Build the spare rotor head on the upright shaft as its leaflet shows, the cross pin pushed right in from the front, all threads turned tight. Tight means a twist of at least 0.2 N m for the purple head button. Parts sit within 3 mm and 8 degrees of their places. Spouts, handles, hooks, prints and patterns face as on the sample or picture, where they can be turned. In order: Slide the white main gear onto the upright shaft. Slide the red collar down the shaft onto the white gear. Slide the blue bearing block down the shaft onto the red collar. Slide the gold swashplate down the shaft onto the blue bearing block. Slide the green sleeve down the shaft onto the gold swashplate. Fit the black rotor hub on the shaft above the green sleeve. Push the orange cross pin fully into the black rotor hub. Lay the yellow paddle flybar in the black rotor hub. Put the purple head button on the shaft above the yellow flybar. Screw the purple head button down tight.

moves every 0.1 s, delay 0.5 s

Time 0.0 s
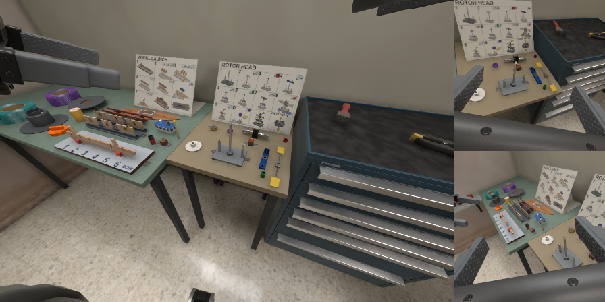C543 R536498301430522568570502571110e609549271 L458515310568537563566505425110e381554269

hold
B505500500
B517500500
B533500500
B545500499
B551500499
B550500500
B543500500
B530500500
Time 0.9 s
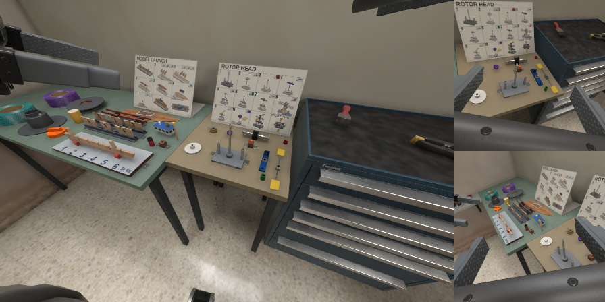C542 R536498301430522568570502571110e608549270 L458515310568537563566505425110e381554268

B513500499
B501500491
B498500477
B499500465
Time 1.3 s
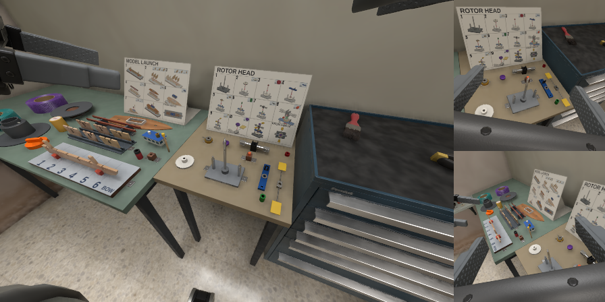C543 R536498301430523568570502571110e608549268 L458515310568537563566505425110e380554266

B500500464
R501500500 B500500477
hold
R499500500
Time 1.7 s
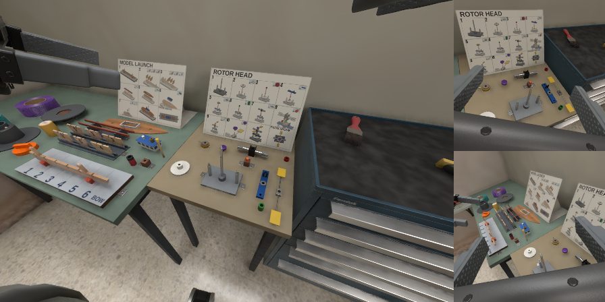C542 R536498301430522568570502571110e608549273 L458515310569537563566505425110e381554268

hold
hold
hold
L498510508500500500460
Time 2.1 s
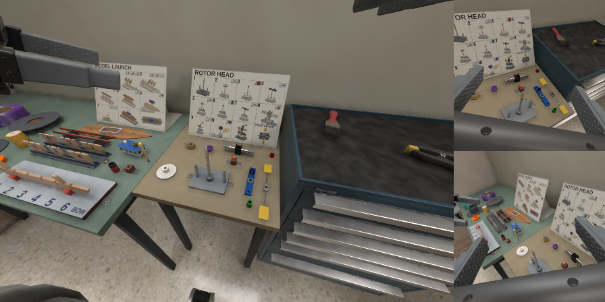C542 R536498301430522568570502571110e608549272 L458515310568537563566505425110e381554269

L495522516500500500460
L493531523499499501460
L492537527498497501470
L491540529495494503500
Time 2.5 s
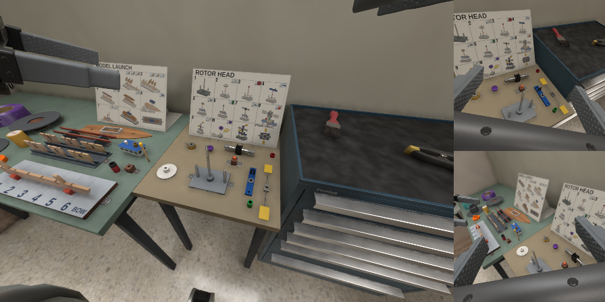C543 R536498301430522568570502571110e609549271 L458515310568537563566505425110e381554269

L489541530492491505500
L489542530491490505500
L489543528491490505500
L489544527491490505500
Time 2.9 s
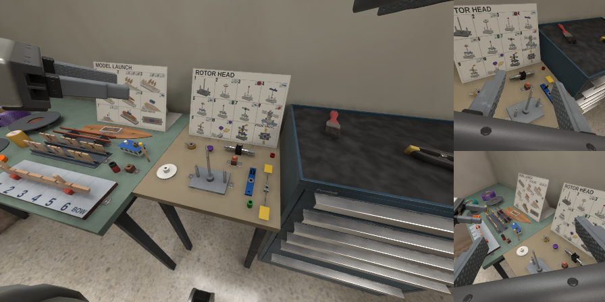C543 R536498301430523568570502571110e609549271 L456525318568538563566505425043e386565269

L490545525491490505500
L491546521490490505500
L492547518491490505500
L493549514491490506500
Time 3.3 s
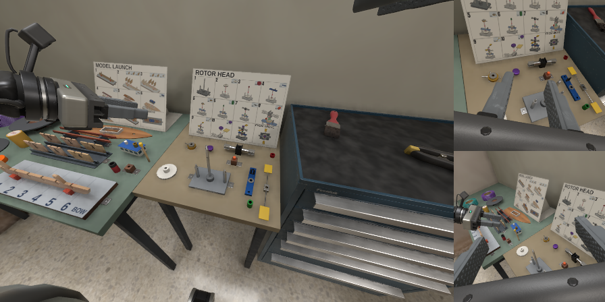C543 R536498301430522568570502571110e609549271 L452544331557550566575501434040e388573264

L495550509491490505500
L496549504491490505500
L497546500492491505500
L498538498494493504500
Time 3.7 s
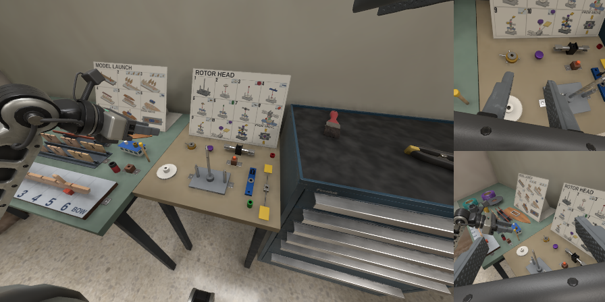C543 R536498301430522568570502571110e609549271 L447565342542563565584499446040e388574262

L499529498495495503500
L499516499497497501500
hold
L500500500
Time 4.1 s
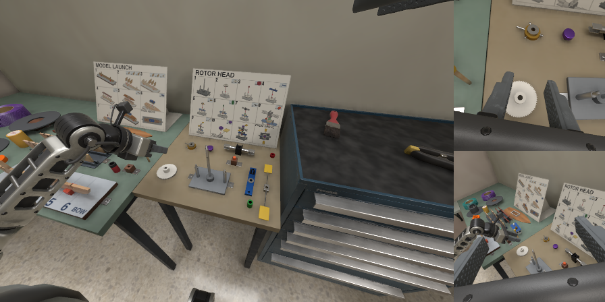C543 R536498301430523568570502571110e609549271 L445587345527575560591499460040e390577261

hold
L500502501
L500513501
L500526501
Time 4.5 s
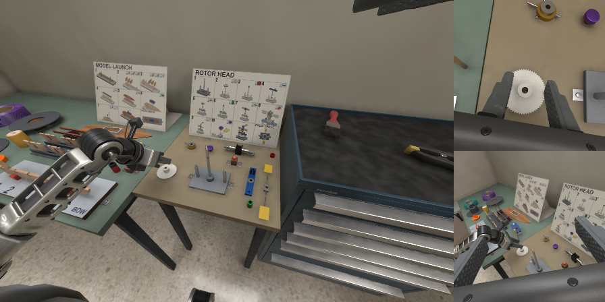C543 R536498301430522568570502571110e609549271 L445597344521579557594500466040e392580259

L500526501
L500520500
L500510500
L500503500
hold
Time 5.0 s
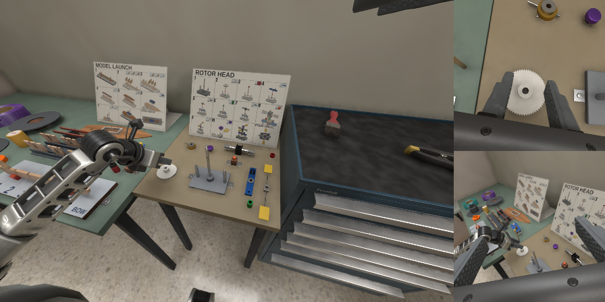C543 R536498301430522568570502571110e609549271 L445600345521579557594500466040e393581258

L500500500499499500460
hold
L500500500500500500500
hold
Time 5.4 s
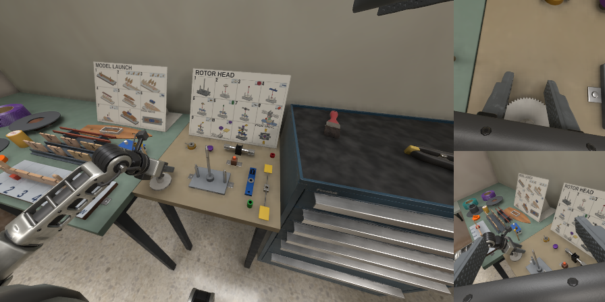C543 R536498301430522568570502571110e609549271 L445609345521579557594500466040e394583255

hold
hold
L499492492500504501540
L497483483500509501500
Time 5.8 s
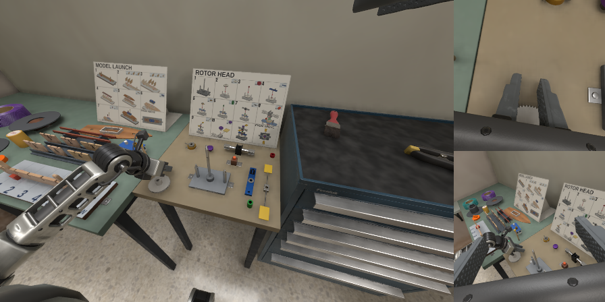C543 R536498301430522568570502571110e609549271 L445609345521579557594500466006e394583256

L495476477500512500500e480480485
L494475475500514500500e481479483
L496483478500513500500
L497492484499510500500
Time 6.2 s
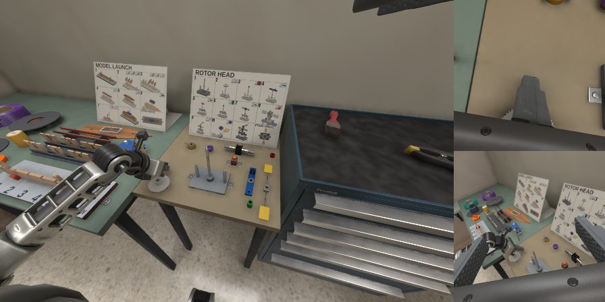C543 R536498301430522568570502571110e609549271 L445608344521579557594500465000e394583255

L498498491
L499500497500502500500
hold
hold
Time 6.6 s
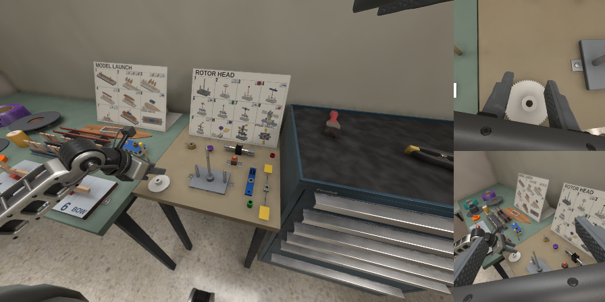C543 R536498301430522568570502571110e609549271 L442598334531579552586501448040e386575250

L502514500
L503527500
L501527500
L500520500
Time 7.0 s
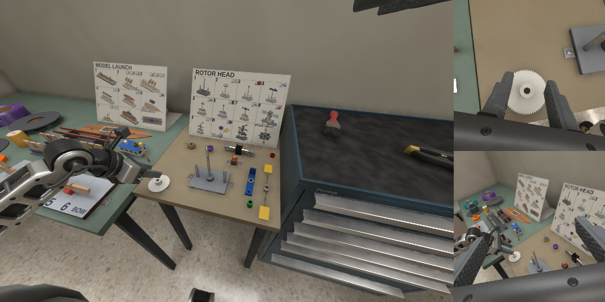C543 R536498301430522568570502571110e609549271 L442597331535580550582500442040e384572246

L500511499499499500500
hold
L500500500
L500500500500500500460
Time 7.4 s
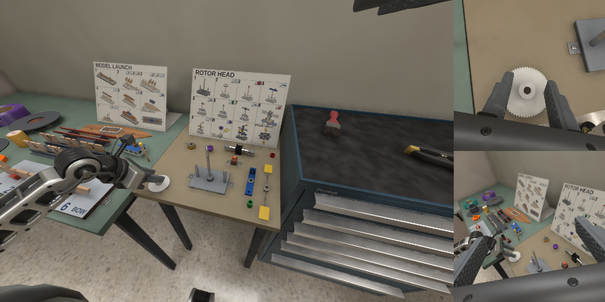C543 R536498301430522568570502571110e609549271 L443605331535580550582500442040e386574244

hold
hold
hold
hold
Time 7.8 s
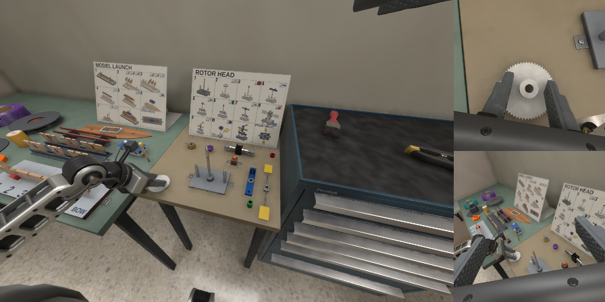C543 R536498301430522568570502571110e609549271 L443609331534580549582500443040e387576243

hold
L500487500
L500473500500501500500
L501462500500502500500
L503455500500503500500
L509453501500503500500
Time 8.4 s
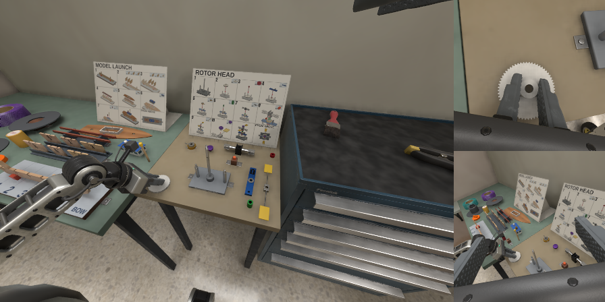C543 R536498301430522568570502571110e609549271 L443609331534580549582500443021e387576243

L517456502500503500500
L523464502500503500500e493472533
L525472502501503500500e495471531
L525477502501502500500e500477530
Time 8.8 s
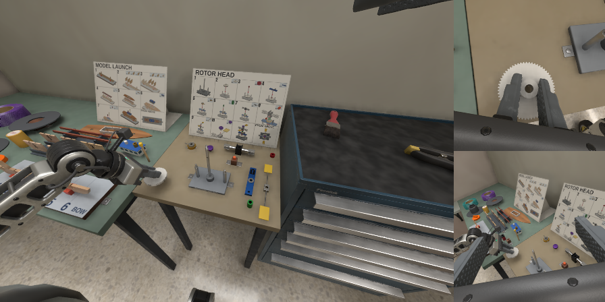C543 R536498301430522568570502571110e609549271 L443596331535580548581500442021e385573246

L528480503500502499500
L530481503500503499500
L534482503500503499500
L540480504500503500500
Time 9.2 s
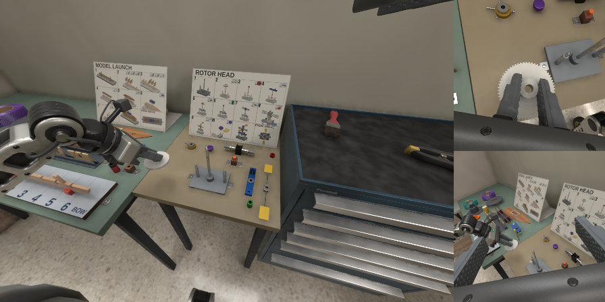C543 R536498301430522568570502571110e609549271 L451578331537580547578500438021e381562259

L544480504501503500500
L545482504501503500500
L538489503500503500500
L525502502
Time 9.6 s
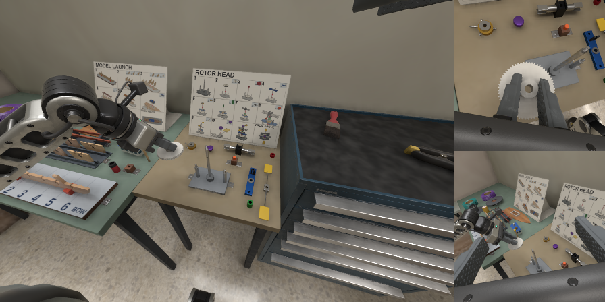C543 R536498301430523568570502571110e609549271 L463570332539580545576500435021e385559274

L513510501501502499500
hold
L500502500
hold
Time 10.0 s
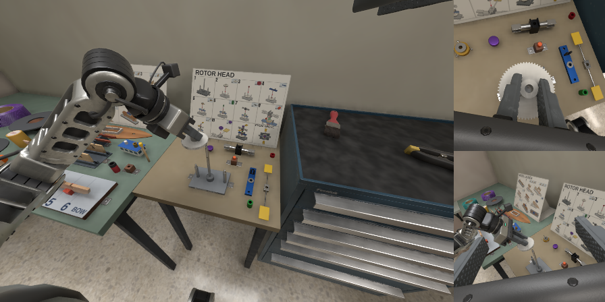C543 R536498301430523568570502571110e609549271 L483562334541580544573500432021e403562294

hold
L500502500
L500505500499500500500
L500508500
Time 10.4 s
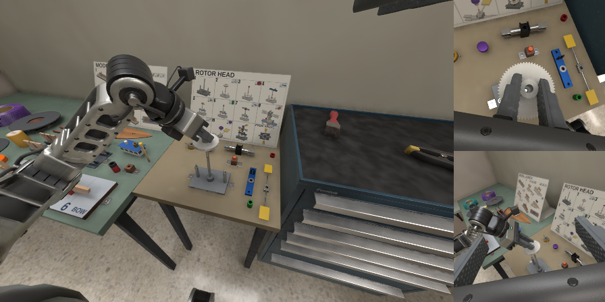C543 R536498301430522568570502571110e609549271 L488564334542580543572500430021e409564298

L500510500
L500511500
L500511500
L500515500
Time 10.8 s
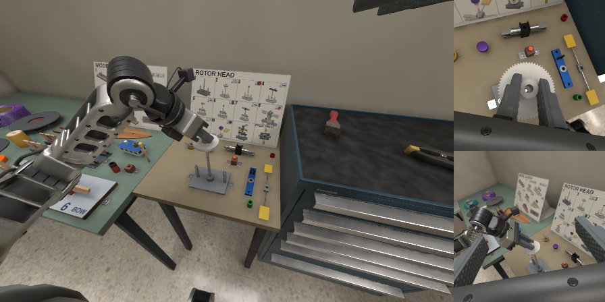C543 R536498301430522568570502571110e609549271 L488565334542580543571500430021e408564297

L500520500
L500528500
L500534500
L500536500
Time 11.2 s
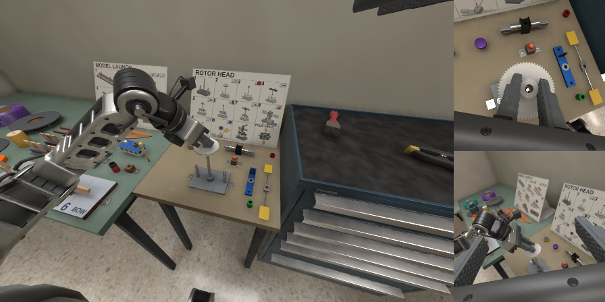C543 R536498301430522568570502571110e609549271 L488570334542580543572500430021e407566295

L500536500
L500535500
L500532500
L500524500
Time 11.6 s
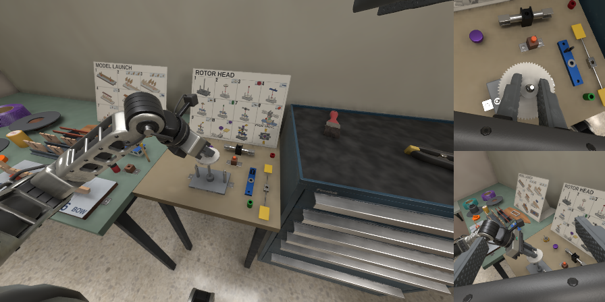C543 R536498301430522568570502571110e609549271 L488580334542580543571500430021e405570291

L500516500
L500508500
hold
hold
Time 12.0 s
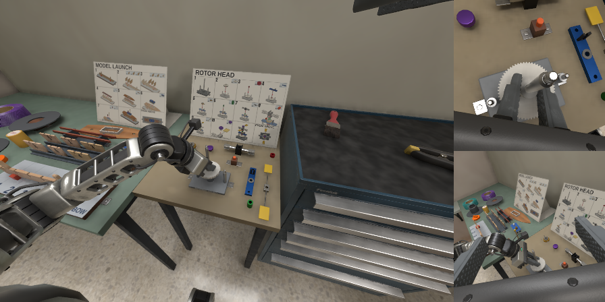C543 R536498301430522568570502571110e609549271 L488596334542580543571500430021e402575284

R501487501498506500460 L500501500500500500512
R502477503495512501460 L499499500
R502486509494515501460 L497489497
R502504516494517501470 L493475495
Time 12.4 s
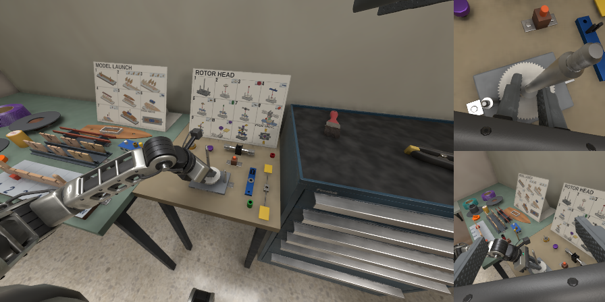C543 R536498301430522568570502571110e609549271 L488602334542580543571500430021e402577281

R503521518494517501500 L485466496
R503532517494517501500 L476461499500500500527
R503537517493517501500 L468463502500501500500
R503537517493517501500 L463467506
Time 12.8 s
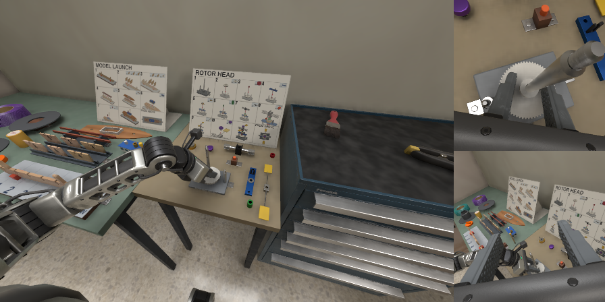C543 R536492302438525575578506562070e609540273 L487601334542580543571500430033e402577281

R503536518493517501500e499501501 L460470509501501500500
R504535518493517500500e501498501 L459471510
R505535518494516500500e500495501 L461473509e479470480
R505535519494516501500e499492502 L463475509500501499500e483473481
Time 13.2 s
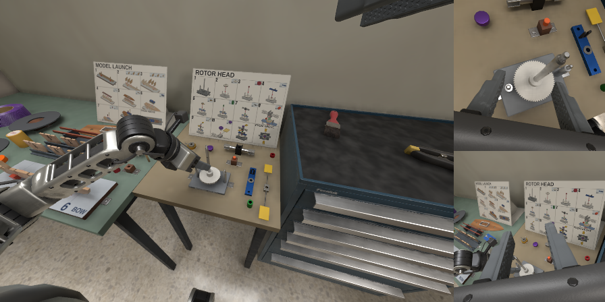C543 R537503310460532585591512539040e609536273 L479586333542580543571500430060e396570282

R506534520493517501500e497489504 L468480508
R506534520493517501500e493487506 L476484506
R506534520493517501500e492488508 L487492504
R506534519493517501500e490488509 L496498502
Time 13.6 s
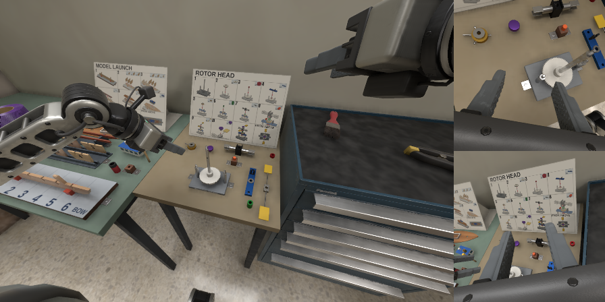C542 R539519318482541589598516512040e608538274 L461573337543579543571501429060e384555274

R506534519493517501500e486489511
R505534520493517501500e484488512
R505533519493516501500e482488512
R506533519493516501500e481491512
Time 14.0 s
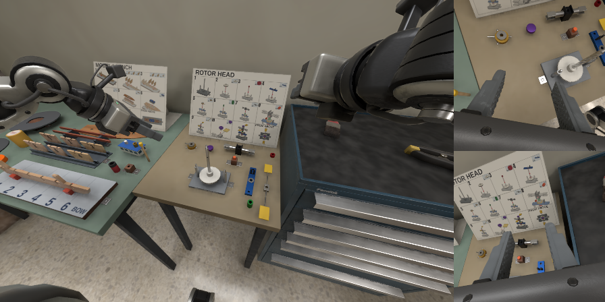C543 R542534327505550587597517485040e607533276 L449564340544579543570500428060e378544267

R506533519494517501500e481492512
R505533519494517501500e478495513
R505532519493516501500e475503514
R505532519493516501500e476511513
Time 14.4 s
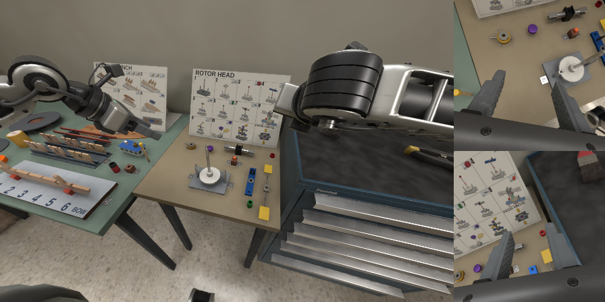C543 R544549336526559577589516458040e601528280 L448564340544579543570500429060e377543266

R505533518493517501500
R504532518494517501500
R504532519494516501500
R504533519494515501500
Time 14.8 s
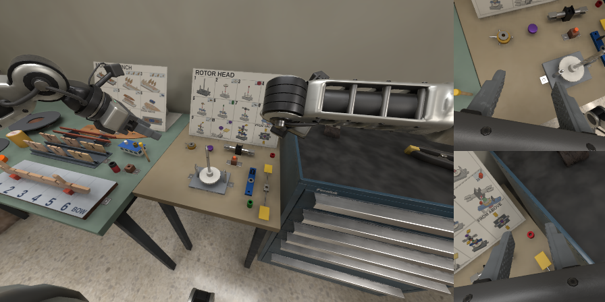C543 R547564345543566561575512435040e592525286 L448564340544579543570500429060e377543267

R504535521496511501500
R503536523498506500500
R503532520
R502526514
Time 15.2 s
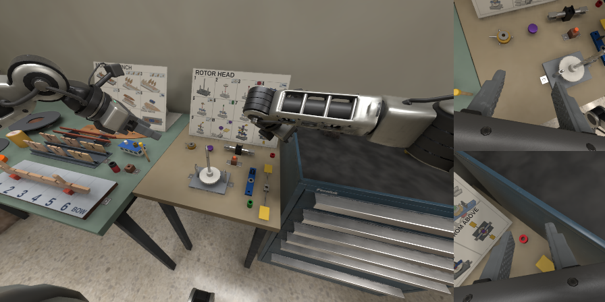C543 R549579353556572541555505417040e581531292 L448564340544579543570500429060e377543267

R501515507
hold
hold
R499513501
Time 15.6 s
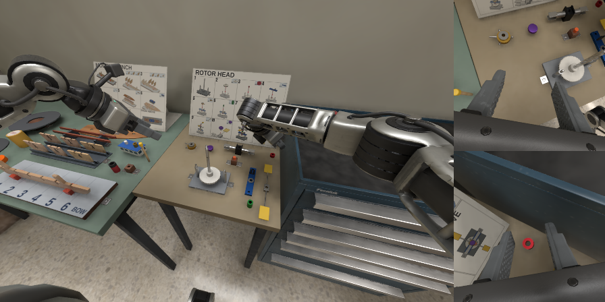C543 R551594363561574528542500409040e566540295 L448564340544579543570500429060e377543266

R498526502
R499527501
R499520500
R500510500
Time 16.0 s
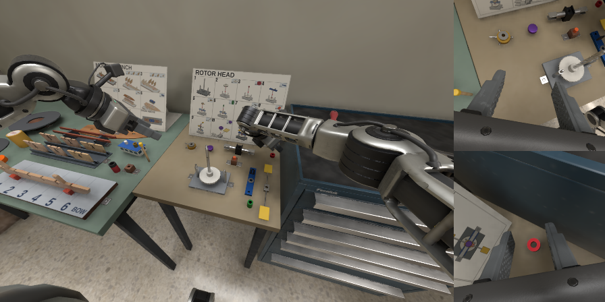C543 R551599365561574528542500409040e562544295 L448564340544579543570500429060e377543267

R500503500
hold
R500500500500500500460
hold
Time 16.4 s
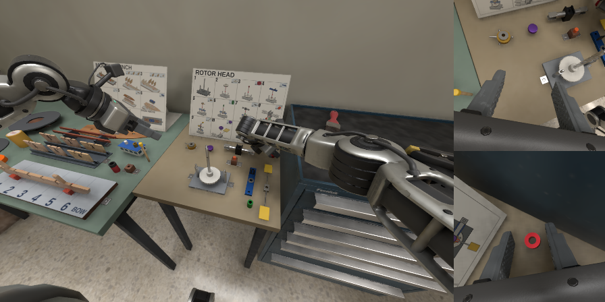C543 R551609366561574528542500409040e559548294 L448564340544579543570500429060e377543266

hold
hold
hold
hold
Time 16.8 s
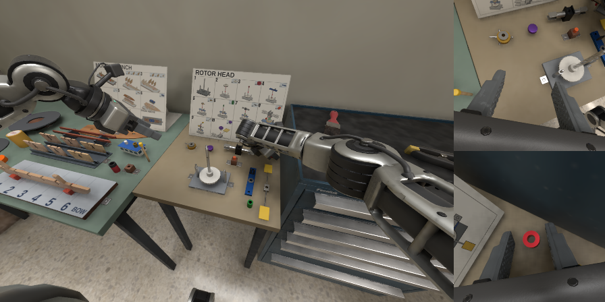C543 R551611366561574528542500409037e558550294 L448564340544579543570500429060e377543267

R499485500500498500500
R497470500500495500500
R489463495500490501500
R477463490500484500500
R469466486500482500500
R464471483499482500500
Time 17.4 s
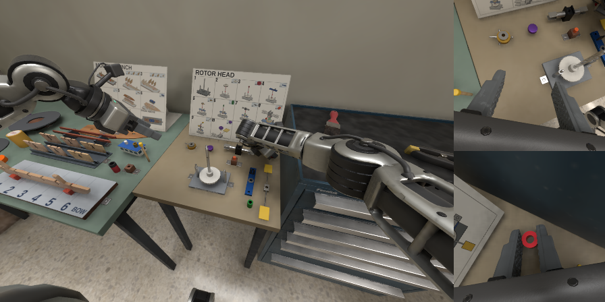C543 R551610365560574529543500410019e558550294 L448564340544579543570500429060e377543266

R461474482499481500500
R460475482500481500500
R460475481500482500500
R459476480500481500500
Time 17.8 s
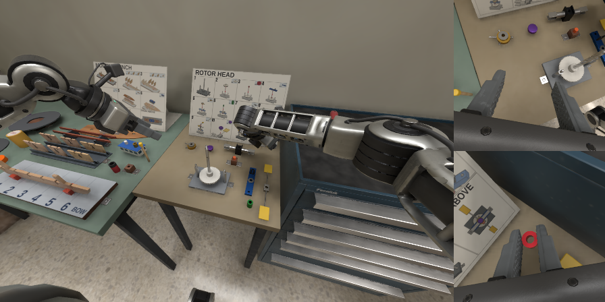C543 R543594363554574540559501420019e567541294 L448564340544579543570500429060e377543267

R459477480500481500500
R458478480500481500500
R457479480500481500500
R458479480500482500500
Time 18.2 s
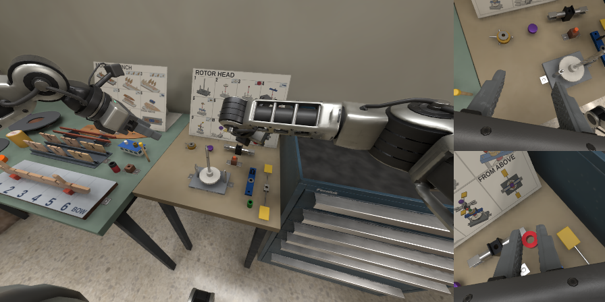C543 R526582355540574554580500440019e569534295 L448564340544579543570500429060e377543267

R458480479499482500500
R460483480500482500500
R470495485500484501500
R481506491500488501500
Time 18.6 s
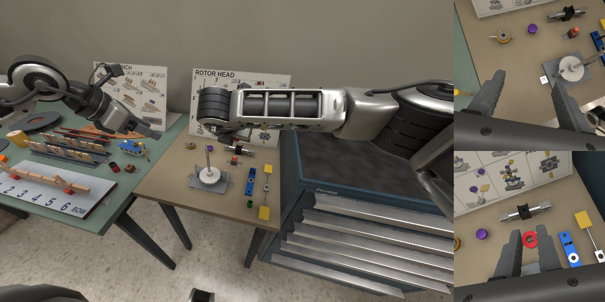C543 R507571346523574563594500466019e566528295 L448564340544579543570500429060e377543267

R491508496500494500500
R497503499500498500500
hold
R501500500
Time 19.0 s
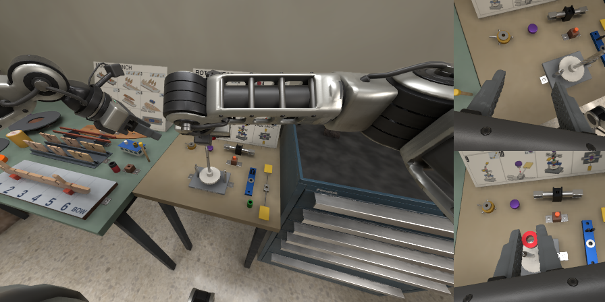C543 R489564337505574567600500493019e559523295 L448564340544579543570500429060e377543267

R501501500
R501503500
R501505500
R500508500
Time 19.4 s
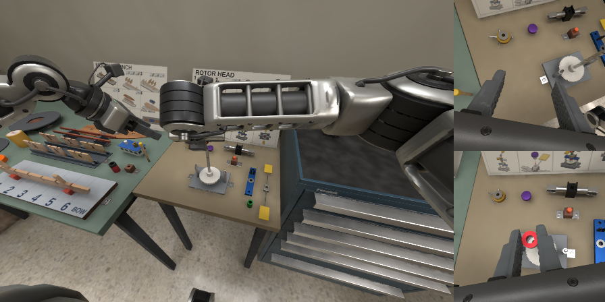C543 R486566335499574567600500501019e559524295 L448564340544579543570500429060e377543267

R500511500
R500511500
R500512500
R500517500
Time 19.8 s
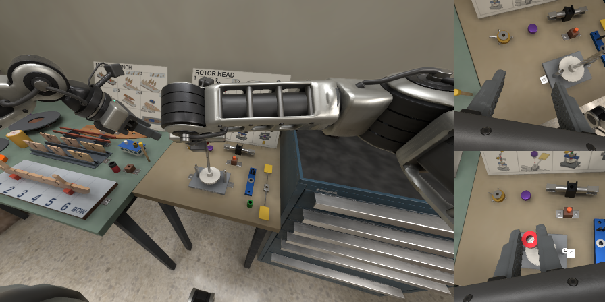C543 R486567335499574567600501501019e559525295 L448564340544579543570500429060e377543267

R500524500
R500531500
R500536500e497515500
R500537500
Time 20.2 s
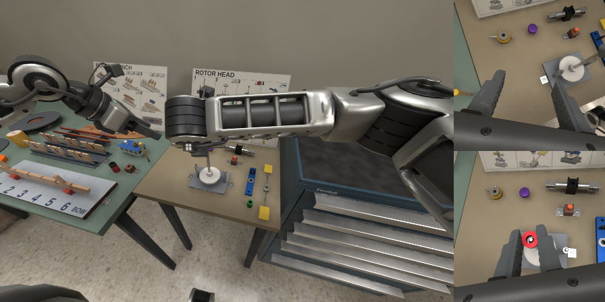C543 R486571335499574567600500501019e559527296 L448564340544579543570500429060e377543267

R499534500
R500526500
R500517500
R500509500
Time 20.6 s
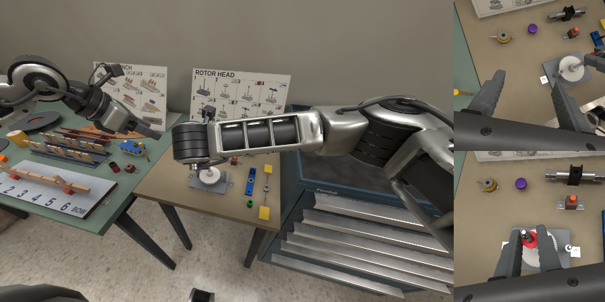C543 R486583335499574567600501501019e558532296 L448564340544579543570500429060e377543267

hold
hold
R500501500499500500512
hold
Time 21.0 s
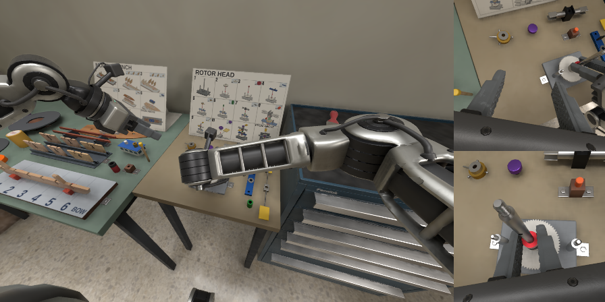C543 R486596335499574567600501501019e557539295 L448564340544579543570500429060e377543267

hold
hold
R500494496
R500485488
R509478482500498500500 L507500499500499500482
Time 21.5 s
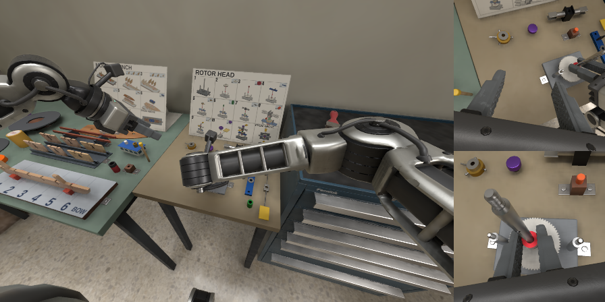C543 R486598335499574567600500501019e557540295 L448564340544579543570500429060e377543267

R524476482500496499500 L519501498500497500500
R537476486499495499529 L532501498500495500500
R543479489498493500500 L542502497501494500500
R545481492499493500500 L547502496501493500500
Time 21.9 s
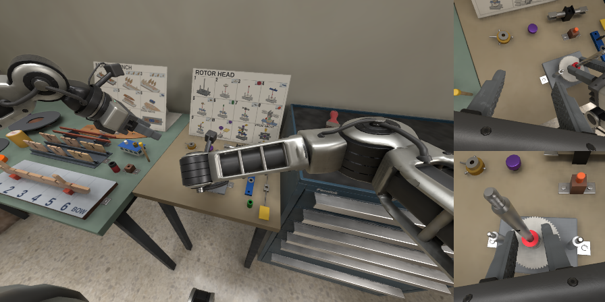C543 R486597334499575566600500501031e557540295 L448564340544579543570500429060e377543266

R546483493499493499500e553482480 L549501495500492500500
R546484494498493499500e554482473 L549501496500492500500e547518542
R547485494498493500500e553488467 L549502496501493500500
R547485495499493500500e551492461 L549503495500493500500
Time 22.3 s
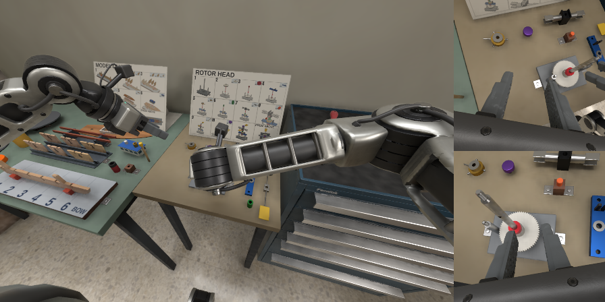C543 R495587327496575566600500506031e569534295 L456564339542579544573500432042e382550274

R546483495499493499500e549490456 L549503495500492499500
R546484495498493499500e543493452 L548505495500492499500e545494526
R546485495498493500500e538496448 L548507496501493500500e538481524
R546486495499493500500e532499447 L547512496501493500500e536477521
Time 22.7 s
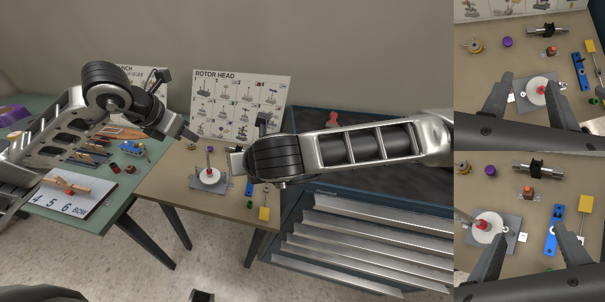C542 R516579324489576564598500518060e593527286 L478566338536579550580500440042e399561292

R545486495499493499500 L545518495500493499500e535478517
R539487496499494499500 L538526496500493499500e532485511
R531489497499495499500 L528536498500493499500e526501503
R520493499500496500500 L516543499500493499500
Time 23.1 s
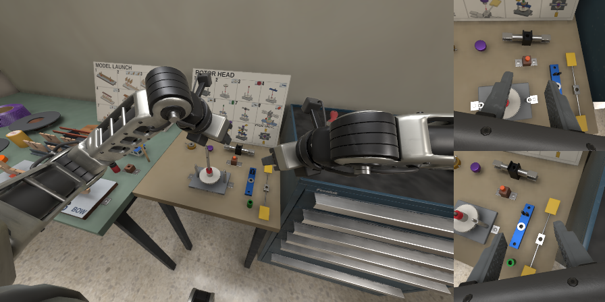C543 R536572321482578560596500528060e615523266 L500567335531578554587500450042e421562305

R508498500500498500500 L505546499500493500500
R502500500 L500541499500494500500e503517494
L499533500500495500500e501506498
L499522500
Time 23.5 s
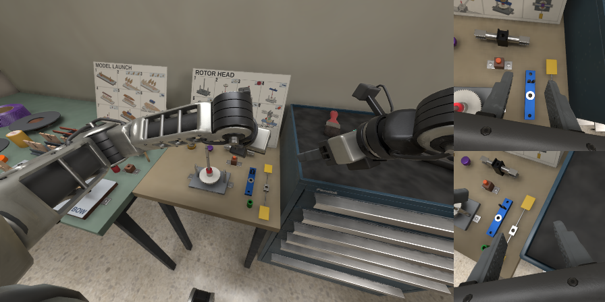C543 R556566319476579557592500538060e626524244 L519575334524578558592501460042e437553313

L500509500500499500500e499499500
hold
hold
hold
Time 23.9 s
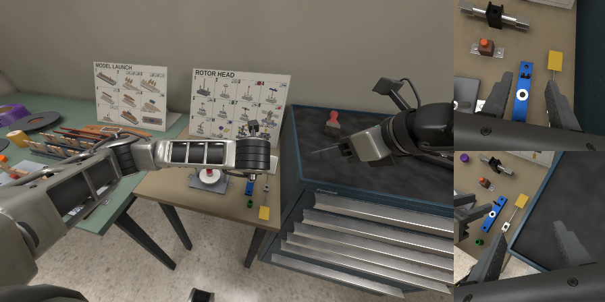C543 R561564318474579556591500542060e628524239 L523594333518577561596501471042e443560311

L499514500499500500500
L499527500
L500527500500499499500
L500519500
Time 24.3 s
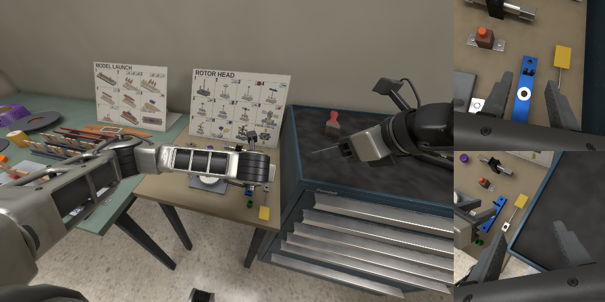C543 R561564318475579556591500541060e628524239 L523600334517577561596501473042e443560311

L500510500500500500500
L500503500
hold
L500500500500500500460
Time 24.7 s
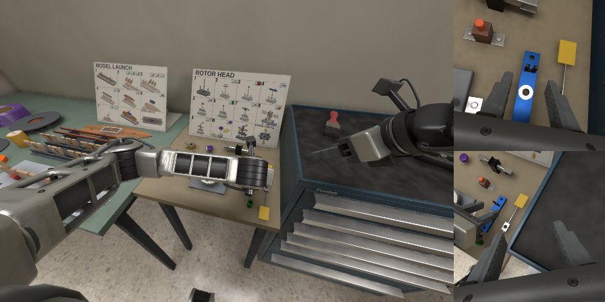C543 R561564318475579556591500541060e628524239 L523606333516578561596501473042e442563310

L500500500500500500460
L500500500500500500460
L500500500500500500490
L500500500500500500490
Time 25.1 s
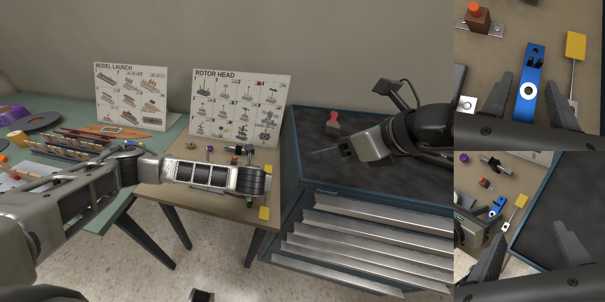C543 R561564318475579556591500541060e628524239 L523611334516578561596500474042e442566308

L500500500500500500490
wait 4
L500487500500502500500
L501475500500505500500
L502470500500510500500
L503470499500515500500
L503470499500518500500
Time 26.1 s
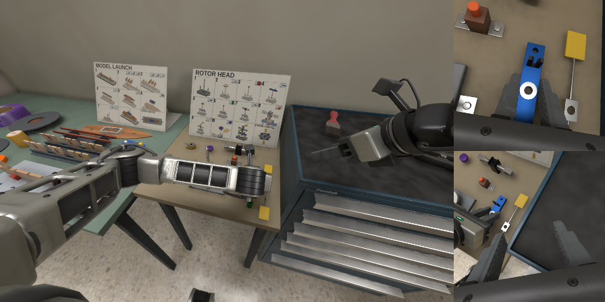C543 R561564318475579556591500541060e628524239 L523611334517578561596500474024e442566308

L503471498500518500500
L502471498500518500500e483479504
L501471499500518500500e483478503
L500471499500518499500e483480501
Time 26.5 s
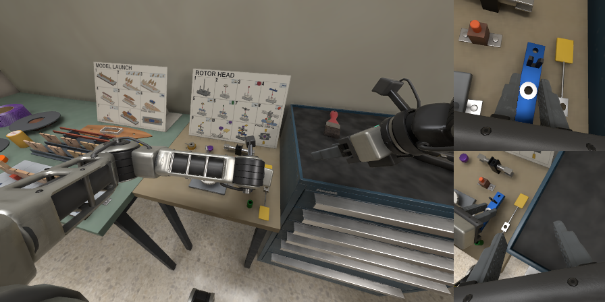C543 R561564318475579556591500541060e628524239 L523602333521578559594500466024e440561310

L498471499500518499500
L495472499500518500500
L491474499500518500500
L487476499500518500500
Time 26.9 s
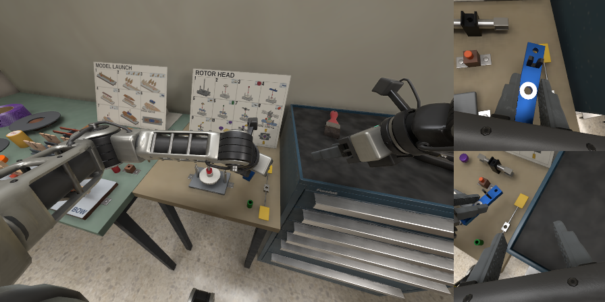C543 R561564318475579556591500541060e628524239 L524589333537578551581500441024e433553312

L483479500501518500500
L479484500500518500500
L476488501500518500500
L474492501500518500500
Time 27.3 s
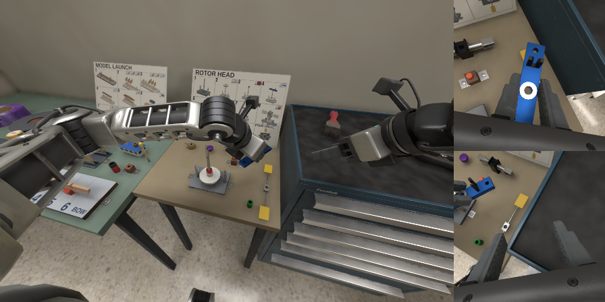C543 R561564318475579556591500541060e628524239 L523577332550578539561500421024e425544312

L473496500500518500500
L472498501500518500500
L472500501500518500500
L472500500501518500500
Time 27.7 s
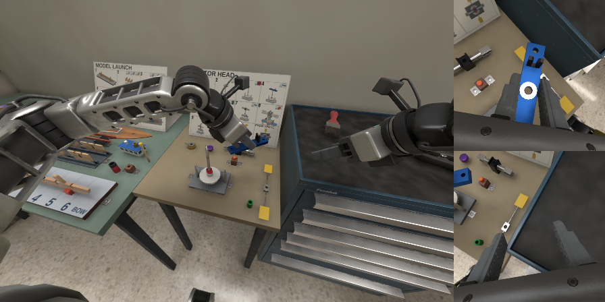C543 R561564318475579556591500541060e628524239 L516567332559578523537500407024e414540309

L472500500501518501500
L474502501500517501500
L478504500500516500500
L487503500500510500500
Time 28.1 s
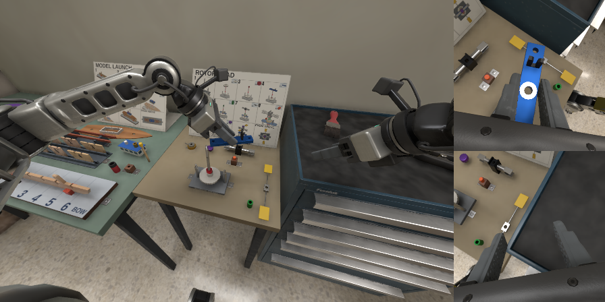C543 R561564318475579556591500541060e628524239 L504565332563577506511499401024e404540303

hold
hold
hold
hold
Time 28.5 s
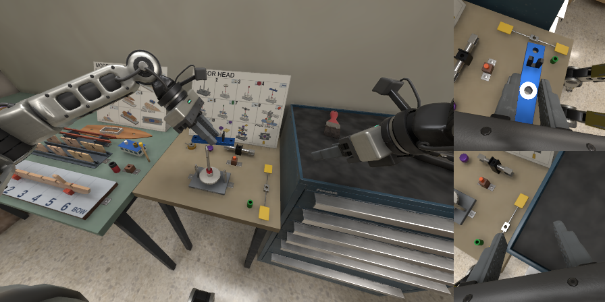C543 R561564318475579556591500541060e628524239 L492565333562578490484500401024e400541299

L500502500
L501505500
L501508500
L500510500
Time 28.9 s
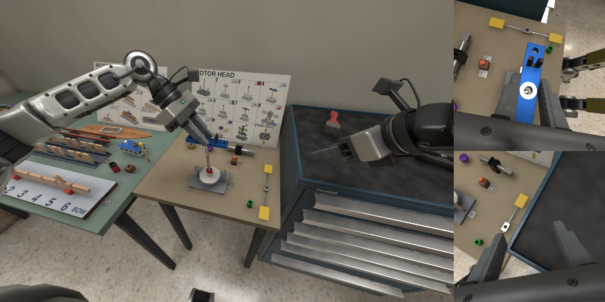C543 R561564318475579556591500541060e628524239 L488566332561578484475500403024e399542299

L500511500
L500512500
L500515500
L500523500
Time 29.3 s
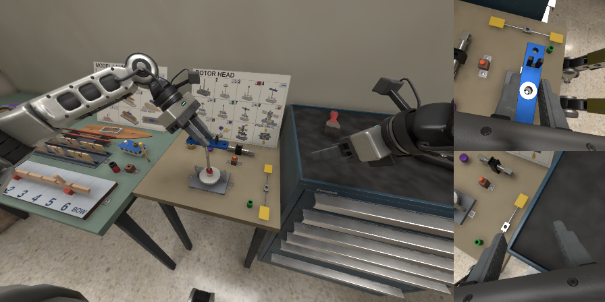C543 R561564318475579556591500541060e628524239 L489568333561578484475500403024e399542299

L500529500
L500533500
L500531500e499508497
L500525500e499504498
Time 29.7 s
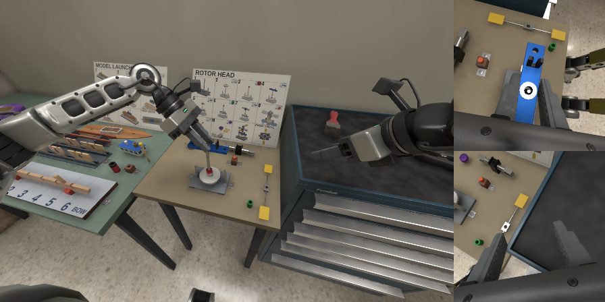C542 R561564318475579556591500541060e628524239 L489573333561578484475500403024e399544298

L500517500e500505498
L500511500e501505499
L500509500
L500508500
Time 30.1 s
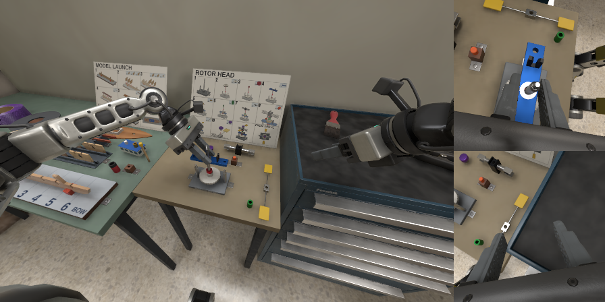C543 R561564318475579556591500541060e628524239 L489586332561578484475500403024e399549297

L500504500
hold
hold
L500501500500500500512
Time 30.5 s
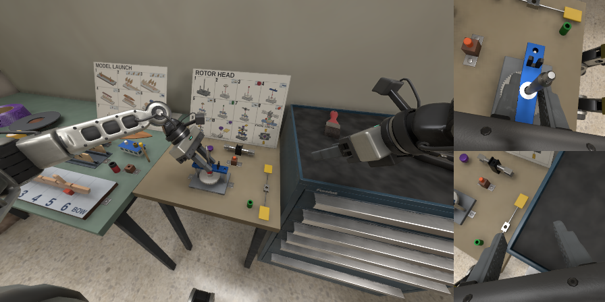C543 R561564318475579556591500541060e628524239 L489594332561578484475500403024e399551296

hold
hold
hold
L495494501
L487483503
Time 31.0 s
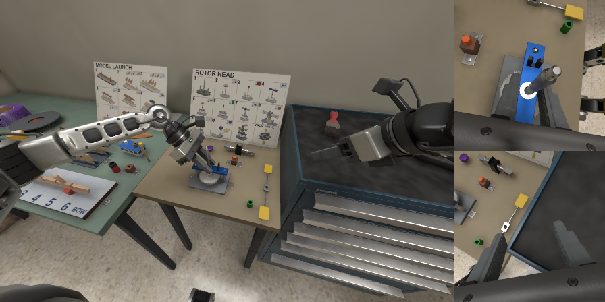C543 R561564318475579556591500541060e628524239 L489595332561577484475500403024e399552296

L483478505500496500500
L485481506500489501500
L488485506499484501509
L490488506498482501500
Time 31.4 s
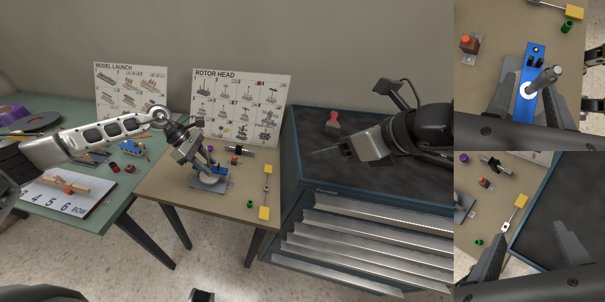C543 R561564318475579556591500541060e628524239 L489595332561577484475500403036e399552296

L490489507498481501500
L491490509499481501500
L491493512499482501500
L491495513499482501500
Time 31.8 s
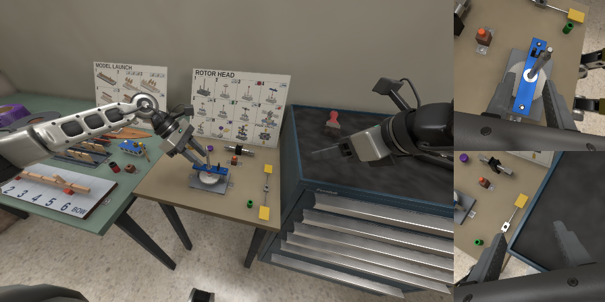C543 R561564318475579556591500541060e628524239 L482587335562578491486499401036e394548293

L491497514499481501500
L491499515499481501500
L492500516499482500500
L493502516498482500500
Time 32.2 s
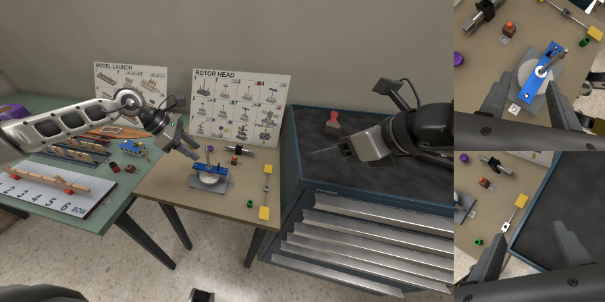C543 R561564318475579556591500541060e628524239 L478582338561579507515497401045e389544288

L494503516498481501500
L495503516499481501500
L495504516499482501500
L494505516499482501500e505497507
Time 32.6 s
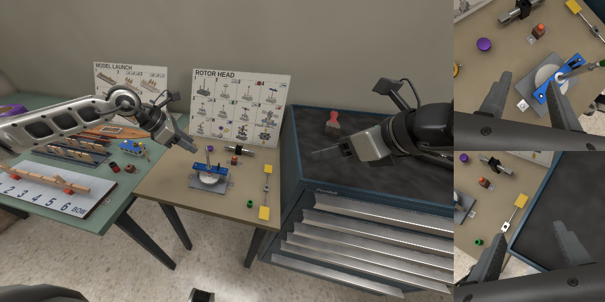C543 R561564318475579556591500541060e628524239 L474581345556580523543496410045e388543286

L494505516499481501500e507500508
R500500500 L495505515499481501500e509504509
L495506514498481501500e510504510
L495507515498481501500e509502510
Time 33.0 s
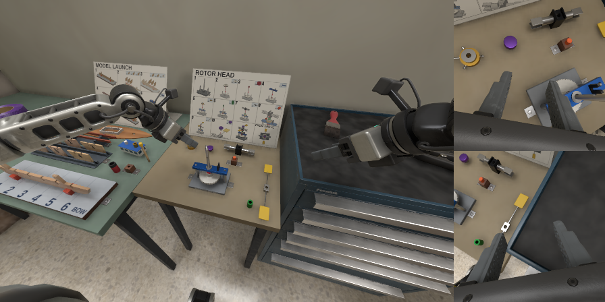C543 R561564318475579556591500541060e628524239 L471582352547581536567495426045e389543287

L495507515499482501500
L495506514499482501500
L495506514499481501500
L496506514499481501500
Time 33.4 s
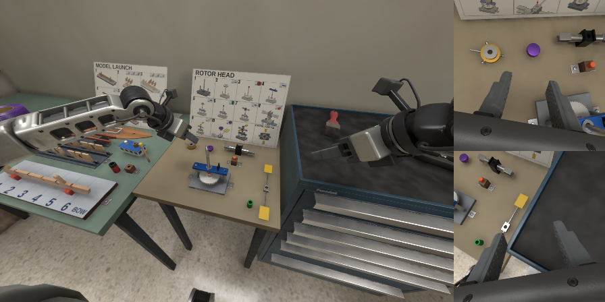C543 R561564318475579556591500541060e628524239 L469585359533582546585495448045e392543291

L496507513499481501500
L495507513499482501500
L495506513498482501500
L495506513498482501500
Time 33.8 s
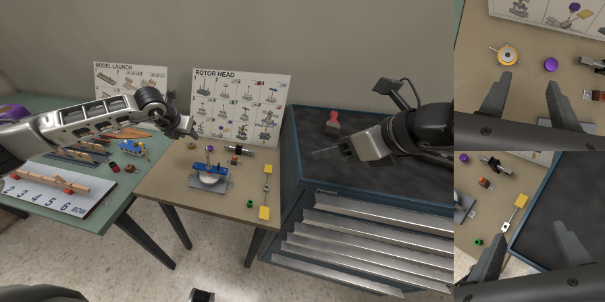C543 R561564318475579556591500541060e628524239 L466587366518584551596495474045e396544296

L496507513499481501500
L496507512499481501500
L495507512499482501500
L495507512499482501500
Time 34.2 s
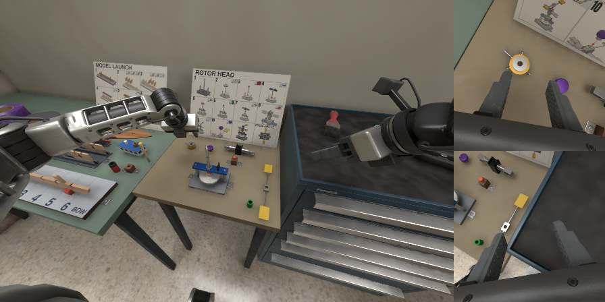C543 R561564318475579556591500541060e628524239 L464590372502585553600496502045e403546301

L496508510499482501500
L497510507499482501500
L497508504499486501500
L499504502
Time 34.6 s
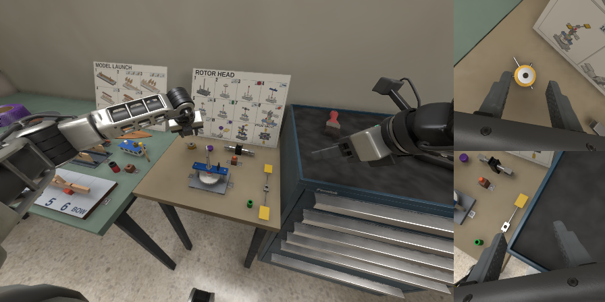C543 R561564318475579556591500541060e628524239 L462593377486586549595498531045e412548306

L500501501500499500500
L500500500
hold
L500507500
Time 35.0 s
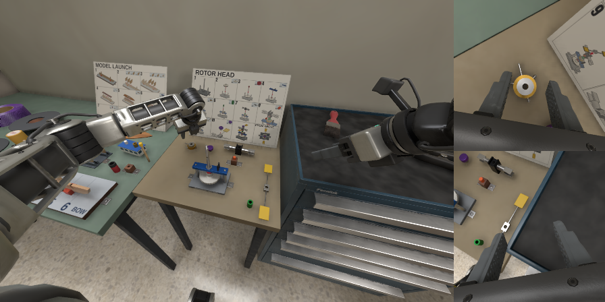C543 R561564318475579556591500541060e628524239 L460597381472587541583500556045e421550310

L500520500
L500527501
L500523501501500500500
L500514500
L500506500
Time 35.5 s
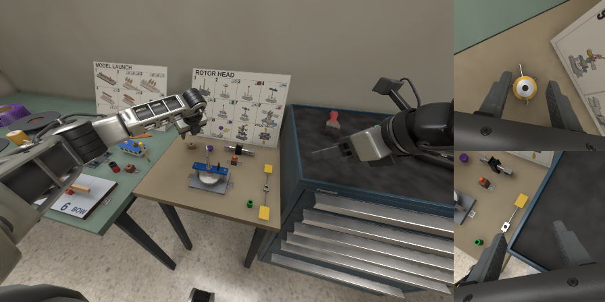C543 R561564318475579556591500541060e628524239 L460598382471587540581500558045e423550311

hold
hold
L500499500500500500460
L500499500500500500460
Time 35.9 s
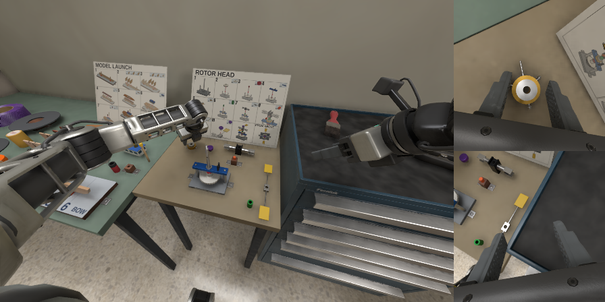C543 R561564318475579556591500541060e628524239 L460607382471587540581500558045e424554310

L500500500500500500460
L500500500500500500490
L500500500500500500490
L500500500500500500490
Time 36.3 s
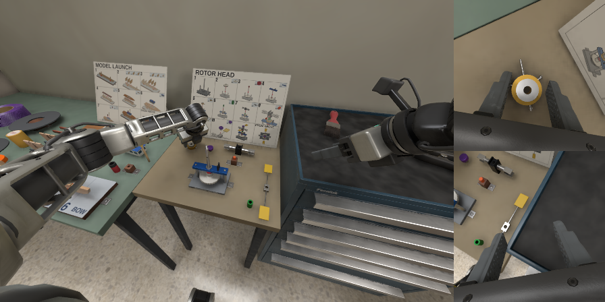C543 R561564318475579556591500541060e628524239 L460609382471586541581500558045e424555310

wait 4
L500488500500503500500
L500476500500506500500
L501474501500511500500
L503479501500516500500
L502481501500519500500
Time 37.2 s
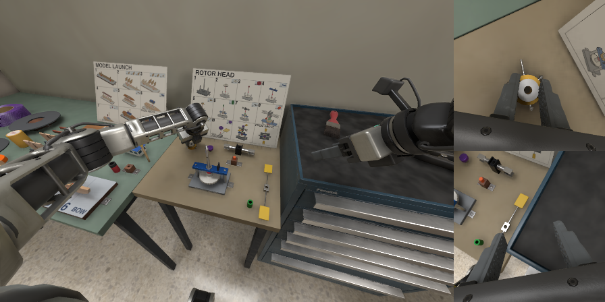C543 R561564318475579556591500541060e628524239 L460609382471586541581500558025e424555310

L502480501500519500500
L502481501500519500500
L503481501500519500500
L503480500500519500500
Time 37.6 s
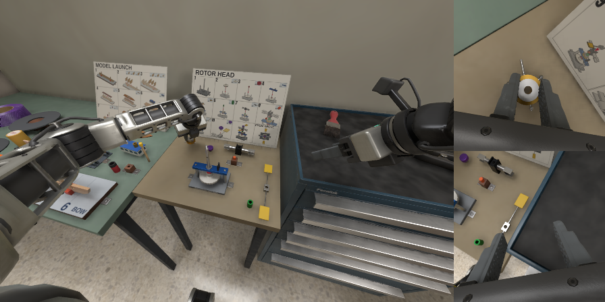C543 R561564318475579556591500541060e628524239 L461600382476586544588500547025e421551309

L502481500500519500500
L503482499500519500500
L503481499500518500500
L503481497500518500500e491490496
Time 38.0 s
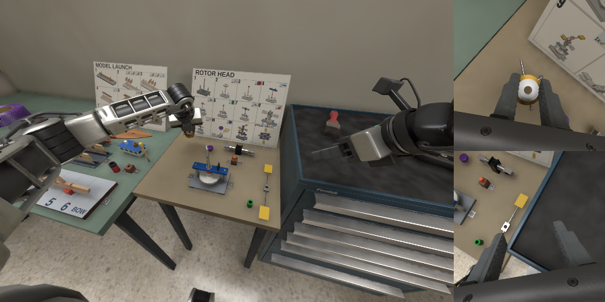C543 R561564318475579556591500541060e628524239 L462592382490586549598500519025e414548307

L504482495499519500500e491488496
L505482494500519500500e493491497
L506483493500519500500
L506483491500519500500
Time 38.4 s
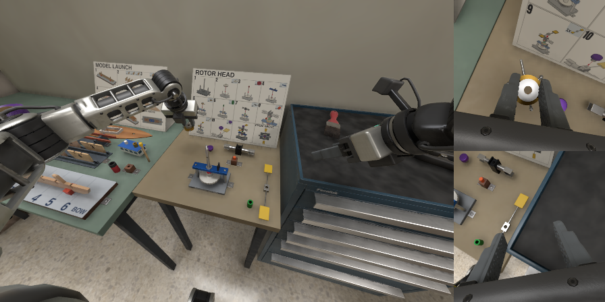C543 R561564318475579556591500541060e628524239 L463583382505586550599500490025e409544305

L507484489500519500500
L508486487500519500500
L508488486500519500500
L509490485500519500500
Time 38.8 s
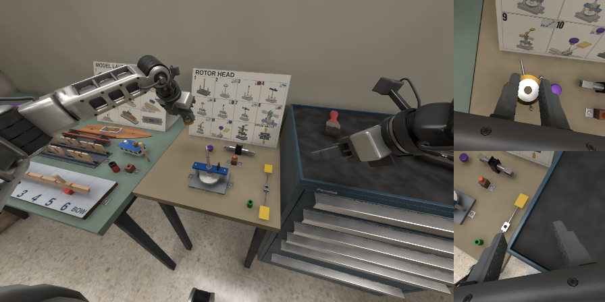C543 R561564318475579556591500541060e628524239 L465575380519586547592500462025e405540304

L510491484500519500500
L510493483499518500500
L509494482499518500500
L509496481500519500500
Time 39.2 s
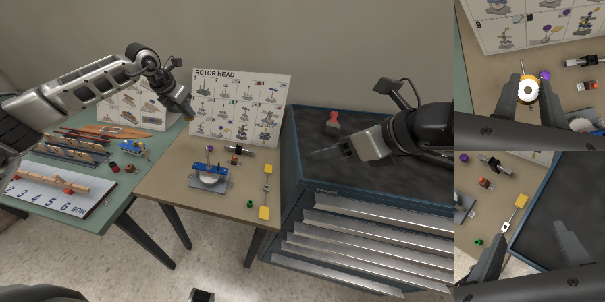C543 R561564318475579556591500541060e628524239 L468568375532586539577500437025e403538302

L509497481500519500500
L509498481500519500500
L510499481500519500500
L510499481500519500500
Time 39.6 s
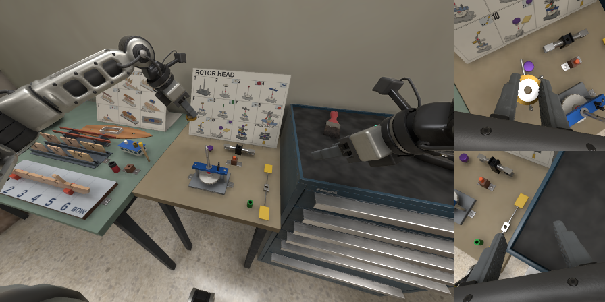C543 R561564318475579556591500541060e628524239 L472564367541587528556500417025e402537302

L509499481500519500500
L509499481500519500500
L508500481500518500500
L508500481499518500500
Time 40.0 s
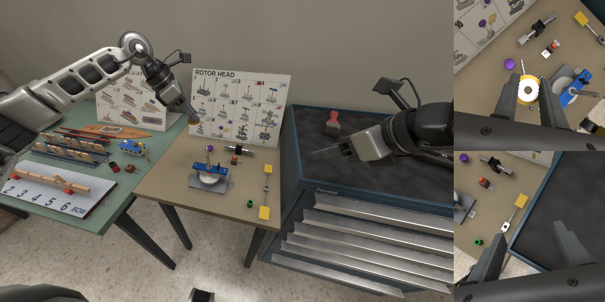C543 R561564318475579556591500541060e628524239 L476563359548587515529500404025e402538302

L508500480499519500500
L508500481500519500500
L508500481500519500500
L508499481500519500500
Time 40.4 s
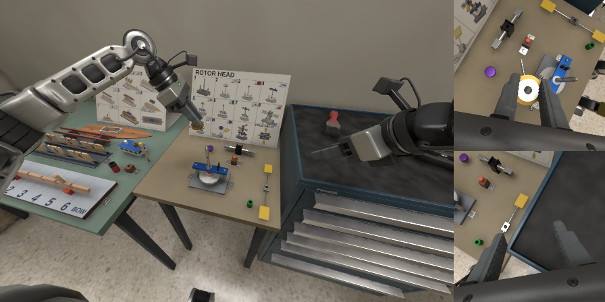C543 R561564318475579556591500541060e628524239 L481563350550587500500500400025e404539303

L508500481500519500500
L507502482500519500500
L505504485500517500500
L503503491500510500500
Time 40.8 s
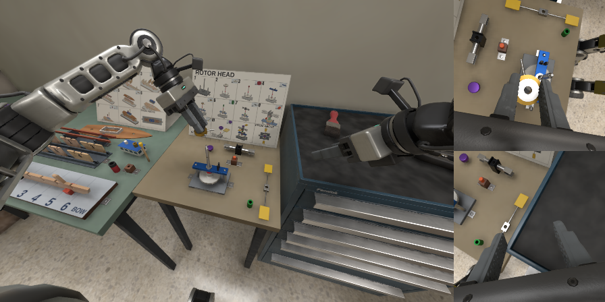C543 R561564318475579556591500541060e628524239 L484563342548587486472500404025e406539304

hold
hold
hold
L500502500
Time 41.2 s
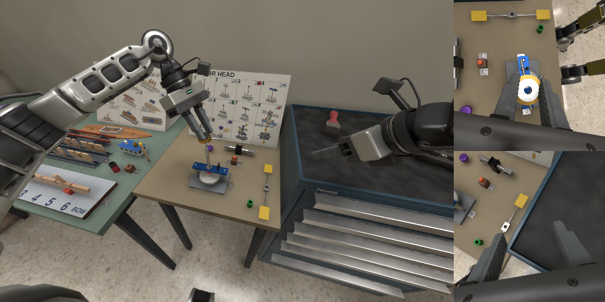C543 R561564318475579556591500541060e628524239 L487564333542587473445500417025e410540307

L501505499
L501508499
L500510500
L499511500
L500512500
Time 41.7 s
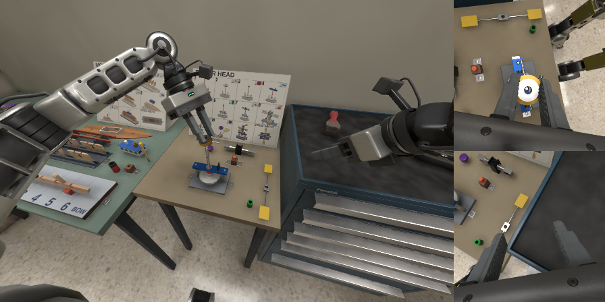C543 R561564318475579556591500541060e628524239 L488564332540587470440500420025e412541307

L500517500
L500523500
L500527500
L500529500
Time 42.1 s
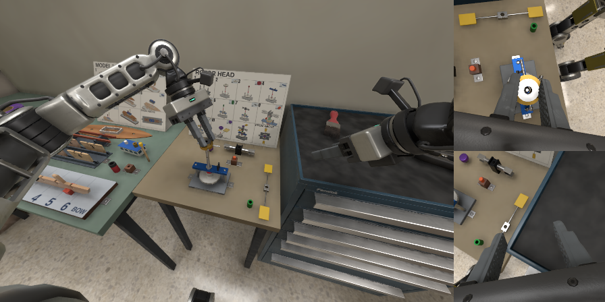C543 R561564318475579556591500541060e628524239 L488568332540587470440500420025e411542307

L500524500
L500516500
L500511500
L500509500
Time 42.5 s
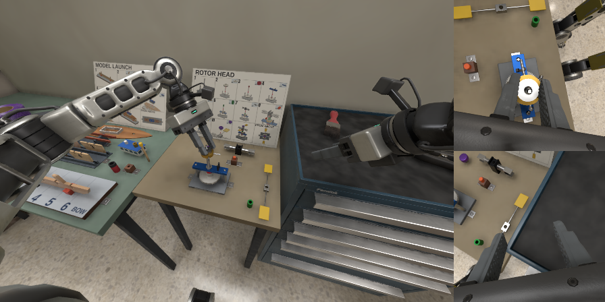C543 R561564318475579556591500541060e628524239 L488577332540587470440500420025e410545306

L500509500
L500508500e500499500
L500505500
hold
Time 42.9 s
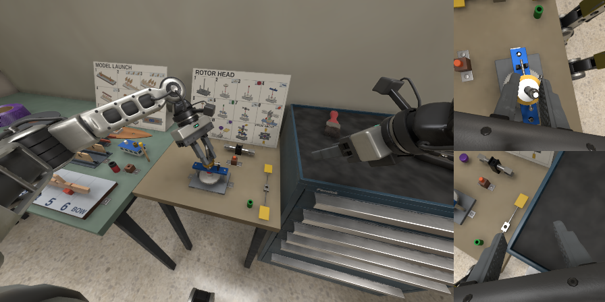C543 R561564318475579556591500541060e628524239 L488586332540587470440500420025e410550304

hold
hold
L500501500500500500512
hold
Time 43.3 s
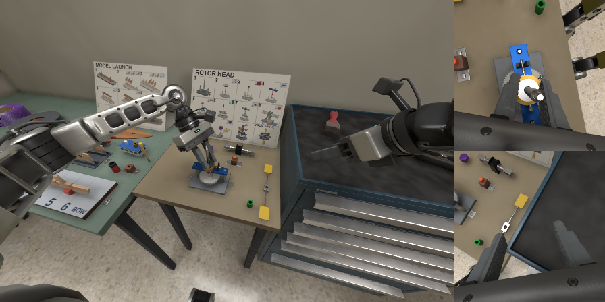C543 R561564318475579556591500541060e628524239 L488590332540587470440500420025e410551304

hold
hold
L497493502
L492481506
L497474503500497500500
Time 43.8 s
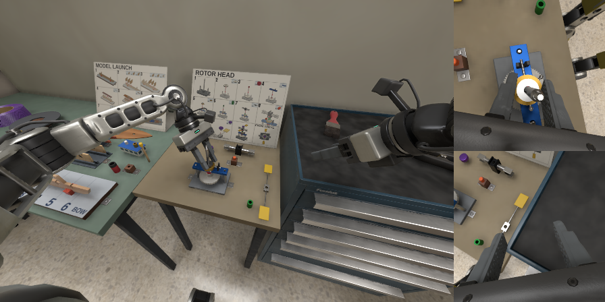C543 R561564318475579556591500541060e628524239 L488590332540586470440500420037e409551304

L511472492500490499500
L523476483499485498504
L529481479499483498500
L532486478500482498500
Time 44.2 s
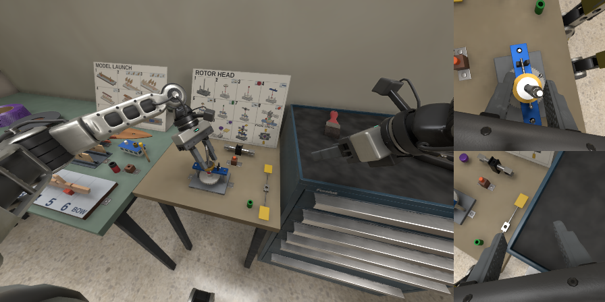C543 R561564318475579556591500541060e628524239 L487588332541586470440500420037e409550304

L533489477500481497500
L533491476499481497500
L532494477499482498500
L532501478499482498500
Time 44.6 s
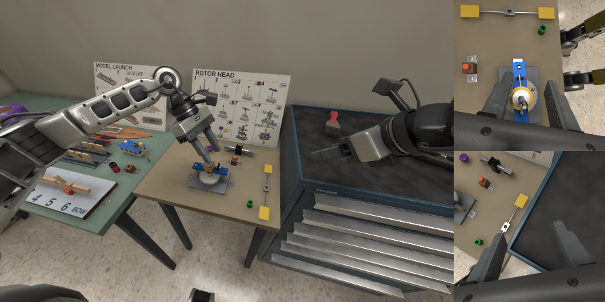C543 R561564318475579556591500541060e628524239 L493577328546586477455501411041e408547304

L530509479499481497500
L524520483500481497500
L516531490500482498500
L508537497499482498500
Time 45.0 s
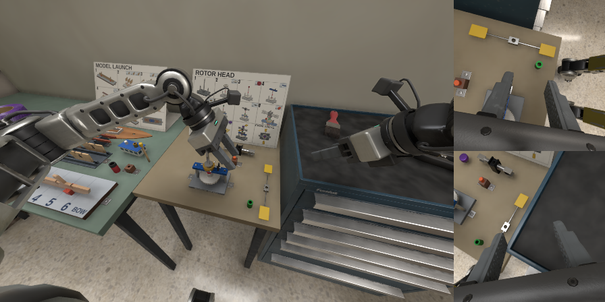C543 R561564318475579556591500541060e628524239 L508572318554584491482502402041e410546305

L502539501499481497500
L500537502500482497500
L499533502500485498500e500521491
L499523501500490499500e501513494
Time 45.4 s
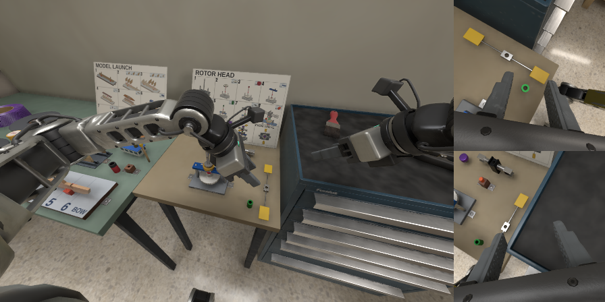C543 R561564318475579556591500541060e628524239 L520578310557582507510502400041e417549309

L500510501
L500502501
hold
hold
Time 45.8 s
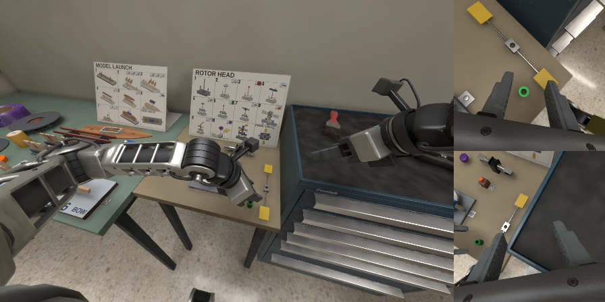C543 R561564318475579556591500541060e628524239 L521595309556580522536500407041e419560305

L500514501500499500500
L500527500
L499526500
L500518500
L500511500
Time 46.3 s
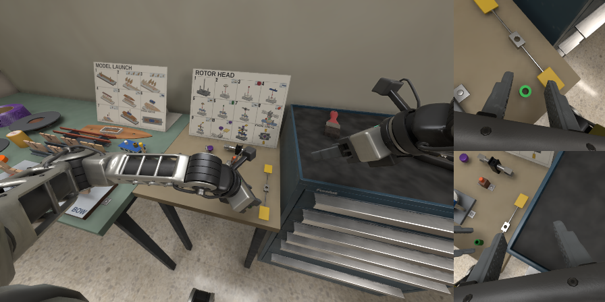C543 R561564318475579556591500541060e628524239 L521600310555580525542500409041e419564304

hold
hold
L499499500501500500460
hold
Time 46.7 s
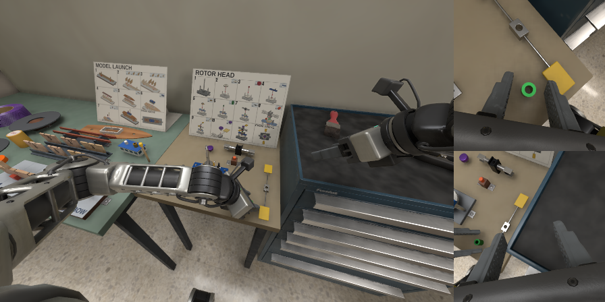C543 R561564318475579556591500541060e628524239 L521609310555580525543500410041e419568301

L500500500
hold
hold
hold
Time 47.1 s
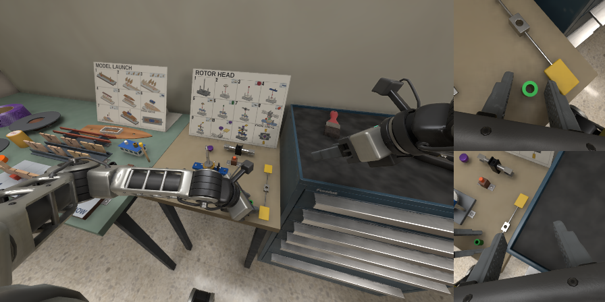C543 R561564318475579556591500541060e628524239 L521611310555580526542500409035e418569300

L500487500
L499473501500498500500
L493463506499495500500e498481510
L486458511499493500500
L479458516500492500500
L474461519500492500500
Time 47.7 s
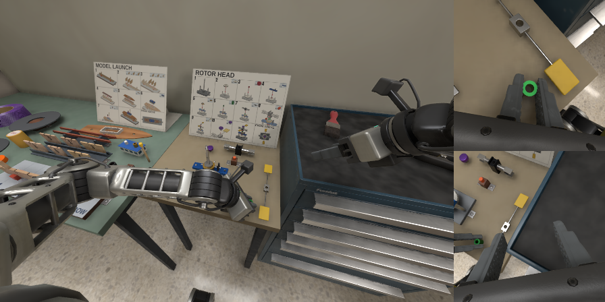C543 R561564318475579556591500541060e628524239 L520610310555580526542500409016e418569300

L471463522500492500500
L470465523500492500500
L469466523500492500500
L468467523500492500500
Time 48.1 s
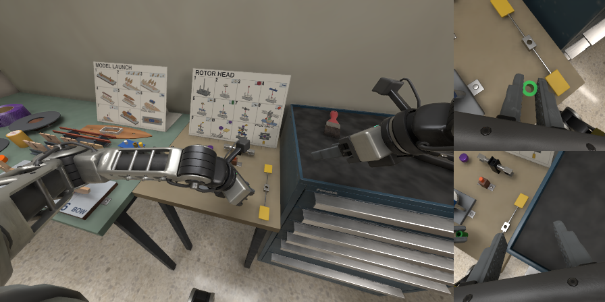C543 R561564318475579556591500541060e628524239 L516593313553580530550500413016e417561304

L468469524500492501500
L471473522500492500500
L479489516500493500500e486490491
L487504510500495500500
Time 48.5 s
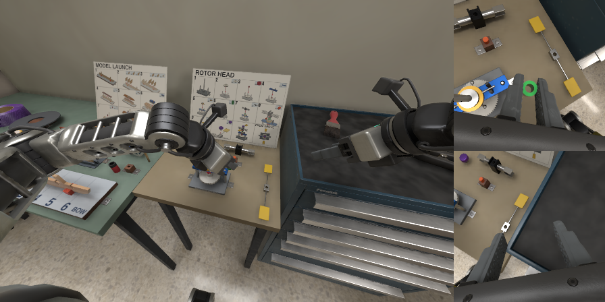C543 R561564318475579556591500541060e628524239 L503576323549579536560500420016e407551302

L494506505
L499503501
hold
hold
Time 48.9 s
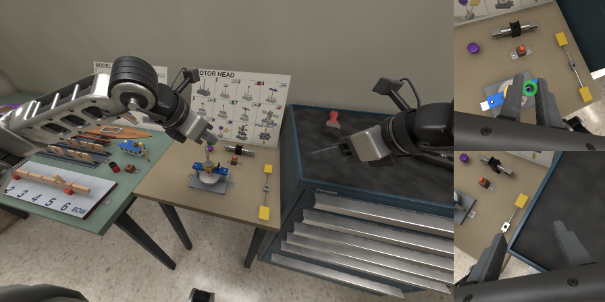C543 R561564318475579556591500541060e628524239 L490564333544579542569500428016e399543298

hold
L500502500
L501505500
L501508500
L500510500
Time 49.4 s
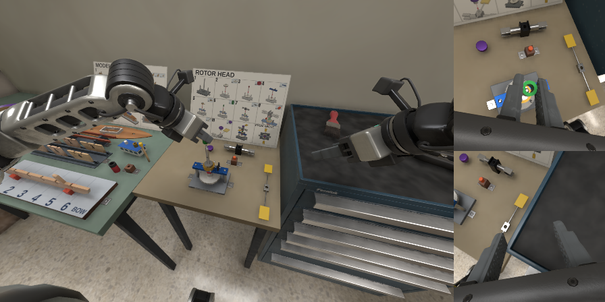C543 R561564318475579556591500541060e628524239 L487566335543580543572499430016e396542296

L499511500
L500512500501500500500
L500516500
L500523500
L501528501
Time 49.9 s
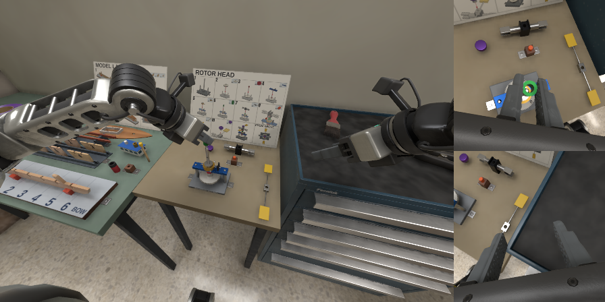C543 R561564318475579556591500541060e628524239 L488568335543579543571500430016e396543296

L500529500
L500524500
L500517500
L500508500
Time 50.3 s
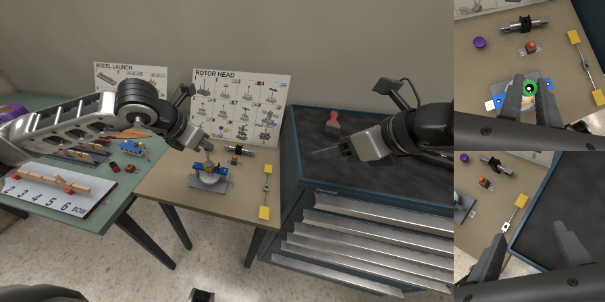C542 R561564318475579556591500541060e628524239 L488573335543579544571500430016e396546295

hold
hold
L500501500500500501512
hold
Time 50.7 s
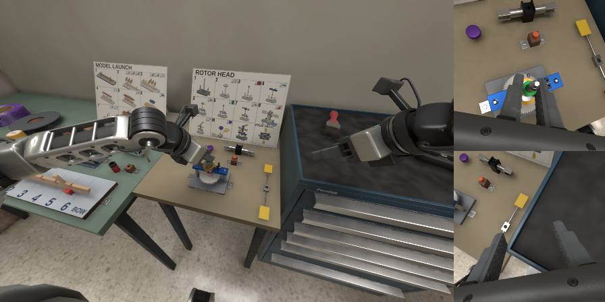C543 R561564318475579556591500541060e628524239 L488585334543579544571500430016e395551292

hold
hold
L497493497
L492483492
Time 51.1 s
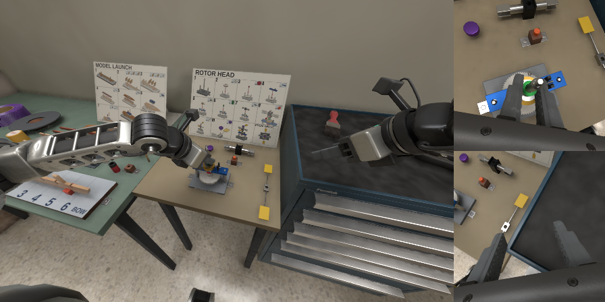C543 R561564318475579556591500541060e628524239 L488587334543579544571500430016e395551292

L496479499498498501500
L510481518494494503500
L524487533491491505515e542495538
L529494538490490506500e552494539
L530499539490489506500e553495533
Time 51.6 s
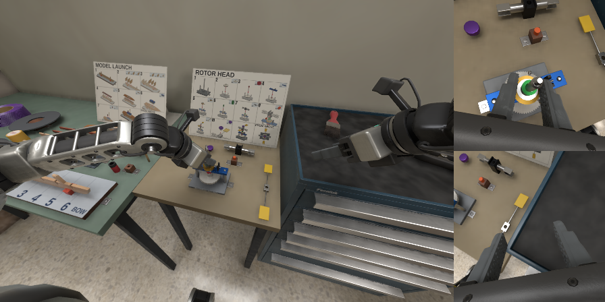C543 R561564318475579556591500541060e628524239 L487586334542579544572501430028e395551292

L530501539490489506500e556492528
L530503539491489506500
L529506538491490506500
L526512534491490506500
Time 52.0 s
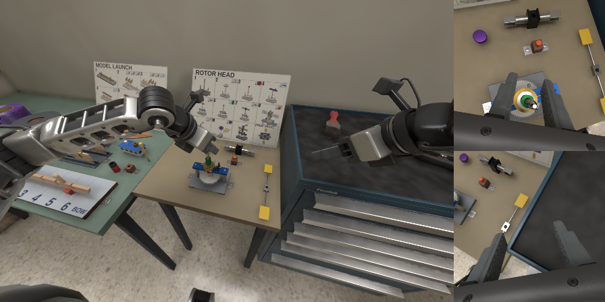C543 R561564318475579556591500541060e628524239 L491579340535584540577498436043e403548300

L522522529491489506500
L515529520492490505500
L505531509494493504500
L499525502496495503500
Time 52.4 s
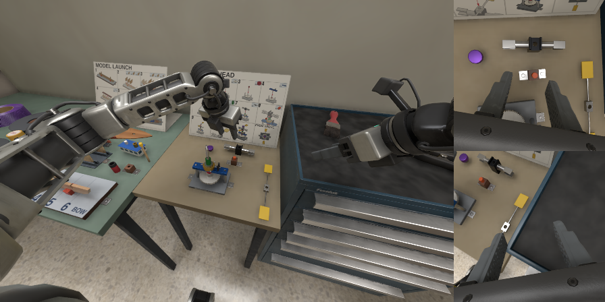C543 R561564318475579556591500541060e628524239 L504579358521593531587497450043e428545313

L499512500
L500503500
hold
hold
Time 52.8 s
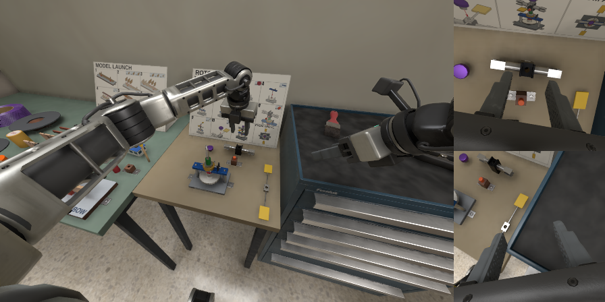C543 R561564318475579556591500541060e628524239 L514587370509598519593499464043e452542316

L500514501
L500527501501500500500
L500527501
L500519501
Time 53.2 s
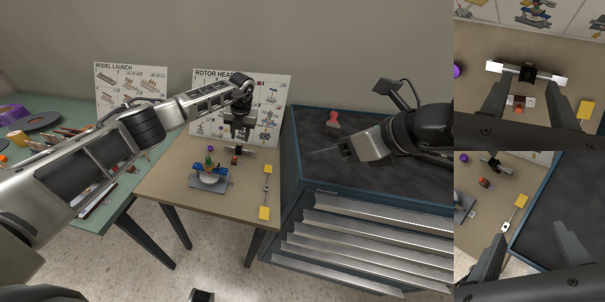C543 R561564318475579556591500541060e628524239 L514593370505599516595500468043e456544315

L500509500
hold
L500500500
L500500500500500500460
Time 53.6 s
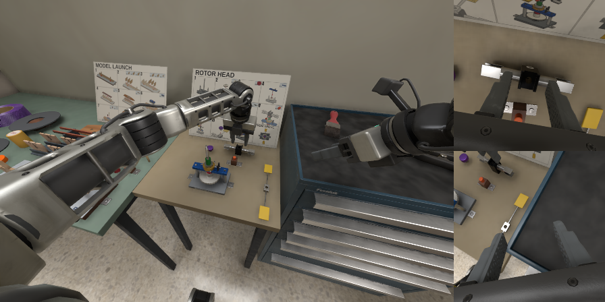C543 R561564318475579556591500541060e628524239 L514601371505599516595500468043e456547315

L500500500500500500460
L500500500500500500463
hold
hold
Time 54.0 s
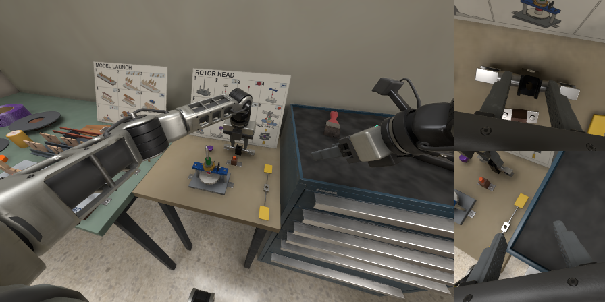C543 R561564318475579556591500541060e628524239 L514605371505598517595500468043e457549314

hold
L500489500500502500500
L500478500500505500500
L500476500500511500500
L501480500500516500500
L501483500500518500500
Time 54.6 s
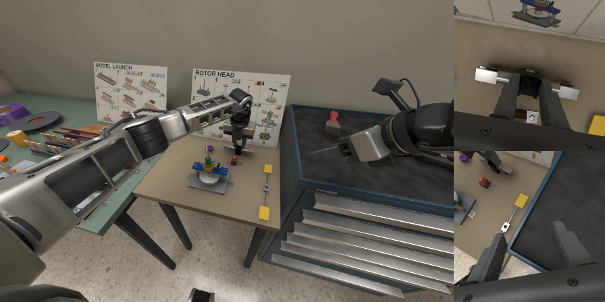C543 R561564318475579556591500541060e628524239 L514605371505598517595500468025e457549314

L501483499500519500500
L501483499500519500500
L501483499500518500500
L500483500500518500500
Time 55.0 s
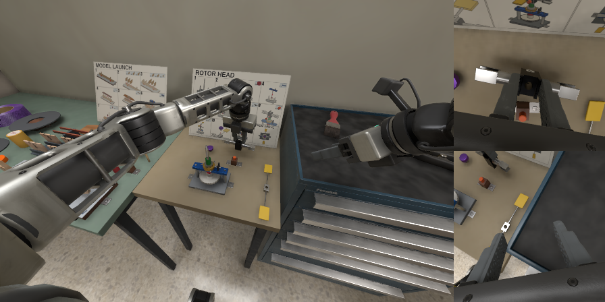C543 R561564318475579556591500541060e628524239 L514597371507598516590500457025e456546315

L500484500500518500500
L501484499500518500500
L501484498500519500500
L500483498500519500500
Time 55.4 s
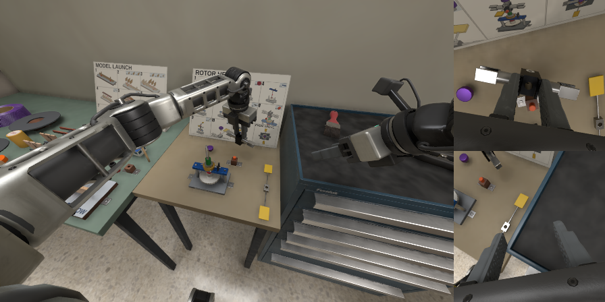C543 R561564318475579556591500541060e628524239 L515589370511598513574500433025e454542316

L499483498500518500500
L499484498499518500500
L499484497500519500500
L498484495500519500500
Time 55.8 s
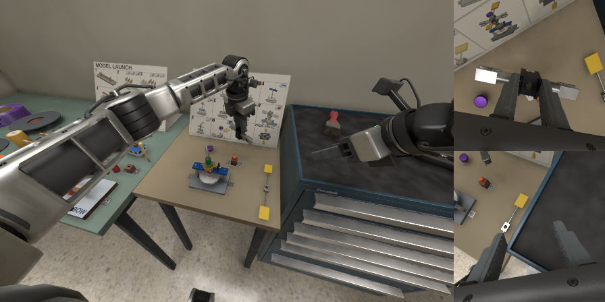C543 R561564318475579556591500541060e628524239 L515582370515598509552500415025e454538316

L496484495500518500500
L495485494500518500500
L495486493500518500500
L494487492500519500500
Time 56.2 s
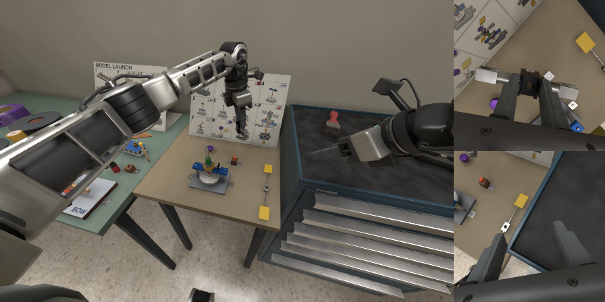C543 R561564318475579556591500541060e628524239 L514575369517598504526500403025e455534316

L493488491500519500500
L493489489500518500500
L492490488499518500500
L491492488499518500500
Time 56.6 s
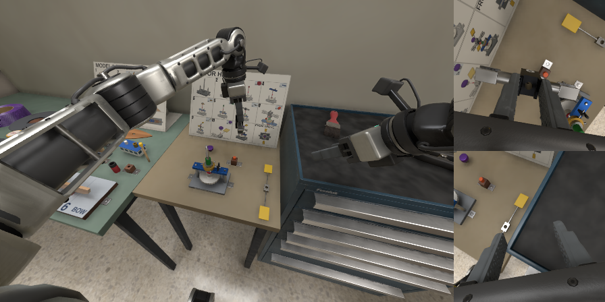C543 R561564318475579556591500541060e628524239 L513568367517598500497500400025e454531316

L491493488500518500500
L490494487500519500500
L490495487500519500500e488496500
L490497487500518500500e485490499
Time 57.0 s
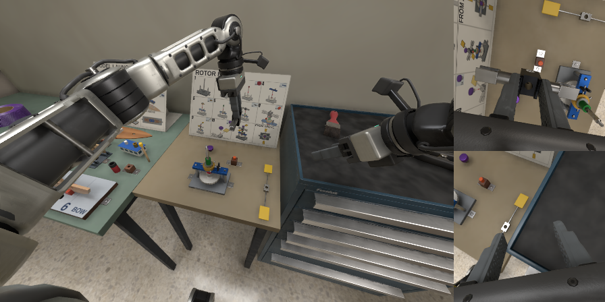C543 R561564318475579556591500541060e628524239 L510563362517598495469500405025e451529317

L490497487500518500500e486489499
L489498486500518500500e486491499
L489499486499518500500e487494498
L489499487499519500500e489491498
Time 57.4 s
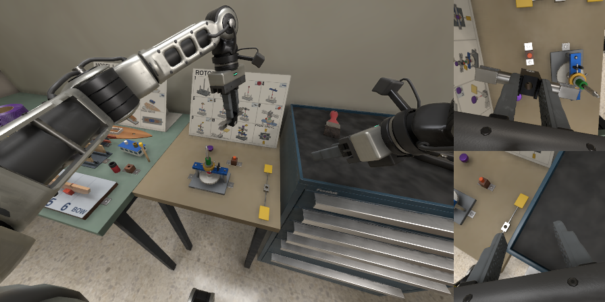C543 R561564318475579556591500541060e628524239 L505560357515598490443500418025e447528317

L490499487500519500500e489492498
L490499486500518500500e487496497
L489500486500518500500e487496497
L489499487500518501500e490492497
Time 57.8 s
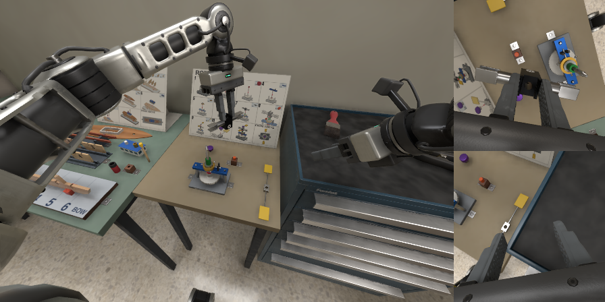C543 R561564318475579556591500541060e628524239 L501559351511598487422500437025e440525316

L490499487500518500500e490493497
L490499487500519500500e489493496
L489500487500519500500e490492496
L489500488500518500500e489496496
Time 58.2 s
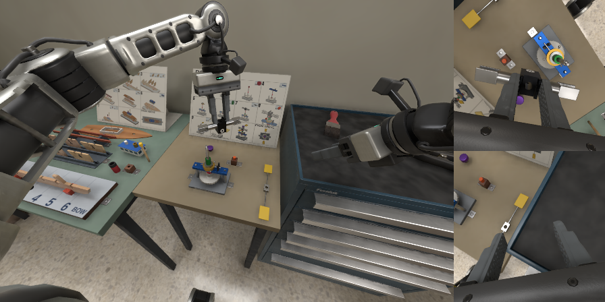C543 R561564318475579556591500541060e628524239 L496559344507598484407500462025e434522315

L490500488499518500500e491498497
L490501489500518500500e491494496
L492503490500517501500e493493496
L495502494500511500500
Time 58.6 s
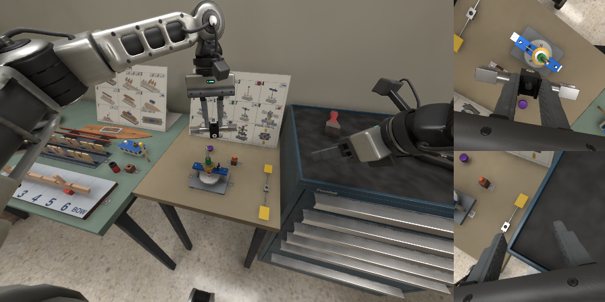C543 R561564318475579556591500541060e628524239 L491559339502599483400500491025e429519313

hold
L500500500
hold
hold
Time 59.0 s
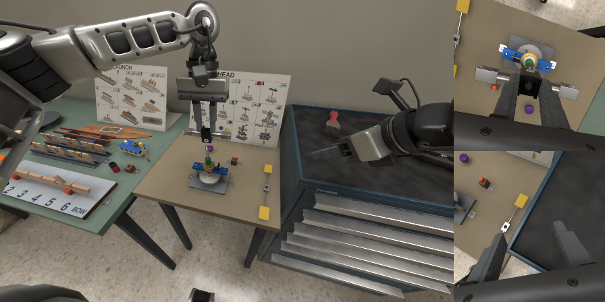C543 R561564318475579556591500541060e628524239 L487559333497599483402500519025e425516312

L500502499
L500505499500499501500
L500508499
L500510499500500500500
L500511500
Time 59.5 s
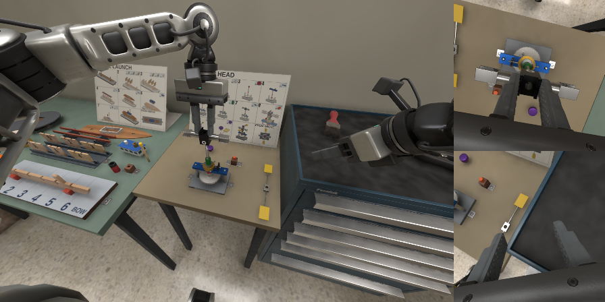C543 R561564318475579556591500541060e628524239 L486560332496599483403500525025e424516311

L500513500
L500519500
L500523500
L500522500
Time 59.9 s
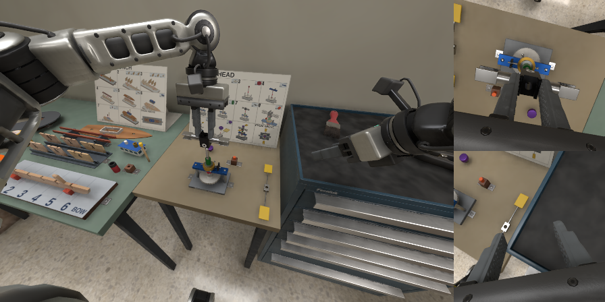C543 R561564318475579556591500541060e628524239 L486563332495598483403499524025e424517311

L500517500
L500509500
hold
hold
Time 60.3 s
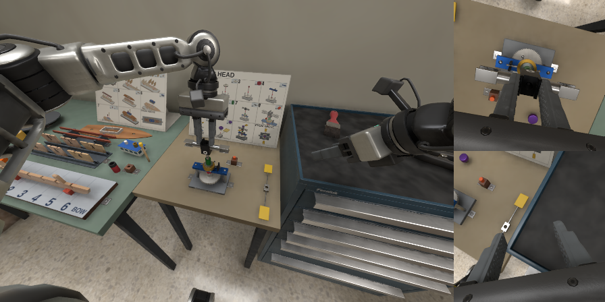C543 R561564318475579556591500541060e628524239 L486570332496598483403500524025e423520312

L500501500500500500512
hold
hold
hold
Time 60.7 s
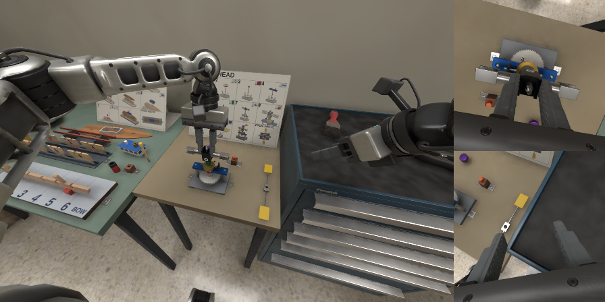C543 R561564318475579556591500541060e628524239 L486576332496598483403500524025e422523312

L500493502
L501480504
L504476507499497499500
L509483510497491498500
L512493511495487498503
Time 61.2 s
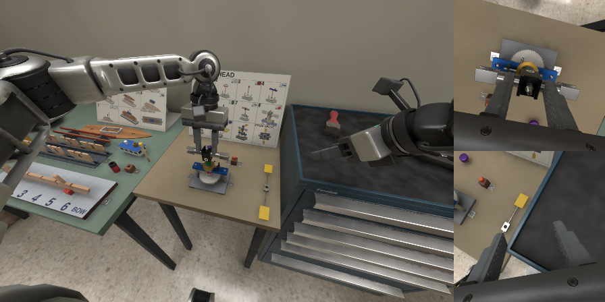C543 R561564318475579556591500541060e628524239 L486576332496598483403500524037e422523312

L513500511495484497500e510500503
L512505511495483496500
L511506511495483496500
L512507510495484497500
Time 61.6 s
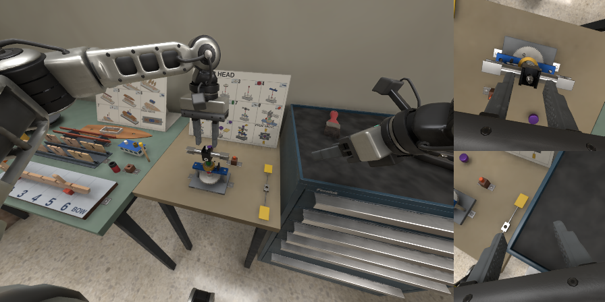C543 R561564318475579556591500541060e628524239 L487569334497598483403501522037e424521312

L512507509495484497500
L512508509494483497500
L512508510494483496500
L512509510495484496500
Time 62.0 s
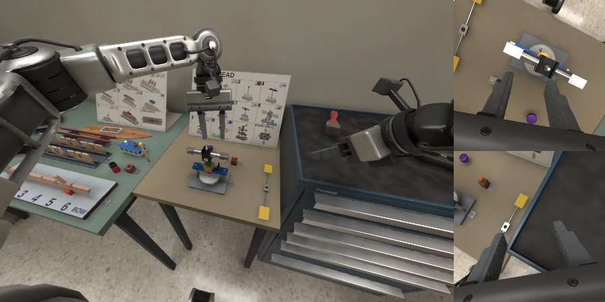C543 R561564318475579556591500541060e628524239 L492569339506597475400506499040e428521314

L511509510495484497500
L511509510495483497500
L510510509495483497500
L510510509495484496500
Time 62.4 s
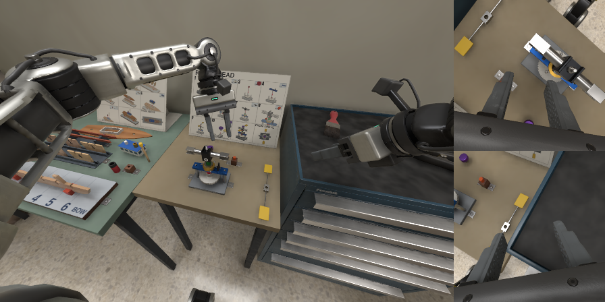C543 R561564318475579556591500541060e628524239 L497572343517594470404509473040e431525315

L510511509495484496500
L509512508495483497500
L508513507495483497500
L507513506495484496500
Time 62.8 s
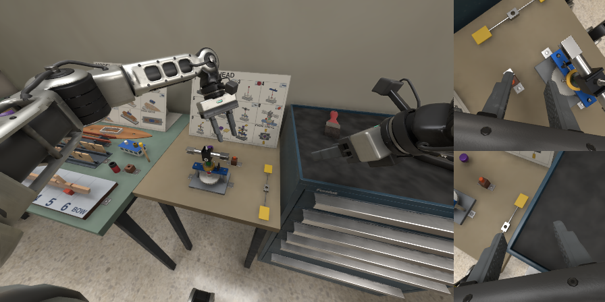C543 R561564318475579556591500541060e628524239 L503576348530590468415511449040e433529315

L505514505495484496500
L503515503495483497500e488507497
L502515502494483497500
L502515501494484496500
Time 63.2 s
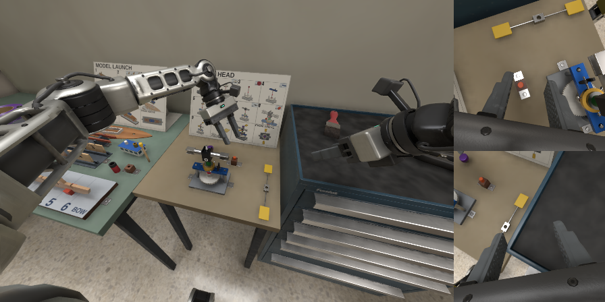C543 R561564318475579556591500541060e628524239 L507581351543586471431509428040e433533315

L501516501495484497500
L501512501496487498500
hold
hold
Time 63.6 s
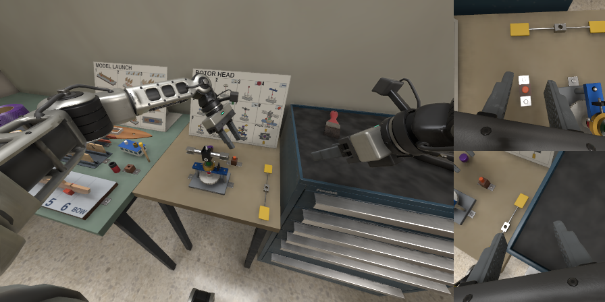C543 R561564318475579556591500541060e628524239 L509587354554581476453506412040e430538314

hold
L500514501
L500527501
L500527500
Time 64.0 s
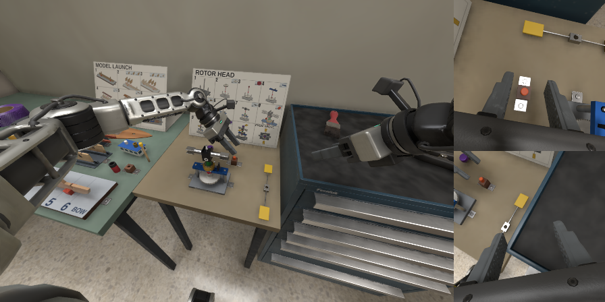C543 R561564318475579556591500541060e628524239 L510593354562577484475500403040e425542313

L500518499
L501510499
hold
hold
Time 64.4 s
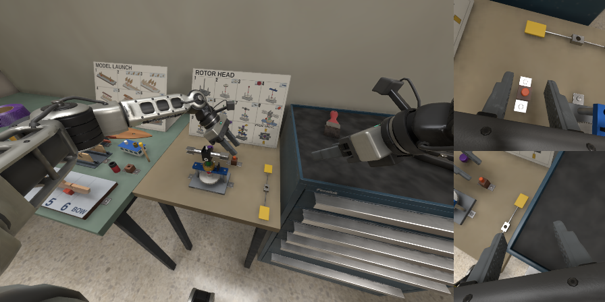C542 R561564318475579556591500541060e628524239 L510596354563576484475500403040e425543313

L499499500500500500460
hold
hold
hold
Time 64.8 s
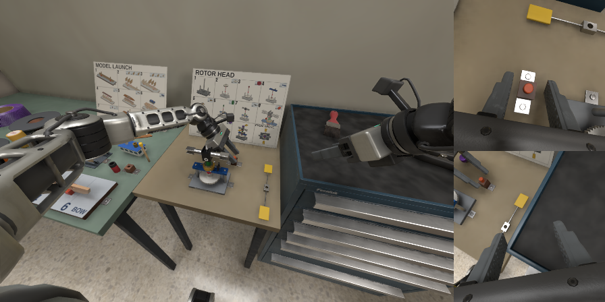C543 R561564318475579556591500541060e628524239 L510605354562576484475500403040e427547312

hold
hold
L500486501
L500472501501499499500
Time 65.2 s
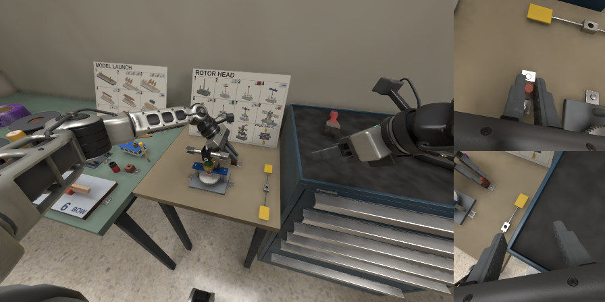C543 R561564318475579556591500541060e628524239 L510605354562576484475500403010e427547312

L501464501508499497500
L502462503514498494500
L501462503516498493500
L501462503517498493500e479483493
L501462504517498493500
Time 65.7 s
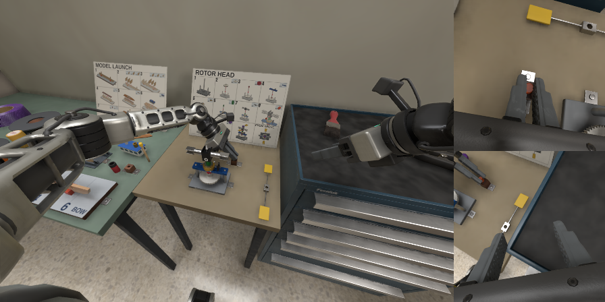C543 R561564318475579556591500541060e628524239 L510602354563576484475500403009e426546312

L501462503516498493500
L500462501516497493500
L499462498517497493500
L497464494517498494500
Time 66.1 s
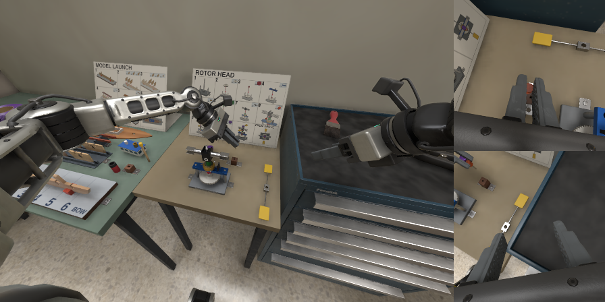C543 R561564318475579556591500541060e628524239 L511586355568573499478519404009e417540310

L494467489516498494500
L491475481516498493500
L489484474517498493500
L488494471517498493500
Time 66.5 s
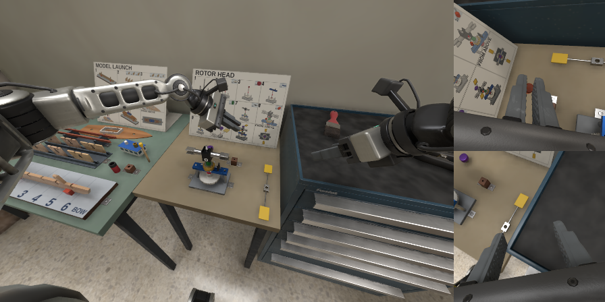C543 R561564318475579556591500541060e628524239 L511569356575563519485545412009e409533306

L488502471516498493500
L488508472516498494500
L488510474516498494500
L491508480512498495500e489533477
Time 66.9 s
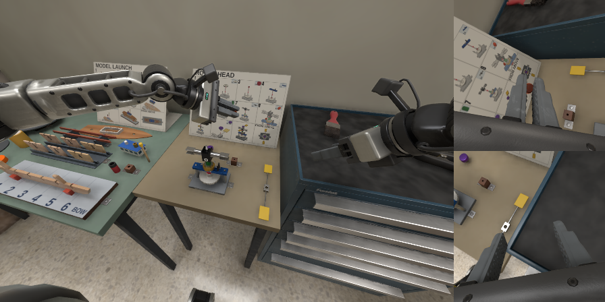C543 R561564318475579556591500541060e628524239 L508555351580548537494567426009e399530300

L494505488508499497500e494529482
L497505491506500498500e499528485
L497505491506499498500e500532482
L496505492505499498500e501534479
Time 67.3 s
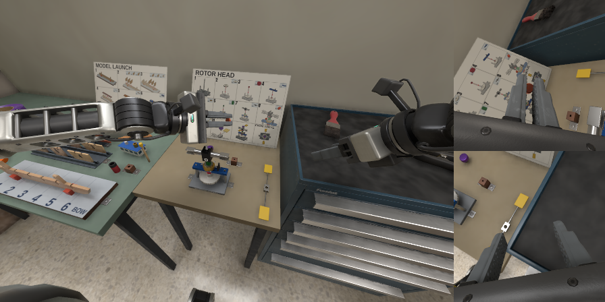C543 R561564318475579556591500541060e628524239 L503555338582529549504583445009e389538289

L495506492505499498500e502532477
L494507491506499497500e503534472
L493508489508499496500e505537464
L492510488509498496500e507534459
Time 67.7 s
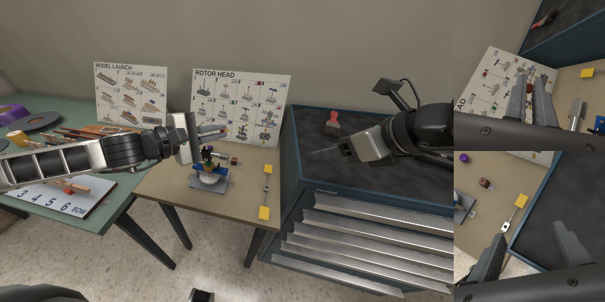C543 R561564318475579556591500541060e628524239 L500557331583516554509590458009e385551280

L491511487509498496500e508528457
L489515485511498496500e508524451
L485522484514498495500
L482531487512498495500
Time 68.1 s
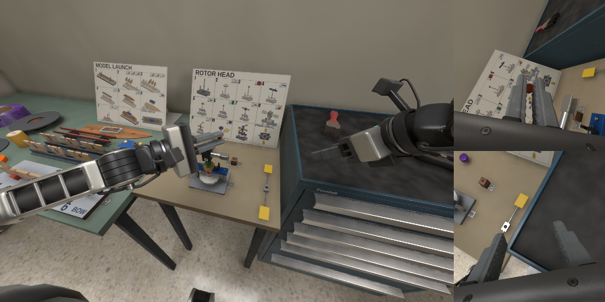C543 R561564318475579556591500541060e628524239 L498559327582509556513593466009e386566269

L481537493507499497500e496494477
L486532502e493491499
L492523509501500500500e495495511
L497512508e498498510
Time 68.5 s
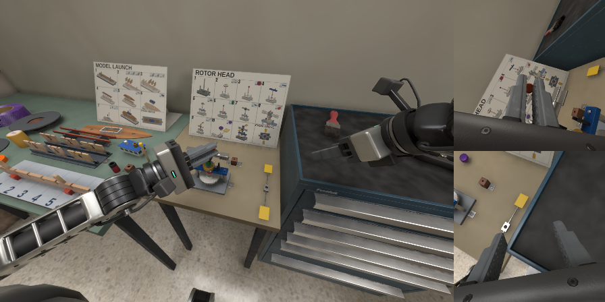C543 R561564318475579556591500541060e628524239 L493564321581495558520596481009e389579250

Le500499504
hold
L500500500
hold
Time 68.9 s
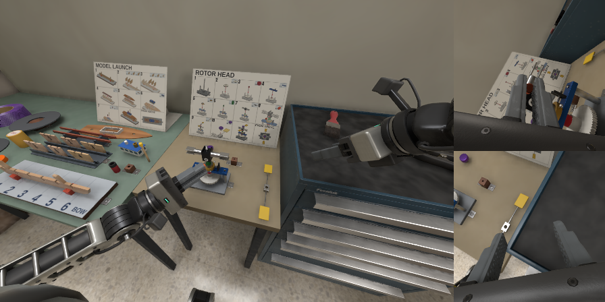C543 R561564318475579556591500541060e628524239 L486578318579483558525597494009e389578239

L501500502
L501500504
L501500505e499499507
L501500505e498498508
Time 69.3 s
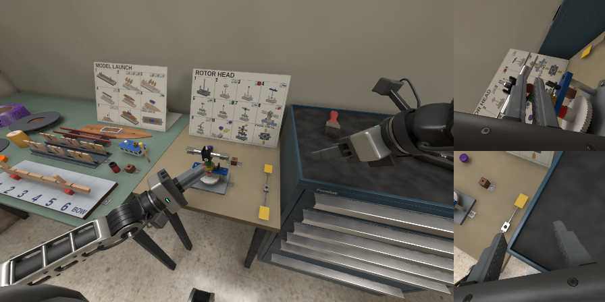C543 R561564318475579556591500541060e628524239 L485582320579483558525597494009e388578241

L501500505e499499507
L502500505e500500506
L502500506e500500507
L501500507e500500507
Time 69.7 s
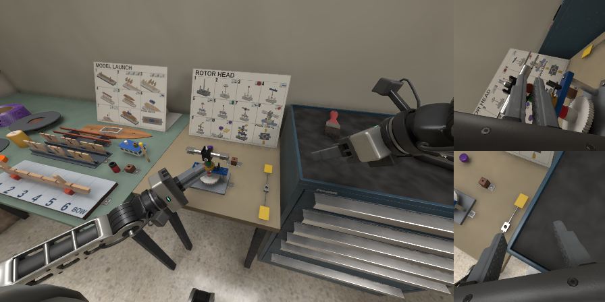C543 R561564318475579556591500541060e628524239 L485582321579483558525597494009e388578242

L501500508e501501507
L502500509e501501507
L502500508e502501507
L502500508e501501507
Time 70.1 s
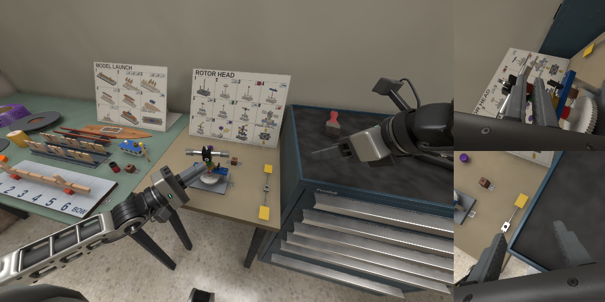C542 R561564318475579556591500541060e628524239 L486582323580483558525597494009e388578245

L502500509e502502507
L502500509e503502506
L502500508
L502500508
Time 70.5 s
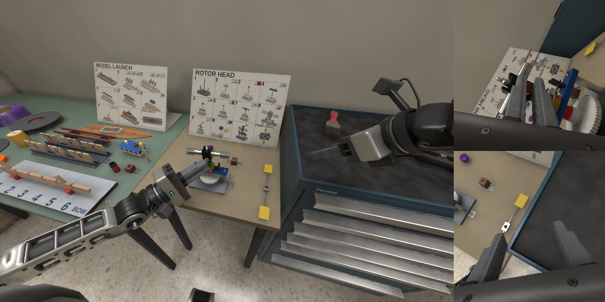C542 R561564318475579556591500541060e628524239 L486582326580483558525597494009e388577248

L502500507
hold
hold
L501499504
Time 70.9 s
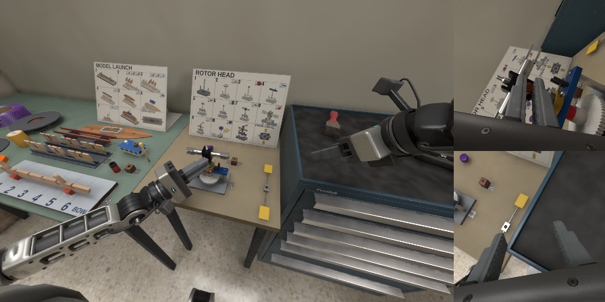C542 R561564318475579556591500541060e628524239 L487582328580483558525597494009e388577251

L500500501499499501510
L500500501499499500508
hold
hold
L500499500
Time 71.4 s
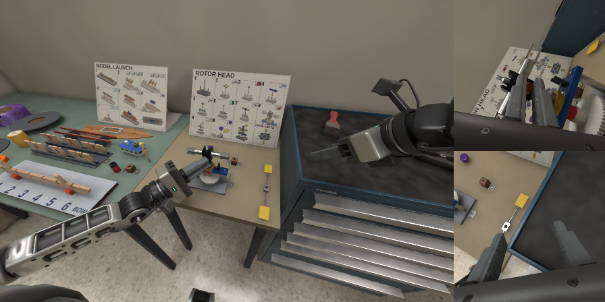C542 R561564318475579556591500541060e628524239 L487582328580483558525597494009e388577252

L499499495
L498499490
L497499488500499501500
L498500489
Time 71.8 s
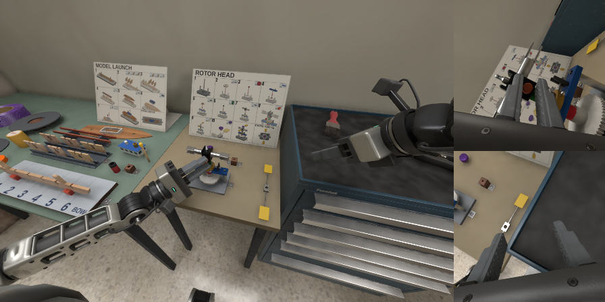C543 R561564318475579556591500541060e628524239 L487582328579484558525597493017e388577251

L499500493
L499500498500500500483
L500500501
L501500502
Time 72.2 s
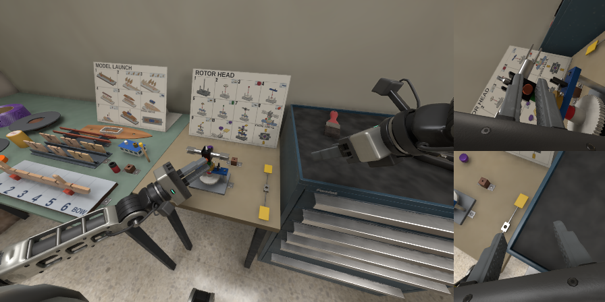C543 R561564318475579556591500541060e628524239 L486582326579484559525597493017e388577249

L501501504
L501501505
L501500506
L502500506
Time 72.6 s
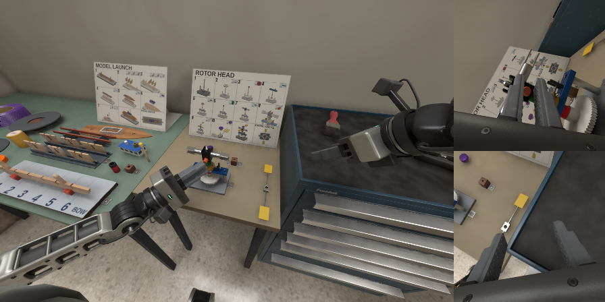C543 R561564318475579556591500541060e628524239 L486582323579484559524597494000e387576245

L502500506
L502500509
L502500511
L502500513
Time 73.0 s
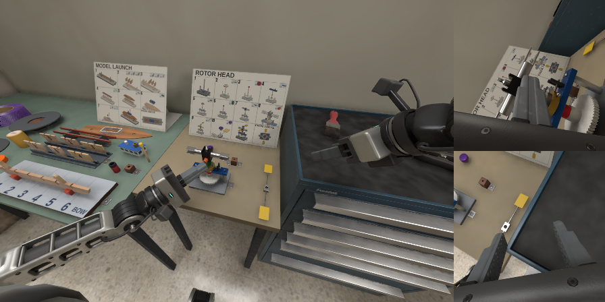C543 R561564318475579556591500541060e628524239 L486582324579484559524597493000e388577247

L502500514
hold
hold
hold
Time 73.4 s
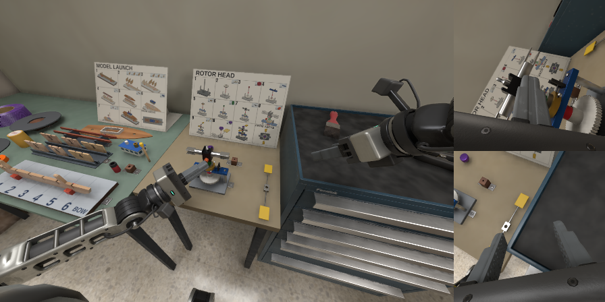C542 R561564318475579556591500541060e628524239 L487582326579484559524597493000e388577249

R488503503500505500474 L499500508
R474505503500510500500 L497500501
R462507503500513500500 L495500489
R456508501500516500500 L491497479
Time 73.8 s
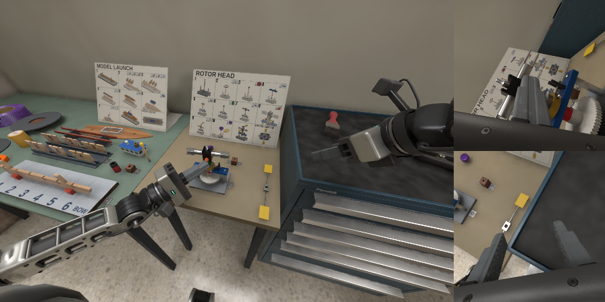C542 R561564319475579556591500541060e628524240 L487582326580484558524597493000e388577251

R456515500500518500500e462493562 L478488486
R460525500500518500500e457499558 L467480501499500500540
R472537501500518501500e458512547 L470480510496499500540
R485545500501518501500e465524535 L477484514492498500540
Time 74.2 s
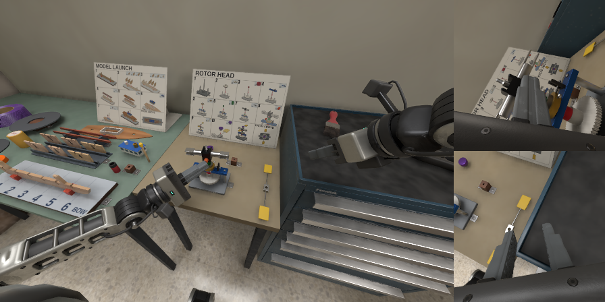C543 R555565318479579558594500534034e626523245 L486582325580485558524597493000e387576248

R495548499501517501500 L484489512487497501520
R500546500500516501500 L489494509484497502500
R502539499500514500500 L491497507483497502500
R502529499500510500500e487518507 L491497508483497501500
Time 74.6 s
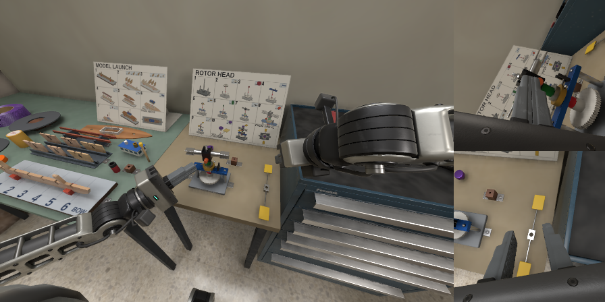C543 R537572319495579561600499510034e610521271 L477577320579485559524597493013e380565243

R501516499500505500500 L491497507483496501500
R501505500500502500500 L491497507483496502500
R500500500 L491497507483496502500
L491497507482497502500
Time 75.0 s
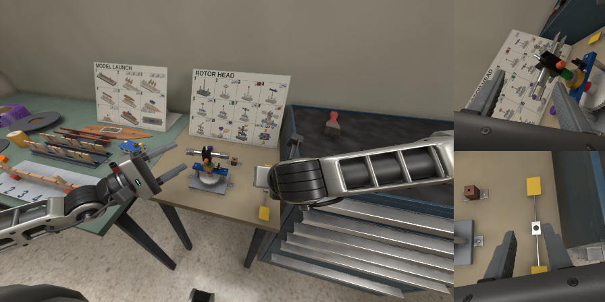C543 R533593319510578561599500483034e598534283 L469572325577498564522594476060e376554243

L490497506482497502500e499498505
L491498506483497502500
L491497506483496502500
L491497506483496502500
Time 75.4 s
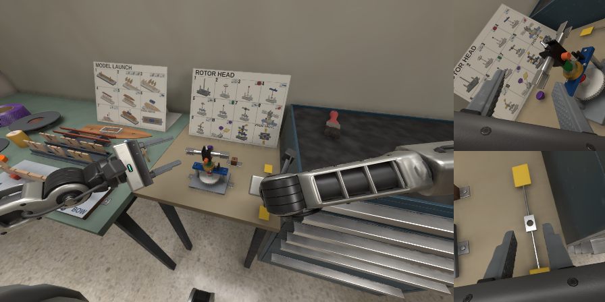C543 R534600319517578560596500473034e594538285 L465570329573517566522585453060e375551242

L491497506483497502500
L491497505483497502500
L491496505482496502500
L491496505482496502500
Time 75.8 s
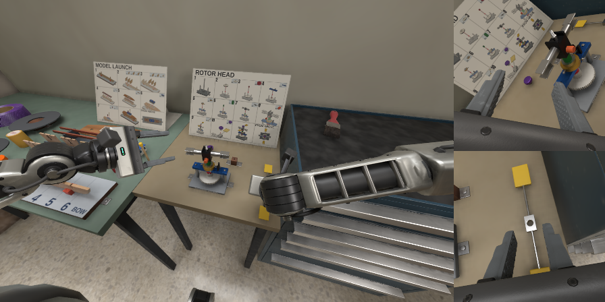C543 R533600319517578560596500473034e594538285 L461569331570537561523570432060e374549244

L491497505483497502500
L491496505483497502500
L491496504483497502500
L491496504483497502500
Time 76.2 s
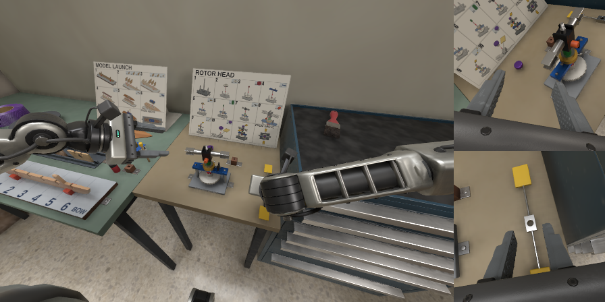C543 R533600319517578560596500473034e594538285 L457568334565555553525550417060e374544251

L491496504483497502500
L492495504484497502500
L495497502490498501500
hold
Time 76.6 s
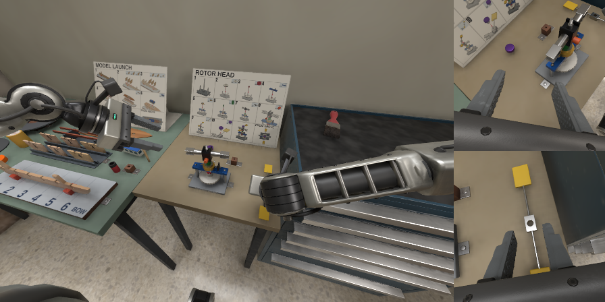C543 R533600319517578560596500473034e594538285 L453566336561569539528527408060e374534259

hold
hold
R500513499
R499525498501499500500
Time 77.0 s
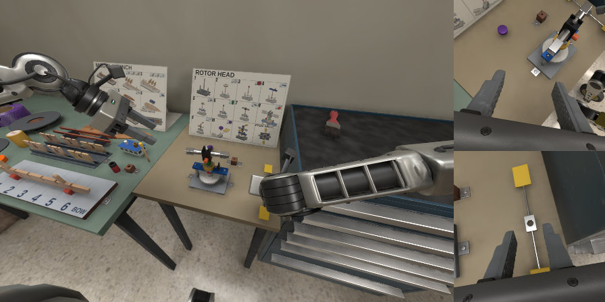C543 R533600319517578560596500473034e594538285 L449564338557579522532503405060e377524266

R499525498
R499519499
R500510500
R500503500
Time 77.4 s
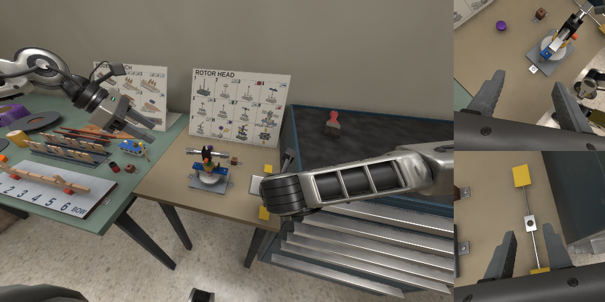C543 R533601319517578560596500473034e594538285 L449564338557580520533500406060e377523267

hold
R500500500500500500466
hold
hold
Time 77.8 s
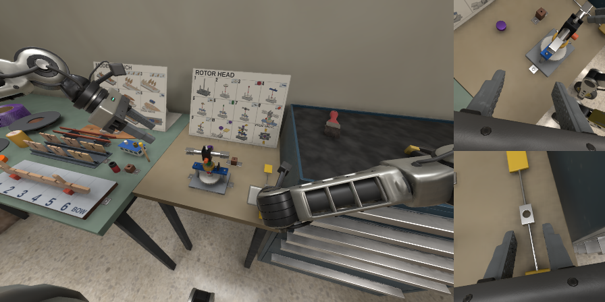C543 R533611318516578561597500474034e593545285 L449564338557580520533501406060e377523267

hold
hold
hold
R500485500e501490501
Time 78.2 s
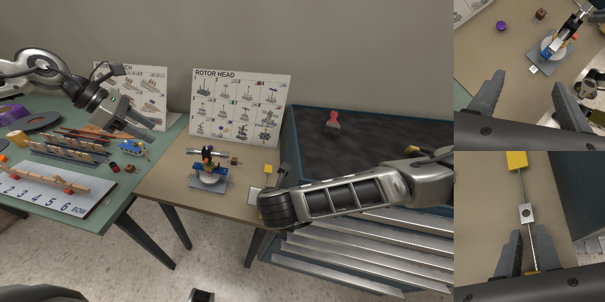C543 R533611318516578561597500474005e593545285 L449564338557580520533501406060e377523267

R500469500e502479502
R500457500 L500500500
R500450500
R497447500
R493447501e498468501
R483451504
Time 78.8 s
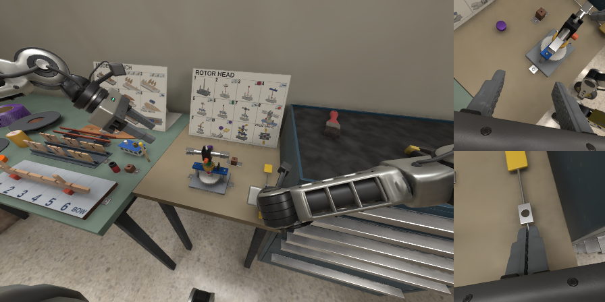C543 R533608318516578561597500474001e593544285 L449564338557580520533501406060e377523267

R472457506
R461468507
R453479508500499500500
R448489509
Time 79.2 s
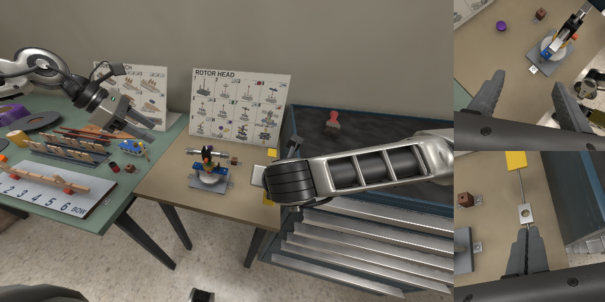C543 R533587318516578561597501474001e595532285 L449564338557580520533500406060e377523267

R447495510
R448498510
R451500509
R460502507
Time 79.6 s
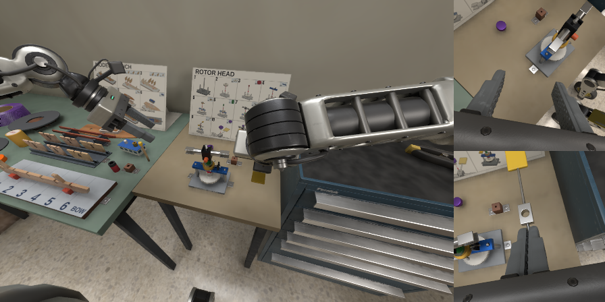C543 R521567320516578561597500474001e584520289 L449563338557580520533501406060e377523267

R471504506
R485504504
hold
hold
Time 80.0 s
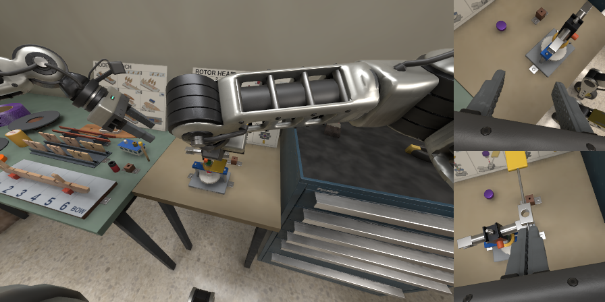C543 R498564324516578560597500475001e561519294 L449563338557580520533501406060e377523267

hold
R500502500
R501505500
R501508500
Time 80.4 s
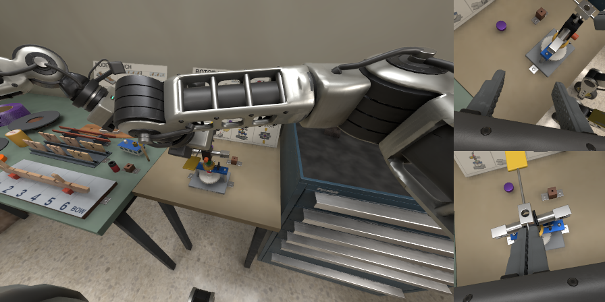C543 R484565327516578561597500475001e548520294 L449563338557580520533501406060e377523267

R500510500
R500510500
R500510500
R500510500
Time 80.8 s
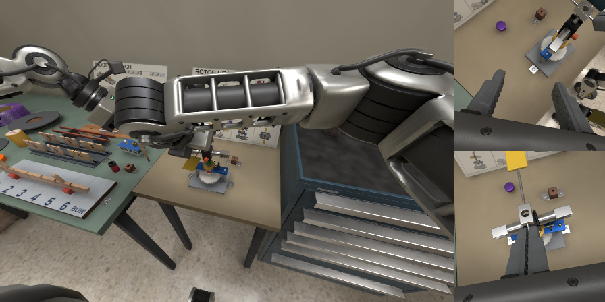C543 R484566327516578561597500475001e548520294 L449563338557580520533501406060e377523267

R500508500
R500505500
hold
hold
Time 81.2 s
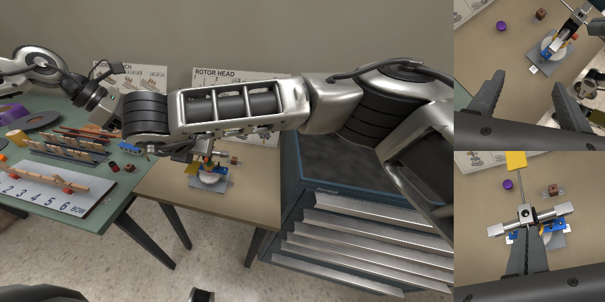C543 R485570327515578561597500475001e548522295 L449563338557580520533501406060e377523267

hold
hold
L498500500
L496500501500499500500
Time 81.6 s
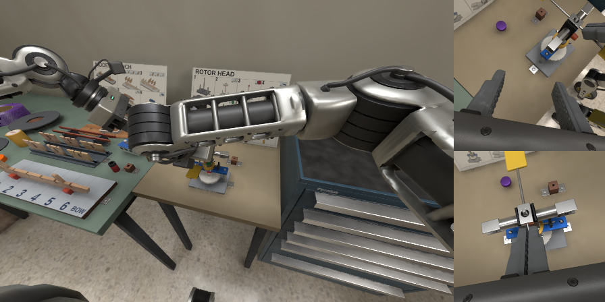C543 R485573327515578561597500475001e548524295 L449563338557580520533501406060e377523267

L494500502500498500500
L493500502500498500500
L491500502500498500500e498500495
L490501502499497499500e498501495
L489502503499497499500e498503495
L488503503500497499500e498507494
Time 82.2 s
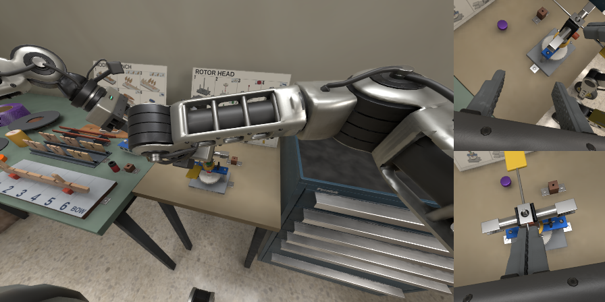C543 R485573327515578561597500475001e548524295 L448563338557580521534501406060e377524267

L488502502500497499500e498508493
L488502502499497498500e498508495
L488504503499497498500e498509496
L488505503499497498500
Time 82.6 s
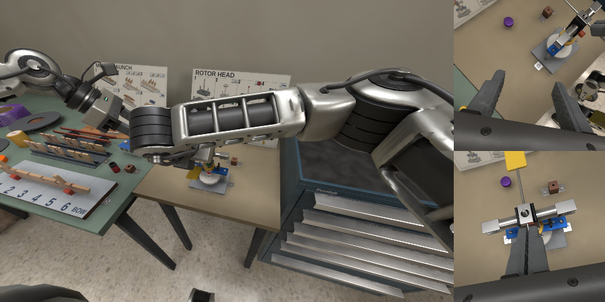C542 R485574327515578561597500475001e548524295 L444564339557579523538499407060e376525265

L490505502499498497500
L492506502499498497500e499509497
L494507503499499497500
L497508503498499496500e500500501
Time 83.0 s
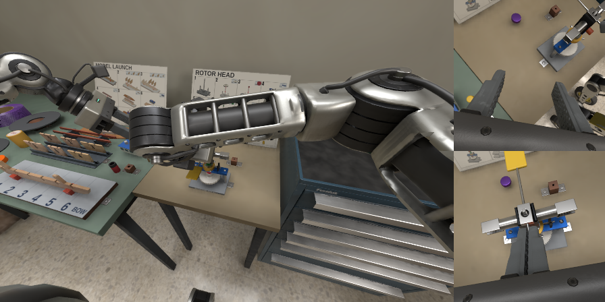C543 R485574327515578561597500475001e548524295 L438565340558578525542498409060e375529262

L501508503498500496500e501493503
L503508504498501497500
L506508504499502497500e506541510
Re499499500 L509508504499503496500e503498510
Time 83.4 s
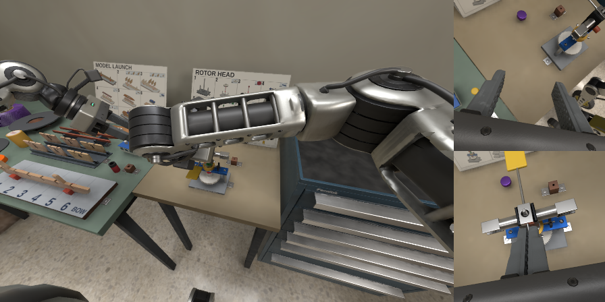C543 R485574327515578561597500475001e548524295 L434567341560576525544495411060e375532261

L513504505498505496500
L518506507499506497500
L518508506499506498500e511477522
L518504506499507499500
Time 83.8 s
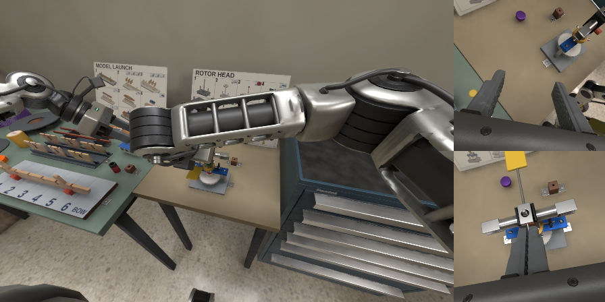C542 R485574327515578561597500475001e548524295 L435571343564573523543490411060e375530262

R500500500 L519502506500507500500
L520504505500508502500
L520501505500509503500
L519500505501509504500
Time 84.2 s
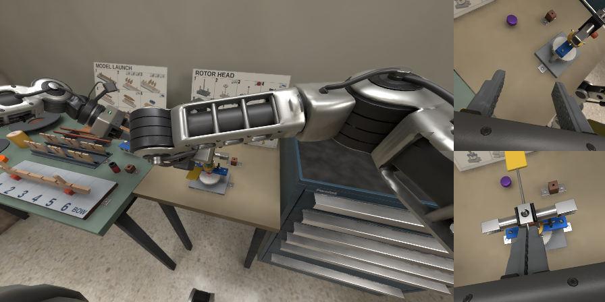C543 R485574327515578561597500475001e548524295 L441575345569570516536486408060e377528268

L517500505502508505500
L516498505502508506500
L514497505502508507500
L512496505502508507500
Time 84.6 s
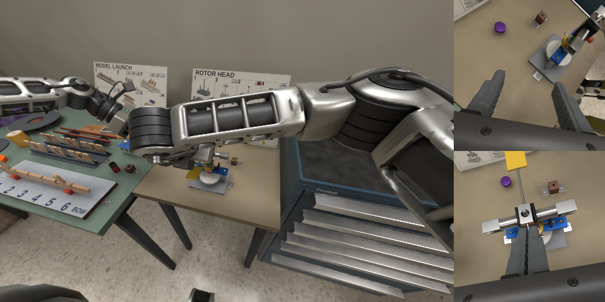C543 R485574327516578561597500475001e548524295 L449576348570571508525486404060e383518278

L509495505503507508500
L506494506503506509500
L504494506503506509500
L502494506503505509500
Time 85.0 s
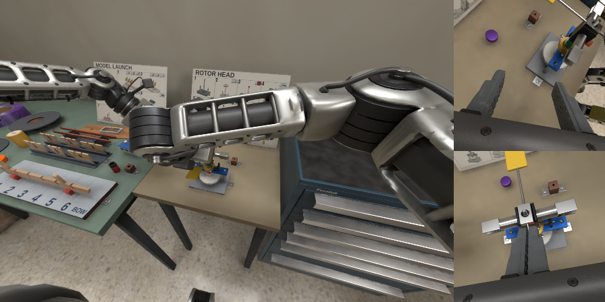C543 R485574327516578561597500475001e548524295 L457575350564577501513490401060e390513287

L499494507504504509500
L497493506504504508500
L496493506503504508500
L495493506503503508500
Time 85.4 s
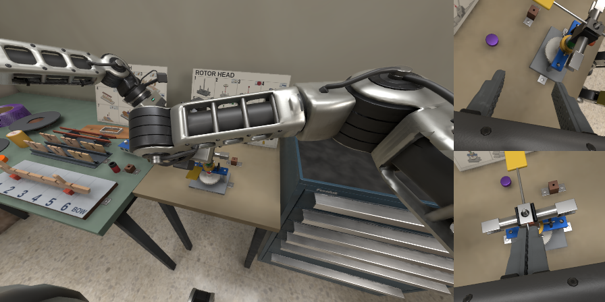C543 R485574327516578561597500475001e548524295 L461573352553584498503495400060e397508292

L495493505503502508500
L494493505502501507500
L495494504502501506500
L495495503502501505500
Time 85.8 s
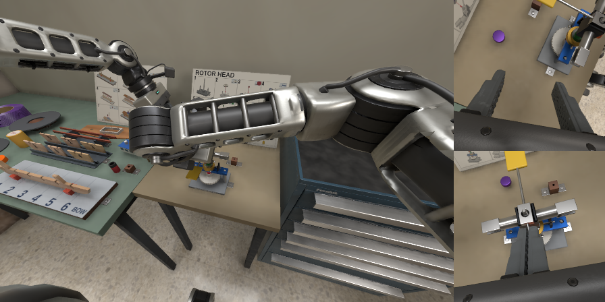C543 R485574327515578561597500475001e548524295 L460570355542591499497500400060e402503294

L496496502501501504500
L497497503501500502500
L498498502501500501500
hold
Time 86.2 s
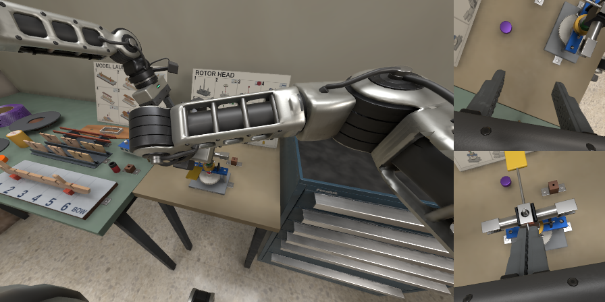C543 R485574327515578561597500475001e548524295 L458567357531595502494504400060e406499295

hold
R500500500500501500512
hold
hold
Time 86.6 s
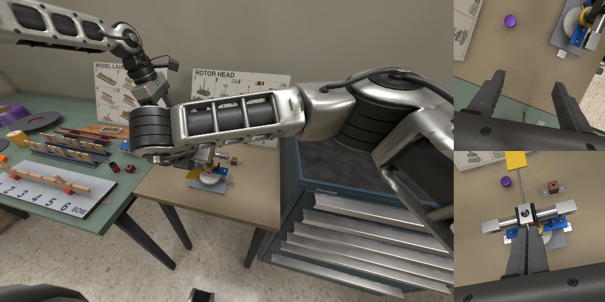C543 R485574327515578561597500475001e548524295 L456565358526596503493505400060e408497295

R500493498
R499482494
R500474490500496500500
R504472487500491500540
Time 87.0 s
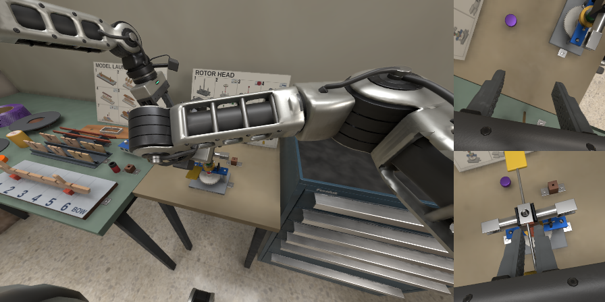C543 R485574327516578561597500474013e548524295 L456565358526596503493506400060e408497295

R511476487500487500540
R518483488500485500535
R523489488499484500500
R525493488499484499500
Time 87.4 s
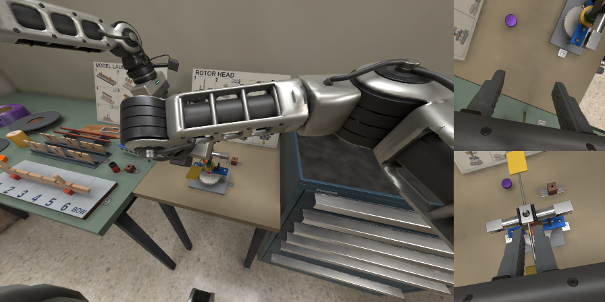C543 R484569325515578561597500475013e548522295 L456565358526596503492506400060e408497295

R525495489499484499500
R525496489499483500500
R525497489500484500500
R523497490500486500500
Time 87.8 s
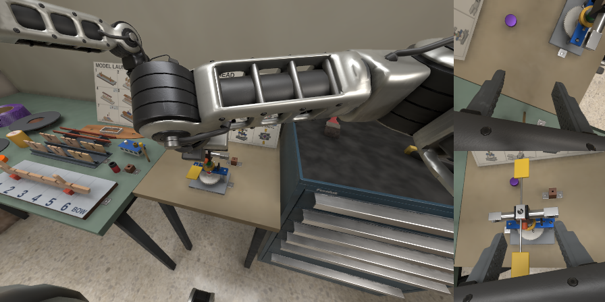C543 R490559319502578563600500495060e558517294 L456565358526596503493506400060e408497295

R515498493499491500500
R506499497
R501500500500499499500
hold
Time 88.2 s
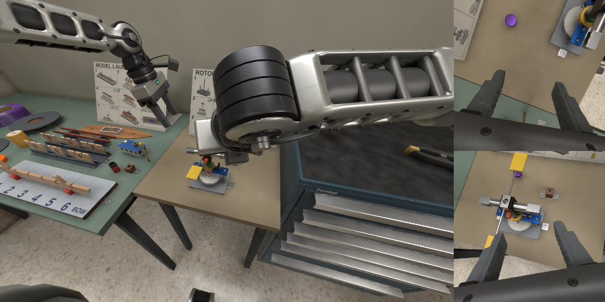C543 R502557314487578561598500521060e578517291 L456565358526596503493506400060e408497295

R500500500
B500500504
B500500514
B500500528
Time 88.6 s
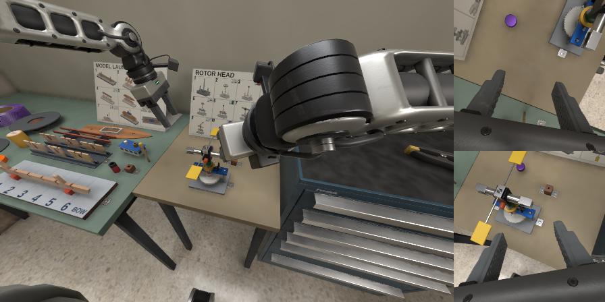C543 R507556311480579559595500532060e590519286 L456565358526596503493506400060e408497295

R498500500 L499500500 B500500542
L498500500 B500500553
B500500561
L499500499 B500500567
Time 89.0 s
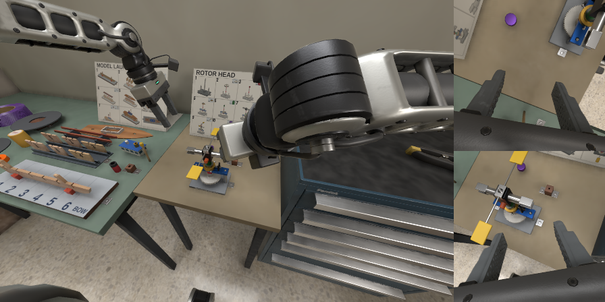C543 R507556311480579559595499532060e590519286 L456565358526596503492506400060e408497295

B500500571
B500500572
B500500570
R500500500 B500500564
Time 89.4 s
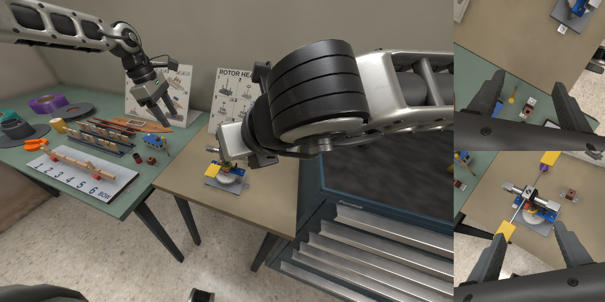C543 R507556311480579559595499532060e591518284 L456565358526596503493506400060e409497297

B500500556
B500500546
B500500535
R501500500 L501500501 B500500521
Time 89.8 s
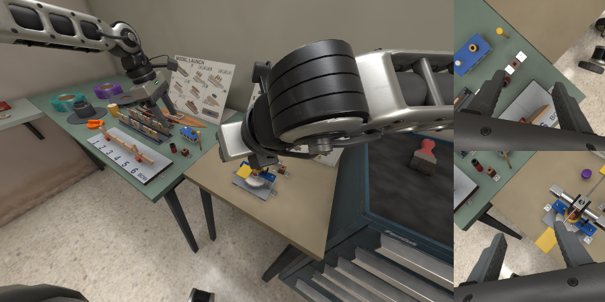C543 R507556311480579559595499532060e591518284 L455565358526596504493506400060e409497297

L502500501
hold
R501500500
hold
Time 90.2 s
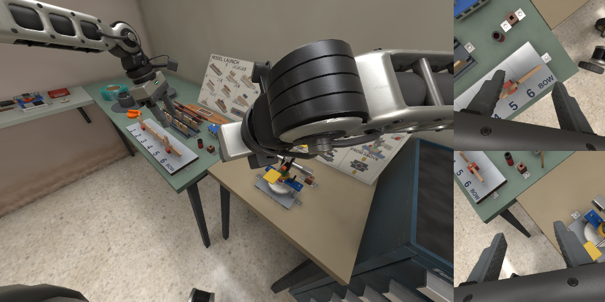C543 R507556312481579559595499532060e590518285 L456565358526596504493506400060e408497296

hold
R510502508498502500487
R521504518495503499500
R531506525492504499500
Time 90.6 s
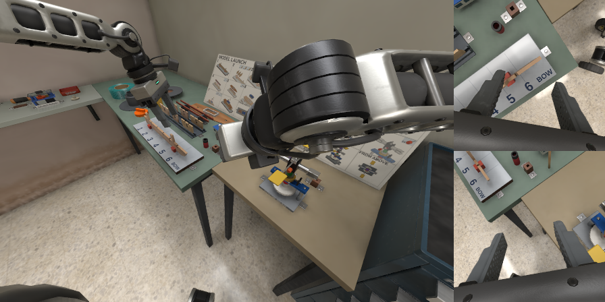C543 R507556312480579559595499532060e589518287 L456565358526596503492506400060e407497295

R536506529491506499500
R538506531491507499500
R539507532491506499500
R539507532491506499500
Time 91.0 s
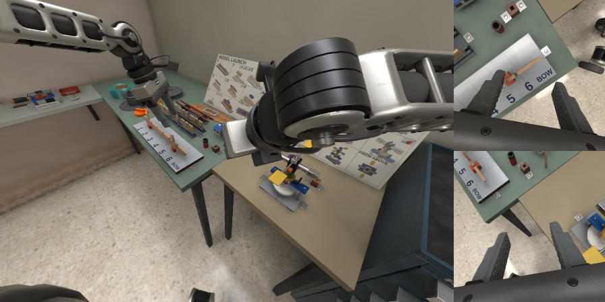C543 R510557314482580557595500531047e591519286 L456565358526596503492506400060e408497295

R539507531491506499500
R538508531490506499500
R538509531490507499500
R537511531491507499500
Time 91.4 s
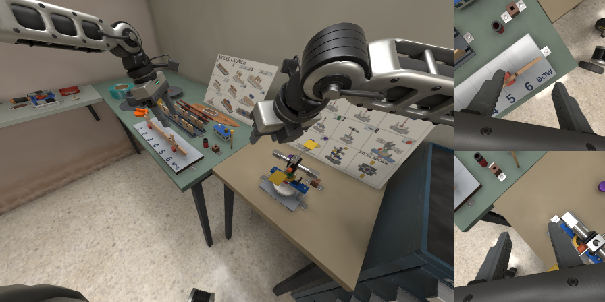C543 R526560327488587547598502522047e600523281 L456565358526596503493506400060e408497295

R537514530491506499500
R536518529491506498500
R533524527491506498500
R527533521491507499500
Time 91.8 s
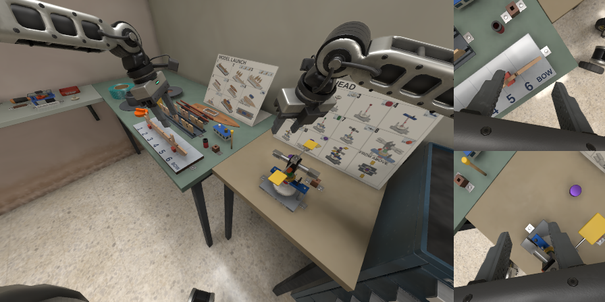C543 R543563341492594534599504512047e603525279 L456565358526596504493506400060e408497295

R520541515492507499500
R510545507492506498500
R503545501492506498500
R500539499493505499500
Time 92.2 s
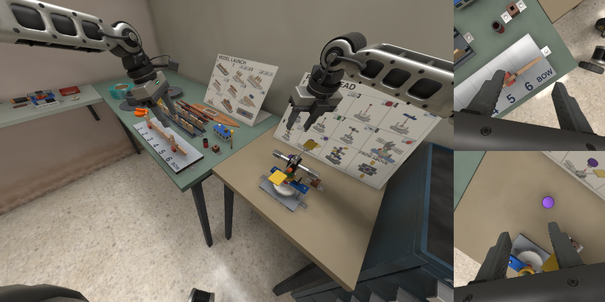C543 R559570354496598520600503502047e599527282 L456565358526596504493506400060e407497295

R500529499495503499500
R500515499498502499500
R500505499
R500500500
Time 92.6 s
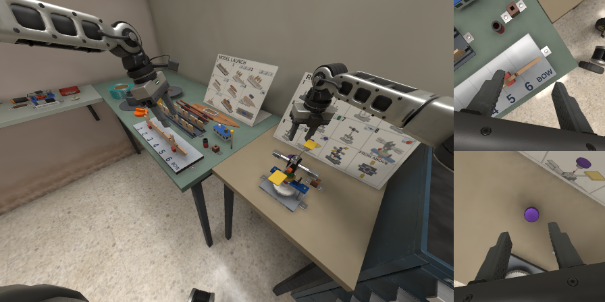C543 R567589359499600506600501493047e591534287 L456565358526596504493506400060e408497295

hold
R500502501
R499513501
R499525500
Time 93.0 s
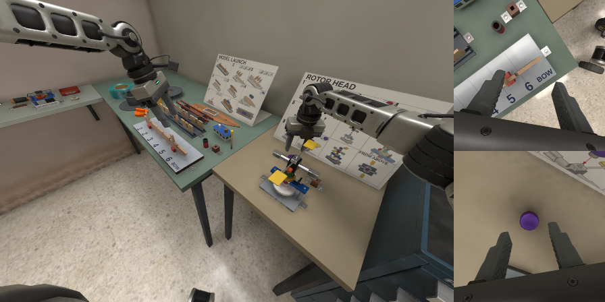C543 R567599359500600500599500488047e585539289 L456565358526596503493506400060e408497295

R499527500
R500520500
R500510500
R500503500
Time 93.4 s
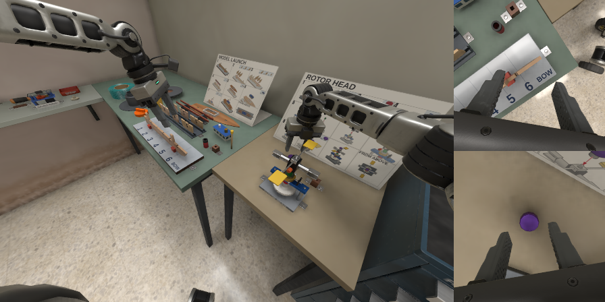C543 R567600359500600500599500488047e585540289 L456565358526596503493506400060e408497295

hold
R500500500500500501460
R501500500500500501460
R501500500500500500462
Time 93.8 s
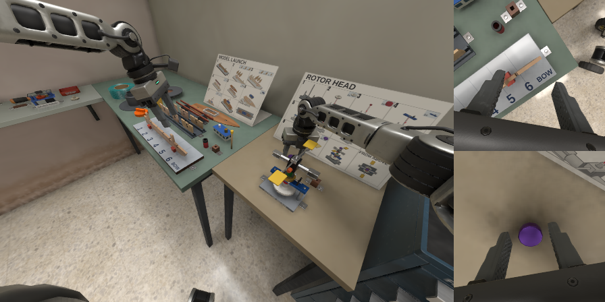C543 R566610359500600500599500488047e583544289 L456565358526596503493506400060e408497295

hold
hold
hold
R499487500
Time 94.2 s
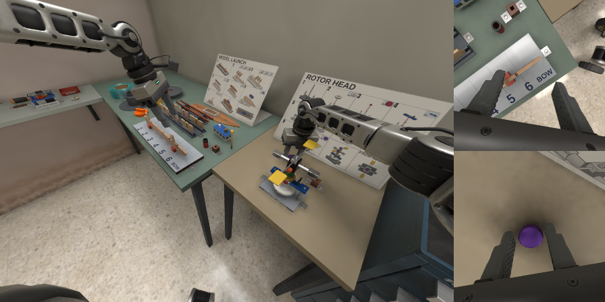C543 R566610359500600500599500488028e583545289 L456565358526596503493506400060e408497295

R499473500
R500461500500499500500
R501454500499498500500
R500450499499498500500
R498451497500498500500
R495452492500498500500
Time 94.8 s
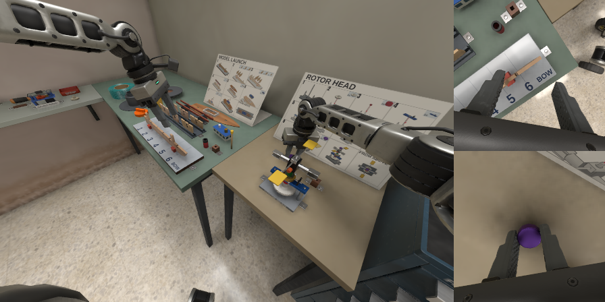C543 R566608359500600500599500488027e584544289 L456565358526596503493506400060e407497295

R493455485500498500500
R487463474
R483473465499498500500
R480484460
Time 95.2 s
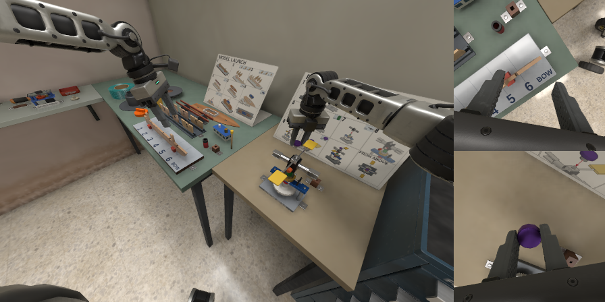C543 R567589359500600500600500490027e586534289 L456565358526596503493506400060e408497295

R478492457499498501500
R478498457499498501500e517498488
R479501459
R483503467499499500500
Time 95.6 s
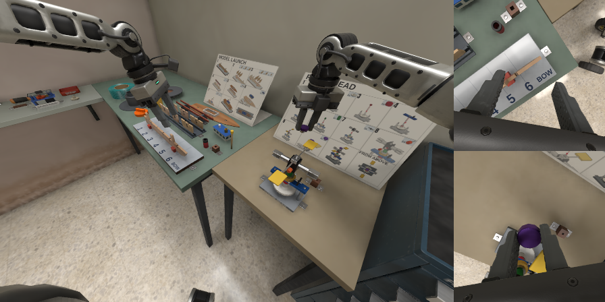C543 R563569352500600501600500493027e592526286 L456565358526596503492506400060e408497295

R487505477
R493504488499499501500
hold
R500501500500500500500
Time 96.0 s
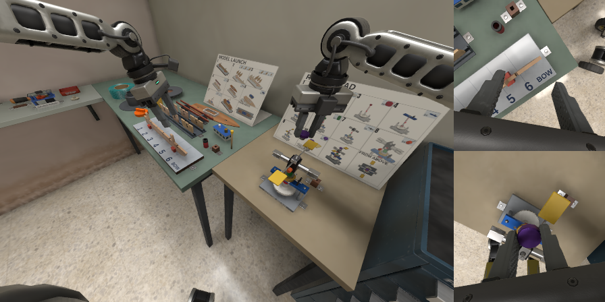C543 R554564334500600500600500496027e600524281 L456565358526596503492506400060e408497295

hold
hold
R499502500
R499505500
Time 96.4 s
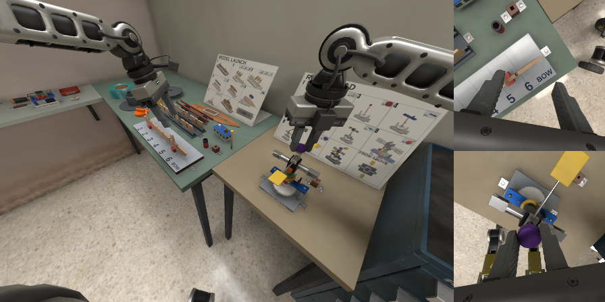C543 R548566323500600500600500498027e603525278 L456565358526596503493506400060e408497295

R500509500
R500511500
R500507500
hold
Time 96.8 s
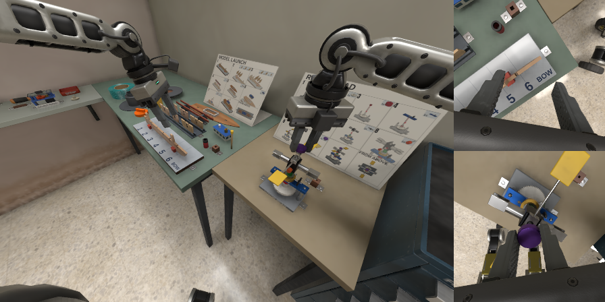C543 R548566323500600500600500498027e603525278 L456565358526596503493506400060e408497295

hold
R500500500
hold
hold
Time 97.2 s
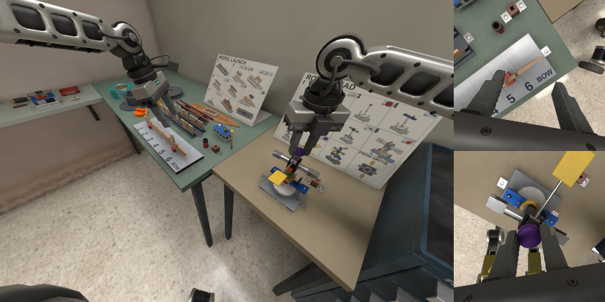C543 R548569323500600500600500498027e603526278 L456565358526596503493506400060e407497295

hold
R499500500500523500505
R499501500500546500500
R499501500500553500500
R499501500500554500500
R499501500500555500500
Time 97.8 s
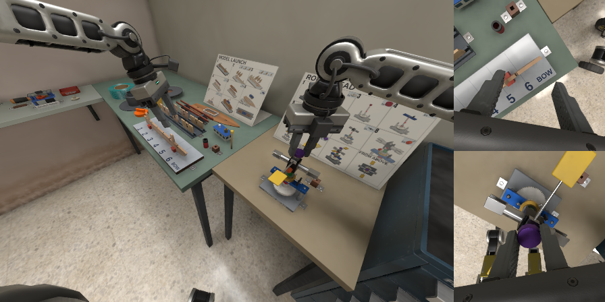C543 R548570323500600500600500498027e604527278 L456565358526596503493506400060e408497295

R499501500500555500500
R499501500500554500500
R499501500500550500500
R499501500500532500500
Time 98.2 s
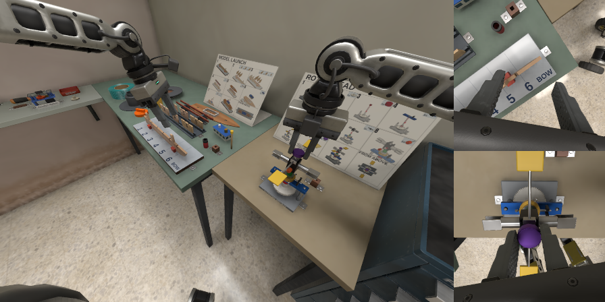C543 R548570323500600500578500437028e604526278 L456565358526596503493506400060e407497295

hold
hold
R499501500500500500500
hold
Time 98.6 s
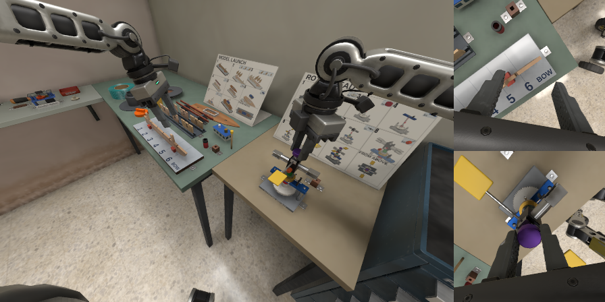C543 R548570323500600500507500400028e604526278 L456565358526596503493506400060e407497295

R499501500500500500510
hold
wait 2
R500500500500496500500
R500500500500478500500
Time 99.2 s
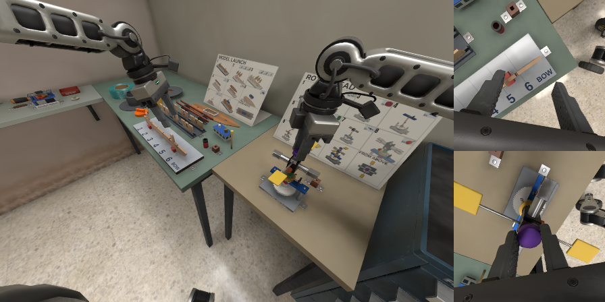C543 R548570323500600500488500401028e604525278 L456565358526596503493506400060e407497295

R500500500500458500500
R500500500500450500500e501499499
R500500500500449500500
R500499500500448500500
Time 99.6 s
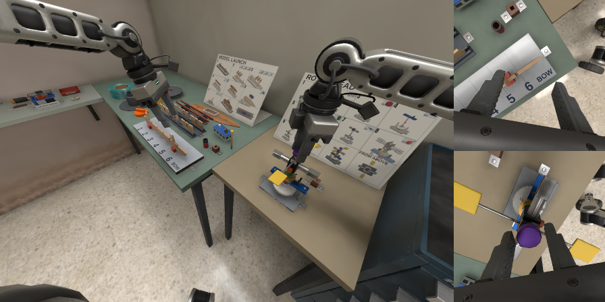C543 R548570323500600500488500401038e604526278 L456565358526596503493506400060e408497295

R500500500500448500500
R500500500500448500500
R500500500500448500500
R500500500500449500500
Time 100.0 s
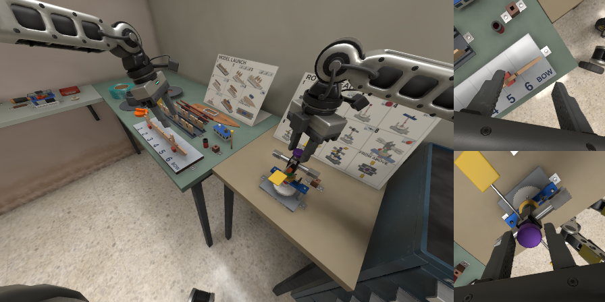C543 R548570323500600500540500408038e604526278 L456565358526596503493506400060e408497295

R500500500500449500500
R500500501500448500500
R500500501500448500500
R500500500500448500500
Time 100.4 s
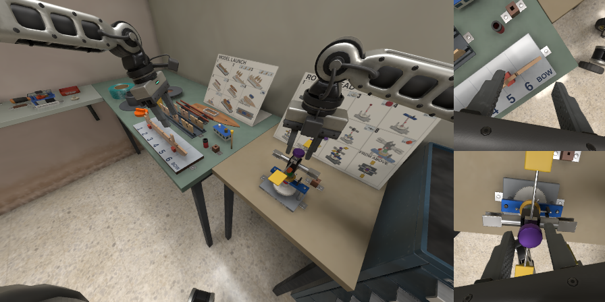C543 R548570323500600500593500464038e604527278 L456565358526596503493506400060e408497295

R500500499500448500500
R500500500500449500500e500499500
R500500500500449500500
R500500500500448500500
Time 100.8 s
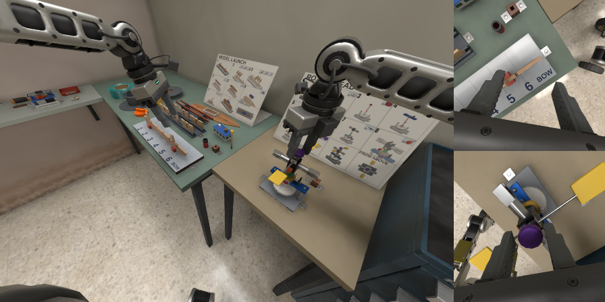C543 R548570323500600500591500541038e603528279 L456565358526596503493506400060e408497295

R500501500500448500500
R500500500500449500500
R500500500500449500500
R500500500500448500500
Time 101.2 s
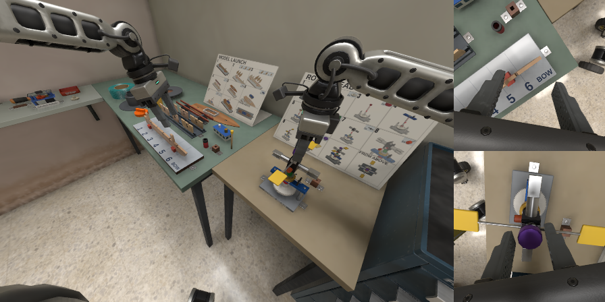C543 R548570323501600500535500594038e603528279 L456565358526596503493506400060e408497295

R500500500500448500500
R500500500500448500500
R500500500500448500500
R500500500500449500500
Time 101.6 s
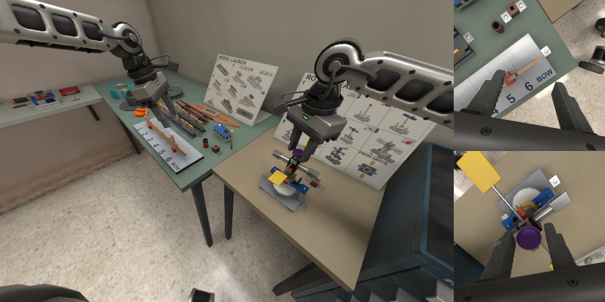C543 R548570323500600500458500591038e603529279 L456565358526596503492506400060e408497295

R500500500500452500500
R500500500500470500500
R500500500500490500500
hold
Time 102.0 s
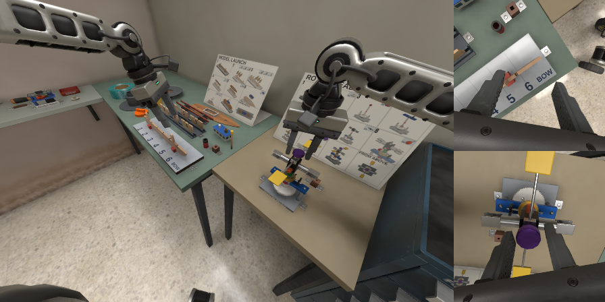C543 R548570323500600500406500533038e603530279 L456565358526596503493506400060e408497295

R500500500500500500486
hold
hold
hold
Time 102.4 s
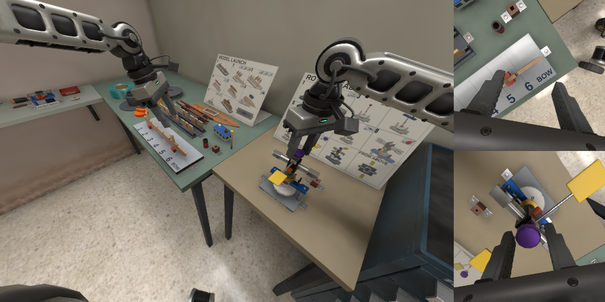C543 R548570323500600500405500469038e603531279 L456565358526596503493506400060e408497295

R499500500500504500500
R499500500500523500495e501496499
R499500500500544500500
R499500500500553500500
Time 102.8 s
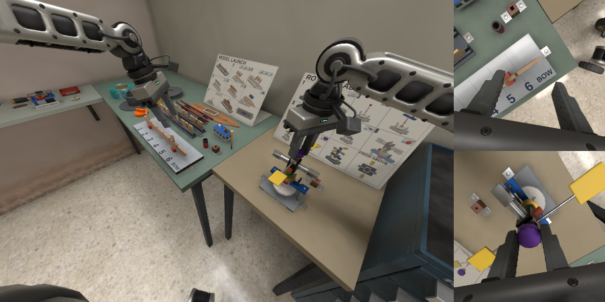C543 R548570323500600500405500468028e603531279 L456565358526596503493506400060e407497295

R499500500500554500500
R499500500500555500500
R499500500500555501500
R499500500500555501500
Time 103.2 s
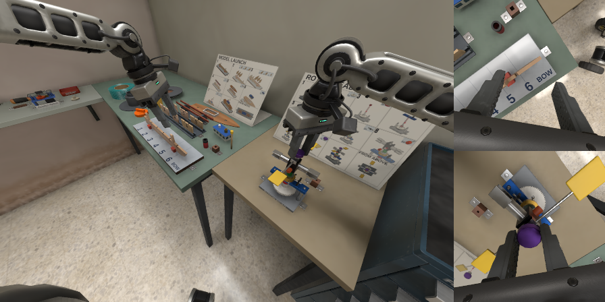C543 R548570323500600500402500483028e603530279 L456565358526596503493506400060e407497295

R498500500500555500500
R498500500500555500500 L500500500
R498501500500554501500e501497499
R498501500500554501500
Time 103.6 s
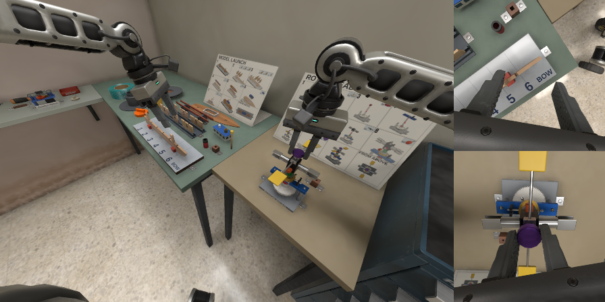C543 R548570323500600500420500560028e603529279 L456565358526596503493506400060e407497295

R498501500500555501500
R498501500500555501500
R498501501500555500500
R498501501500555500500
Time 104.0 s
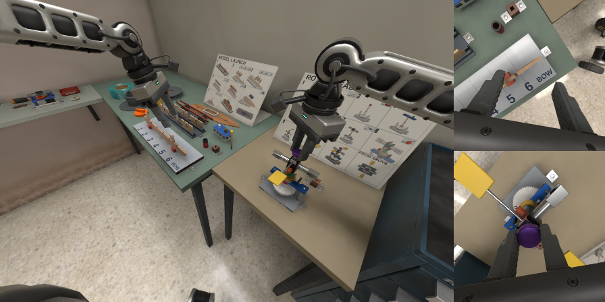C543 R548570323501600500491500600028e603529279 L456565358526596503493506400060e407497295

R498501501501555501500
R499501501501554500500
R499501501500554500500
R499501501500555500500e501496499
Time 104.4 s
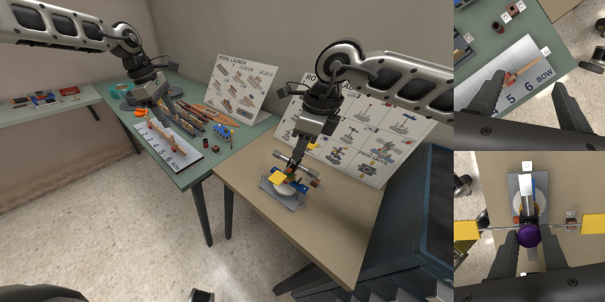C543 R548570323500600500568500574028e604528279 L456565358526596503493506400060e407497295

R499501501500555500500
R499501501500555500500
R499501501500555500500
R499501501500555500500
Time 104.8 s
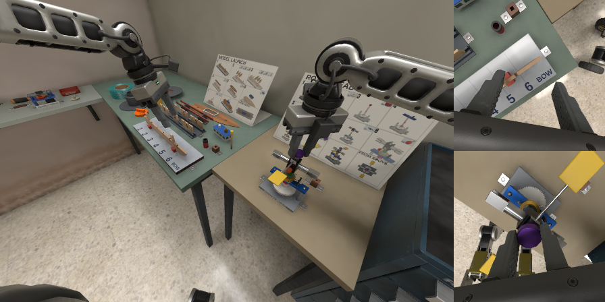C543 R548570323500600500600500500028e604528279 L456565358526596503493506400060e407497295

R499501501500555500500
R500501500500555500500
R500501500500551500500
R500501500500531500500
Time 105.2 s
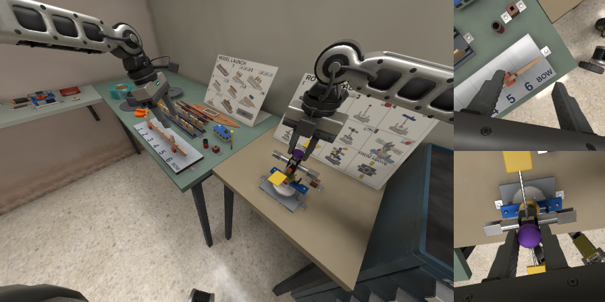C542 R548571323500600500567500426028e604527278 L456566359526596504492506400060e407497295

R499501500500511500500
Re499496500
hold
hold
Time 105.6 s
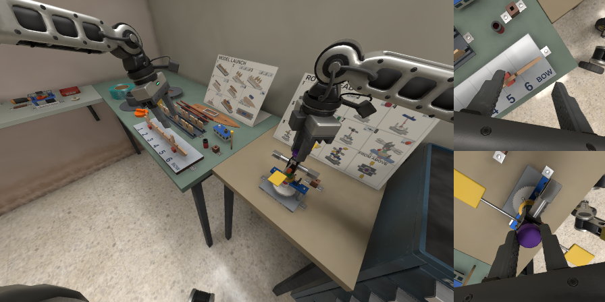C543 R548571323500600500490500401028e604526278 L456566358526596503493506400060e407497295

R500500500500500500500
hold
hold
hold
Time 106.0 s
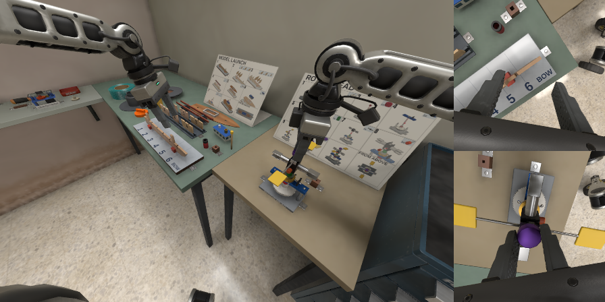C542 R548570323500600500462500408028e604525278 L456565358526596503493506400060e407497295

R500500500500500500511
hold
R500500500500498500500
R500500500500481500500
R500501500500462500500
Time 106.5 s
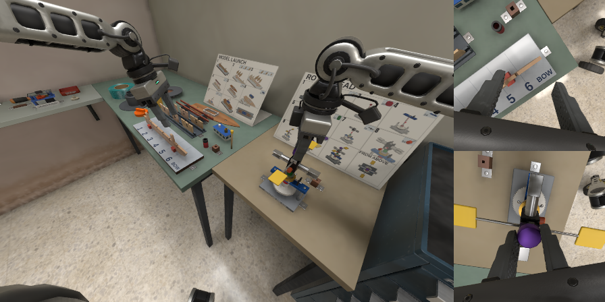C543 R548570323500600500462500408028e604524278 L456565358526596503493506400060e408497295

R500501500500452500500
R500500500500450500500
R500500500500449500500
R500500500500449500500
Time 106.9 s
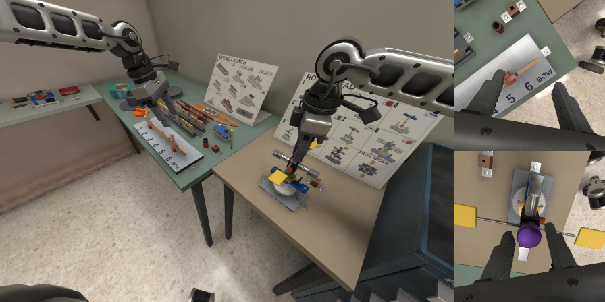C543 R548570323500600500466500406039e604524278 L456565358526596503493506400060e408497295

R500500500500450500500
R500500500500450500500
R500500500500449500500
R500500500500449500500
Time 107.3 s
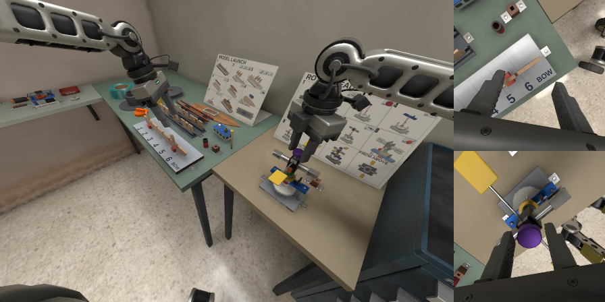C543 R548570323500600500537499407039e604526278 L456565358526596503493506400060e408497295

R500500500500450501500
R500500500500450501500
R500500500501450500500
R500500500501449500500e501498499
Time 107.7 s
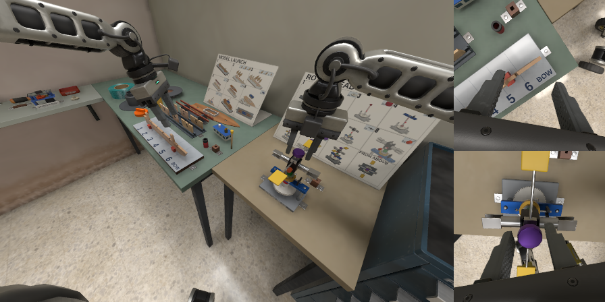C543 R548570323500600500592499460039e604527278 L456565358526596503493506400060e408497295

R500500500500449500500
R500500500500450500500
R500500500500450500500
R500500500500449500500
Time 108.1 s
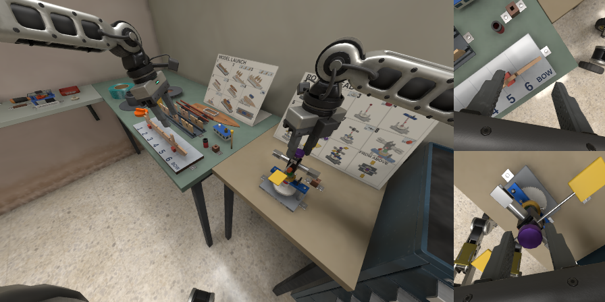C543 R548570323500600500594500535039e604528278 L456565358526596503493506400060e408497295

R500500500500449500500
R500500500500450500500
R500500500500450500500
R500500500500449500500
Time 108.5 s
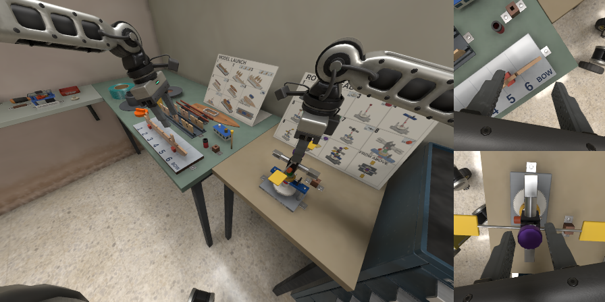C543 R548570323500600500542500591039e604528278 L456565358526596503493506400060e408497295

R500500500500449500500
R500500500500450500500
R500500501500450500500
R500500501501450500500
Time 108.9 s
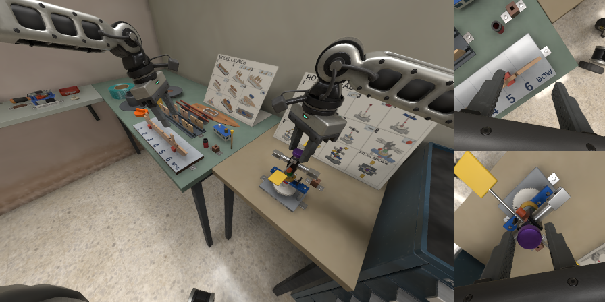C543 R548570323500600500467500594039e604529278 L456565358526596503493506400060e408497295

R500500500501449500500
R500500499500451500500
R500501500500467500500
R500501500500487500500
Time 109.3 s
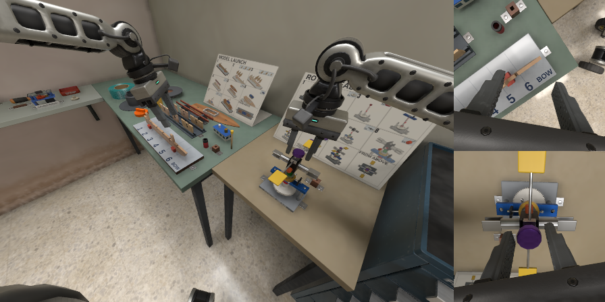C543 R548570323500600500410500544039e603530279 L456565358526596503493506400060e408497295

R500500500
R500500500500500499485
hold
hold
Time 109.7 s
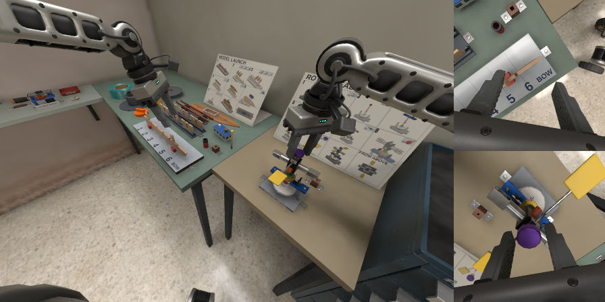C543 R548570323500600500404500473039e604531279 L456565358526596503493506400060e408497295

hold
R499500500500502500500
R499500500500519500495e501496499
R499500500500541500500
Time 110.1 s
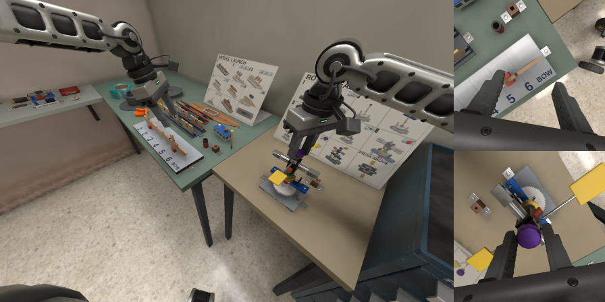C543 R548570323500600500406500467028e603531279 L456565358526596503493506400060e408497295

R499500500500552501500
R499500500500554501500
R499500500500554500500
R499500500500554501500
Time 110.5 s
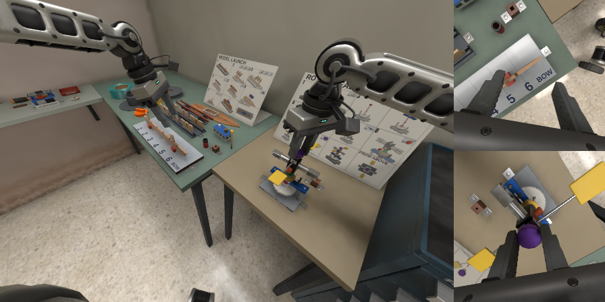C543 R548570323500600500404500472028e603531279 L456565358526596503493506400060e407497295

R499500500500554501500
R498500500500555500500
R498500500500555500500
R498500500500554501500e501497499
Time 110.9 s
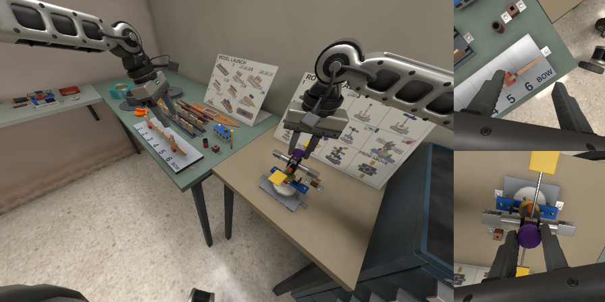C543 R548570323501600500412500548028e603530279 L456565358526596503493506400060e407497295

R498500500500554501500
R498500500500554500500
R498500500500554500500
R498500501501555500500
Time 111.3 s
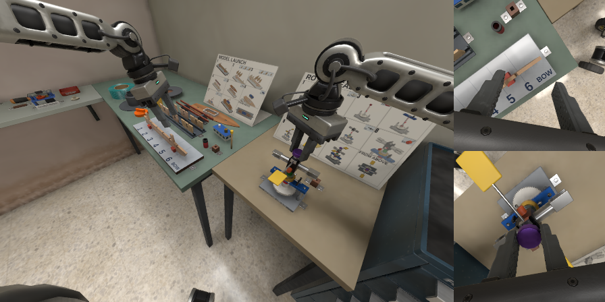C543 R548570323501600500476500597028e603529279 L456565358526596503493506400060e407497295

R498500501501555500500
R499500501501554500500
R499500501501554500500e502495498
R499500501501555500500
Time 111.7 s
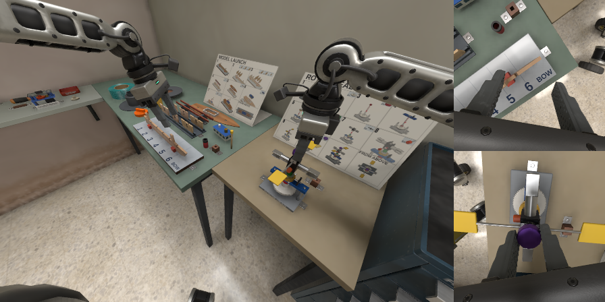C543 R548570323501600499556500583028e603528279 L456565358526596503493506400060e407497295

R499500501500555500500
R499500501500554500500
R499500501500554500500
R499500501500555500500
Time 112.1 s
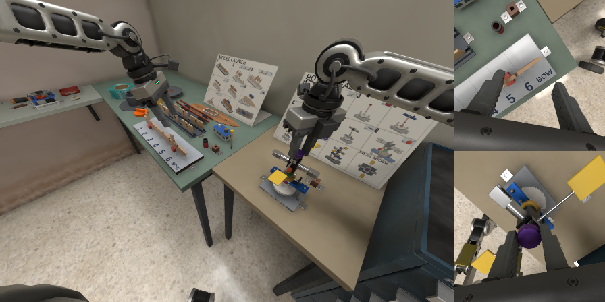C543 R548571323500600499599500515028e604528279 L456565358526596503493506400060e407497295

R499500501500555500500
R499500501500554500500
R500500500500554500500
R500500500500553500500
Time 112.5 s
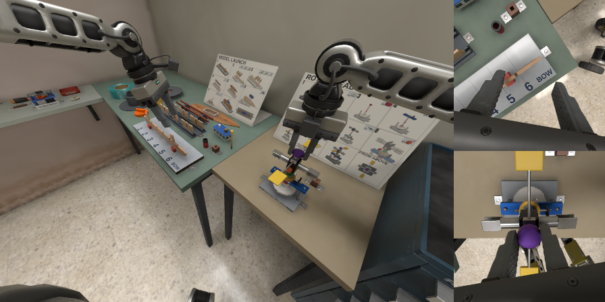C543 R548571323500600500577500437028e604527278 L456565358526596503492506400060e407497295

R500500500500536500500
R499500500500514500500
hold
hold
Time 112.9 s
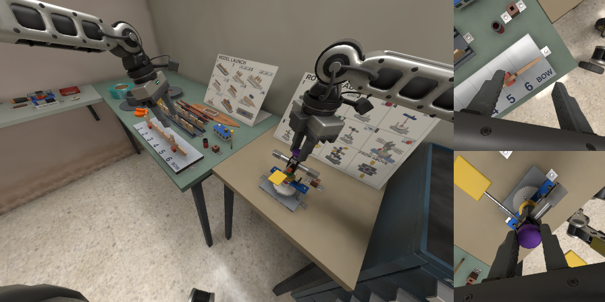C543 R548571323500600500505500400028e604526278 L456565358526596503493506400060e407497295

R500500500500500500510
hold
hold
R500500500
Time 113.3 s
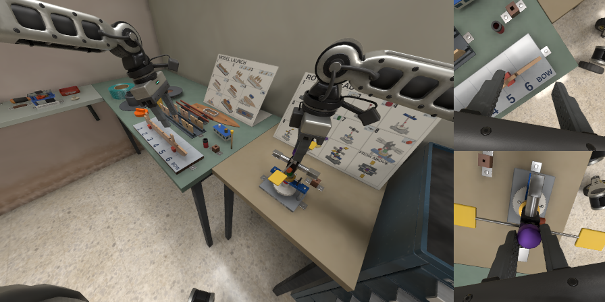C543 R548571323500600500463500407028e604526278 L456565358526596503493506400060e407497295

R500500500500491500500
R500500500500470500500
R500500500500452500500e501499499
R500500500500446500500
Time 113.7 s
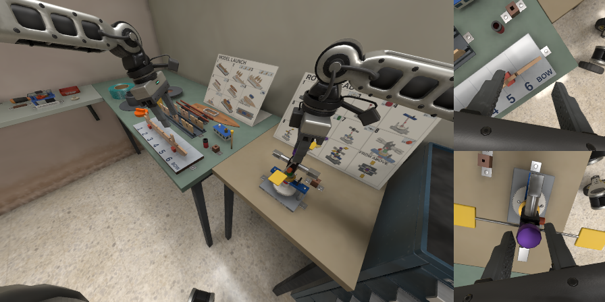C543 R548571323500600500463500407038e604526278 L456565358526596503493506400060e408497295

R500500500500446500500
R500500500500446500500
R500500500500446500500
R500500500500446500500
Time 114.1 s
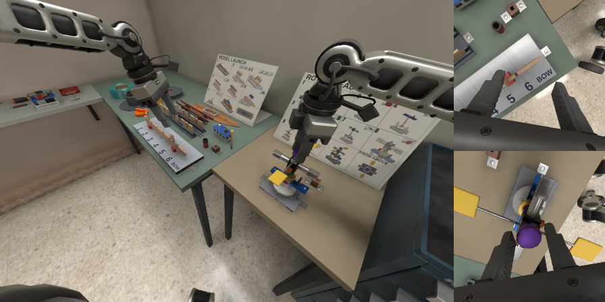C543 R548571323500600500493500400038e604526278 L456565358526596503493506400060e408497295

R500500500500446500500
R500500500501445500500
R500500500501445500500
R500500500500446500500
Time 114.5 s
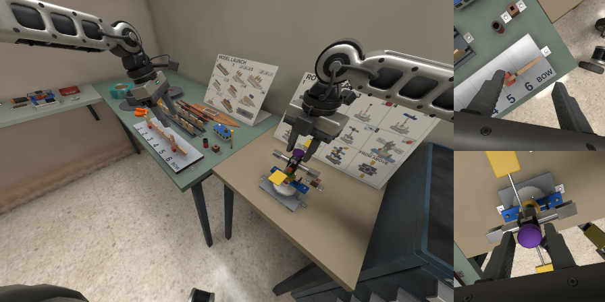C543 R548570323500600500569500427038e604526278 L456565358526596503493506400060e408497295

R500500500500446500500
R500500500500446500500
R500500500500446500500e501498499
R500500500500446500500
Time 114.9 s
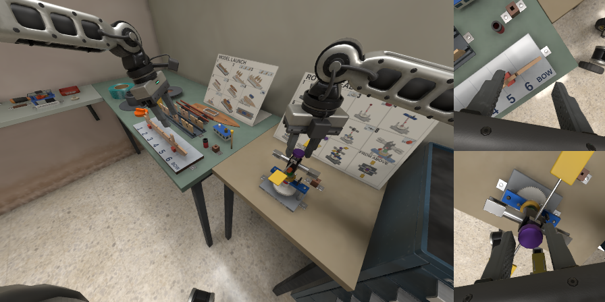C543 R548570323500600500600500503038e604528278 L456565358526596503493506400060e408497295

R500500500500446500500
R500500500500445500500
R500500500500445500500
R500500500500446500500
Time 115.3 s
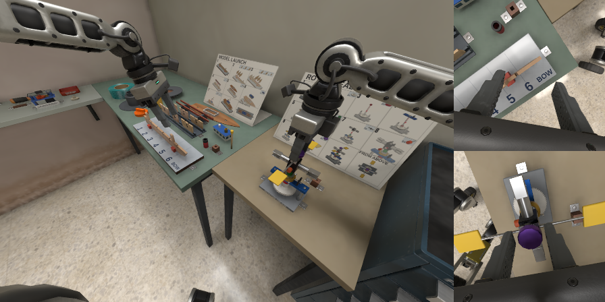C543 R548570323500600500566500575038e604529279 L456565358526596503493506400060e408497295

R500501500500446500500
R500501500500446500500
R500500500500446500500
R500499500500445500500
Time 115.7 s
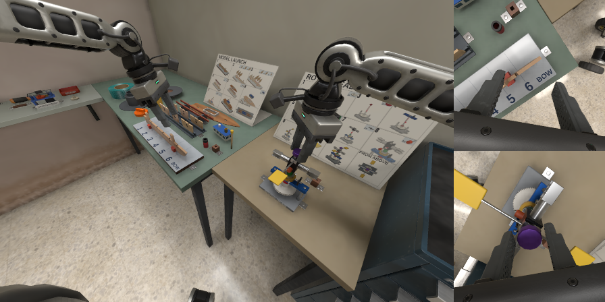C543 R548570323500600500488500599038e604528279 L456565358526596503493506400060e408496295

R500500501500445500500
R500500501500446500500
R500500500500455500500
R500500499500476500500
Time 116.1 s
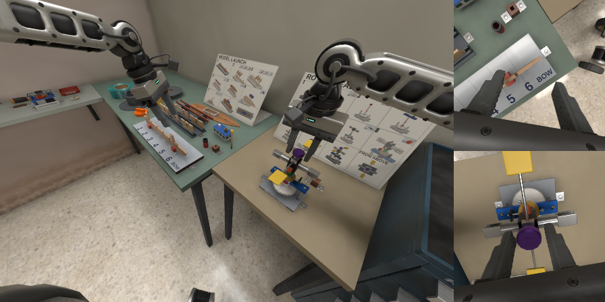C543 R548571323500600500419500558038e603530279 L456565358526596503493506400060e408496295

R500500500500493500500
R500500500
R500500500500500500485
hold
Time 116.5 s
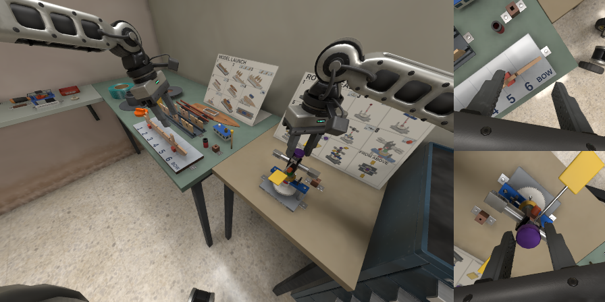C543 R548570323500600500402500481038e603530279 L456565358526596503493506400060e408496295

hold
hold
R499500500500509500500
R499500500500530500500e501496499
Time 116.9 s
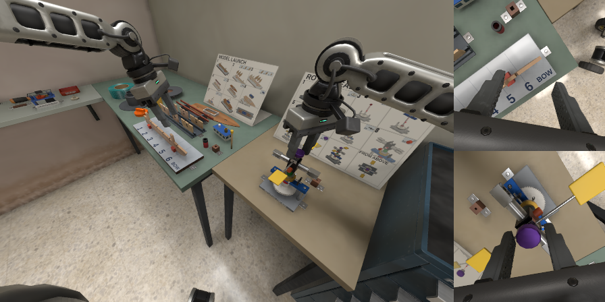C543 R548570323500600500405500468038e603531279 L456565358526596503493506400060e408496295

R499500500500547500500
R499500500500554500500
R499500500500555500500
R499500500500555500500
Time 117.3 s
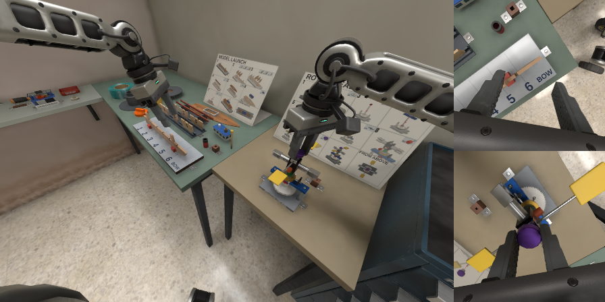C543 R548570323500600500405500470028e603531279 L456565358526596503493506400060e408496295

R499500500500554500500
R499500500500554500500
R498500500500555500500
R498500500500555500500
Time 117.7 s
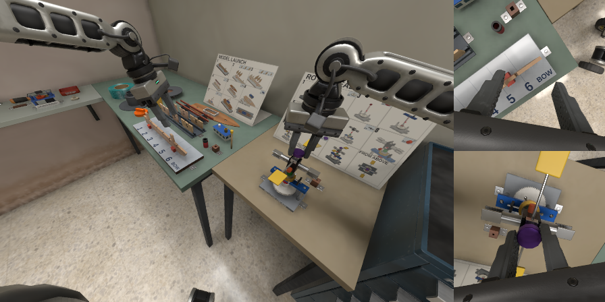C543 R548570323500600500408500538028e603529279 L456565358526596503493506400060e407496295

R498500500500555500500
R498501500500555500500e501496499
R498501500500554500500
R498501500500554500500
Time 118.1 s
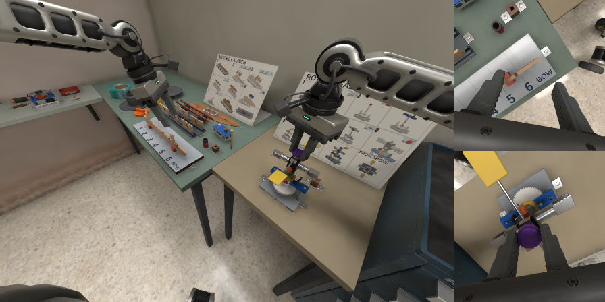C543 R548570323500600500466500594028e603529279 L456565358526596503493506400060e407496295

R498501501500555500500
R498501501500555500500
R499501501500555500500
R499501501500555500500
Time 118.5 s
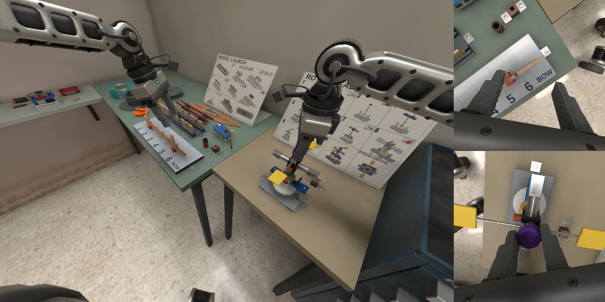C543 R548571323500600500547500588028e603529279 L456565359526596504493506400060e407497295

R499501501500554500500
R499501501500554500500
R499501501500555500500
R499501501500555500500e501496499
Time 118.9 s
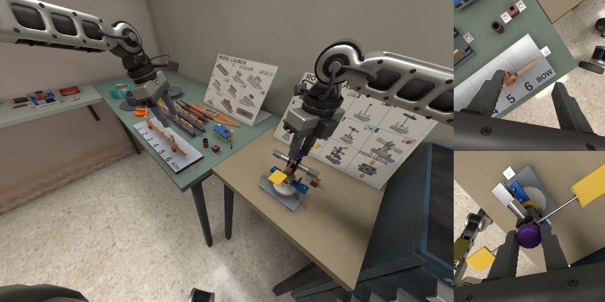C542 R548571323500600499597500524028e604528279 L456565358526596503492506400060e407497295

R499501501500555500500
R499501501500555500500
R500501501500555500500
R500501500500555500500
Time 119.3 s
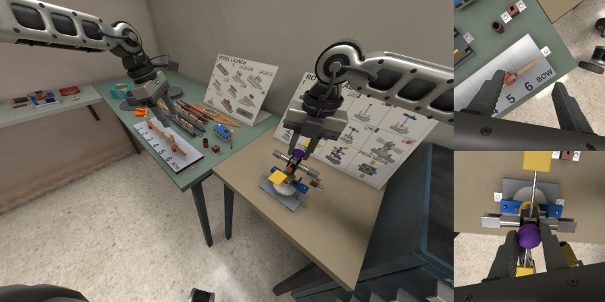C542 R548571323500600500583500445028e604528278 L456565358526596503493506400060e408497295

R500501500500546500500
R500501500500524500500
R499501500500507500500
hold
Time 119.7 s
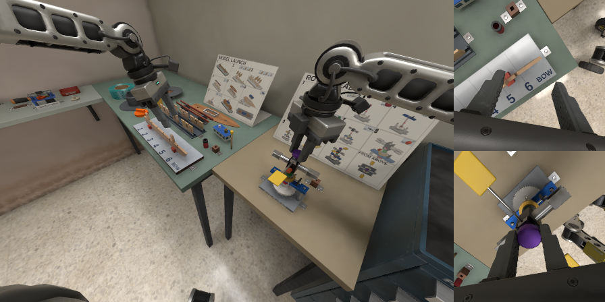C542 R548571323500600500515500401028e604527278 L456566358526596503492506400060e408497295

hold
R500500500500500500500
hold
hold
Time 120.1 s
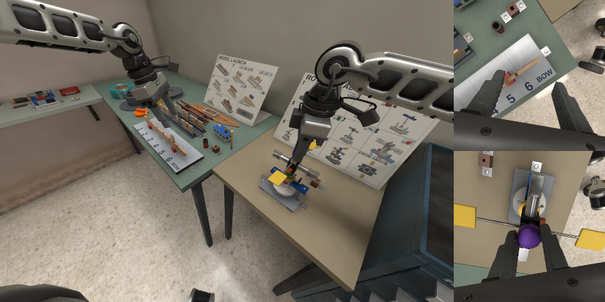C543 R548571323500600500463500407028e604526278 L456566358526596503493506400060e408497295

hold
R500500500500500500510
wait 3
R500500500500494500500
R500500500500475500500
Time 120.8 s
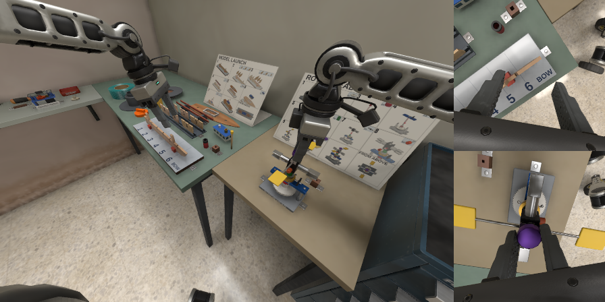C543 R548571323500600500462500408031e604526278 L456566358526596503493506400060e408497295

R500501500500458500500
R500501500500451500500
R500500500500450500500
R500500500500449500500
R500500500500449500500
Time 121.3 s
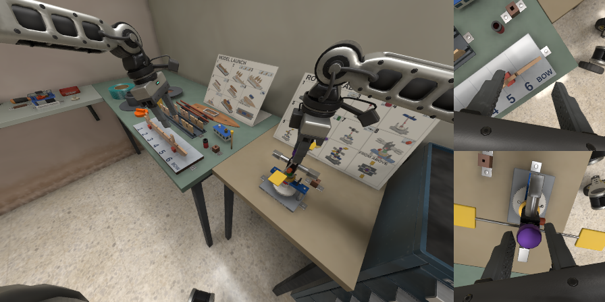C543 R548571323500600500465500406038e604526278 L456566358526596503493506400060e408497295

R500500500500450500500
R500500500501450500500
R500500500501449500500
R500500500500449500500
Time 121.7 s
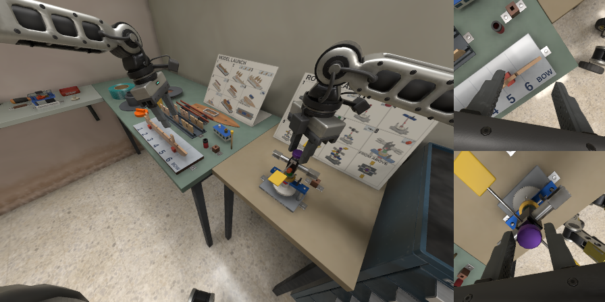C543 R548571323500600500534500406038e604527278 L456566358526596503493506400060e408497295

R500500500500450500500
R500500500500450500500
R500500500500449500500
R500500500500449500500e501498499
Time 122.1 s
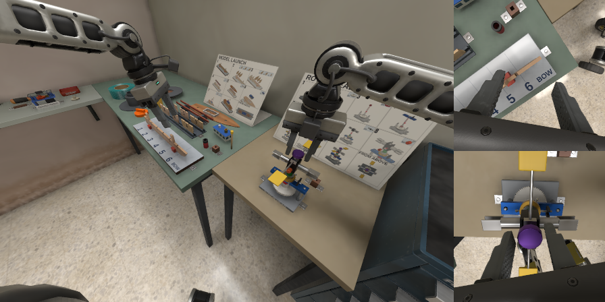C543 R548571323500600500590500456038e604528278 L456566358526596503493506400060e408497295

R500500500500450500500
R500500500500450500500
R500500500500450500500
R500500500500449500500
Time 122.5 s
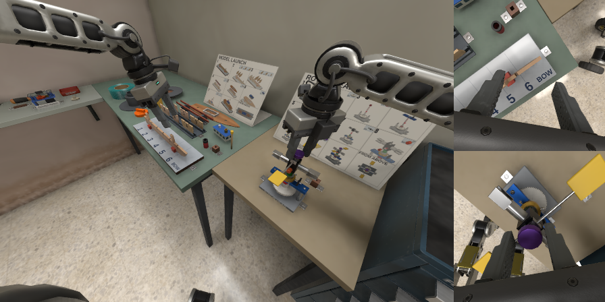C543 R548571323500600500595500532038e604529278 L456566358526596503493506400060e408497295

R500500500500449500500
R500500500500450500500
R500500500500450500500
R500500500500449500500
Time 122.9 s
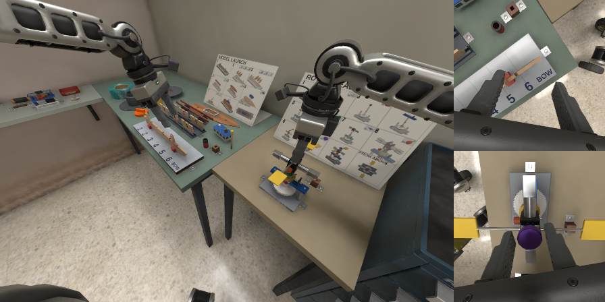C543 R548571323500600500545500589038e604529279 L456565358526596503493506400060e408497295

R500500500500449500500
R499500500500450500500
R499500500500450500500
R500500500500449500500
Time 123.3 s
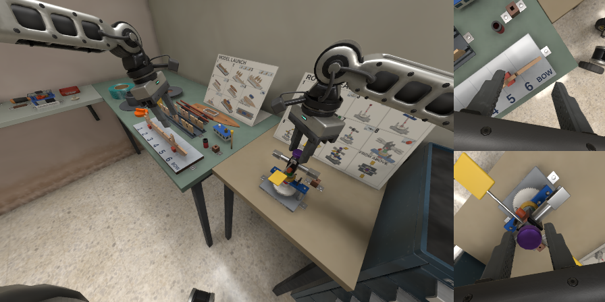C543 R548571323500600500470500595038e603530279 L456565358526596503493506400060e408497295

R500500500500449500500e501497499
R500500500500455500500
R500500500500473500500
hold
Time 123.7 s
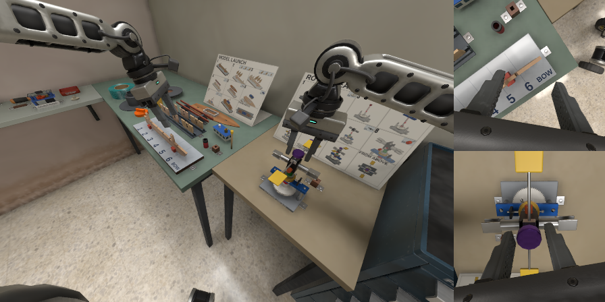C543 R548571323500600500412500547038e603530279 L456565358526596503493506400060e408497295

hold
R500500500500500500485
hold
hold
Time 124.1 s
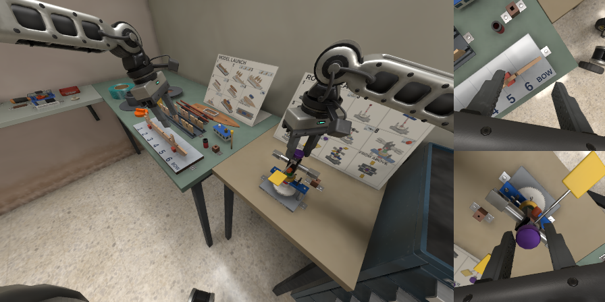C543 R548571323500600500403500475038e603530279 L456565358526596503493506400060e408497295

hold
R499500500500506501500
R499500500500526501500
R499500500500545501500
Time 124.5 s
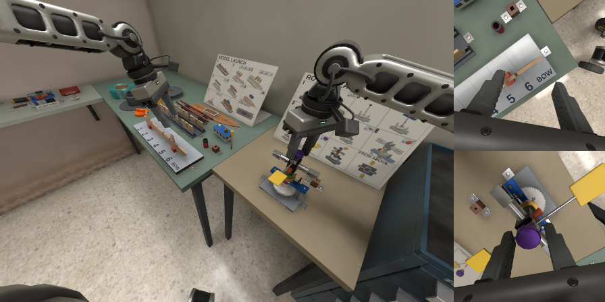C543 R548571323500600500406500467035e603530279 L456565358526596503492506400060e408497295

R499500500500553501500
R499500500500554501500
R499500500500554501500
R499500500500554501500
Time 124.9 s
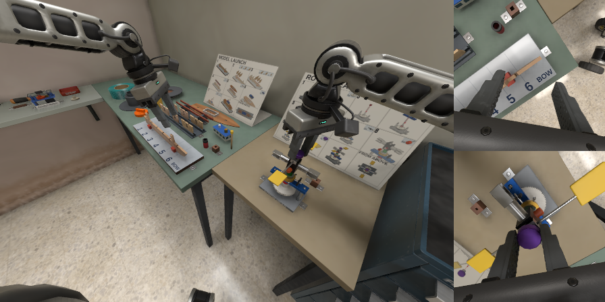C543 R548571323500600500404501471028e603530279 L456565358526596503493506400060e408497295

R499500500500554501500
R499500500500555501500
R499500500501555500500
R499500500501554500500
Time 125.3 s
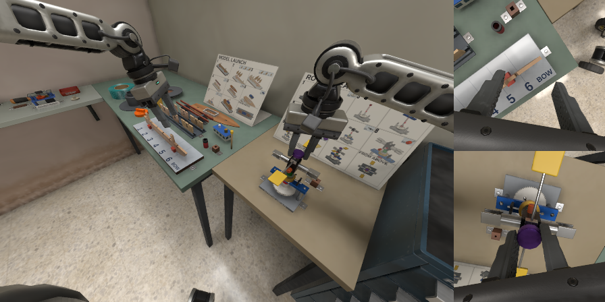C543 R548571323501600500410501544028e603530279 L456565358526596503493506400060e407497295

R499500500501554500500e501496499
R499500500501555501500
R499500500501555500500
R499500500501554500500
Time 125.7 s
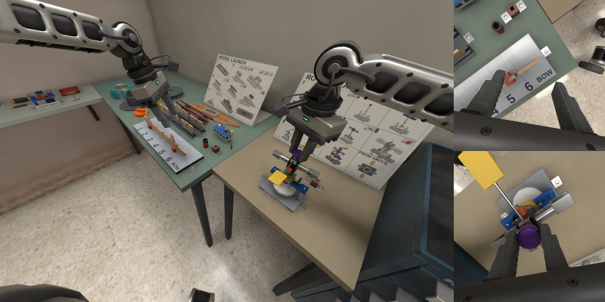C543 R548571323500600500472501596028e603530279 L456565358526596503493506400060e407497295

R499500501500554500500
R499500501500554500500
R499500501501555500500
R499500501501555500500
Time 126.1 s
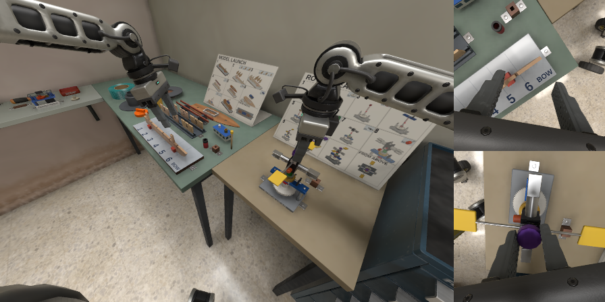C543 R548571323500600499552500585028e604529278 L456565358526596503493506400060e407497295

R499500500500554500500
R499500500500554500500
R499500500500555500500e501495499
R499501500500555500500
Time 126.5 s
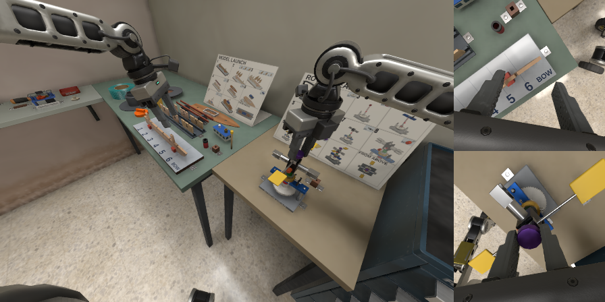C542 R548571323500600499598500519028e604529279 L456565358526596503492506400060e407497295

R499501500500554500500
R499501500500554500500
R499501500500554500500
R499501500500549500500
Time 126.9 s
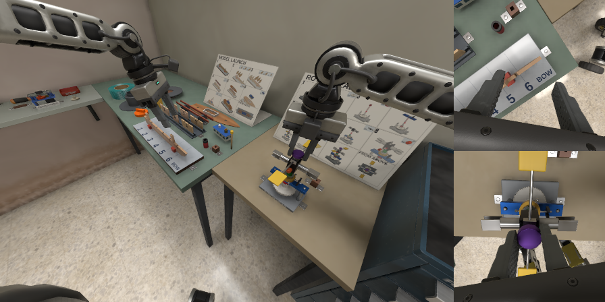C543 R548571323500600500580500440028e604529278 L456565358526596503493506400060e407497295

R499501500500529500500
hold
R499501500500501500500
hold
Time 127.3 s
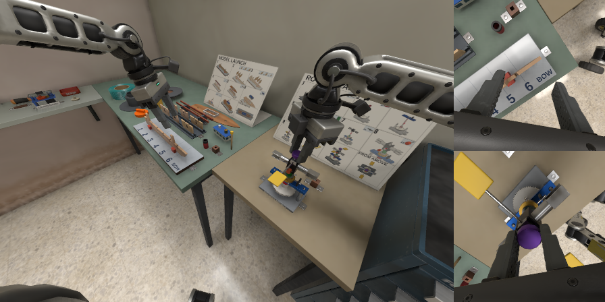C543 R548572323500600500509500400028e604528278 L456566358526596503492506400060e407497295

R500500500
hold
hold
hold
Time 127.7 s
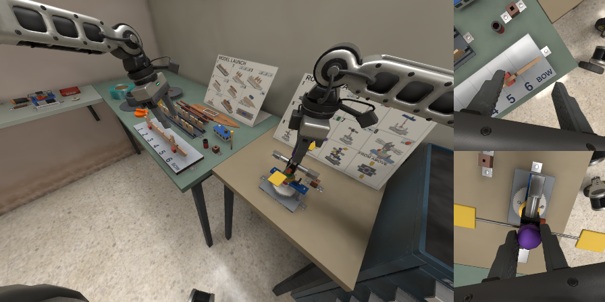C543 R548572323500600500464500407028e604528278 L456566358526596503493506400060e407497295

R500500500500500500511
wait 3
R500500500500497500500
R500500500500479500500
R499501500500458500500
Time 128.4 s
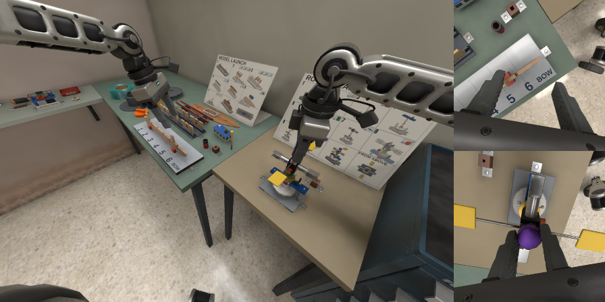C543 R548572323500600500463500407034e604528278 L456566358526596503493506400060e408497295

R500501500500448500500
R500500500500446500500
R500499500500446500500
R500500500500449500500
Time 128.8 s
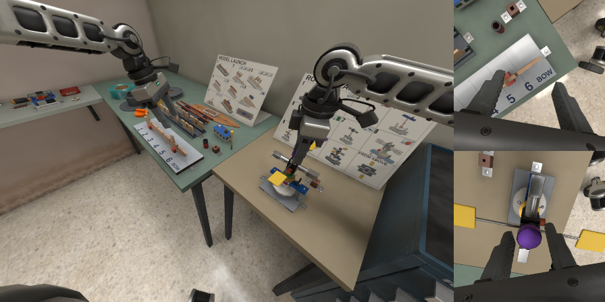C543 R548572323500600500465500406039e604528278 L456566358526596503493506400060e408497295

R500500500500467500500
R500500500500488500500
hold
R500500500500500500485
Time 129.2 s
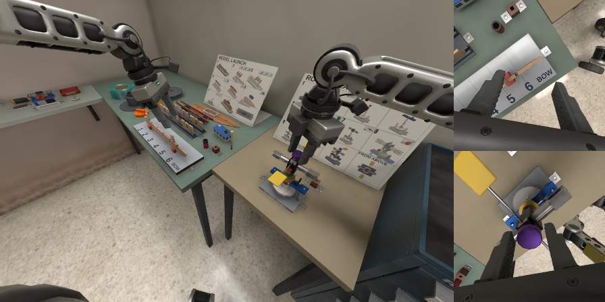C543 R548572323500600500536500407039e604529278 L456566358526596503493506400060e408497295

hold
hold
hold
R499500501500501500495
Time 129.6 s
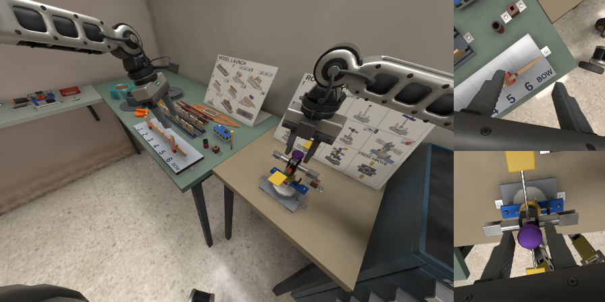C543 R548572323500600500576500435039e604529278 L456566358526596503493506400060e408497295

R499500501500511500500
R499500501500522500500
R500500501500527500500
R500500501500528500500
R500500500500528500500
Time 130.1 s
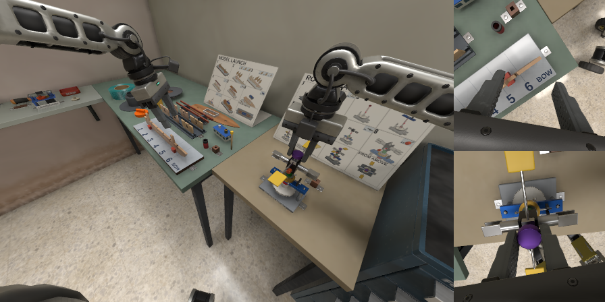C543 R548572323500600500576500435028e604529278 L456566358526596503493506400060e407497295

R500500500500528500500
R500500500500528500500
R500500500500527500500
R500500500500517500500
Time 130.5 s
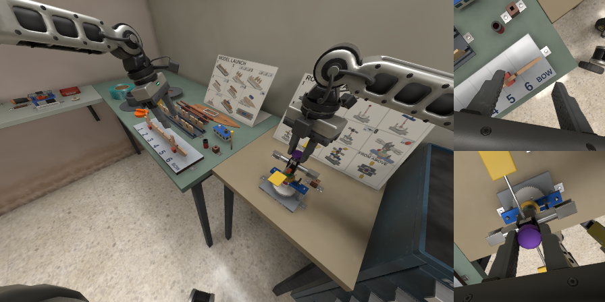C543 R548572323500600500552500415028e604529278 L456566358526596503493506400060e408497295

R500500500500506500500
hold
hold
R500500500500511500500
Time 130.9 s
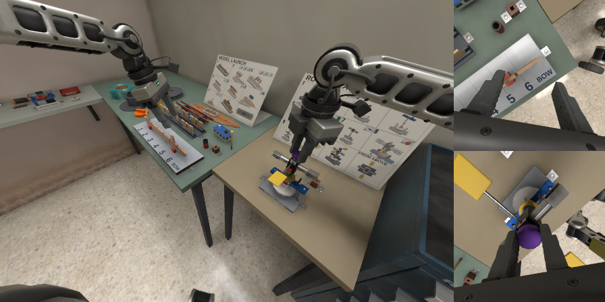C543 R548572323500600500512500401028e604529278 L456566358526596503493506400060e408497295

R500500500500523500500
R500500500500528500500e501496499
R500500500500526500500
R500500500500516500500
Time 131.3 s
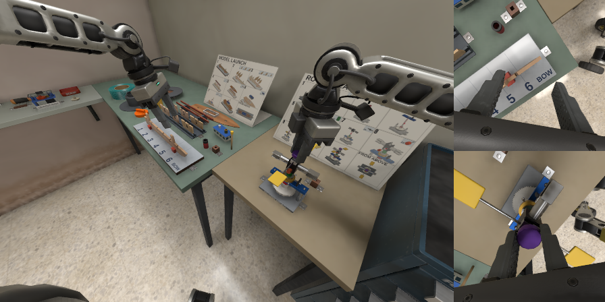C543 R548572323500600500502500400028e604529278 L456566358526596503493506400060e408497295

hold
hold
R500500500500500500511
hold
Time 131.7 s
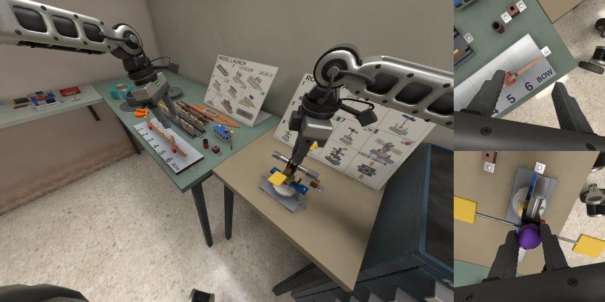C543 R548572323500600500469500405028e604528278 L456566358526596504493506400060e408497295

hold
hold
R500500500500496500500
R500500500500479500500
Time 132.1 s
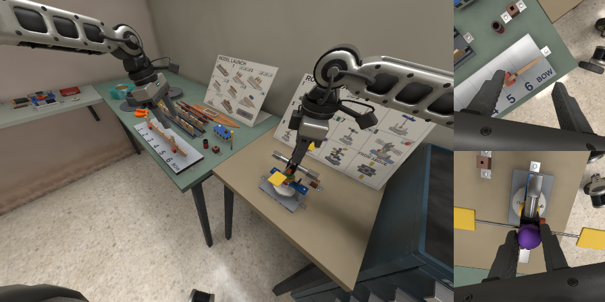C543 R548572323500600500460500408028e604528278 L456566358526596503492506400060e408497295

R500500500500461500500
R500500500500453500500
R500500500500451500500
R500500500500451500500
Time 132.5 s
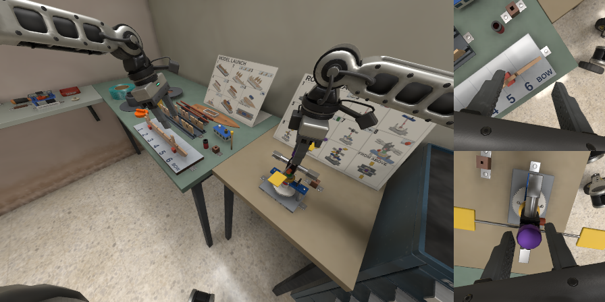C543 R548572323500600500461500408039e604528278 L456566358526596503493506400060e408497295

R500500500500452500500
R500500500500452500500
R499500500501451500500
R499500500501451500500
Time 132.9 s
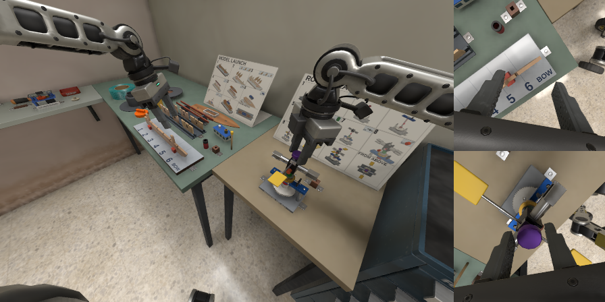C543 R548572323500600500518500402039e604529278 L456566358526596503493506400060e408497295

R500500500500452500500
R500500500500452500500
R500500500500451500500
R500500500500451500500
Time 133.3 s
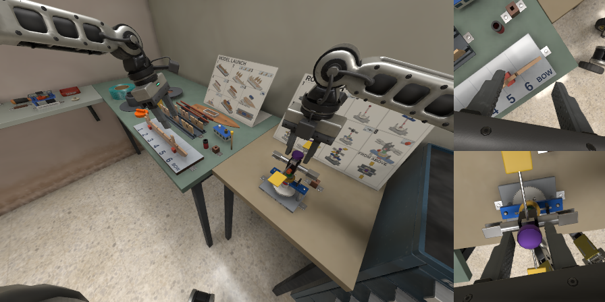C543 R548572323500600500580500440039e604529278 L456566358526596503493506400060e408497295

R500500500500451500500
R500500500500451500500
R500500500500452500500
R500500500500452500500
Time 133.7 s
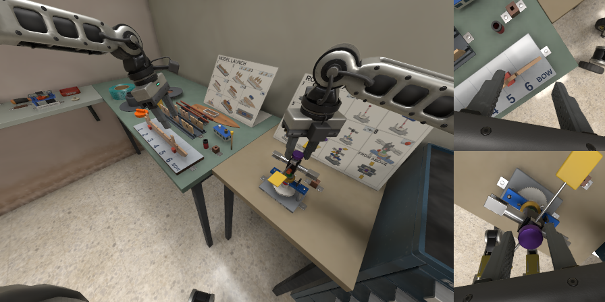C543 R548572323500600500599500510039e604530279 L456566358526596503493506400060e408497295

R500500500500455500500e501498499
R500500500500472500500
R500500500500490500500
hold
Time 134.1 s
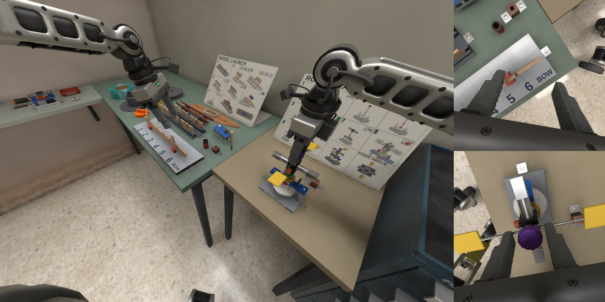C543 R548572323500600500566500575039e604531279 L456566358526596503493506400060e408497295

R500500500500500500485
hold
hold
hold
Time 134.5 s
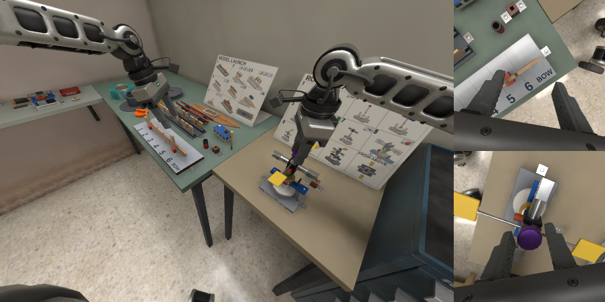C543 R548572323500600500519500598039e604530279 L456566358526596503493506400060e408497295

hold
hold
R500500500500504500495
R500500500500523500500
R500500500500544500500
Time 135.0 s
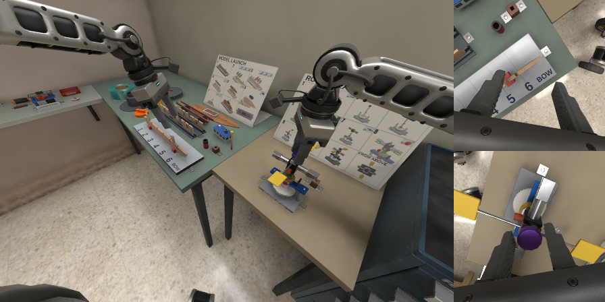C543 R548572323500600500518500598029e604530279 L456566358526596503493506400060e408497295

R500501500500553500500
R500501500500554500500
R500501499500554500500
R500501499500554500500
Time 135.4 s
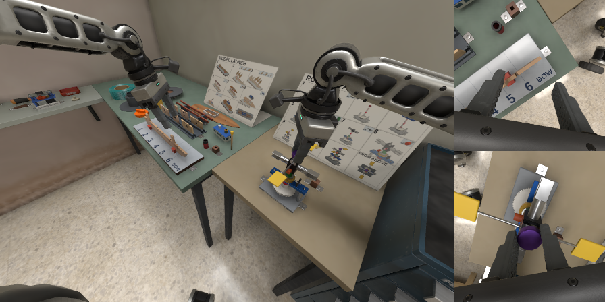C543 R548572323500600500526500597028e604530279 L456566358526596503493506400060e408497295

R500501499500553500500
R499501499500554500500e501497499
R499501499500554500500
R499501499500552500500
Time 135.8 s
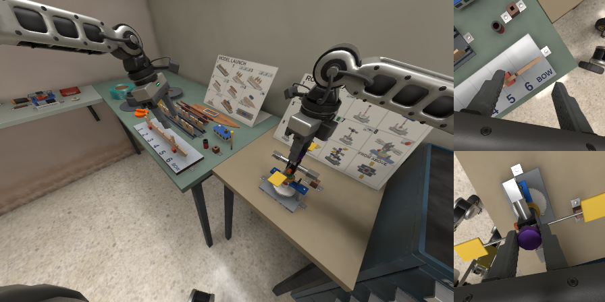C543 R548572323500600500587500549028e604530279 L456566358526596503493506400060e407497295

R499501499500544501500
R498501499500534501500
R498501499500530501500
R498501499500530501500
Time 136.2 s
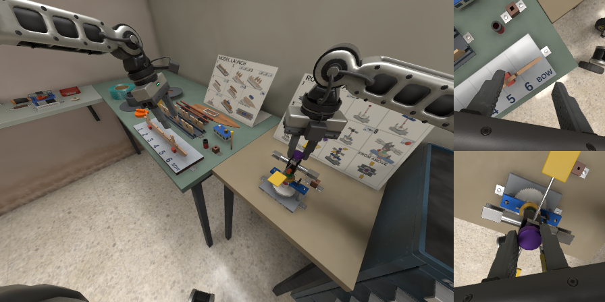C543 R548572323500600500595500470028e604529278 L456566358526596503492506400060e407497295

R498501500500530501500
R499501500500530500500
R500501501500530500500
R500501500500528500500
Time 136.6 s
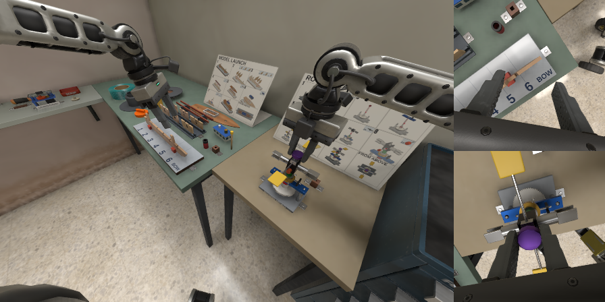C543 R548572323500600500562500422028e604529278 L456566358526596503493506400060e407497295

R500501500500519500500
hold
hold
R501501500500502500512
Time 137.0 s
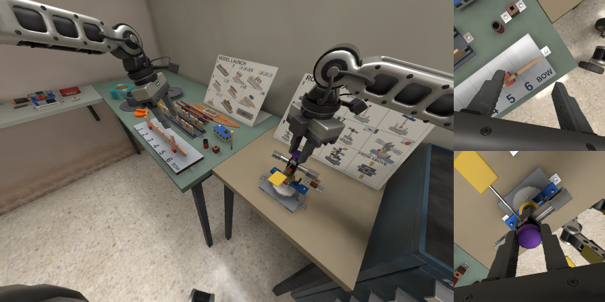C543 R548572323500600500524500403028e604529278 L456566358526596503493506400060e408497295

hold
R500500500
hold
R499498500
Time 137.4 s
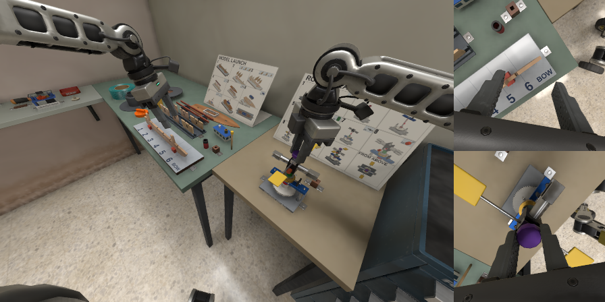C543 R548572323500600500505500400028e604529278 L456566358526596503493506400060e408497295

R500489500
R502479499500499500500
R509474494500496500500e506482493
R519474489500492500520e514477484
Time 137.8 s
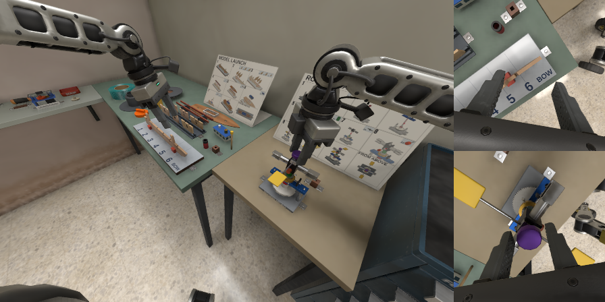C543 R548572323500600500503500400040e604529278 L456566358526596503493506400060e408497295

R529481483500488500500e522486476
R535491479499486500500e526499472
R536496479499486500500e526504470
R533498481500487500500e522503471
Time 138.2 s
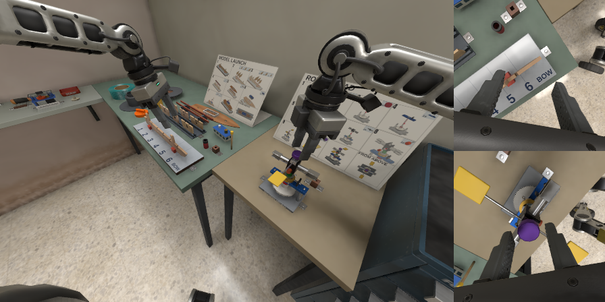C543 R549566322500600500505500400040e604527278 L456566358526596503493506400060e408497295

R527499484500489500500
R520499488500492500500
R511500493
R503500498499499500500
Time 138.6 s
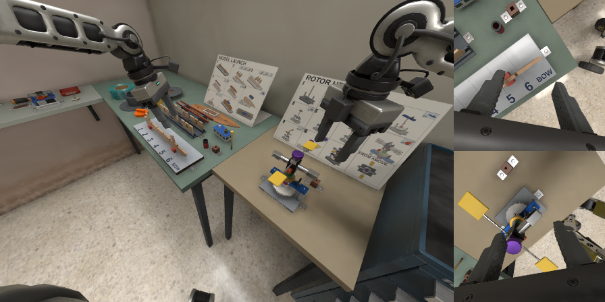C543 R562559314500600500523500403060e612521269 L456566358526596503493506400060e407497295

hold
hold
hold
hold
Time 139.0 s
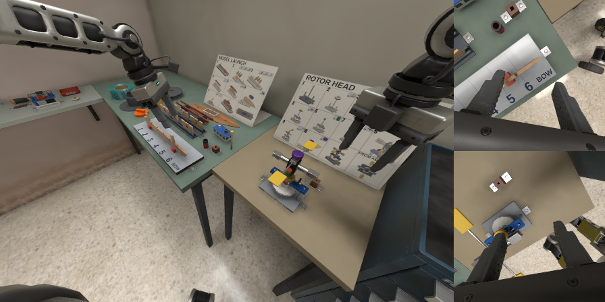C543 R573559308500600501537501407060e620523257 L456566358526596503493506400060e407497295

hold
hold
hold
hold
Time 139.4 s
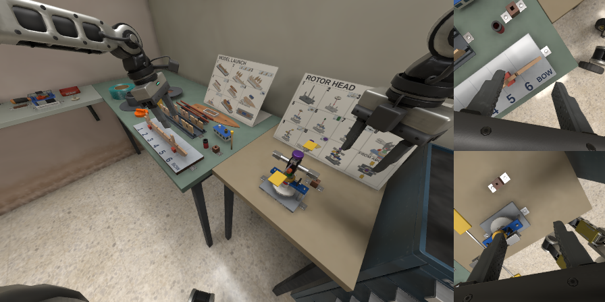C543 R573559308500600500537500407060e621523257 L456566358526596503493506400060e408497295

hold
hold
hold
hold
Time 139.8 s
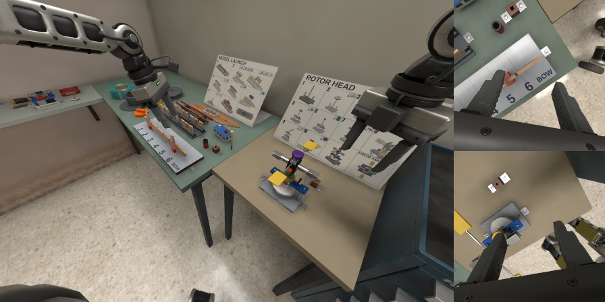C543 R573559308500600500537500407060e621523257 L456566358526596503493506400060e408497295

hold
hold
hold
hold
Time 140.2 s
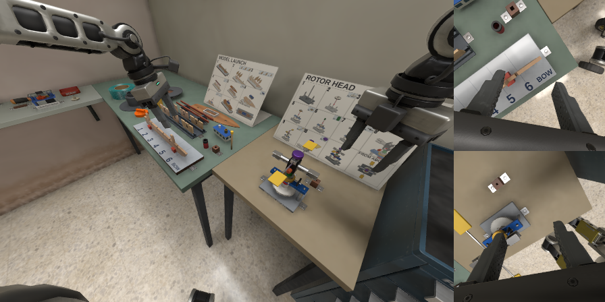C543 R573559308500600500537500407060e621523257 L456566358526596503493506400060e408497295

done
